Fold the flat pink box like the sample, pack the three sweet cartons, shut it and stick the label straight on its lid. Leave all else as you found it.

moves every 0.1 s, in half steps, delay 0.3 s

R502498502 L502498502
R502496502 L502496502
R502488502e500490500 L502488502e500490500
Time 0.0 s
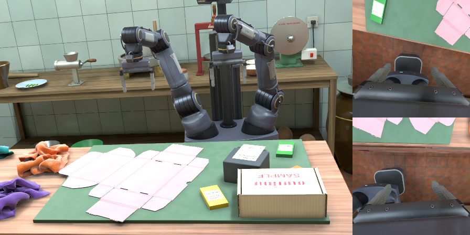C520 R448621669500600500400500504110e470583741 L540615637500600500400500504110e584588694

R502478502e500478500 L502478502e502476500
R500468502e500466500 L503468504e502466502
R500458502e500462500 L502460502e500462500
R502450502e500458498 L500450502e495460497
R502446502e500458498 L500446502e493460495
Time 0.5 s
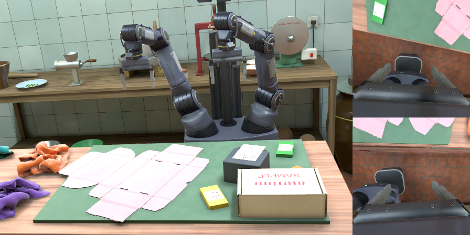C520 R448618669500600500400500504110e470580741 L540612637500600500400500504110e584586693

R503448504e500458498 L502448502e495460497
R503454504e500460500 L502456502e500460498
R502456502e500458500 L502458502e500458500
R502456502e500456498 L502456502e500456500
R502456502e500458500 L503456504e500458500
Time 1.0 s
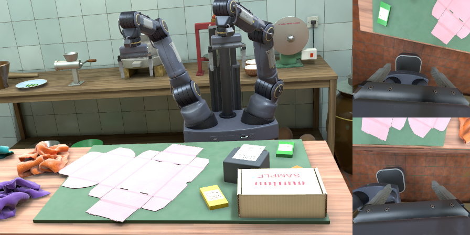C520 R448605669500600500400500504110e470569741 L540599637500600500400500504110e583575693

R502458502e500458500 L503458504e502458500
R502458502e500458500 L502458502e500460500
R502458502e500458500 L502460502e500458500
R502456502e500458500 L500458502e500458500
R503458504e500458500 L501458504e500458500
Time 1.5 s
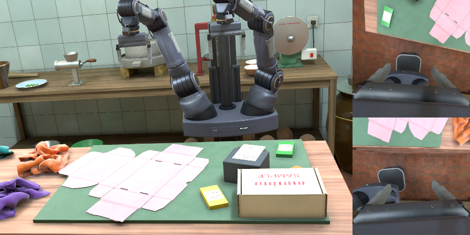C520 R448594669500600500400500504110e470558741 L540587637500600500400500504110e583564693

R503456504e500458500 L502456502e500458500
R502454502e500458500 L502454502e500458500
R502456502e500458500 L502458502e500458500
R500458502e502458500 L502458502e500460500
R500456502e500458500 L503456504e500458500
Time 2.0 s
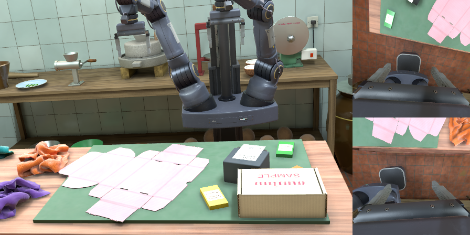C520 R448582669500600500400500504110e470546741 L540576637500600500400500504110e583552693

R503460504e500460500 L503460504e502458502
R505460503e500458500 L502460502e502458502
R502464502e500456502 L502464502e505454503
R502474502e500466502 L503476504e507462503
R502484502e500480502 L503486504e504480501
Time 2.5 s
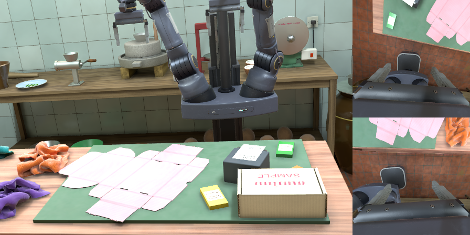C520 R448571669500600500400500504110e470535741 L540565637500600500400500504110e583541693

hold
hold
hold
hold
B501498500
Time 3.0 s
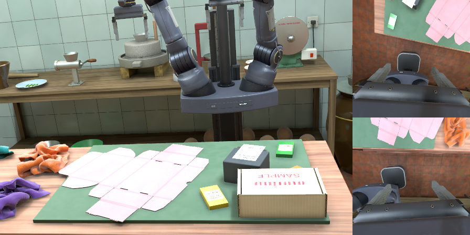C520 R448567669500600500400500504110e470527741 L540560637500600500400500504110e584533694

B505492498
B511483496
B516473494
B521464492
L496498501 B526456490
B530450489
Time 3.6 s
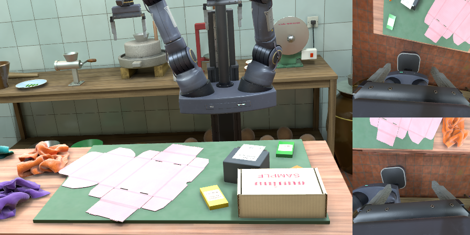C520 R445566668500600500400500504110e466528740 L536560636500600500400500504110e581533691

B532447488
B533444488
B533444488
B533444487
B531447488
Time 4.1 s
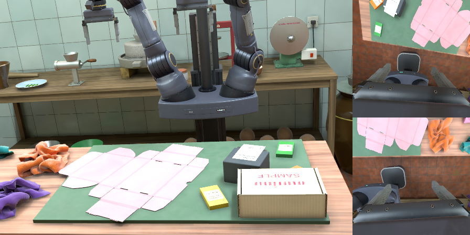C520 R416566658500600500400500508110e441528729 L507560623500600500400500508110e553533677

B529451489
B525458491
R507496505 B521465492
B516474494
B511482496
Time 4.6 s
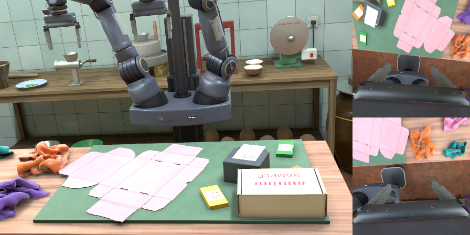C520 R381567648501600500401500513110e410528718 L470560609501600500401500512110e520533661

hold
hold
hold
hold
hold
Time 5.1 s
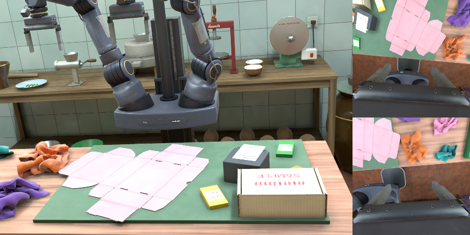C520 R367567644501600500401501515110e397528714 L455560603500600500401500514110e506533655

hold
hold
hold
R517514494500500500460 L507518484498500500460
R536534487500500500460 L511538461494500501460
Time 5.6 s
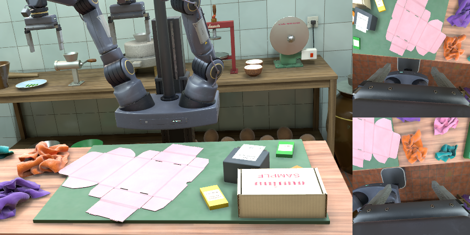C520 R367567645500600500401500514110e397528714 L455560603500600500401500514110e506533654

R555554477500500500460 L516560438492500502460
R568568472 L520574425488500502460
R575576469500500500464 L523584414488500502469
R573576469 L523584414488500502500
R573576469 L522584414488500502500
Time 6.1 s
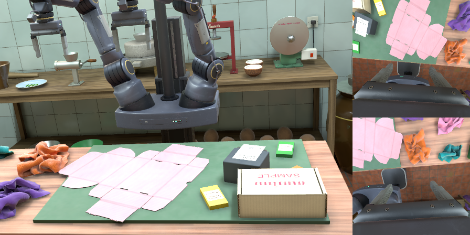C520 R374574641500600500401500515096e397528715 L457568596500600497401500514091e507534652

R575576469 L520584416486500503500
R575576469 L522584414486500503500
R573574469 L522582414486500503500
R571576467498500500500 L520584414486500501500
R573578467 L520586414488500500500
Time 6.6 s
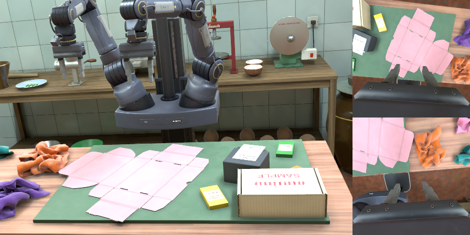C520 R394595632500600501401500515060e396528710 L462592572498599486401500514060e509539643

R573576469 L522584414488500502500
R573574469 L522582414486500503500
R575576469 L521584412486500503500
R571574469 L520582414486500503500
R558560476 L515566434488500502500
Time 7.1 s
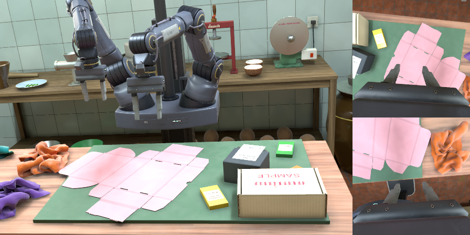C520 R411614624500600500401500515060e394529693 L467612550497597477401500514060e507550631

R540540484 L511544455492500502500
R519518494 L506518478
R508506498 L503506493
R504500501 L500500500
hold
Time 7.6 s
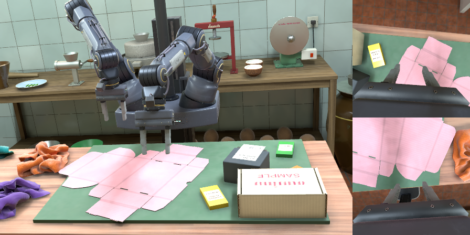C520 R429634615500600500401499515060e398533674 L472634528495594466401500515060e506566619

hold
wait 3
L501496504
R501498504
L501496504
L501498504
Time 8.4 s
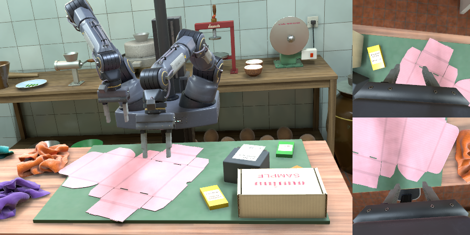C520 R430635615500600500401500515060e399534672 L472635527495594466401500515060e506568618

hold
hold
Le513508493
Le524512489
Le528514486
Le528518486
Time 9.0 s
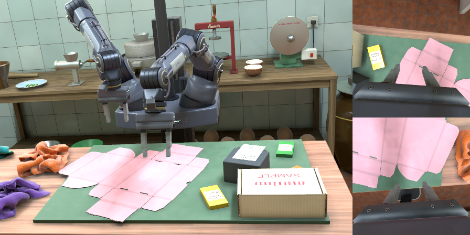C520 R430635615500600500401500515060e399534673 L472635527495594466401500515060e506567619

Le526520487
Le524522487
Le522522487
Le522524487
Le520526488
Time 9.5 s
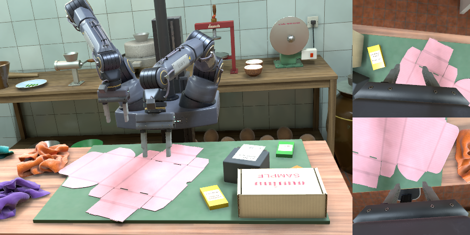C520 R430635615500600500401500515060e399534673 L472635527495594466401500515060e513570616

Le518528488
Le516530489
Le514532489
Le512534489
Le510536490
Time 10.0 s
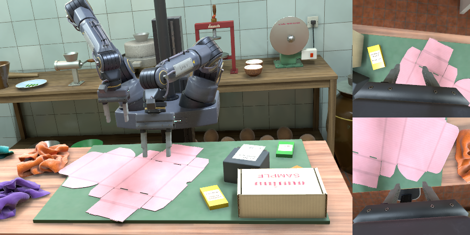C520 R430635615500600500401500515060e399533673 L472635527495594466401500515060e519576612

Le506532491
hold
hold
hold
hold
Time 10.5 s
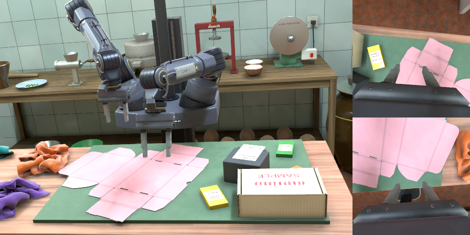C520 R430635615500600500401500515060e399534673 L472635527494594466401499515060e523584610

Re482510491
Re465520487
Re458524486
Re460526486
Re458528484
Re458532482
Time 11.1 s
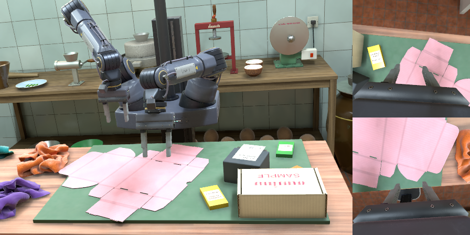C520 R430635615500600500401500515060e395535672 L472635527495594466401500515060e523585609

Re456538482
Re457542480
Re455546478
Re456550476
Re456556474
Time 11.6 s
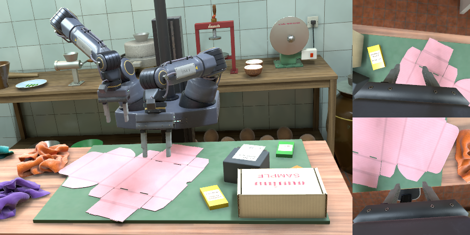C520 R430635615500600500401500515060e383543668 L472635527495594466401500515060e523585609

Re458564472
Re462568471
Re465572470
Re472568473
hold
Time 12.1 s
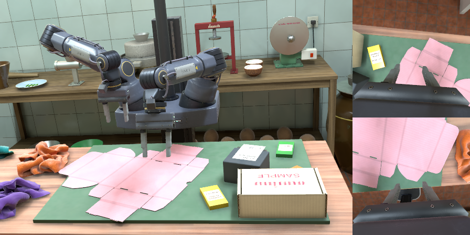C520 R430635615500600500401500515060e371557663 L472635527495594466401500515060e523585609

hold
hold
hold
R504530481500500500460e503528475 L496528489492500500460
R508560460500500500460 L489558474486500501460
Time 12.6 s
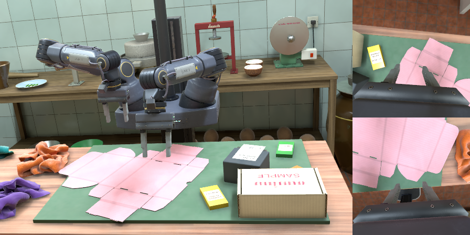C520 R430635615500600500401500515060e365569658 L472635527495594466401500515060e523585609

R511572451500500500460 L485574466486500503460
R511572453500500500460 L485570468484500503460
R510570459498500500460e514552460 L489566474484500501460
R509570464e513554465 L489566478486500501473
R506566478e509544476 L493560487
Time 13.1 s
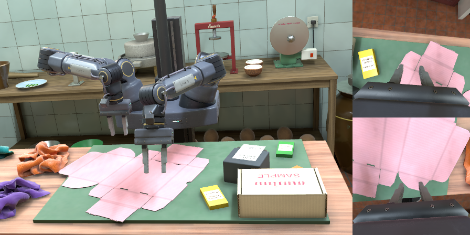C520 R432646608500600500401500515040e367576651 L469645522494591459401500514042e522590608

R502558491e505536485 L499552496
R500542500 L500536502
R500524502 L500522502
R501516504 L501516504
R500514502 L503516504
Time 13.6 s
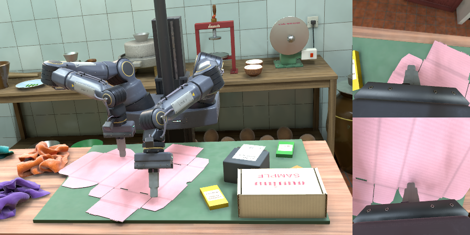C520 R433664600500600500401500515000e371588643 L467663517493587451401501515000e519600607

R500516502
hold
hold
R498516511 L529514525518500498500
R493516518 L559516549538500494500e529506500
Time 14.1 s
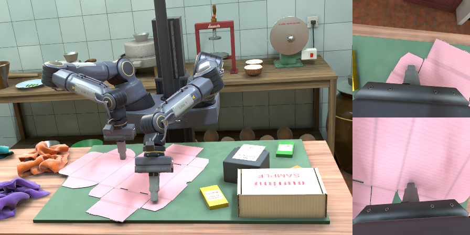C520 R433667600500600499401500515000e371590642 L467666517493586450401500515000e519602607

R485516527 L592520582555500491500e543504500
R478516533 L611520608565500489500e557504501
R473516528504500501500 L612520622557500491500
R471516516 L602518622537500493500
R465516501 L588516621519500494500
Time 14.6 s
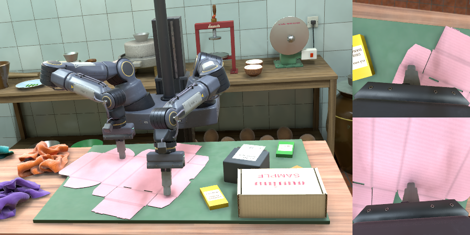C520 R432667602500600498401501515000e369589644 L480667528496597476401499515000e524601607

R460516486e487516509 L573516618e618472540
R457516468 L555516613e598476542
R456516452 L540516610e577476540
R459516439 L522510598e553480532
R461516426 L511510598e542482528
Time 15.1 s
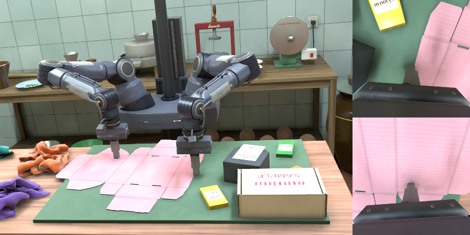C520 R426667602501600500401501514000e365589648 L502667558499600497401499514000e553594613

R467516417 L500510590508500498500e529486521
R476516411 L492510583
R489516402 L484510581
R500518398e563534449 L480512575
R514516395e580544441 L475512568
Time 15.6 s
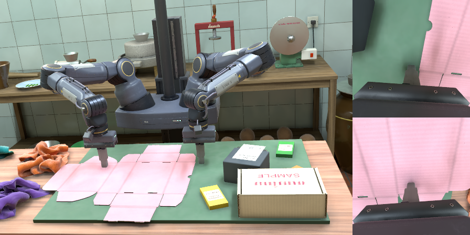C520 R417667584500600501401500514000e368593644 L506668580500600497401500514000e568587622

R530516394496500501500 L474512564
R498500502500500500510 L500498500500500500500
R498498502500500500505
L506500489
hold
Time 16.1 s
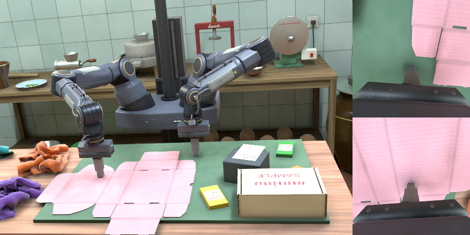C520 R417667566500600501401500515000e380598634 L502668593500600498401501514000e569583624

hold
R498468502 L500468502e503490505
R498440502 L500440502e504478511
R500450502 L500450502e502478510
R500480502 L500480502
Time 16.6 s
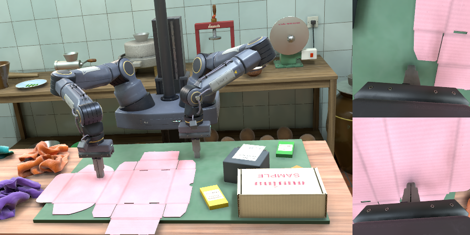C520 R417667566500600501401500515000e380597634 L503667590501600497401501514000e569582624

hold
R500498502
hold
hold
hold
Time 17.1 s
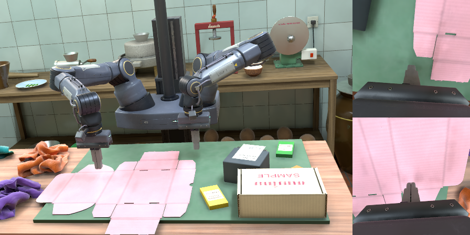C520 R417658566500600501401500515000e380593635 L503659590501600497401501514000e570578626

hold
hold
hold
L500500500
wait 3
R491498496 L485498466
R484496489 L472496430502500500500
R484502489 L467496415e449532457
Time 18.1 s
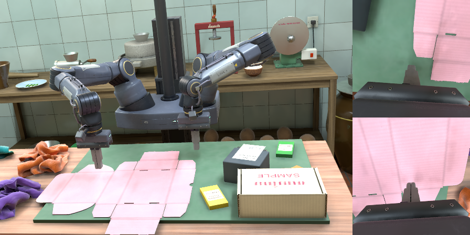C520 R417658566500600501401500515000e380593635 L503659590501600497401501514000e570578626

R489510494498500498500 L469494416502500502500e447534460
R494514499 L469494418e442530463
R498514502 L467494419500502500500e434530464
R500516502 L467498415500502500500e423532464
R500516502 L470504420e422536467
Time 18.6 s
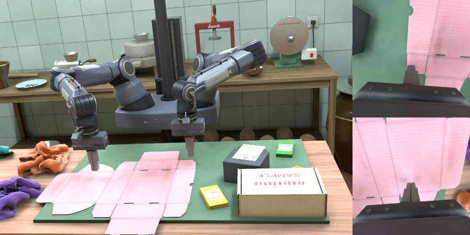C520 R414659564500600500401500515000e380594635 L496659573500600499401500514000e559584618

R500516502 L481526447500500500500
R502516502 L491546477
R502516502 L499540494
R501516504 L500524500
R499516504 L502516502
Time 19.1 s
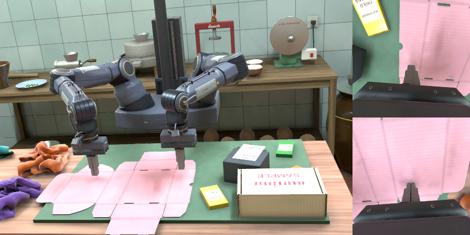C520 R414664564501600500401501515000e380596635 L488661553500600501401500515000e542593610

R500514502 L500514502
L500510502
hold
hold
R503512514 L506512517
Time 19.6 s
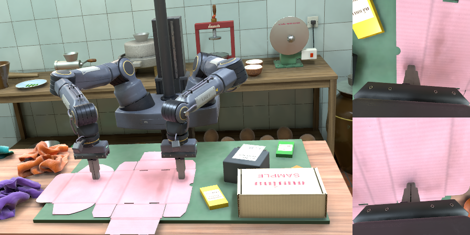C520 R414667564501600499401501514000e380597634 L488667552500600500401500515000e541596609

R507512527e484506509 L509512537
R514512548e473504518 L517512564
R517512562e469500520 L520512580
R518512570 L522512589e557486521
R518512568 L522512587e553490522
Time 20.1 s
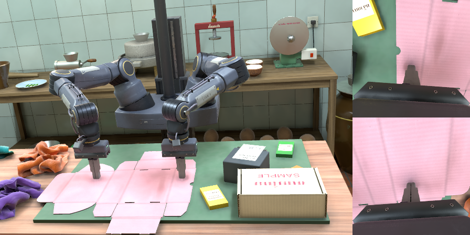C520 R414667566500600499401501514000e378597635 L489667554500600499401500515000e543595610

R518512568 L522512587
R519512565 L521512585
R520512567 L522512587
R520512569 L522512589e537490523
R518512568 L521512585e535492524
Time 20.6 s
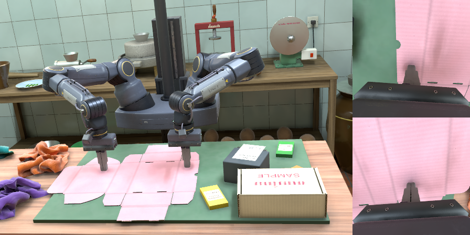C520 R419667581500600498401500514000e370594642 L494667574500600498401500515000e558589616

R517512564 L519512586e531488522
R515512556 L517512574e524490518
R513510544 L513510555e517496513
R507498527 L509498535
R503482514 L506482519
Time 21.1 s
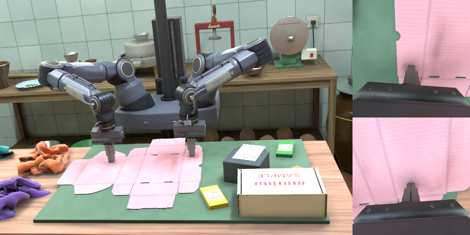C520 R423667596500600498401500514000e366589647 L498667594500600499401500515000e567583623

R501458504e499484506 L501458506
R500446502e500476508 L500446502
R500460502e501484504 L500460502
R500480502 L500480502
hold
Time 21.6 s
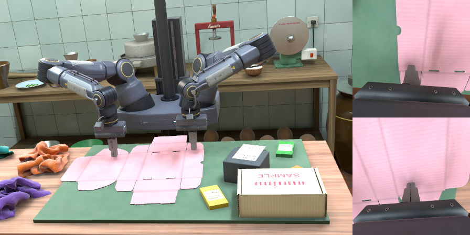C520 R425663602500600500401500514000e365586649 L500663602500600500401500515000e570578626

hold
hold
R522500506 L482500461
R544498507 L466500421e457532458
R553500508 L459500406e448538453
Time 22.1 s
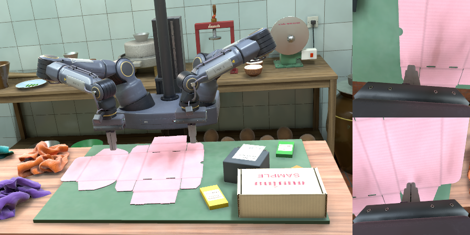C520 R425658602501600500401501515000e365584650 L500658602500600500401500515000e570575628

R555498509 L458498404e442536455
R553498510 L459496406e436532458
R551502510 L461498408e433530462
R542512508 L458500404e423532464
R529522504 L462504410e420534467
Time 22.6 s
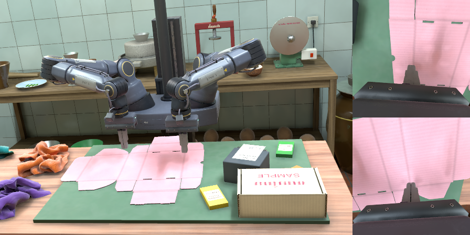C520 R437657603500600500401500515000e370584645 L491657580500600501401500515000e559582618

R515532503 L473528436
R505534503500500500500 L485548468
R501528504 L496544489
R500520502 L500526498
R500516502 L500516502
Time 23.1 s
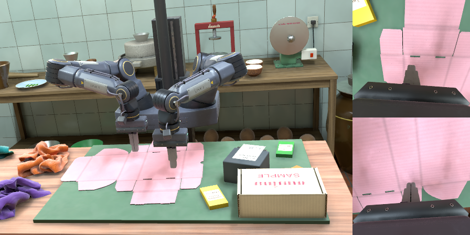C520 R445663604500600500401500515000e377586639 L482662558500600501401500515000e541591610

R500516502 L500514502
L500510502
R500512502
hold
hold
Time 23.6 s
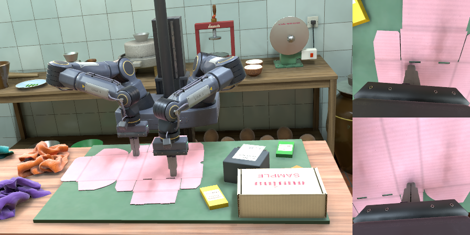C520 R445667605500600500401500515000e377589638 L481667558500600500401500515000e539594609

R495512503 L509510515
R491512504 L520510529
R482512504e487514505 L535510550e552496514
R476512503 L542510565e563494518
R473512495 L540510569
R469512490 L534510569
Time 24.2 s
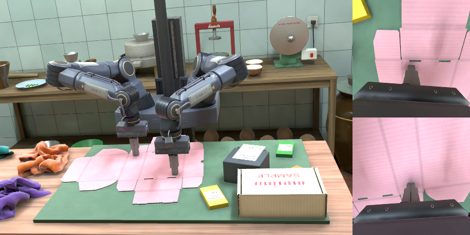C520 R445667605501600500401501514000e376589638 L483667560499600499401499515000e542593609

R467512480 L525510562
R465512470 L518512558
R463512458 L511512553e522500510
R464512452 L506512550
R469512445e506520491 L498512541
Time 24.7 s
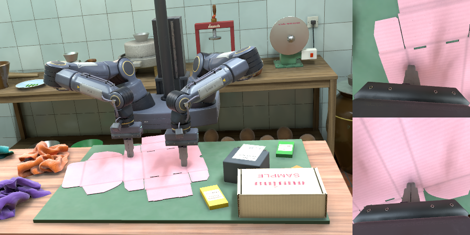C520 R439667602501600500401501514000e373589640 L491667575499600498401499515000e555588615

R469512437e510522488 L493512536
R474512432e517522482 L486512531
R477512427e522522479 L483510526
R483512424e528526476 L478510525
R489512423 L478510521
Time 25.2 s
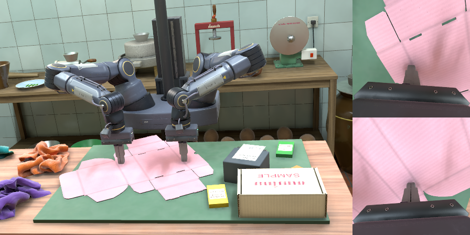C520 R432667589501600501401500514000e374592639 L490667585500600499401500515000e559587617

R497514423 L477510519
R505514424 L479510516
R514514426 L479510516
R522514426 L478510515
R529514431 L478510515
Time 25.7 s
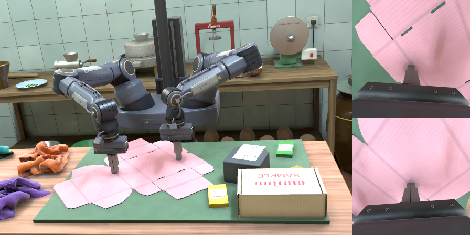C520 R429667570500600501401500515000e383596633 L485667588500600499401500515000e556586615

R536514434 L480510512
R534514448 L484510509
R529512462 L487508509
R518500478 L491498508
R509484492 L495482507
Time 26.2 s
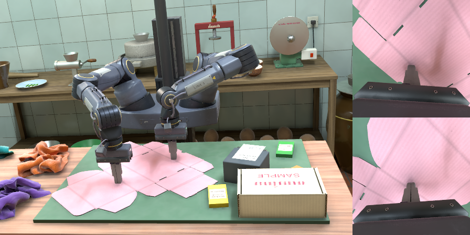C520 R435667552500600501401500515000e403601624 L481667590500600499401500515000e552586614

R502460500 L499456504e503484505
R501440504 L501442506e506476509
R501458504 L501460504e501482506
R500482502 L498482502e498494500
hold
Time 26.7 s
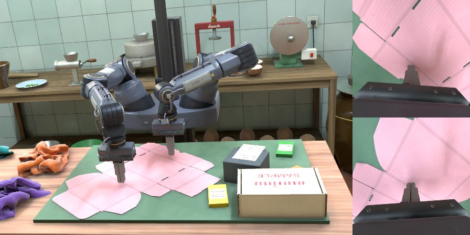C520 R438662548500600500401500515000e412600622 L479661591500600500401500515000e551584614

hold
hold
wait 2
R500498533500508500500e455498509 L502500477496506501500
R502498561500514500500e420488518 L501500455494514501500
R500498573500516500500e421482522 L500500447495516503500
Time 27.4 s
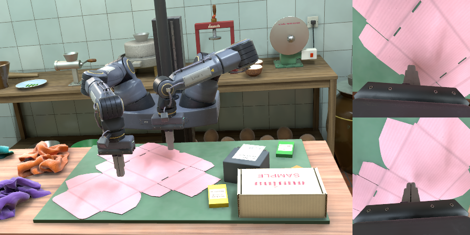C520 R439658548500600500401500515000e413598622 L479658591500600500401500515000e552581615

R506500589500520500500e422478528 L502498436495520503500
R507500607500524500500e421474534 L504500420493524504500
R505500617502526500500e426472539 L503500412491528504500
R506502621502528500500e436472539 L502500410489528504500
R508500621502528500500e448472537 L502500410489528504500
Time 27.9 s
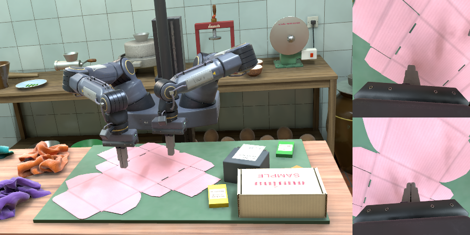C520 R440658566500600499404500529000e395593627 L480658577497600496404499529000e551584614

R506500623502528500500e455470538 L502500408491528504500
R506500623502528500500e460470537 L502500408491528504500
R508500621502528500500e470472533 L502500410489528506500
R509500625502528500500e474472532 L503500405489528506500
R506502623502528500500e480468531 L502502406489530504500
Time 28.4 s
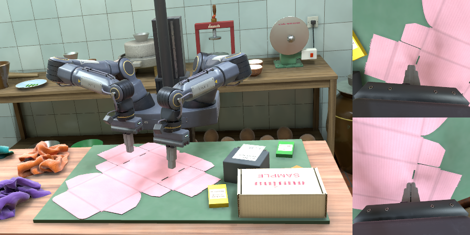C520 R441658595500600500413500550000e378585638 L480658554492599490414498551000e545592610

R506516599500524500500e489484516 L500516431491522504500
R505540566500516500500e497512496 L501538465494510501500
R505544534 L500542488
R501534514502502500500 L498532498
R501518504 L500516502
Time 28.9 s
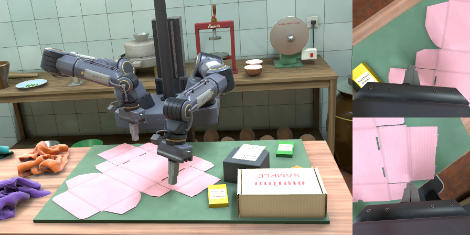C520 R443661627500600499430500571000e372577646 L481661529484598485430499572000e530601607

R500506502 L500504502
hold
R500500500
hold
R498500498 L503498505
R493500495 L508498509
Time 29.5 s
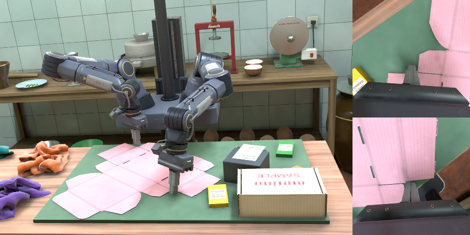C520 R443668630500600500431500572000e372581644 L481667528484597484431500572000e528605607

R483498495500496500500 L515500515504496497500
R471498498500488500500 L521500522509488492500
R454500495500478500500 L527502535516478487500
R438500488500468500500e456504544 L537502544521470484500
R434498475500464500500e456508544 L548502547522464485500
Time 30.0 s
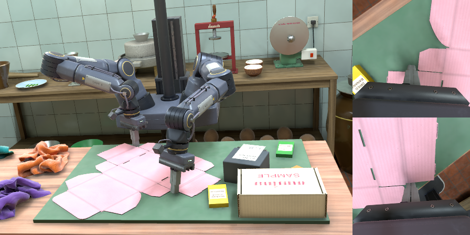C520 R442668629500600500430500572000e371581646 L482667530485598485430500571000e530604607

R437498462500464500500e466508535 L552500545515462491500
R445500452498464500500e478510523 L553500540507464495500
R454500446498462500500e486516511 L553500538504464497500
R457500439500462502500e494518499 L551500539502464500500
R458498435500462502500e498522492 L545500542500464502500
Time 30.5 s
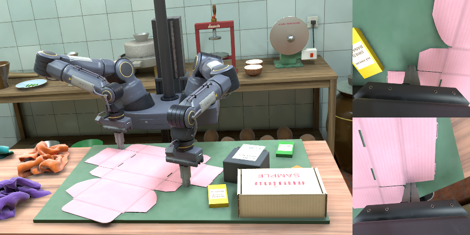C520 R428668625500600501415500552000e361581656 L492668539498600497414500551000e535601607

R466498442498466500500 L535500542500468500500
R473500455498474500500 L524500538502474500500
R479500465498480500500 L516500531502480500500e527498511
R487498476498486500500 L511500522500486500500
R494496489500492500500 L504498511500492500500
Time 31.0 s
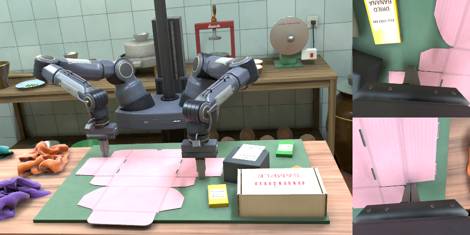C520 R414668607500600501402500517000e359586657 L505668550500600499402500518000e552596612

R498494500 L500494502
R499480506 L499478496
R502458508 L499456496
R501458506 L500458498
R501476504 L500476500
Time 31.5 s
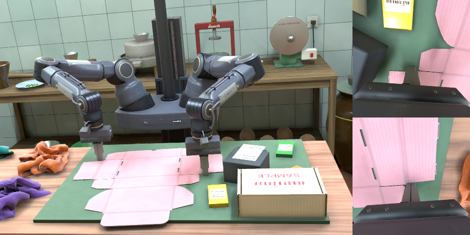C520 R411667602500600501400500506000e359587656 L508668555500600500400500506000e557595614

L500492500
R500498502
R500498502
hold
R500498502498500500540 L500500502500500500540
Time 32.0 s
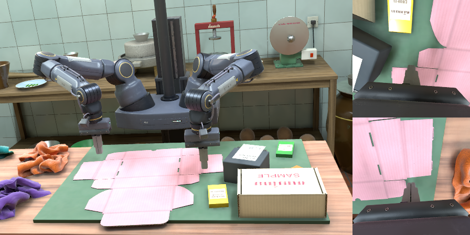C520 R411660603500600500400500506000e359582658 L508660554500600500400500506000e556591615

R505496475500500500540e508516480 L492496500500500502540
R513494430500500498540e525528454 L476490495501500504540
R519492400499500496540e544530436 L465486489501500504540
R518490396499500496540e552528434 L463486489499500504540
R518488396499500496540e558528435 L464490491499500504535
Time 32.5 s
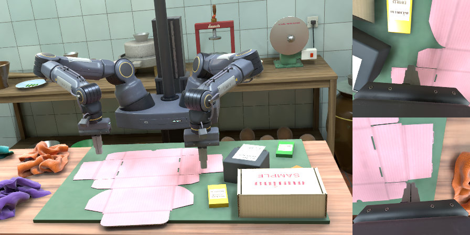C520 R412660598501600500400501506000e360583657 L506660553499600500400499506003e556591614

R518490396500500498530e569528435 L468500492499500504500
R518492396498500498500e575532438 L478514494501500504500
R520494394497500496500 L489522498501500504500
R515514422 L498524500
R508542460498500498500 L500524502498500502500
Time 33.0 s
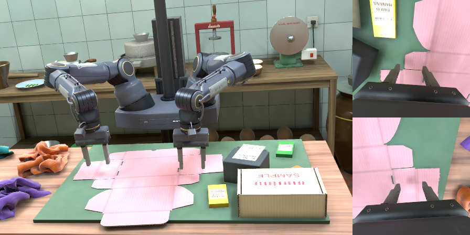C520 R416658573504600501400504506059e374591640 L497658551496600500400496506060e549592612

R503546485498500498500 L500518502498500502500e504518499
R499524496 L501510504e502516498
R500506500
hold
hold
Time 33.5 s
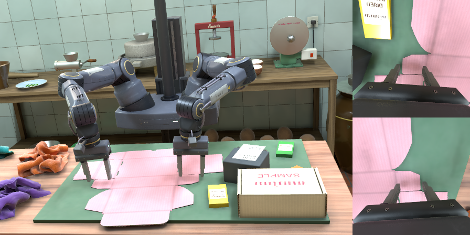C520 R419665555507600500400507506060e389599629 L496665550493600500400493506060e549596611

hold
R500508502 L498508502
R500518502500502498500 L496516501
R510514500 L488512500
R518502500500500500500 L482502502
R518494500 L486494503
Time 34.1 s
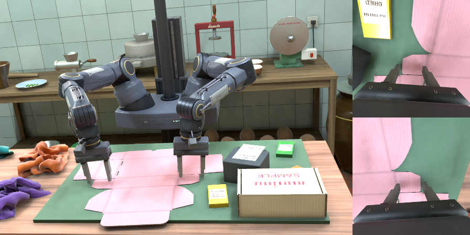C520 R419665555506600500400506506060e389600629 L496665550493600500400493506060e549597611

R515484501 L488482502
R517470503 L484468503
R523460504 L480458504
R531454502e515488495 L473456506501502504500
R533458502 L471458506
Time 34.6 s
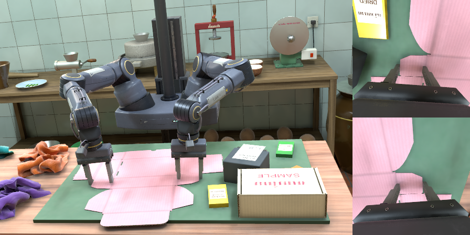C520 R420666555505600500400505507061e390599628 L494666550495600500400495506061e547597610

R511480504500498492500 L491478504500502508500
R487506505500498488500 L517506503500500512500e530516506
R474536503499500484500 L529536500501500516500e542538508
R480550504498500482500 L523550502502500518500
R498534502498500482500 L502534502502500518500
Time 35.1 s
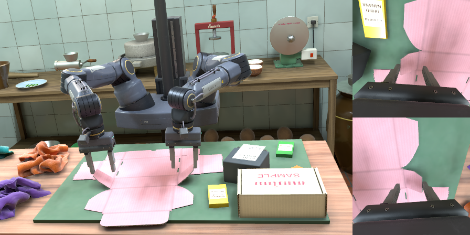C520 R423657555506600500400506507060e392595628 L491657550493600500400493507060e545592610

R517502503499500484500 L484504503501500516500
R525472501499500486500 L474472503499500515500
R531452502499500486500 L470450504499500515500
R545444501498500482500 L456442507501500516500
R551444500498500480466 L450444506502500518466e487498495
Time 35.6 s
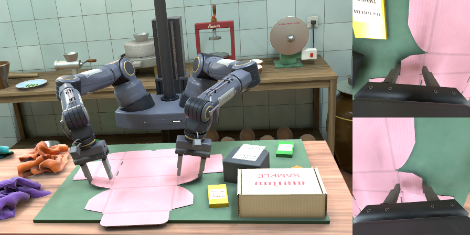C520 R420665555520598499402520506060e385602631 L494665550480598502402480506060e553600612

R559460498498500482500 L442460506502500520500
R565476497498500482500e518512490 L438476504502500518500
R561498498499500484500e516526491 L440498504499500516500
R551518500499500486500 L446518505499500515500
R541536502500500490500 L460536506500500510500
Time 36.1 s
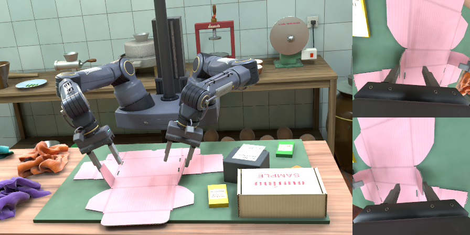C520 R432652554536593498407536506060e387599630 L483652551464593503407464506056e552598612

R527546501499500496500 L475546505
R516546501 L484546503500500500500
R511538502 L490538502
R504522501 L495522503e493520495
L498506502
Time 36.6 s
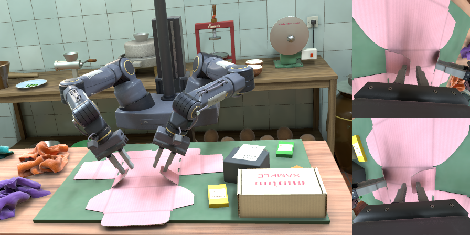C520 R445658553546589497411546506026e390605628 L470658552454589503411454506026e548604610

R500504502
hold
R496498503500500500534 L502498502500500500534
R480466504501500504500 L518466500499500496500
R461432508500500508500 L539432502500500492500
R449420522500500512500e473448518 L555420518500500488500
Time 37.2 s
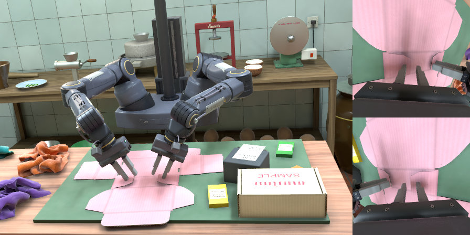C520 R446663553545589497411545506026e391608628 L469663552455589503411455506026e546607609

R443432542501500516500e458454525 L560430537499500484500
R443454562502500518500 L562454555498500482500e550454525
R444468577500500522500 L563470569500500478500e556456534
R447482584502500522500 L562484577500500478500e552456536
R454490587502500520500 L555488581500500478500e549456539
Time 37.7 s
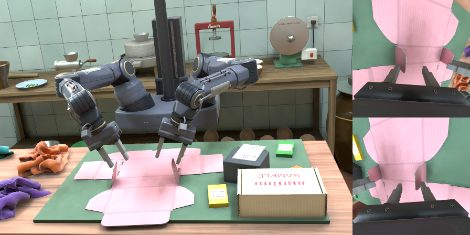C520 R436649558537593497407537506056e384598632 L479649555463593502408462506060e553595613

R469508592501500516500 L542508587501500484500e544468536
R486526593502498512500 L526526591500500488500e539480531
R493536595502498510500 L519536594500500490500e534488528
R494538591502500510500 L516538589500502492500
R495542589502500510500 L515542587500500492500
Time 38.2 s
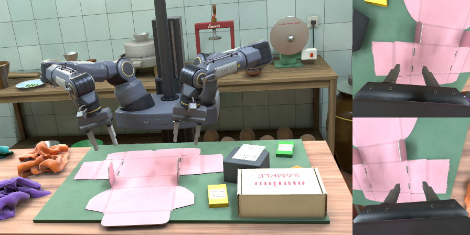C520 R424645577521598498402521507060e368587646 L493644573480598501402480506060e568583623

R498546580502500508500 L514546579500500490500
R498554551502500508500e489512508 L508554551500500492500e499512494
R498556521501500506500e500526490 L502556520501500494500e494530483
R501538504501500504500e504520487 L499538506
R502514502 L498514502
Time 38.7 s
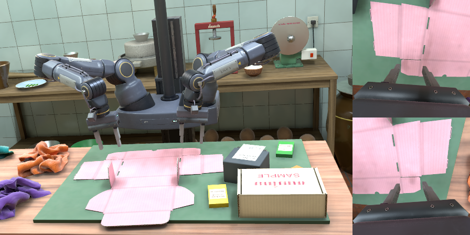C520 R422657604510599499401510506060e360583657 L499657599490599500401490506060e574579629

L500500502
R500500502
hold
hold
hold
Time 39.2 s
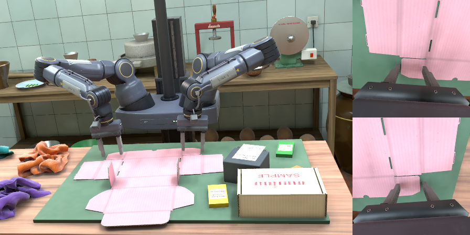C520 R422665606507600500400507507060e360587655 L499665601493600500400493506060e574583627

hold
R500506502 L502508502
R504514501 L502516502
R513512502 L493514504
R518502500 L482502504
R516492501 L482494504
R513482502 L486482503
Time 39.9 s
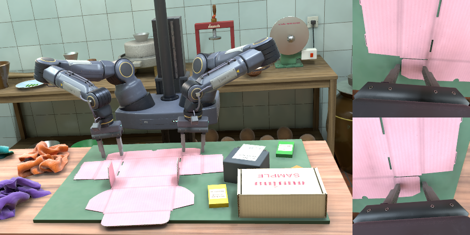C520 R422667606507600500400507507060e360587654 L499667601493600500400493506060e574584627

R516470501 L484468503
R521462502e506490499 L480460504e494488499
R529456500e507490496 L472456504e489488496
R531460500 L470460504e487488496
R509480502498498490500 L490480502500502508500e507498507
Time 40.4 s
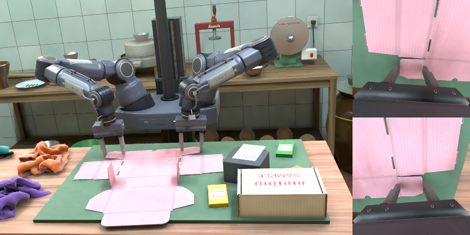C520 R424664606505600500400505507061e362585653 L498664602495600500400495506061e572582626

R482508504499500486500 L518506500500502512500e533514520
R472534504499500484500 L529534500501500516500e548534525
R480548502498500482500 L520550500500500518500e545546520
R498534502499500484500 L500534502500500518500
R516504501499500486500 L482504504501500516500
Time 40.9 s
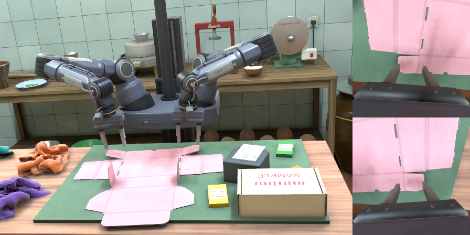C520 R425658606509600500401509507060e360584655 L497658602491600501401491507060e573580628

R527474501499500486500 L476474503501500514500
R531452500499500484500 L470452502501500514500
R543442500498500482500 L458442504501500516500e500498500
R549446498498500482466 L452444506502500518466
R559460498498500482500e505512487 L442460506502500520500
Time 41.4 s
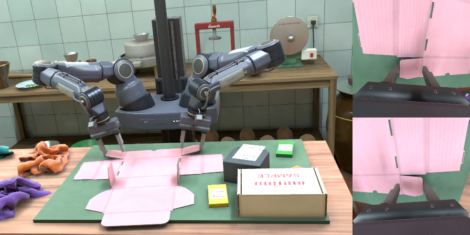C520 R425662606523597499403523507061e355591659 L497663601477597502403477506060e580587631

R565476497498500482500e508520480 L436478505500500520500
R563498498498500482500e510528478 L438500504500500518500
R553518500499500486500e510534478 L448518504501500514500
R539536500500500492500 L460534506
R527546501499500496500 L474544503
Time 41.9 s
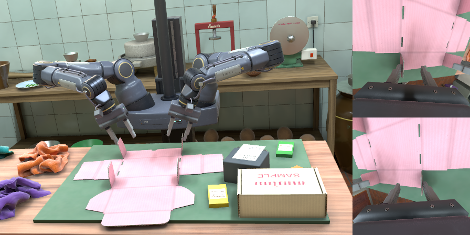C520 R439651605539592497408539506060e357591657 L483651602461592503408461506044e578588629

R516546501 L484546503
R511538502 L490540502
R506524501 L495524503
hold
hold
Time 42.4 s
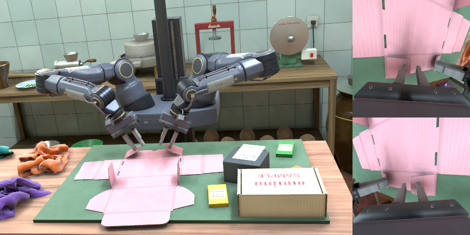C520 R449660605545589497411546506026e360598652 L473660603455589503411455506026e573594623

R480464502501500504534e492482512 L520464500500500498534e517484515
R457428500500500508500e487456525 L542428498498500492500e526460527
R442420495499500515500e489444527 L557420489499500486500
R433432483502500520500e499446516 L564434475500500482500
R426452466503500524500e511452504 L571452457499500476500
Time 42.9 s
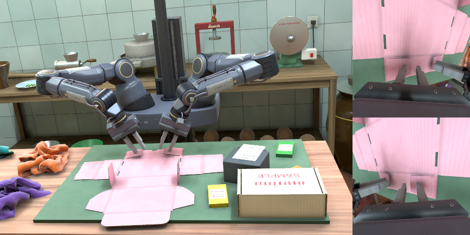C520 R448660605544590497411544506026e360598652 L474660603456590503410456506026e574594624

R418468455502500528500e517460494 L579468447498500472500
R415494454501500526500e513482491 L579494445499500474500
R415514454500500520500e506502491 L578514443498500480500
R420532455501500514500 L574530444499500484500
R422540457500500512500 L573540447499500486500
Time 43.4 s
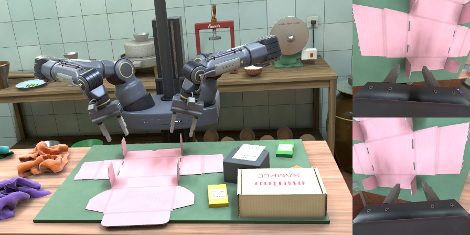C520 R429645598526596498404526507060e360584656 L492645594474596502404474506060e576581630

R426546458500500512500 L569546449498500488500
R431552461500500512500 L566552454498500488500e504534491
R454556476500500510500 L543556471498500492500
R478558492499500506500e500534490 L520558488499500494500
R494538499 L506538499
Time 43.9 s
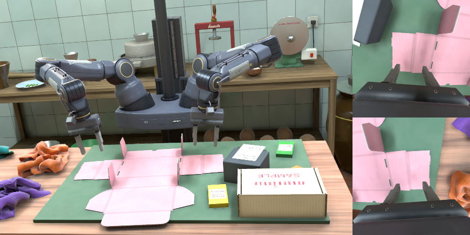C520 R407653585512599500401512507060e361587653 L512653579488599501401488506060e577583630

R498514500498500502500 L500514502
R500502502
hold
hold
hold
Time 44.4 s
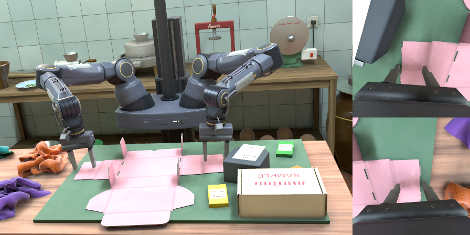C520 R401665582507600500400507506060e361593651 L518665574493600500400493506060e577590628

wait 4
R500508502 L500508500
R505516503 L498516500
R513514502 L490512502
R516502501 L482502504
R516488501 L486488503
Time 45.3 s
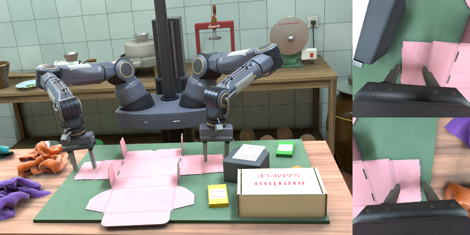C520 R401666582507600500400507506060e361594651 L518666574493600500400493506060e577590628

R515474501 L490474502
R518456500 L484456503
R523442502e508480498 L476442505e489478498
R533436502e511480496 L468436504e487480495
R537440501 L464440503
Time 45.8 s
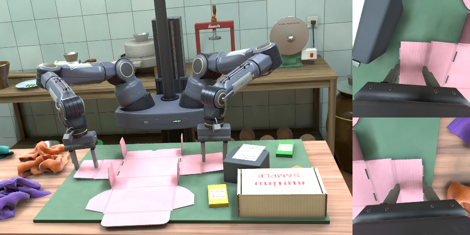C520 R402665582505600500400505507061e362592650 L517665574494600500400494506061e576589627

R535446499 L466444503
R525458501500500498500 L476456503
R484490503500500492500 L516488501502500508500
R444526505499500484500e461534530 L557528499501500514500e551532529
R440558504498502482500e457554529 L559560498501500516500e555552528
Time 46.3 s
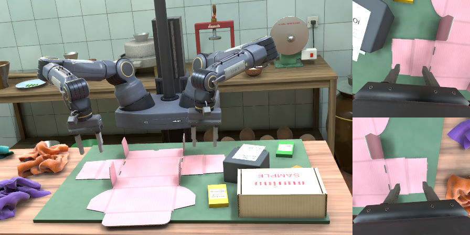C520 R410649581507600499400507506060e365585649 L509649575493600500400493507060e572582626

R458576504499500486500e469560518 L541576500501500514500e540556518
R484570501498500492500 L518572500500500508500e519548504
R502550502 L500550502
R513526502500500498500 L486526503500500502500
R519504502501500494500 L480502504501500506500
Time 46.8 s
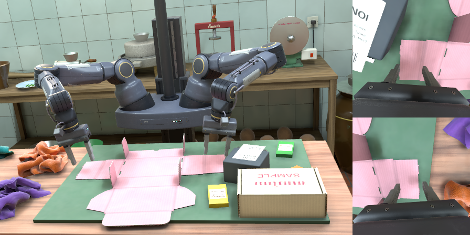C520 R400661582519598499402519506060e358594654 L519661574482598501402482506060e581590631

R518476500498500480500 L482478502500500520500
R515456501498500468500 L486456501501500535500
R517442503497500464500 L482442504501500536500e527524523
R527442501498500468500 L473444506502500532500
R536468499499500476500e498524500 L464470505503500524500
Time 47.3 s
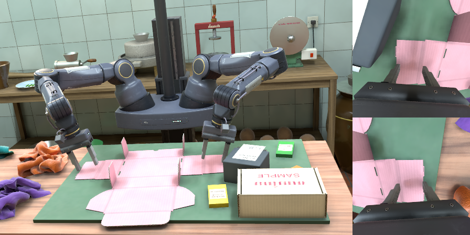C520 R403664582526596498404526506060e357598655 L516664574474597502404474507060e582594631

R542502498499500486500 L458500504501500514500
R545514499 L454512503
R543508500500500498500 L456508505
R535488501 L466488505
R529464500500500500496 L474466503500500500496e487492488
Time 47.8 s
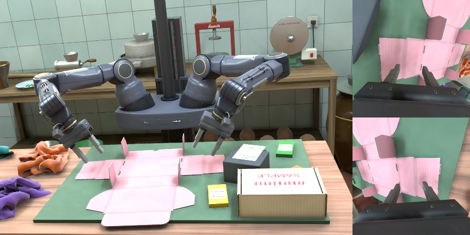C520 R412655581550587497413550506060e355603657 L507655575451587503413450506060e586600634

R541446500 L462446504
R557442499500500502492e524474475 L444442505500500500492
R575454495500500508500 L424452507498500492500
R585474495501500514500 L414474507499500486500
R589492496501500516500 L412494508499500484500e423474452
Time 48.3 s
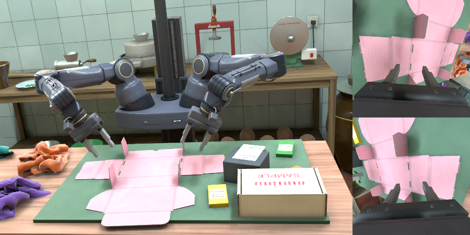C520 R423648581550587497414550506060e358599653 L496648576451587503413450506060e581597630

R573506498501500514500 L430506506499500486500e433490460
R513502502500500510500 L488502502498500490500
R442494506499500506500e478496521 L557494499499500494500
R406508509499500506500e460506535 L593508498499500494500
R404526509499500506500e462514532 L595524497499500494500
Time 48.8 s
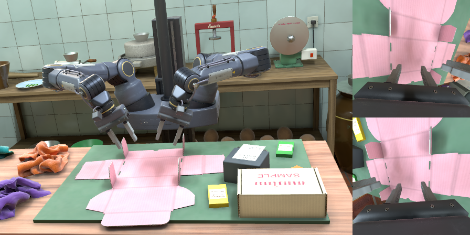C520 R443644579540592498408540506052e371591642 L476644577461592503408460506052e564589619

R438524506501500504500e477512519 L561522498
L522508500500500498500
hold
R500498502
R496492501500500502500 L504492501500500498500
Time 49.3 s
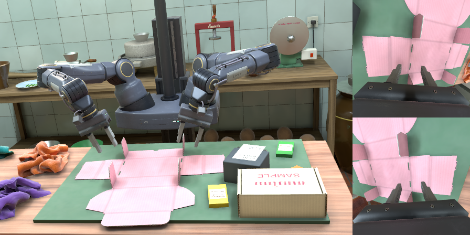C520 R425647581535594498406535506052e363592649 L494647576465594502406465506052e574588626

R474466503500500508500 L525466501500500492500
R458436504499500516500 L543436500499500484500
R472416504501500526500 L527416501499500474500e472440502
R502418500502496532524 L494420509498500470460
R524450477495474527500e561468457 L458456537493500477460
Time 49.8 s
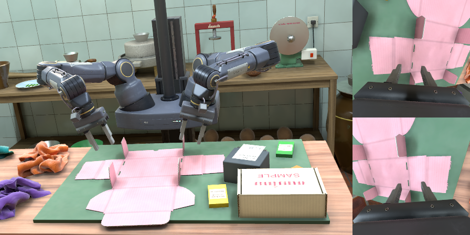C520 R422645581532595498406532506052e363590649 L497645575468595502405468506052e574586626

R536482458492448522500e565502446 L436492568489500488460
R541502451491436518500e566514444 L427512582491500494460
R541504449491434516500e565512450 L423514583489498496472
R531508451491434514500e557514460 L419516584489498494500
R520516455492434512500e547518468 L420522577489500494500
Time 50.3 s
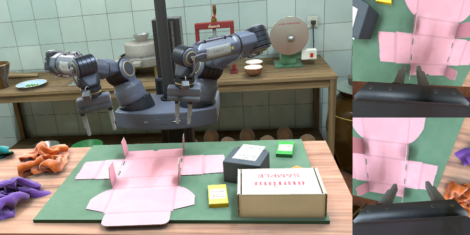C520 R424629575508600499402507480076e376578643 L491631585488599496401489507020e566571627

R509524455495432507500e538524474 L412530571489500496500
R502528459497432505500e530528476 L408536561489500496500
R499532464497434505500e523532481 L409538553489500496500
R500538467497430505500 L405540556489500496500
R501548475501432504500 L407540555489498496500e381518477
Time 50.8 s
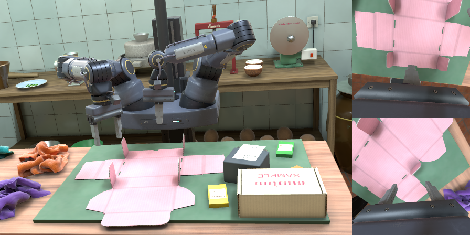C520 R430634561500600495432496427076e390582632 L468638605493599485400494507000e551566623

R500556482503436504500 L408542551489498496500e378524484
R502568487500454502500 L413552532493500497500e387534488
R501570494500476502500 L421558514496500499500e405540493
R502546498500492500500 L454538503e446530497
R502516500498498500500 L484514501e481514498
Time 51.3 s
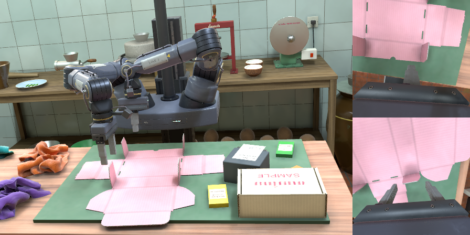C520 R430645554500600495482495402076e396591627 L446648618498597476400499507000e520569616

L498500500e498504498
R501498504 Le502504498
R500500502500500500500
hold
hold
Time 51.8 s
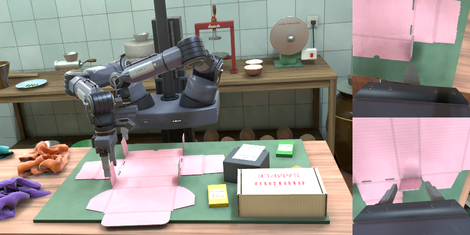C520 R430656553500600495493495400076e396597626 L434657620498597474400500506000e506574615

hold
hold
L502498502
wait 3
R499462506500510500500 L545468509506500499540
R494432511500522498500 L589440515512500500540
R487436519500538498500 L613444504516500499540e626468507
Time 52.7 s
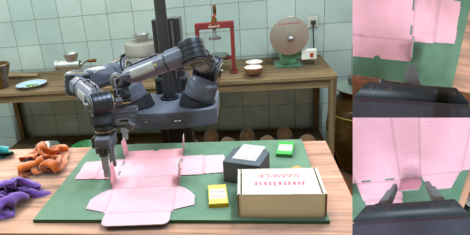C520 R430656553500600495493495400076e396597626 L434656619498597474400500507000e507574615

R477464527502552500500 L618466489516502499540e631488511
R466484531504560499500 L622480476516500499540e637494520
R462492536504564497484 L627486471516500499540e633496531
R459498539504566497500e454498524 L625488471516500497526e622502539
R459498541504566497500 L620490470516500497500e609504545
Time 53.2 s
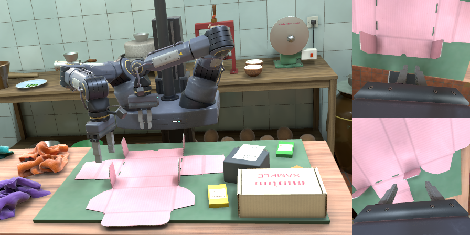C520 R426644557499600495461495408076e392590629 L459646619498599486400500507026e531568617

R461502540504564497500 L613496455512500500500e595512544
R461504538504564497500 L603502434509500502500e579518539
R460516543503564495500 L594510418505500503500e563526528
R459526549503562493500 L585516407501500504500e546534515
R460538553502558491500 L579520405499500504500e536538507
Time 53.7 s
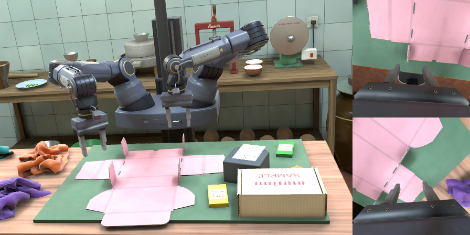C520 R416644566500600498419499442060e380587637 L489643610499600498400499507059e564568627

R463548550502554489500 L575524407499500506500e524542499
R471554540502544491500 L565544409499500506500e516552489
R481554528501528496500 L551564420499500504500e504560477
R489550515502512500500 L529574451e497554476
R493542507 L511568482498500498500e496540482
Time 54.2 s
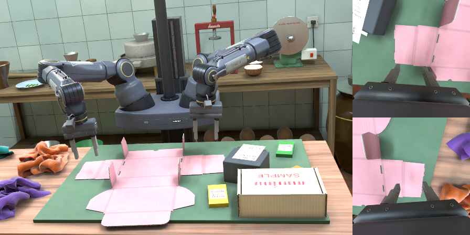C520 R404654580507600499400507499060e365588648 L514649583493600501400493507059e577577632

R498524502 L502542498497500496500
R500512502498500500500 L500518502
L498502500
hold
hold
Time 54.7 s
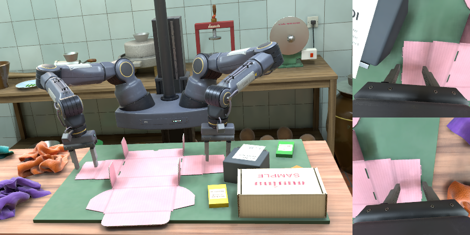C520 R402664582507600500401507507060e361593651 L520665574493600501401493507059e577588628

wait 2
R498508502500500502500 L498508502
R500516502 L496516503
R510512500 L488512502500502498500
R518502500 L482502504
R515494501 L484492503500500500500
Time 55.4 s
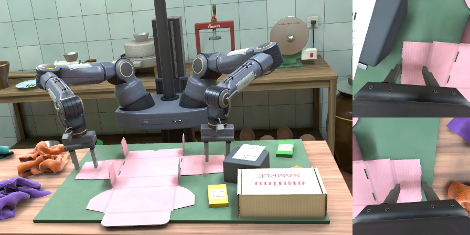C520 R402666582507600499401507508060e361594651 L519666573493600500400493507059e577589627

R515484501 L488482502501500504500
R516470501499500496500 L484470503
R520460500 L480462504e496492499
R529458500 L472458504
R533460500 L466458505
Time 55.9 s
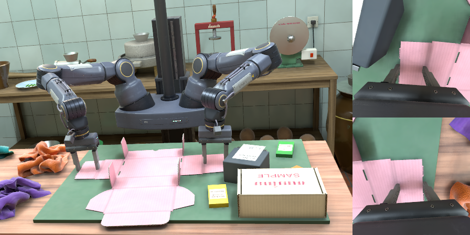C520 R403666582505600500400505508061e362593650 L518666573495600501400495507060e575588626

R536464499e512494489 L464464503
R531474500 L468472504
R498494502500498490500 L500494502500500510500
R468514504499498486500 L533514500500500512500
R460540506499500484500 L540540498501500516500e543540522
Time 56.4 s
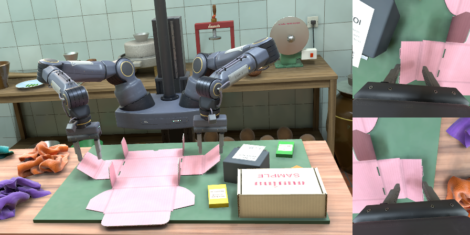C520 R407656582505600499400505508061e365588649 L514656574495600501400495507060e573583626

R473556506499500484500 L529554500499500516500e538552517
R486544503 L516544501500500512500
R494516501499500496500 L504516501
L500502502
hold
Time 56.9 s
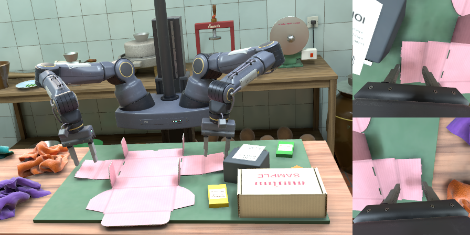C520 R402662582515599499401515508060e359594653 L519662573485599501401485507059e580590630

hold
hold
R500504502500500498500 L500504502498500502500
R500510502499500496500 L498510502499500504500
R509508502499500494500 L489506504501500504500
R516496501498500492500 L482496504502500508500
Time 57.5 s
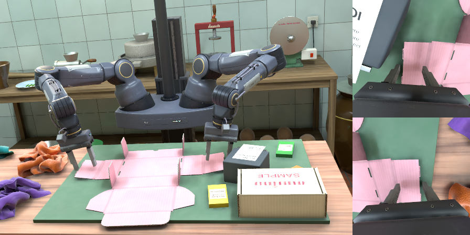C520 R401664582517599499402517507060e359595653 L520665573483599501402483507059e581591630

R518476500498500480500 L482478504500500520500
R516456501497500466500e482524520 L486456503501500535500
R523442502496500462500e482528520 L478440504502500538500
R531442500497500466500 L470442504503500534500
R540468498499500476500 L462468504503500524500e504528499
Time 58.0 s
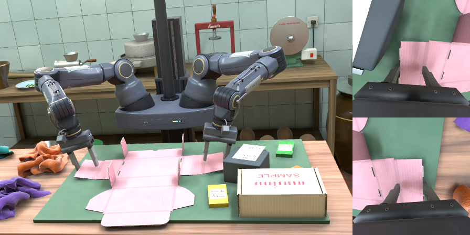C520 R403664582525597498404525508061e357597655 L517664574475597502404475507060e582594631

R547500499499500484500 L454498505501500514500e494528489
R547512499 L452512506
R543508500 L456508505
R535486499 L466488505500500502500
R531464500500500500496 L470466504500500502496
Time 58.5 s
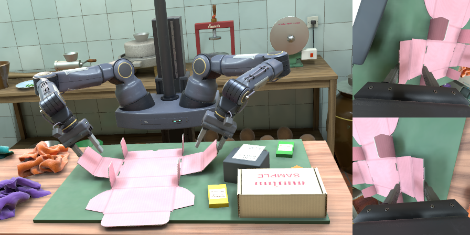C520 R412655582549587496413549507060e355603657 L509655574451587504413451506060e586599634

R541448500 L460446506
R557442499500500500492 L442442507500502498492e469474476
R577452497499500506500e539468460 L424452507498502492500e450470463
R587472495501500514500e551470451 L414472507499500486500e434466454
R589494494501500516500e559476447 L412494508499500486500e425472454
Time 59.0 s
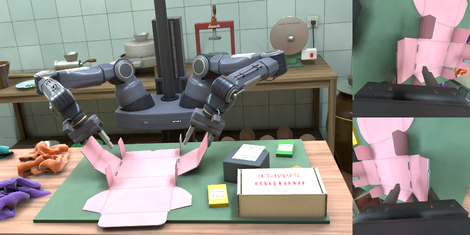C520 R422650581550587496414550507060e358599654 L499650575450587504413450506060e581595630

R575504497501500514497e554482454 L424506507498500488500e433484460
R513502502500500510500e518490486 L488504502498500490500e477492488
R446494507499500506500e479494518 L555494499499500494500e526492519
R408508510501500504500 L593508496499498494500e549498533
R404526509501500506500 L597526495498500492500e547510529
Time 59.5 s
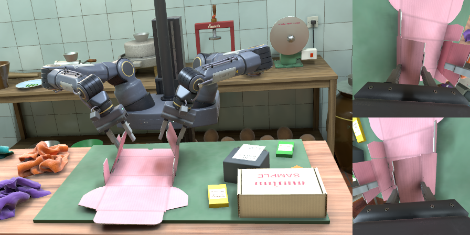C520 R443644579540592497409540507050e371592642 L477644577460592503409460507052e565588620

R440522504 L559522498e528510517
R476508503500500502503 L522508500
hold
hold
hold
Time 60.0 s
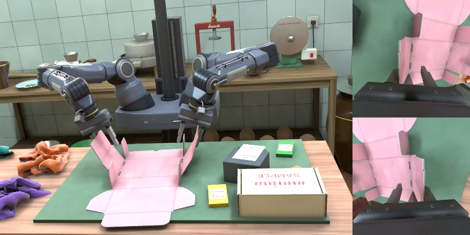C520 R426647581535594497407535508050e364592649 L495647575466594502406466507052e574588626

hold
hold
R478466500500500508500 L526466497500500492500
R459432498500500518500 L549432492499500484500
R473414499501500526500 L530414496499500474500e470438502
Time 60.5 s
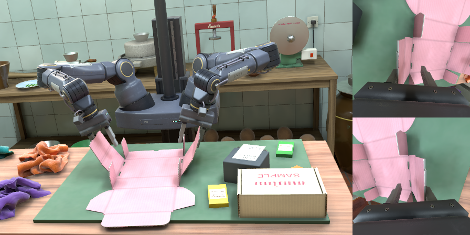C520 R425647581534594498406534508053e363592649 L496648575466594502406466508052e574588626

R502420498502496532523 L495420507498500468460e447438490
R524450477497472527500 L458456537493500477460e456450495
R536482458492448522500 L436492568489500488460e474464501
R541500449491438518500 L427512582489498494500e478474500
R538504447491434516500 L424516587489498496463e471476496
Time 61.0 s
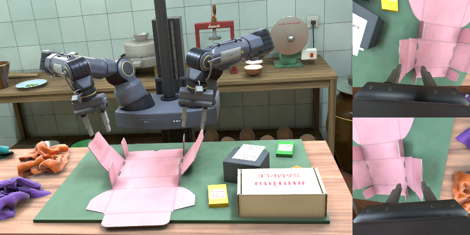C520 R420632580517599499402517507053e370579648 L501632574483598501402483508052e569575627

R529510451491434514500 L421518585489500496500e457478488
R519516453492434512500 L418520580489500496500e443482479
R510522457495434507500 L414528568489500496500e427492470
R502528461497432505500 L410536561489500496500e411500465
R499534464497430505500 L407540557489500496500e397506464
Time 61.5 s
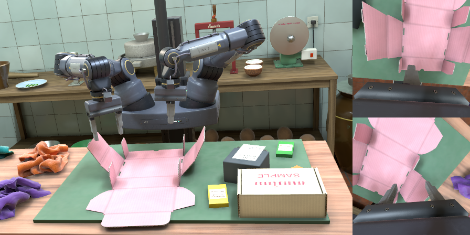C520 R430631565501600496415498447076e387580635 L479634597491599489401492508000e560566626

R498538468497432505500 L409538555489498496500e390510469
R499546476501434504500 L409540555489498496500e383514477
R500556482503438504500 L410542551491500496500e380518483
R502568487500454502500 L413550534493500497500e387532486
R501570494500476502500 L423556513496500499500e406540490
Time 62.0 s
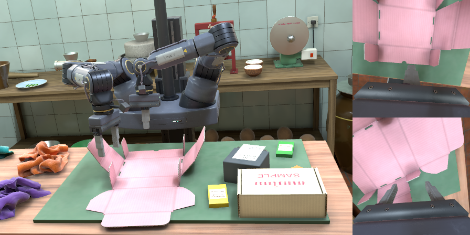C520 R431640555499600494464494407076e395587629 L455645613496598479400498508000e535566618

R500544498 L452538504498500500500e446532495
R502514500498498500500 L482514502
R502500502
hold
hold
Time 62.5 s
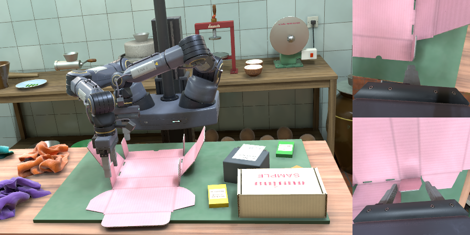C520 R430655552499600495492495400076e398597626 L436657619499597474400501508000e508573615

hold
R503514504 L500514502
R503528505502500500500 L500528500
R503524514 L500524490
R503504524 L500506478498500500500
R502484528502500500500 L499484476494500501500
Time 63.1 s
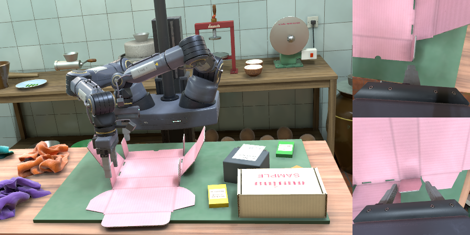C520 R431657552499600495492494400076e397597626 L436658619498597474400500508000e508574615

R504472530 L498468472486500501500
R505470534506498499500 L500462459478500502500e504480507
R504474538 L500466449472498502500e502482508
R504480540508500500500 L500472437470498502500
R506484542e485496507 L498480431470500502500
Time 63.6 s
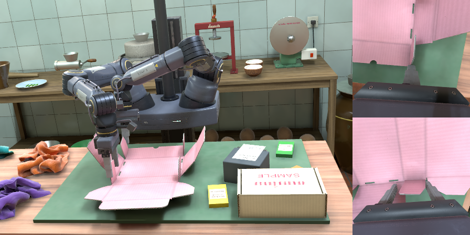C520 R431656556500600495492495400077e393596628 L435658615497596471400500508000e508573615

R504490540508500500500 L499486435472500502500
R503494544510500500500 L501490443472500502500
R506496552518500498500 L504500458472498502500
R506498558526500497500 L505508473476500501500
R506508558522500498500 L504510487486500501500
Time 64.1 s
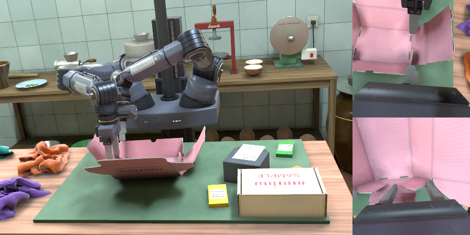C520 R432650563500600496492496400076e388592631 L434650602495587450400500508000e507568618

R504518552510500500500e479512508 L503510495
R503524536494500501500
R504526518484500501500
R504522509490500500500
R506524509496498501500
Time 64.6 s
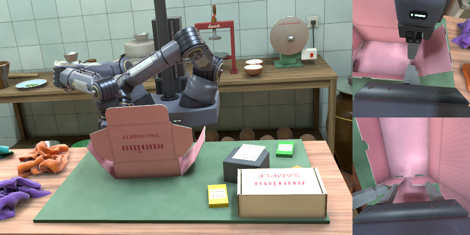C520 R433649577501600508492508401076e384590633 L434648594494575434400500508000e505567619

hold
R502524510498500500500
hold
hold
R502522508500500502495 L502506498
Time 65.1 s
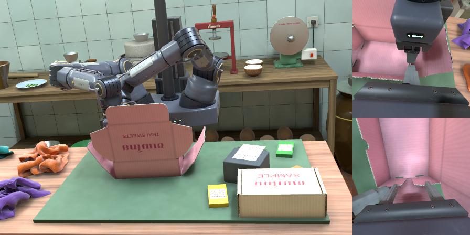C520 R434649578500600499493499400075e380589636 L434649594495575434400500508000e505567619

R501520506498500502486 L503502493
R501520504 L502500489
R500518502498502500487 L500498492
R500516502 L501494496500500500500
R500514502 L502490500
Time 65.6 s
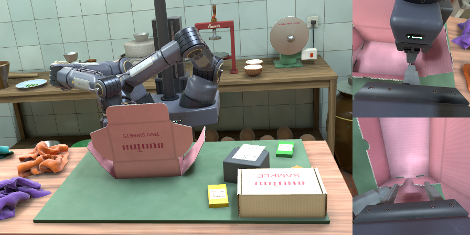C520 R434650578500600499493499400065e380589636 L434648593495575434400500508000e505567619

hold
hold
hold
L525478534513502504540e541484500
L555458560527504505540e585464505
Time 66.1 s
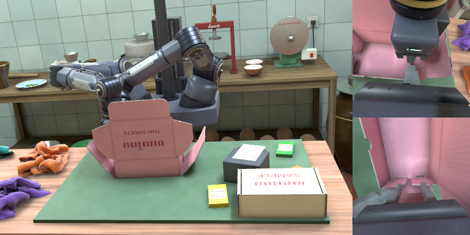C520 R434650578500600498492498400051e380590636 L434647592495575435400500508000e506567619

L589456535532504506540e622462510
L607468497530504506540e644474516
L616474479530504506533e648484527
L617474474532504506500e640494537
L619472472532504506500e631502543
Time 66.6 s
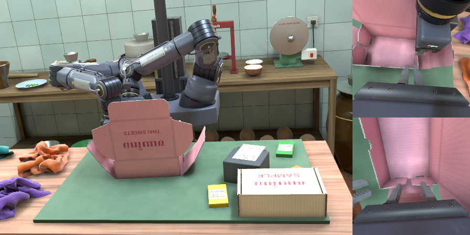C520 R434650578500600498492498400051e380589636 L445641599491585447401496510019e522561620

L615474475530504506500e613510543
L617476474530504506500e598516543
L616478471530504506500e585524538
L609488462524504509500e573536530
L609498452519502515500e568548523
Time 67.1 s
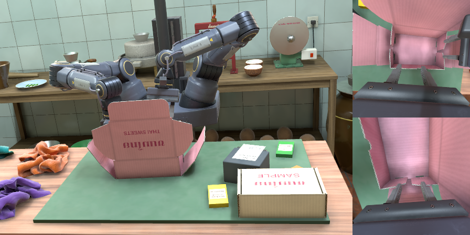C520 R434650578500600498492498400051e380590636 L476634592484595474401487511052e558559630

L606506448516502517500e558554517
L605512446516502521500e549560509
L594528452513502526500e544572504
L578548462510502531500e541584502
L537574480507500535500e536596499
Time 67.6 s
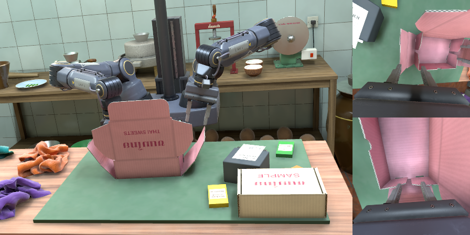C520 R434650578500600498492498400051e380589636 L507631580472596495404473510052e579570638

L495584495505500536500e529598500
L482560504501500524500
L490520502500500508500
hold
L498500502
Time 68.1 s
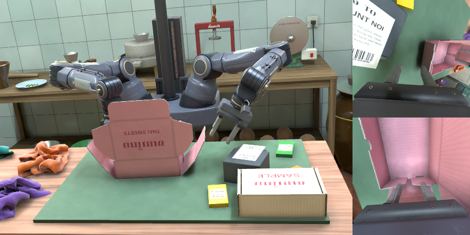C520 R434650578500600498492498400051e380590636 L522646572444583505417444507052e589593639

hold
hold
hold
hold
L496498501
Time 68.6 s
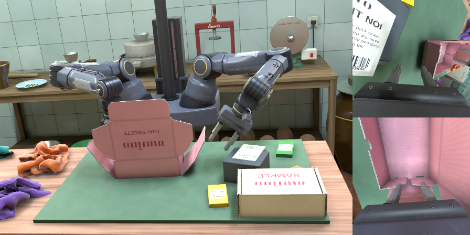C520 R434650578500600498492498400051e380590636 L521649572441581505419441507052e590596639

hold
hold
hold
R496514503500500500495
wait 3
R498512502
hold
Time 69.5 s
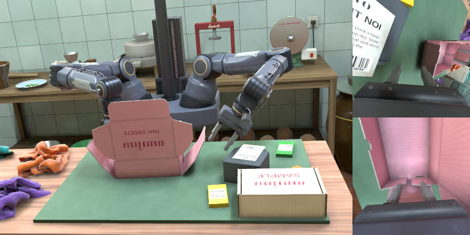C520 R434651578500600497492498400046e380590636 L520649572441581505419441507052e590596639

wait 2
L483492506
L465482509
L443466509499500496500
L424456507498498492500e470468473
L414464507498500490500
L408478508
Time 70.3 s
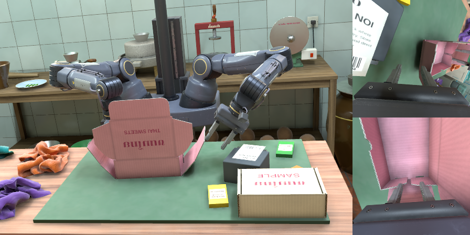C520 R434651578500600497492497400046e380590636 L517648573441581505419441507052e589595638

L410504508502500508500
L416528509502500518500
L440544506501500516500e489550478
L466544505e493540485
L486542503499500496500e492520489
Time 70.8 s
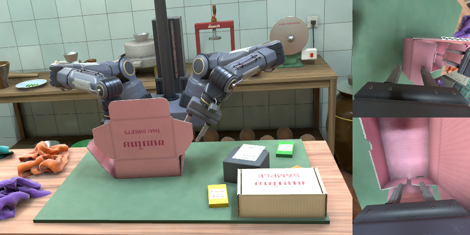C520 R434651578500600497492497400046e380590636 L494641575444583504417444507052e580588630

L496540503498500488500
L498532498486498470500
L493524495474496452500
L491522487463494446500e431406479
L494524483457492447500e421418481
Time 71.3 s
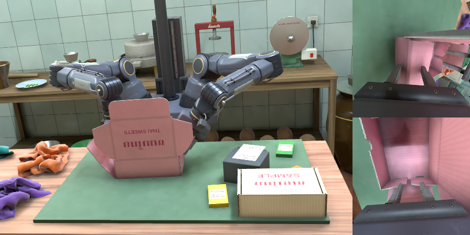C520 R434651578500600497492497400046e380590636 L485651576440580505421439506052e577596626

L498524478455488450500e408430480
L499522476454484452500e402448477
L507516476458482462500
L518512480463482469490
L525506485474484475500
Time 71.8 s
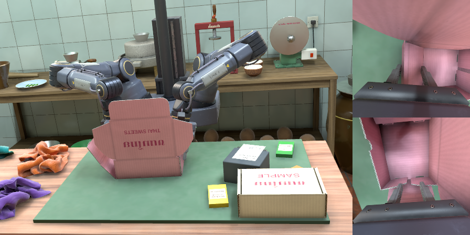C520 R434651578500600497492497400046e380590636 L483659573478595476403481513052e558574621

L523504491484488483460
L515502495492494491460
L508500500497498496469
hold
hold
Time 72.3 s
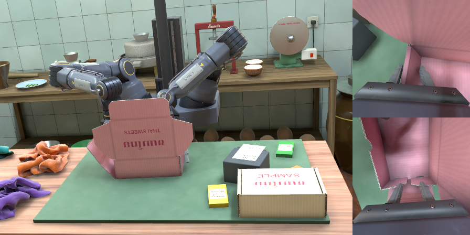C520 R434651578500600497492497400046e380590636 L487662567513583446401514499040e542570617

L500504498501494494500
L504506497501492494500
L504506497502498500500
L504504497502504508494
L505504497502504510500
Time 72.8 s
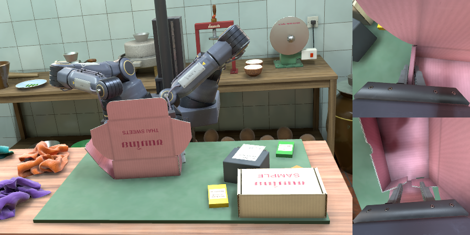C520 R434651578500600497492497400046e380590636 L487662568509583444401511501015e544569618

L505506497501504506500
L506514499502502502500
L504528501502500500500
L504538501502500500496
L504540501
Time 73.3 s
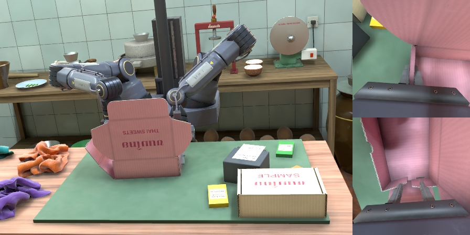C520 R434651578500600497492497400046e380590636 L487662567495583445400500508009e551570620

L504540501502500500509
hold
L507530503
L507522503
L507520503
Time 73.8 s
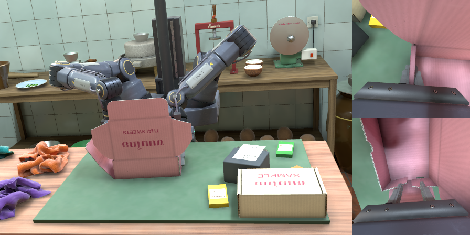C520 R434651578500600497492497400046e380590636 L487663567496583445400500508009e550571619

hold
hold
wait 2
R479468516502524500506
R459428531504548499500e470458533
R442408534502556500500e462450544 L506512499498500500500
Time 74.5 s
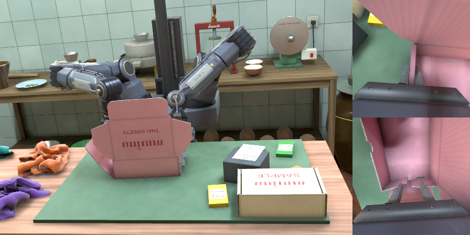C520 R434651578500600497492497400046e380590636 L487664567496584446400500508009e550571619

R430414528504558497500
R428436517507564493500
R434462505511572485500
R442486497514580477500e467508529
R451502491515584473500e466524523
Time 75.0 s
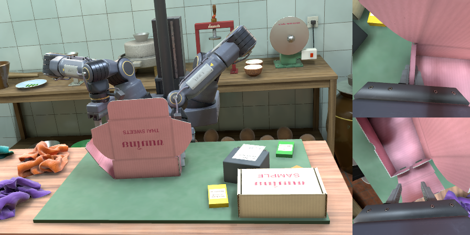C520 R422634584500600499454500411052e372579645 L487664567496584446400500508009e551571619

R453510489514586471500e464526526
R453514489514584469500e462526532
R455530491514568467500e460540533
R460550494511552463500e458558533
R489572496504528460500e462578526
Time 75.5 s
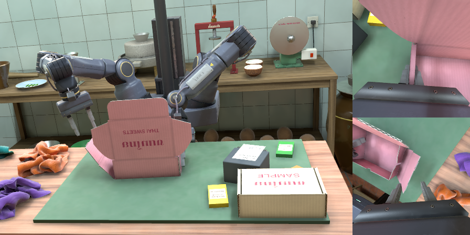C520 R406631583524597503408523467052e363581654 L487664567496584446400500508009e551571619

R514584499500510461500e473590516
R518554500498500478500e488562502
R510522500498500492500e496524503
hold
hold
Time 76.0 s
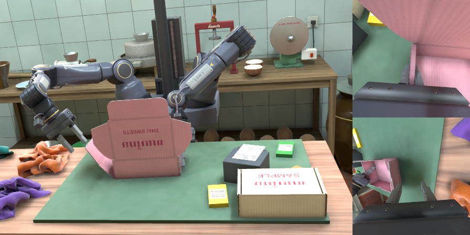C520 R400646582556583496417556506052e353597661 L487664567496584446400500508009e551571619

hold
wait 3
R504498501
hold
hold
R502500500
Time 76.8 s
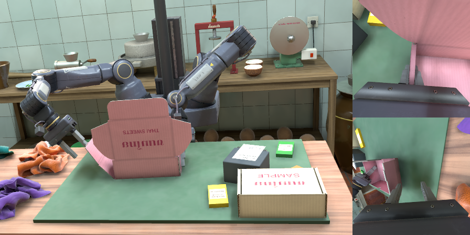C520 R401649581559581495419559506052e353600661 L487664567496584446400500508009e551571620

hold
R504498501
R517490503
R533480502
R555468499501500504500
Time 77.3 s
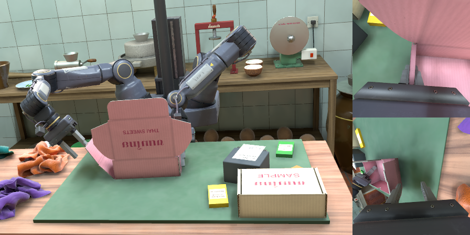C520 R401649581559581496419559506052e353600661 L487664567496584446400500508009e551571620

R569462496501500506500e521472473
R581466496500500508500e525474471
R583476496500500508500e528478468
R573490496500500498500
R560504496500500488500
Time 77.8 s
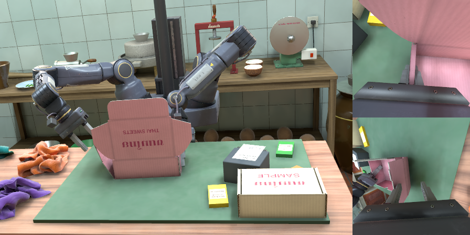C520 R414642581556583496417556506052e356595658 L487664567496584446400500508009e551571619

R551520498499500486500
R547532499498500488500
R539540500499500494500
R527544501e507530486
R515542501501500504500e508520488
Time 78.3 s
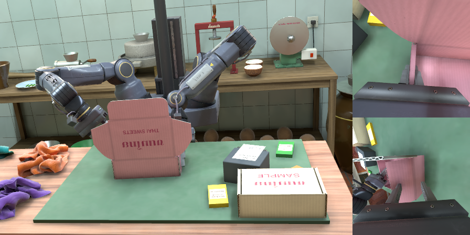C520 R431643579560580495420560506052e360595652 L487664567496584446400500508009e551571619

R504540501498500513500e508504490
R504532497490500531500e518466486
R507524493482502551500e533430479
R507522486473506558500e544414477
R505524483465510558500e554418475
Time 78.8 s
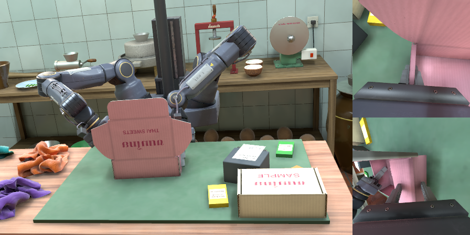C520 R436653579557582494418557505052e362601649 L487664567496584447400500508009e551571619

R502526479460514557500e565428471
R497522476461516551500e571444467
R487516478466516544500e567466468
R478512482469518537490
R475506487477516529500
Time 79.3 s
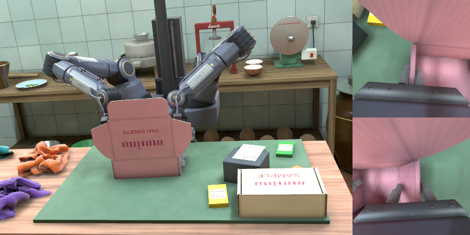C520 R437660575508594465401510504052e374581643 L487664567496585447400500508009e551571619

R478504492488512521460
R485502499496506509460
R492500502498502502460
R494498501498502502467
R496504501501502504500
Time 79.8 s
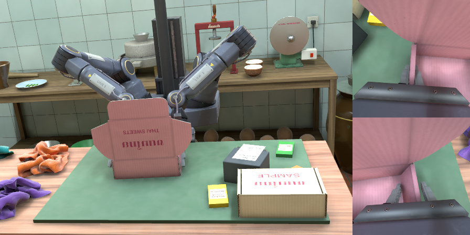C520 R432663571478583448403485517049e387575637 L487664567496585447400500508009e550571619

hold
R502506500501504506500
R502504500502500498500
R502502500502496489493
R502504500502494487500
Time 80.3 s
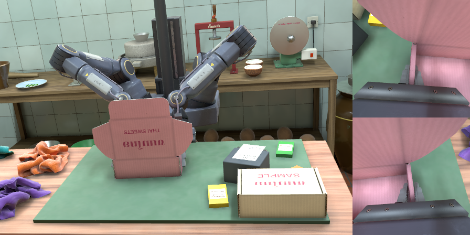C520 R431662571483583446402489514015e385575638 L487664567496585447400500508009e551571620

R500508500500496492500
R500514500500498498500
R498526502
R498538502502500500496
R500542502502498500508
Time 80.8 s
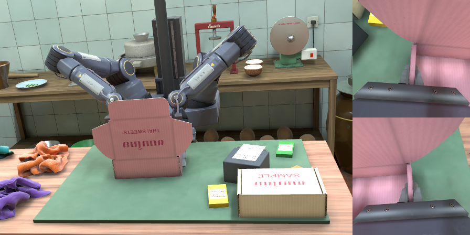C520 R432662571496584445400500507009e378576642 L487664567496585447400500508009e551571620

R498542502
hold
R498532502
R498516500
hold
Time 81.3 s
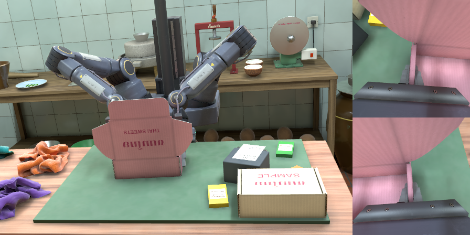C520 R432664571495583445400500508010e379576641 L487664567496585447400500508009e551571619

R498510498
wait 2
R498504498 L496506501
R498500498 L492500500
R493498495496502501500 L487500495e496512493
R488500492496504499500 L483500485496504501500
R485500489496506499500e492512500 L477500478498506500500
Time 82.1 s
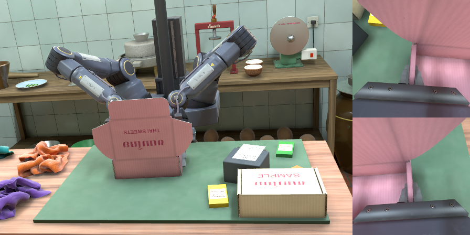C520 R432665571496585447400500508009e379577641 L487664567496585447400500508009e551571619

R481500485496508501500 L472500473496508503500
R483500487496506501500 L474500475498506502500
R488502492498506498500 L480502484498506500500
L488502490
R500500498 L493500497496500503500
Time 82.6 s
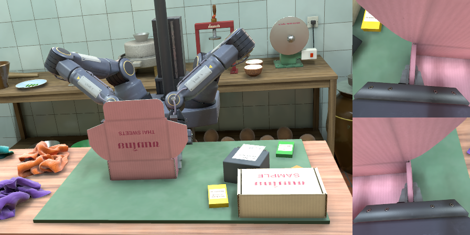C520 R428664569493584447401499512009e378577642 L483664562494584447401500512009e549573618

hold
hold
R502500498496500501515 L496500501498500502515
hold
hold
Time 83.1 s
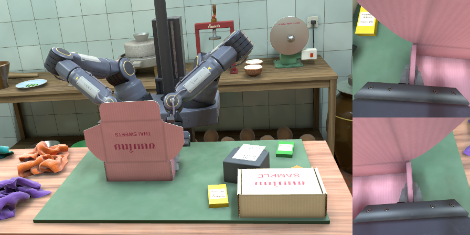C520 R427664568492585447401500515009e377577642 L481664560492584447401500515009e547574617

hold
L496502501
R500502500498500498500 L496502501498500500500
R500498502500500498500 L496498503500500500500
R500478512510500498500 L498476513510500498500
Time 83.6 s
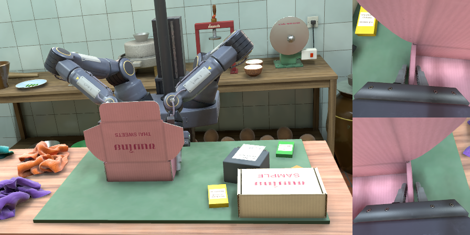C520 R427664568491584447401499515024e378577642 L481664560492584447401500515024e547574617

R503450524522500498500 L501448524522498498500
R505422536540500494500e501468516 L505422536538498494500e509472516
R502414542551500492500e500480510 L516418538548500494540
R477420537549498492500e494488511 L555432518536498497540
R451434530539498492500e487494515 L596454493514494499540
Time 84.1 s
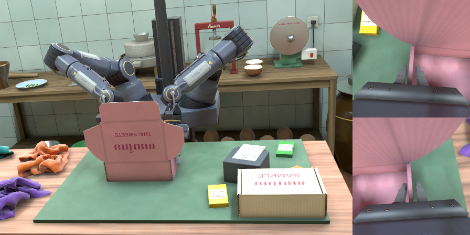C520 R427657571493590457401499515024e378573644 L481657563494590457401501514024e548570619

R436440527534500495500e485498515 L621466474502492500539
R442446524530500496500 L616472460498492500500
R462466516520500496500 L598484431498492500500
L573496404498492500500
L544504385500494500500
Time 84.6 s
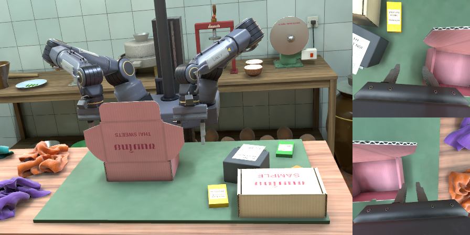C520 R417638580499600494401500514024e375569648 L503642562498597475400500510067e559565626

L519504382e444568436
L499506394498498498500e431568438
L490508410e422564446
L487514423
L489550445
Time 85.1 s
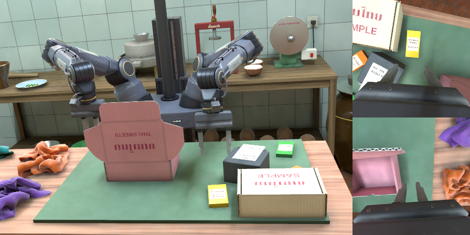C520 R414635581501600500401501514024e375569649 L517642534498597475400499505070e557575620

L492586469
L495572487
R500498502 L497530496
hold
hold
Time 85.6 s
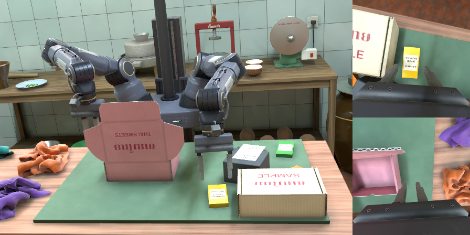C520 R413635581501600500401501514024e375569649 L514655519499597475400500504070e539592609

hold
hold
hold
L501498504
R498500502
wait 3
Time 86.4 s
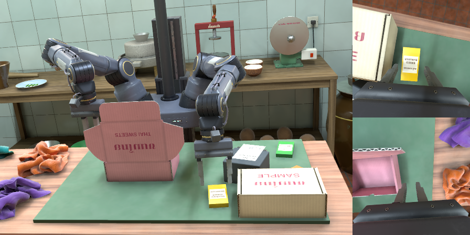C520 R413635581501600500401501514024e375569649 L514657519499597474400500504070e539594609

L502528502
L504556501500500500497
L504550501
L502524502
L501506504
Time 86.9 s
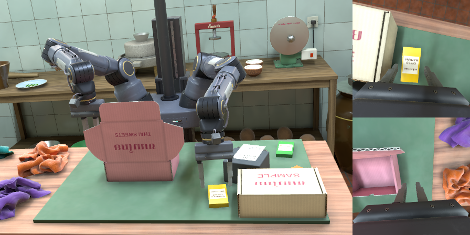C520 R413636581501600500401501514024e374569649 L514661519499597474400500504070e539595609

L501502504500500500497
hold
L500498502500500500497
hold
L499498504500500500497
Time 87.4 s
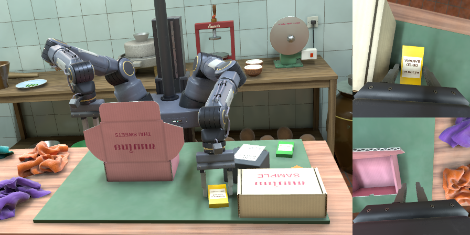C520 R413636581501600500401501514024e374569649 L515666518499597474400500504064e539599608

hold
L500498502500500500497
hold
L500498502500500500497
L501498504
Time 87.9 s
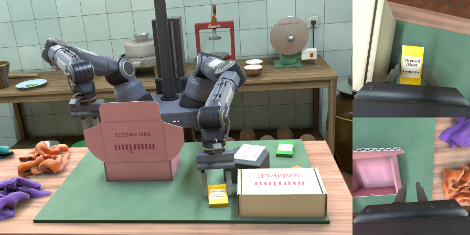C520 R413636581501600500401501514024e374569649 L515666518499597474400500504056e539599608

L501496504
L501484504
L500468502
L498444502
L498430502
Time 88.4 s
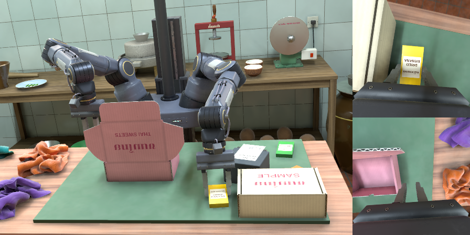C520 R413636581501600500401501514024e374569649 L515666518499597474400500504055e538599608

L501446504
L503478504
hold
hold
hold
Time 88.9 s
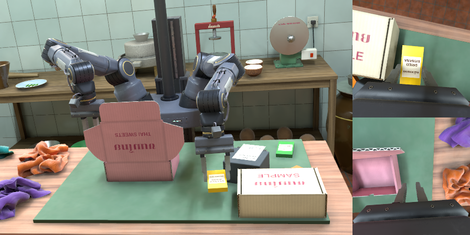C520 R413636581501600500401501514024e374569649 L515654518499597474400500504055e538592609

L493472534500502500500e537476513
L485448566500504500500e567442529
L487442586498506500500
L484458605500506502500
L485472619500508502500
L487486627500508500500e561440559
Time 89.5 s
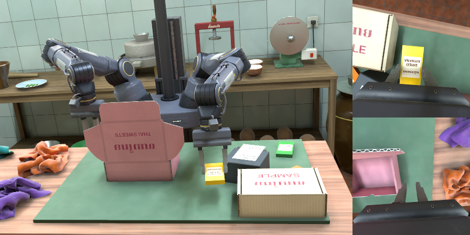C520 R413636581501600500401501514024e374569649 L513648525499597474400500506055e546586612

L482494622502506500500e545452552
L466496615502506502500e522456540
L438496590e491468516
L404498552502502500500e455490480
L380498524e428508455
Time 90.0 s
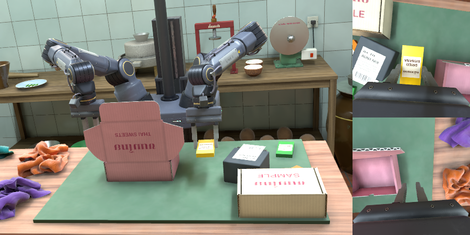C520 R413636581501600500401501514024e375569649 L509642555497596474401500512055e563567627

L372498513e417514451
L378504512e414518456
L388514512e415522462
L411534512e428528467
L455560507e460536473
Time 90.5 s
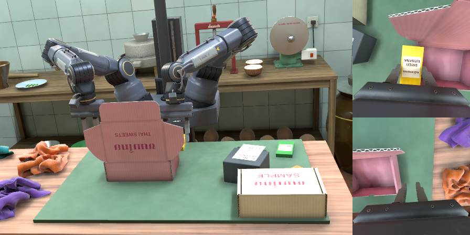C520 R413636580501600500401501514024e375569649 L483642568497597475401500514055e550564623

L488578502e485540478
L502582502e492540481
L502566502e495534485
L500544502
L502524502498500500513
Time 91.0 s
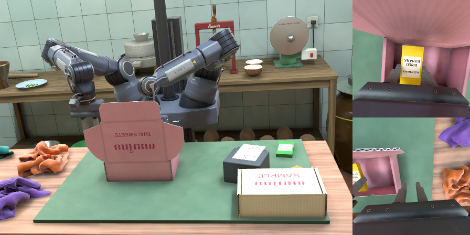C520 R413636581501600500401501514024e375569649 L465654570497597475401500514055e535572615

L502508502
hold
hold
hold
hold
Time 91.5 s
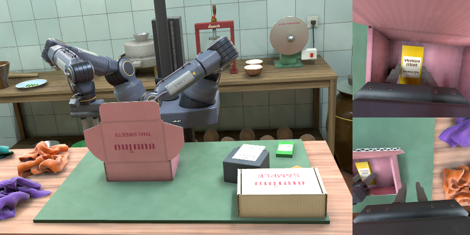C520 R413636581501600500401501514024e374569649 L465666570496597474401500514058e534577612

L501482504
L501444506
L502414508
L502406508e512462520
L525422501502506500503
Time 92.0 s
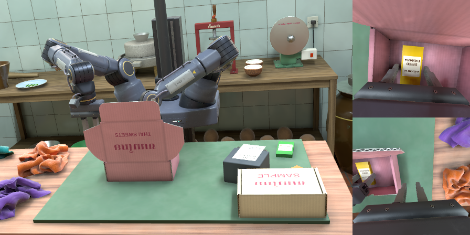C520 R413636581501600500401501514024e374569649 L465663571496597474401500514068e534576613

L575454489504516499500
L616478479504524497500
L629486474505528497500e594504530
L629484472505528497500e588510531
L623486473504526497500e576510534
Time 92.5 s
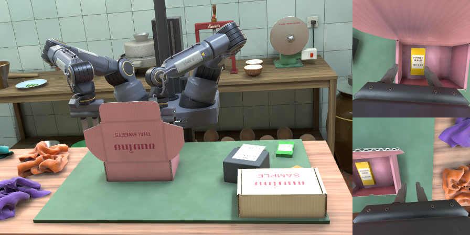C520 R413636581501600500401501514024e375569649 L475644570495597476402500522071e542567619

L625488473504528497500e567514531
L624494469505528497500e558522525
L625498463504528497500e548526517
L621502461504528497500e536532509
L621502461503528495500e527534503
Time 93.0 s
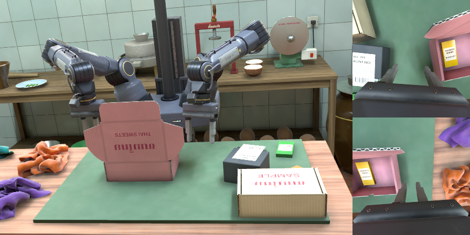C520 R413636581501600500401501514024e375569649 L510641561492598482411501547071e565568628

L621504461505528495500e517538494
L619502462503528495500e510540488
L619502462504528497500
L615504463504526497500
L603506465503524495500
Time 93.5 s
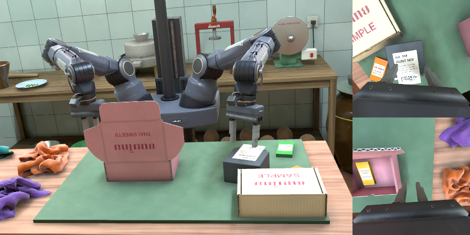C520 R413636581501600500401501514024e374569649 L543642550490599489427501568071e575576631

L590510470501522496500
L563540479501516496500
L535582489
L513576495500502498500
L504534499
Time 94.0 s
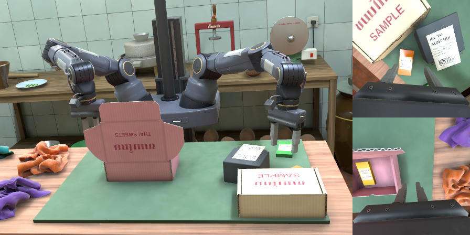C520 R413636581501600500401501514024e375569649 L572645541490599494443499582071e571587624

L500506502
hold
hold
L498498502
hold
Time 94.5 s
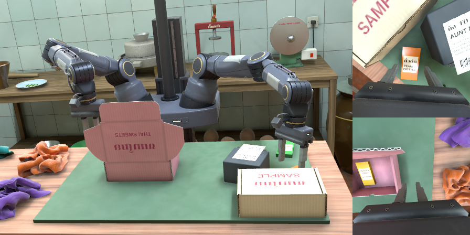C520 R413636581501600500401501514024e375569649 L575657539491599494445500584071e569596621

hold
L496498503
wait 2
L505526503496502503500
L509552504495502505497
L507550505
L502524502e500522498
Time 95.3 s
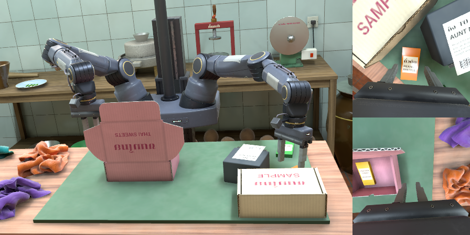C520 R413636581501600500401501514024e375569649 L575657539491599494445500583071e569596621

L498508502500500500500e497516496
hold
L498496502500500500497
L498496502
L498498502500500500497
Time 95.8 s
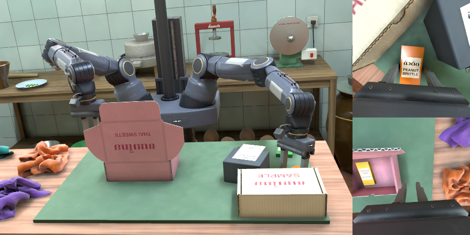C520 R413636581501600500401501514024e375569649 L576667539488599493446500584068e572601622

hold
L498498502500500500497
hold
L498498502498500500497
hold
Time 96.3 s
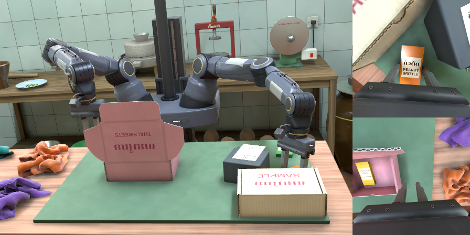C520 R413636581501600500401501514024e375569649 L576667539488599493446500584059e572601621

L498496502500500500497
L498496502
hold
L499496504
L499484504
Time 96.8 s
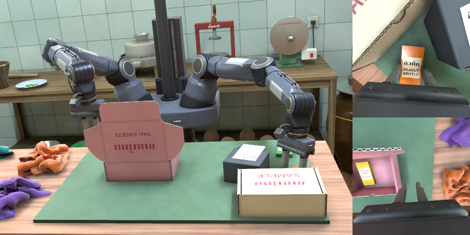C520 R413636581501600500401501514024e375569649 L576667539488599492446500584055e572601622

L500468502
L498444502
L498430502
L498446502
L499476504
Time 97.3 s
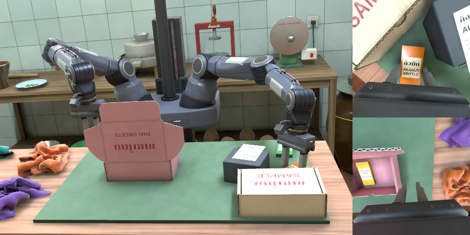C520 R413636581501600500401501514024e375569649 L576662539488599492446500584055e572600622

hold
hold
hold
R507478503497468495512 L478460521500484500500
R515456503491434487500 L453426540500470500500e543434551
R515448505489420484500e484508509 L426436549500464500500e537434552
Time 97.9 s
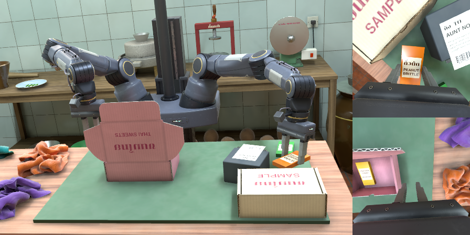C520 R413636581501600500401501514024e375569649 L576654540488599492446500584055e571594622

R515450501491416484500e486518503 L399470547500462500500e518446537
R507452486489416484500e491524494 L384490542500460500500e502454522
R496452472484420483500e495526487 L386494541500462502500e490460510
R482456453480420480500e504534477 L384496542500464502500e480464502
R471466436477422478500e517542462 L388496541500464500500e472468493
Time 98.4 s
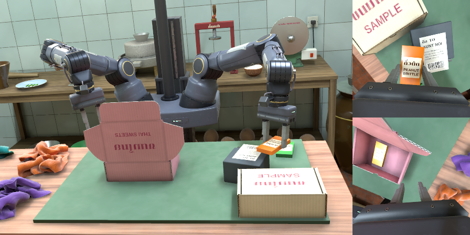C520 R417625581512599497409510459036e371570651 L561643548491599490426500567055e578581632

R474482430478428480500e535544450 L395496535500466500500e469472488
R482498430478434482500e553544440 L403496534500468502500e467476486
R491508443481448485500 L407496533500470502500e462480483
R496506470491472494500 L397496535500468502500e453482477
R499500494496492499500 L387496535500470500500e443486469
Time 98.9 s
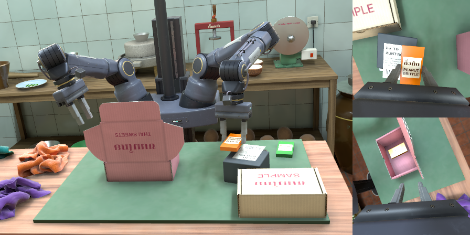C520 R413616569532595495456510411036e374579643 L533642558495599487409501542055e573570633

L383496528500484500500e435496462
L381498518e431506459
L380498514e424512458
L378498514e416514460
L380498514e413514464
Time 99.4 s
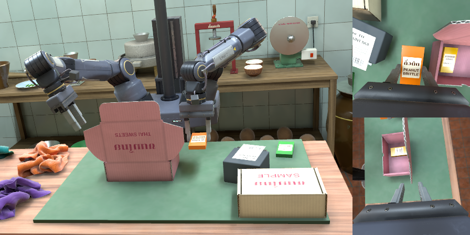C520 R410617559541591497485503401036e381584636 L502642567498599486401500515055e560565627

L382498513e410516469
L379498516e403520473
L385504515e404524478
L398518512e411528483
L420538510e426534486
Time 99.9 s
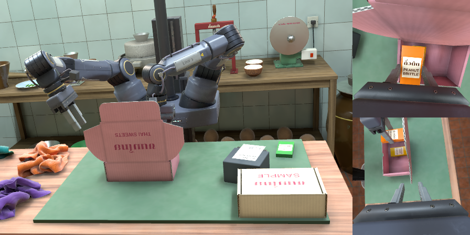C520 R411617559541591497485503401036e381584636 L469642571498599486401500515055e537568617

L460562506e461538487
L490576502e487540486
L502574502e495538487
L502564502e496534489
L502544502
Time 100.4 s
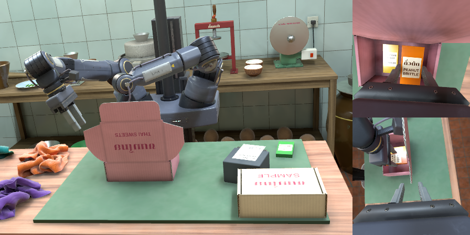C520 R410617559541591497485503401036e381584636 L445650573498599486401501515055e517576613

L502526502500500500513
L503510504
hold
hold
L502484502
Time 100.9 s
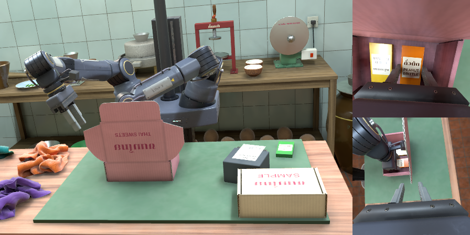C520 R410617559541591497485503401036e381584637 L445665573498599486401500515055e515583610

L503448504
L502416508
L502406510e509460515
L520418510500500500503e525464513
R502498502 L567452511502502500500e564468512
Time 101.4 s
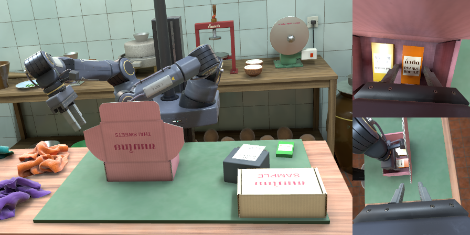C520 R410617559541591497485503401036e381584637 L445663573498599487401500515068e516581611

L609480513504504499500e597472515
L625490514504504499500e606476522
L620490517504504499500e600478529
L618490517504504499500e595478534
L619490515504506499500e590480541
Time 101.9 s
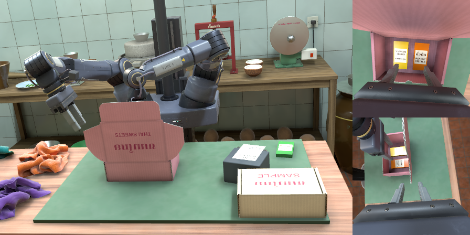C520 R410617559541591497485503401036e381584636 L455645576498599487401500516068e530570615

L621490514504506499500e587482548
L619492515506504499500e580484551
L617492515506504499500e572484555
L621492514504504497500e567486558
L620496511504504497500e560492555
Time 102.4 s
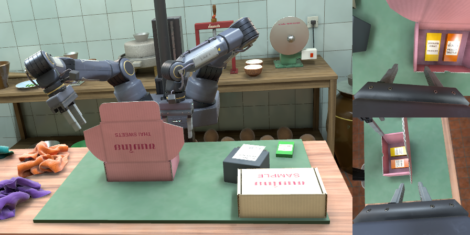C520 R411617559541591497485503401036e381584636 L491642580498600490402500521071e556564626

L620500509504504499500e553496553
L622502508504506499500e549498553
L618502509504506497500e540500547
L618504507504504497500e535504544
L620502507504504499500e535506542
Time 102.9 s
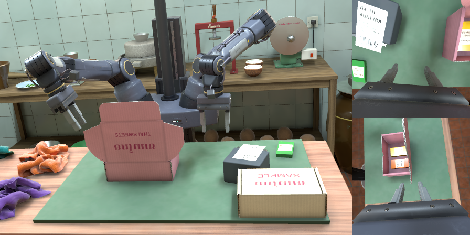C520 R411617559541591497485503401036e381584636 L524641582498600495403500525071e575560642

L620502509504504499500e532510536
L618508509504504497500e529514531
L615520512504504497500e527520525
L603538514502504500500e528528517
L579566519e529536511
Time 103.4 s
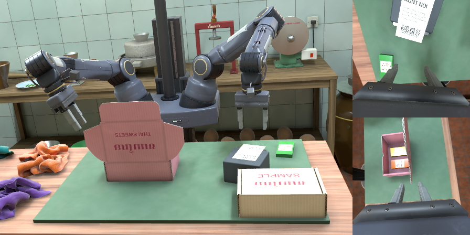C520 R411617559541591497485503401036e382584636 L557642584499600498405500530071e585560655

L549574519e523538504
L523548514500500498500e514524499
L505514505
L498498502
hold
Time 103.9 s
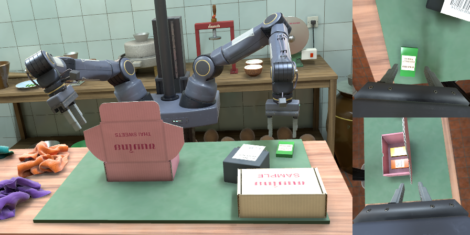C520 R411617559541591497485503401036e382584636 L581655587499600500405499532071e592568660

hold
L502528502
L505556503500500500497
L503550504
L500524502
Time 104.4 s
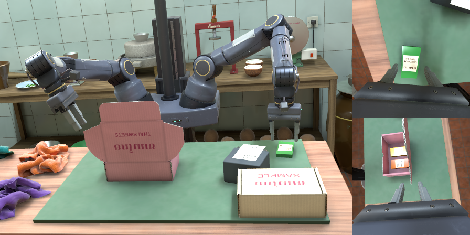C520 R411617559541591497485503401036e381584636 L582657588500600500405500532071e593569660

L498508502500500498497
L498500500
L498498500500500500497
hold
L498498502500500500497
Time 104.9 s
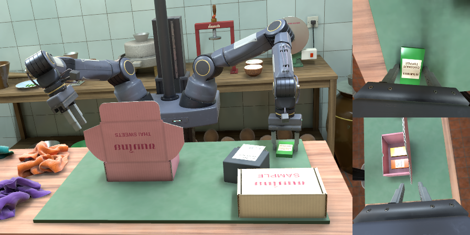C520 R411617559541591497485503401036e381584636 L582667588500600500405500532065e594574658

hold
L500496502500500500497
hold
L498498502500500500497
hold
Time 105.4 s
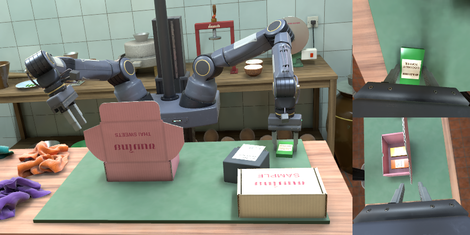C520 R411617559541591497485503401036e381584636 L582667588500600500405500532056e594574658

hold
L498496502
L500486502
L500468502
L498444502e495478513
L498428502e491472516
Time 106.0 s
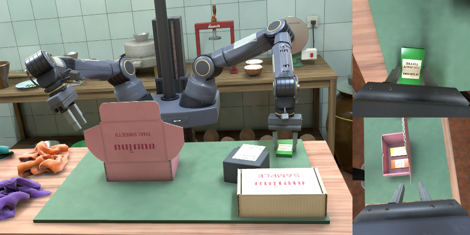C520 R411617559541591497485503401036e381584636 L582667588500600500405500532055e594574658

L498450502
L500476502
hold
hold
hold
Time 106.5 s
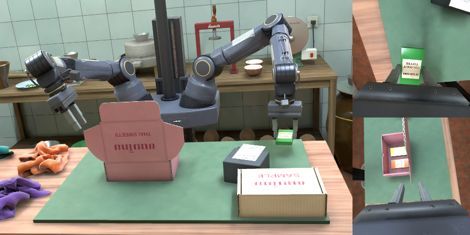C520 R411617559541591497485503401036e382584636 L582654588500600500405500532055e592568661

hold
L478464472500498500500
L450432445500496500500
L416438447498496500500
L392464469500494500500e469492455
L383486485500494500500e471496457
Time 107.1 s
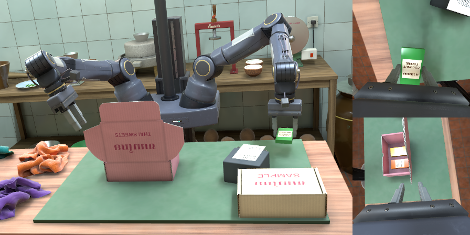C520 R411617559541591497485503401036e382584636 L581651586500600501405500532055e591567659

L380494491e469498455
L378498494500496500500e464500454
L379498496500496500500e459502449
L376496494500496500500e454504446
L378496494500496500500e450508445
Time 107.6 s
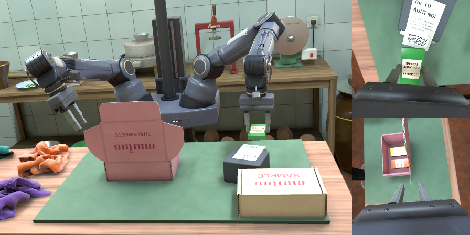C520 R411617559541591497485503401036e382584636 L553643577500600500404500527055e582564647

L376498494498494500500e443512442
L378496494
L378496494500496502500
L380498493500496502500
L378498494500496500500e420522449
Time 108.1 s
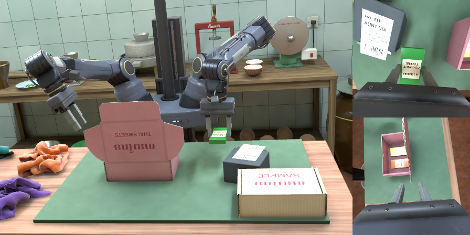C520 R411617559541591497485503401036e381584636 L523642575501600500403500524055e569565633

L378496494500496500500e415524452
L376496494498494500500e406522458
L380498493498494500500e403522466
L381502495e396528470
L385508495500496502500e395530476
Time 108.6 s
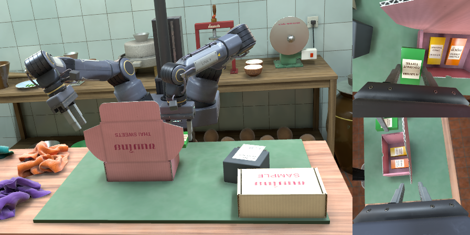C520 R411617559541591497485503401036e381584636 L486642573500600501402500519055e548569619

L422536497e427536482
L461566500e464542485
L492576500498500500500e487540486
L500570500e496536489
L502550502
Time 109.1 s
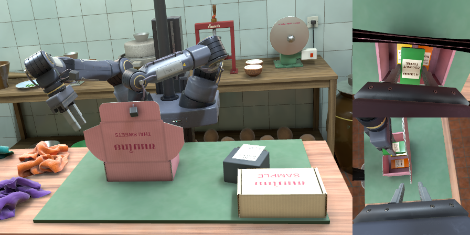C520 R410617559541591497485503401036e381584636 L456646571500600501401500515055e522577612

L505532503500500500513
L503514504
hold
hold
hold
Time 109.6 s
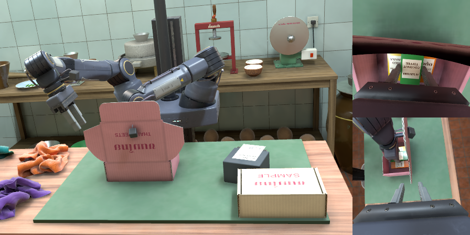C520 R410617559541591497485503401036e381584636 L455662571501600500401501515055e521584610

hold
L502492502
L503466504
L502436508
L502422510
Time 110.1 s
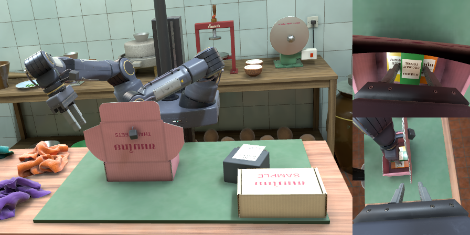C520 R410617559541591497485503401036e381584636 L455663571501600500401501515068e520585610

L508422509498504502497e515468511
L541430502499524506496e551472512
L579434496498546511500e589472517
L599436496496556513497e607476523
L598438499496556513500
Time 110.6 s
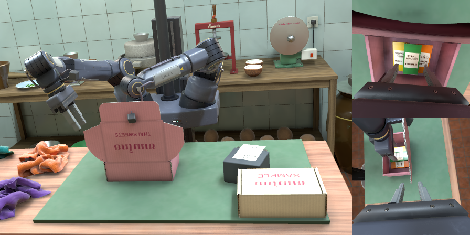C520 R410617559541591497485503401036e381584636 L455649572500600500401500515068e523577612

L595438497498556513497
L591440494498558513500
L582442482495562513497e561508520
L571442465489568518500e545520509
L547450442486576523497e514534489
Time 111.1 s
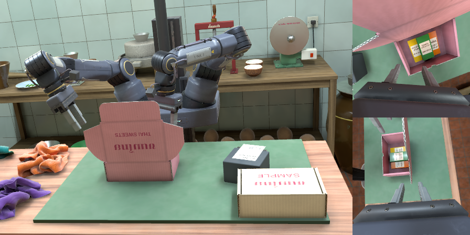C520 R411617559541591497485503401036e381584636 L477632571490599499418492556058e548569619

L522462426483580526500e480544469
L505482422483576526497e453552456
L495502425484570524500
L491508447487550517497
L493506477491524508500
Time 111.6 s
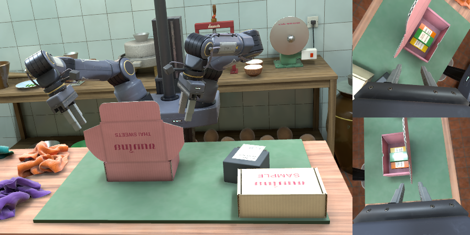C520 R411617559541591497485503401036e381584636 L495616559470595503477489597052e557575620

L498500498496506501497
hold
L500498502500500500497
hold
L498500502500500500497
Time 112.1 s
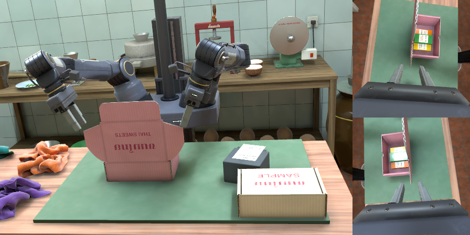C520 R411617559541591497485503401036e381584636 L494617547460591508515497599043e546583613

hold
hold
hold
L503498504
hold
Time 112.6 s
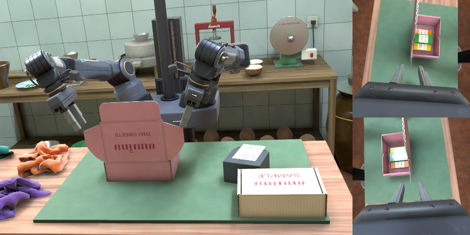C520 R411617559541591497485503401036e381584636 L494617547460591509515497599037e545583613

hold
hold
R509516502500500500486 L492516502500500500485
R519534502 L484534503
R521542502 L482542504
R519536502 L485536505
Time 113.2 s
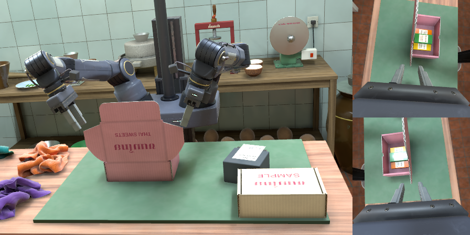C520 R411617559541591497485503401036e381584636 L494617547460591509515497599037e545583613

R511520502498500500465 L491522506500500500471
R504508501 L497508505
hold
R501498504500502500500 L499498504500496500500
R502498512500522500500 L500498512500478498500
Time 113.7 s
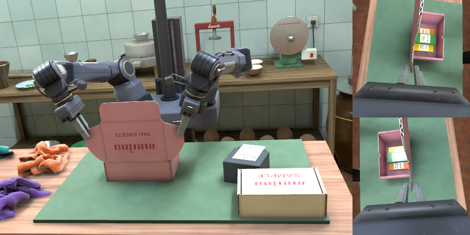C520 R415626558541591496485503401008e379588637 L490626547460591509515497599008e547586612

R506498521500544502500 L500498522500456498500e558490523
R513498532498564502500e440478555 L496498533498434498500e573478538
R518498537496578501500 L492498540496422499500
R526500538492584502500e471422567 L486500544492416502500e542416559
R532502536490584500500e513378563 L480502545490416502500e503378565
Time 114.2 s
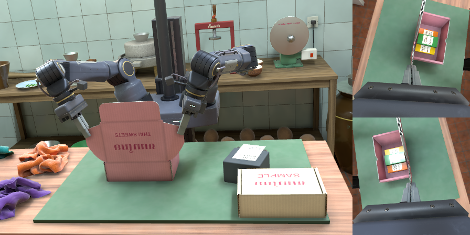C520 R415626560539592489469502405002e373586642 L490626549460592501498498600001e554585615

R534504536489580498500e549362553 L478502543491418504500e471376561
R533506530487572496500e566388534 L479504537489428506500
R531506524487566496500e565422518 L477506529487434509500
R531508520485562495500e562444504 L477506527487438509500
R528510519482558493500e560458494 L476508525484442511500
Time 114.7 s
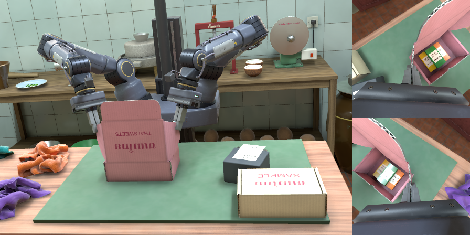C520 R421627569519589458412497453002e370561660 L487627560470589465429504570001e562561631

R528514517478554492500e554474485 L478512525482444514500
R526516517476552491500e548488476 L480514524480448514500
R518518519472534493500 L488516523476466513500
R510522520471514500500 L498520521473484507500
R504526522468504504500 L504524522468496504500
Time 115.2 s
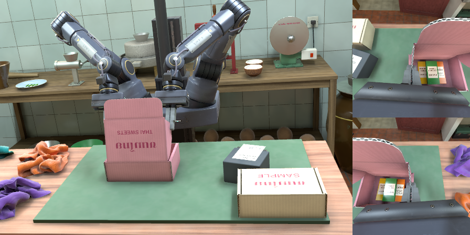C520 R429629575493579440401499510002e387546661 L481630567489579440402501519001e547546637

R502528520469498506500 L506526519468502502500
R497528517469492508500 L507526517469506498500
R497524515476490511500 L509522513473510495500
R498514511485492507500 L505514507485508495500
R499506504
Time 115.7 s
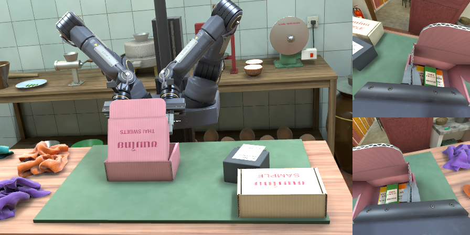C520 R432635580484558420403505523002e392548655 L480635572492558419400495506001e541548633

hold
L500498502502500500500
hold
hold
R499500504502498502516
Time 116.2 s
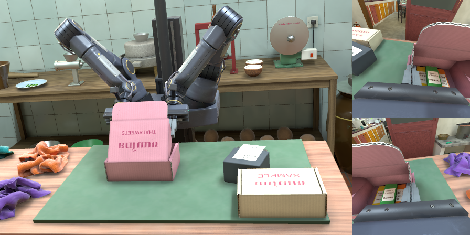C520 R431638582486546413402502517002e391553650 L481639574488546412401498512001e540553628

R500498508503494504500
R501494516
R502486522
R504478532
R498474539500502502540
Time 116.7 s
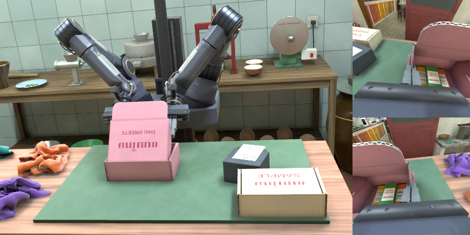C520 R431639582487547413401500515009e390552651 L481639574488547413401498513001e541553628

R452480534512506510540
R406484519524510520536
R395480505536506527500
R418472496543496530500
R457466488542484528500e527462554
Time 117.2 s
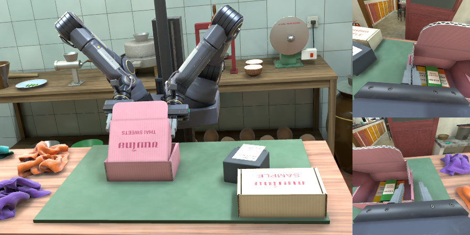C520 R428634590484550415401496516046e390546659 L481639574488547413401498513001e541553628

R491466484540474525500e528474529
R506466480539470523500e514490507
R508466480541470522500
R512466477546466525500
R516462476548462527500
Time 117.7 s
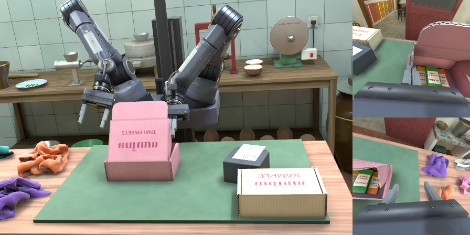C520 R410627589474571435405468502068e393534677 L481639574488548413401498513001e541553628

R529460474549454523500
R555456469551438512500
R580456463549426500500
R598456462547420491500
R608468468538428488500e538562405
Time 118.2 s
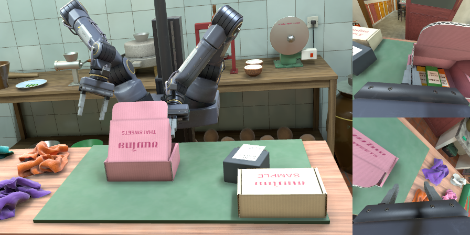C520 R415617581475588461421457455068e394537669 L481639574488548413401498513001e541553628

R616486477527442493500
R621498482516454497500
R620508488508466500500
R595510495504478501500
R549506498
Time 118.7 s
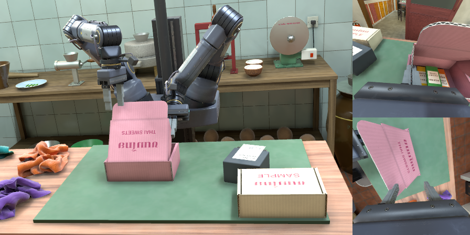C520 R441608572497599489468489406068e402551646 L481639574488548413401498512001e541553628

R515500501
hold
hold
hold
hold
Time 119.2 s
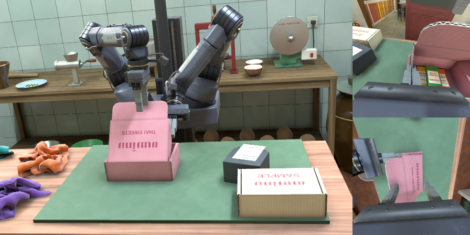C520 R461609570498600494485493401068e417557638 L481639574488548413401498513001e541553628

R498498502500498500500
R496498503
hold
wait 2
R500508512500502500500
R502516522
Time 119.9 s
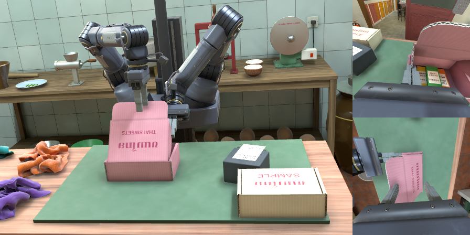C520 R461609570499600493486493401068e416556638 L481639574488547413401498513001e541553628

R503520526500502498500
R503524526
R504532522508500498500
R504538518514500499500
R503540514510500500500
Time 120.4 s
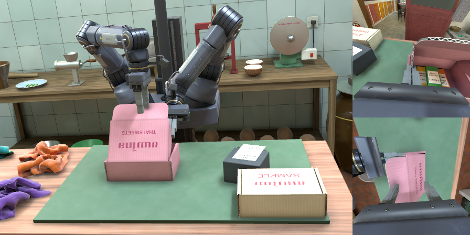C520 R461613574499600493484493402067e414555640 L481639574488547412401498513001e541553628

R502538510
R501536504502500500500e493520487
R500530500
R500508502
R499484506 L500498500500500498514
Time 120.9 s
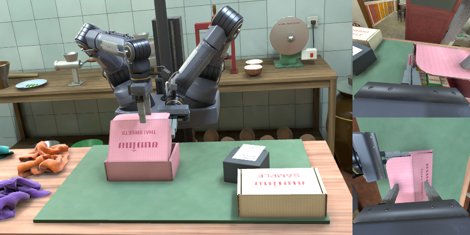C520 R462622576500600500484499401068e413557638 L481639574488547412401498513001e541553628

R499480506 L501496504499502496500
R498488502 L504494507499506494500
L505490513
R500498502 L505486524
L503482536
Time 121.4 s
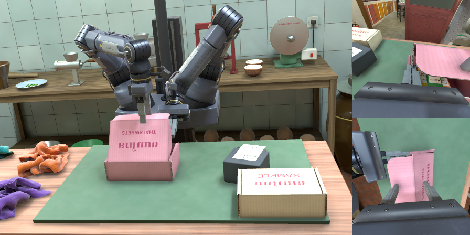C520 R462621577500600500484500401068e412558637 L481639574487547413401498514001e541553628

L514478540502498498484
L555480520508494488500
R500502502 L598488492516488478500
R502508508 L611492474525486474500
R501516516 L605494463533486473500
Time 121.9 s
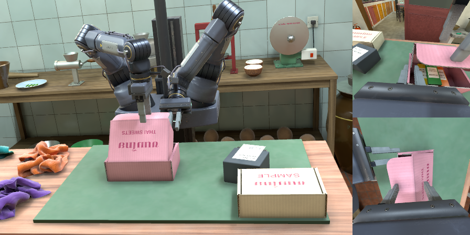C520 R462621577500600500484500401068e412558638 L485634581488548413401502515013e543548633

R501516516 L563498459539490482500
R500512512 L524500454543494491500e500502498
R500510508 L501500455546496497500e500520471
R500510508 L500504457549498498500e501532455
R499506506 L486512452551502508500e507552435
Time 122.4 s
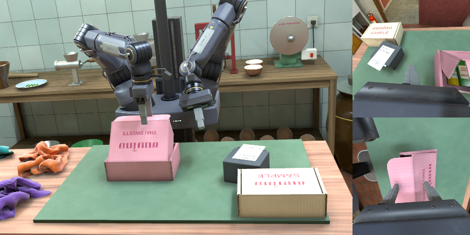C520 R462623579500600500484500401068e411558638 L508633574508568427402519507000e549538649

L471520438551506522500e514578416
L462524432550508535500
L452528434544510544500
L444530436539510551500
L431534449531510555500
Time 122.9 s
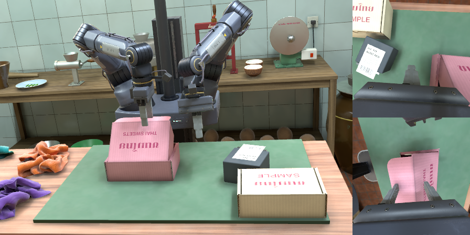C520 R462625581500600500484500401068e410557638 L505636557499595469401504515000e551550635

L410544469522508561500
L395548486516504560500
L390542500513502553500
L386532511510502539500e467580476
L382522522507502523500e453550481
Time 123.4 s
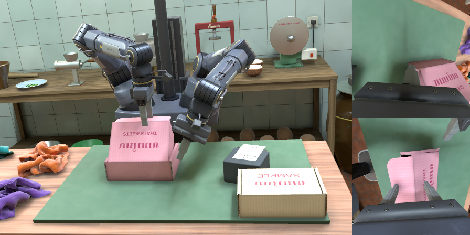C520 R462625581500600501484500401068e410557638 L485647544450587502415450517000e549582614

L408510520504500509500e459526488
L452502514e476510495
L489498504
hold
hold
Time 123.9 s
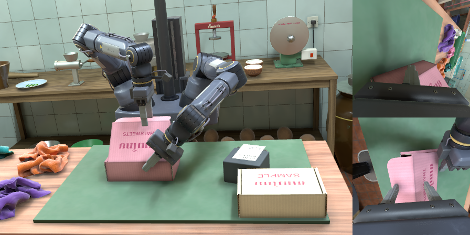C520 R462625581500600500484500401068e410557638 L458654547430571509430429513000e540599608

R501508506 L502498510
R500518510 L502498518
R500526512 L502498518
R500528508498500500500 L500498512
R500528500490498500500
R498528492480500502500 L499498506500500500500
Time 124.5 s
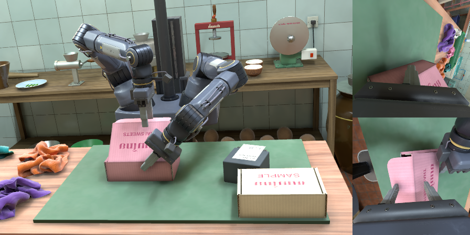C520 R462627582500600500484500401068e410557639 L457654549430571509430430513000e541598609

R498526488472500504500
R497522484468500504500
R497516484470500504500
R497514486475500505500
R498516490478500504500
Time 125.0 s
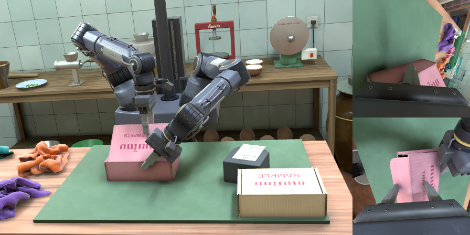C520 R462634581499600491485491402068e408556640 L458654550430571508430430513000e542597609

R497520496482500504500
R498522500
R499524504500500500500
R499526506504500499500
R500528510508500498506
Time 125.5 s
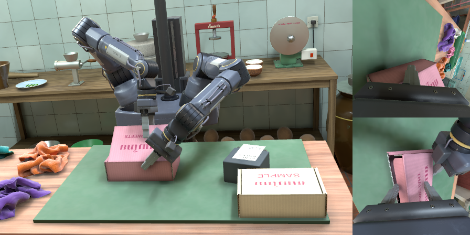C520 R462639578495595468486467407068e410552643 L458654550430571508430430513000e542597609

R501522514522500498500e491534475
R501514516538500494500
R501514514545500493500 L499500504
R500514512545500493500
R500512510540500494500
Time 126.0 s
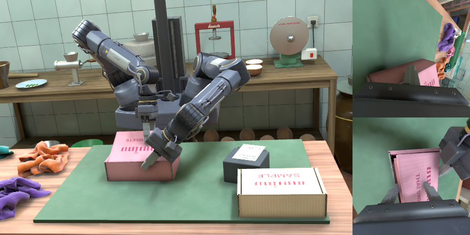C520 R462645580496596474485473405071e409556640 L458654550430571508430430513000e542597609

R500510508532500496500
R499510506522500496500
R499510504512500498500
R499508504
hold
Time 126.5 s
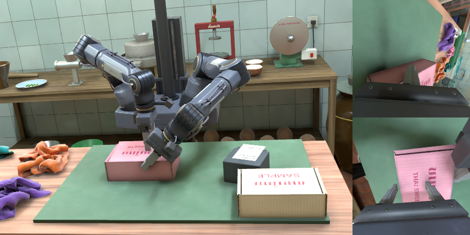C520 R463647581501600508485508402074e410568632 L458654550430571508430430513000e542597609

hold
R478470502498500500500 L534462487500500500530
R453442501494500501500 L568426474
R426444498492500502500 L592416482498492502500
R407466496492498502500 L600432498498482502500
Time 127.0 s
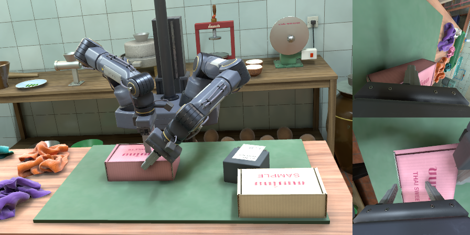C520 R463648581502599512485513402074e411570631 L458654550430571508430430513000e542597609

R397478494492498502500e435484531 L609458515499468504500e612456559
R395478495492500502500 L615482532499456506500e629454582
R399480494492500502500 L614496540499450506500e617454595
R401480493492500502500 L618498541499446506500e600452604
R434486497 L617498542499446506500
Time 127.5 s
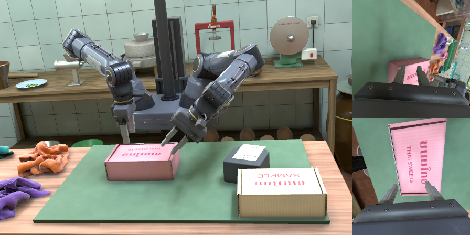C520 R442638580501600505485505401074e397561640 L482637548428570498430428504030e561586618

R473494499498500500500 L618498541499446506500
L620498541497446507500
L616498540497448507500
L618498541499446506500
L618500540499448506500
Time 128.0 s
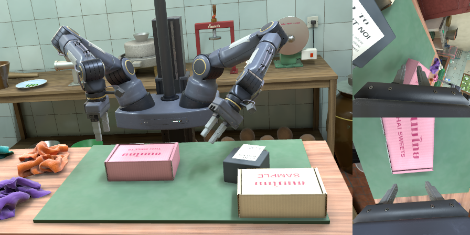C520 R422634579500600500485500401074e387559647 L511637557433566465439425475030e586571646

L604512532499454506500
L587530527499460506500
L550546514498474502500
L515556503
L498540498
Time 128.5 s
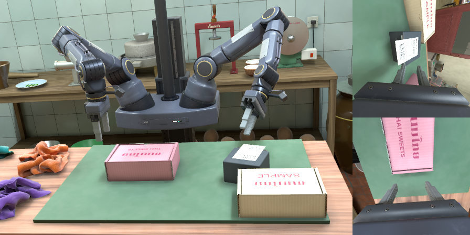C520 R422634579500600500485500401074e388559647 L546638568457561434465421450030e593563671

L498518500
L498502502500500500500
hold
hold
hold
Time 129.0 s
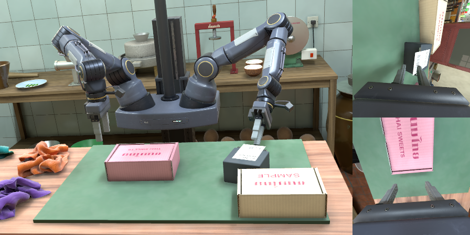C520 R423634579500600500485500401074e388559647 L552648569464560429472420447030e597569672

hold
L498498500
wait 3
L492496489
L485496476
L484496473
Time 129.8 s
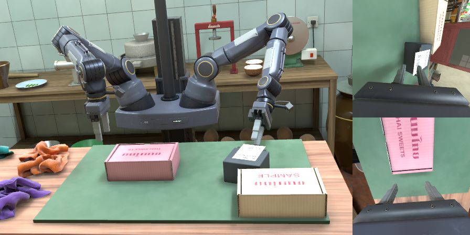C520 R423634579500600500485500401074e388559647 L552649569464560429473420447030e597569672

L487498478
L491492485
L495490495
L498490498
hold
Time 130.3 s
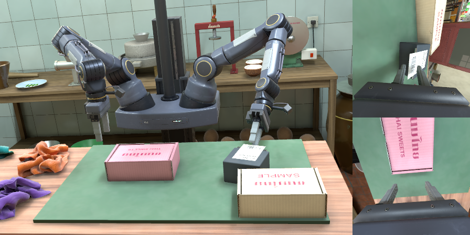C520 R423634579500600500485500401074e388559647 L549648563463560429473420447030e595569666

L498498502
L498498502500500500470
hold
L498498502
hold
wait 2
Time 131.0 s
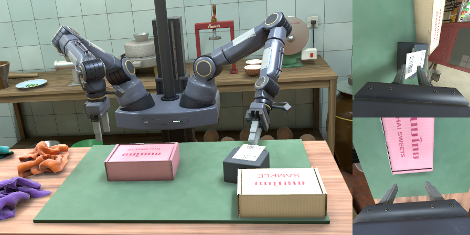C520 R423634579500600500485500401074e388559647 L549647562464560429473420446030e594567665

hold
hold
L502510508
R500498502 L502494508
L502472508
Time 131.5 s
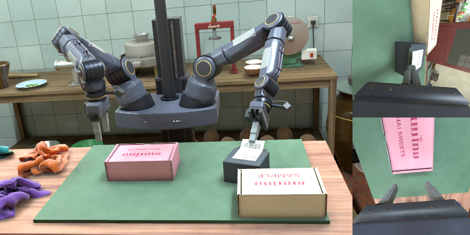C520 R422634579500600500485500401074e388559647 L549645562463558428473419448000e594568665

L502440508
L499416504
L498410502
L498418500e472454524
L500446500e485476515
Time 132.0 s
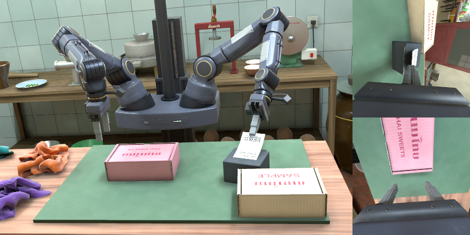C520 R423634579500600500485500401074e388559647 L549637563464560429473420447000e592562667

hold
L500498502
hold
hold
hold
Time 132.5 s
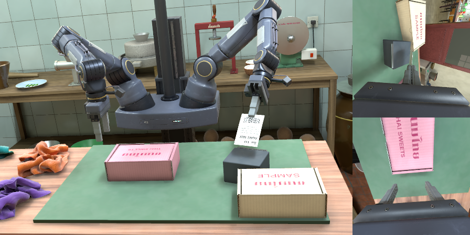C520 R423634579500600500485500401074e388559647 L549623562464560429473420446000e585552673

L475498507500498500500
L447498513500494500500
L416496517500492500500
L400496520500490500500
L404496519500490498500
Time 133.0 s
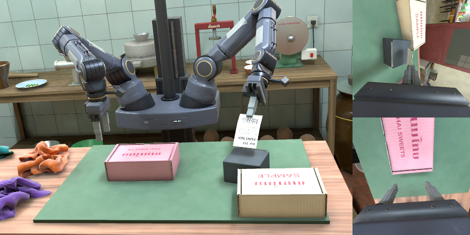C520 R423634579500600500485500401074e388559647 L546623563464560429473420446000e585551672

L414496519500492500500
L422496518500492500500
L420496516500492500500e434472477
L414494517498492500500e446482476
L410498520500492500500e450488473
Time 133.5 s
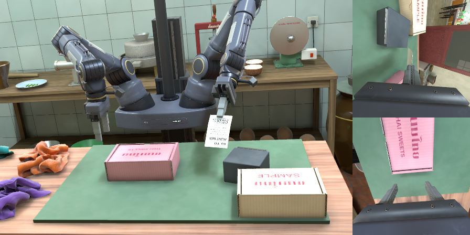C520 R422634579500600500485500401074e388559647 L522623568471560426478420444000e566538666

L400498522500490500500e444492466
L386498523500488500500e440498457
L382498524498488500500
L380498524494490501500
L382496524490490502500
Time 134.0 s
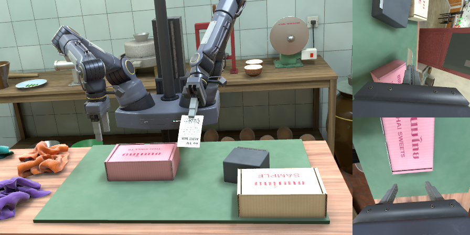C520 R423634579500600500485500401074e388559647 L497622572478560423483420443000e551533660

L386498523486488503500
L394508521486488503500
R506500501 L408524520489490504500
R524504495 L449546512
R541506490498500500500 L485564509
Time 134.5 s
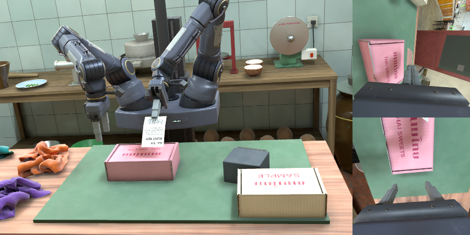C520 R422634579500600500485500401074e388559647 L466623578485553417490415448000e531536646

R549508488 L502564510
R549508488498500500500 L505556515
R549508488 L504546518
R547506489496500501500 L503540516
R543508491 L502534512
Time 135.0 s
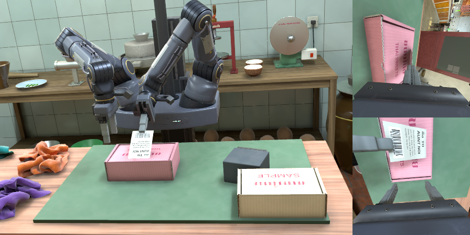C520 R429636576500600499485499401074e392560643 L456635581488550414493413450000e514546634

R539506492 L502528510
R524504495 L503516505
R510500498 L503506504
hold
R502498502
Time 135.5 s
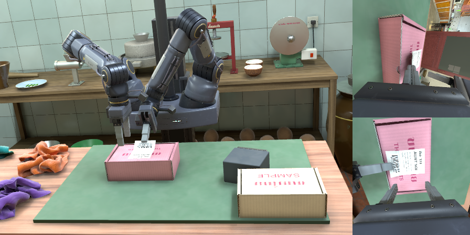C520 R442638573499600498485498401074e399562638 L457647584487550414493413451000e508552629

hold
hold
hold
hold
R502498502
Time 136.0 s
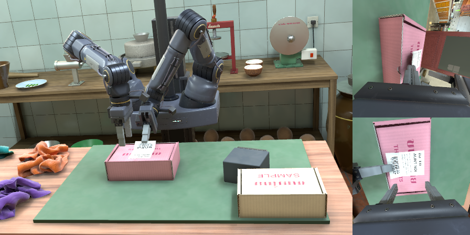C520 R442638573499600498485498401074e400563638 L457647584487549414493413451000e508553628

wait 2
R525510493500500500460
R548522486500500500460
R558528482500498500460
R552528483
R533530491498500500472
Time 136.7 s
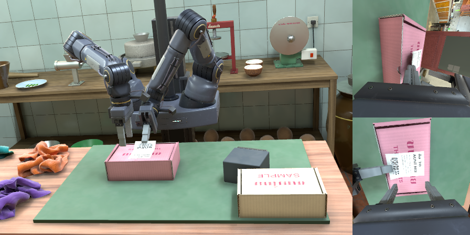C520 R444639572500600498485498401074e402564637 L457647584487549414493413451000e508553628

R514528497
R504522501
R500514502
R498512502
R500510502e493512495 L500500502502500500516
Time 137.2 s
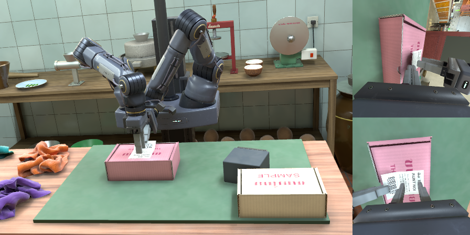C520 R455647568499600497486497401034e410570631 L457647584487549414493413451000e508553628

L500494502
L500490502
L501486504
L502488512
L504490528
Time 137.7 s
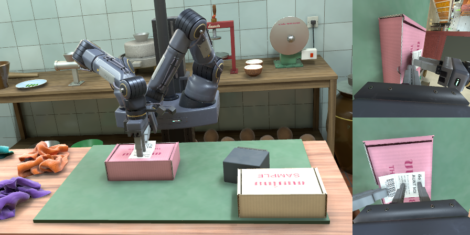C520 R455650568499600497486497401032e409571630 L457647584487550414492413451000e508553628

R498504500 L506488548
R498492500 L511478565
R500478508 L520468571
R506478540 L549468539
R509488567 L576472501
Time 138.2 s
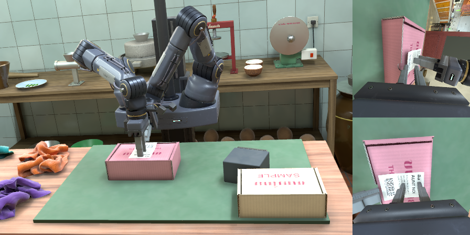C520 R455650568499600497486497401032e409571630 L458644589487550414493414450016e508550630

R508504551 L586478472
R504512520 L588480460
R501514504 L587482456
R500510502 L587482458500498500540
R500508502 L584482461500500500540
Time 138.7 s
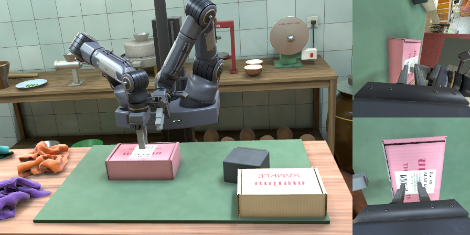C520 R457647578499600497486497401032e406565634 L472637595487550414493413451016e520541638

R498508500 L586480460500500500540
R498506502 L584480461498500500540
R498504502 L578482462498500500540
L550490476500500500540
L517496493500500500540
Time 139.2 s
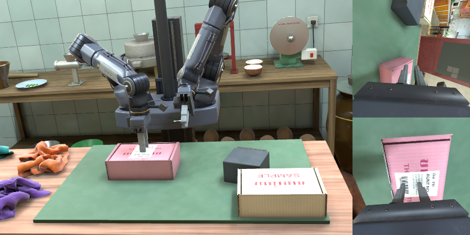C520 R457650578499600497486497401032e406566634 L493633584487550415493414450016e542536648

L500498502500498500540
L498498502500498498540
L498498502500500498540
L498498502500500500537
hold
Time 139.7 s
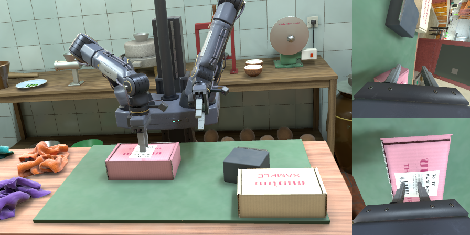C520 R457650578499600497486497401032e406566634 L507630578487550414493413450059e548535654

hold
hold
hold
R498484502
R493462504500500500540
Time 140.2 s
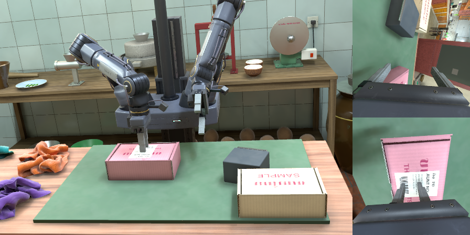C520 R457650578499600497486497401032e406566634 L507630578488550414493413450110e548535654

R464452511500500498540
R427458523500500500540
R412462528500500500540e437472543
R410462528500500500540
R410464528502500500540
R414464528502500500540
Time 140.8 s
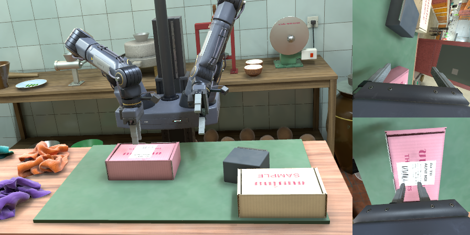C520 R449642580500600497486497401032e400560639 L507630578488550414493413450110e548535654

R411462526500500500538
R409462526
R413464526
R421468524
R450478516
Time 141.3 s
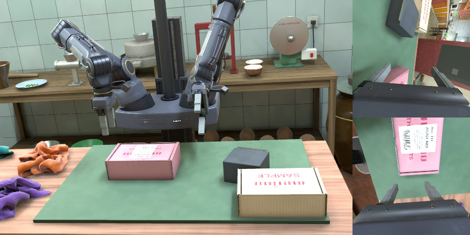C520 R424632587500600497486497401072e386552654 L507630578488550414493413450110e548535654

R483490507
hold
R500498502
hold
hold
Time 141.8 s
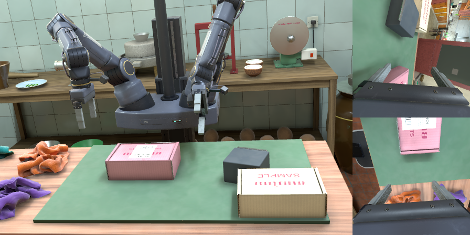C520 R408625592500600497486497401110e380548665 L507630578488550414493413450110e548535654

R500500502
hold
hold
hold
hold
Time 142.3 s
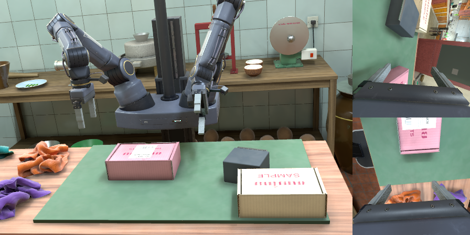C520 R408625592500600497486497401110e380548665 L507630578488550414493413450110e548535654

hold
hold
hold
hold
hold
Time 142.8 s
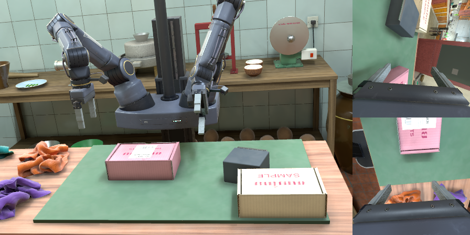C520 R408625592500600497486497401110e380548665 L507630578488550414493413450110e548535654

done
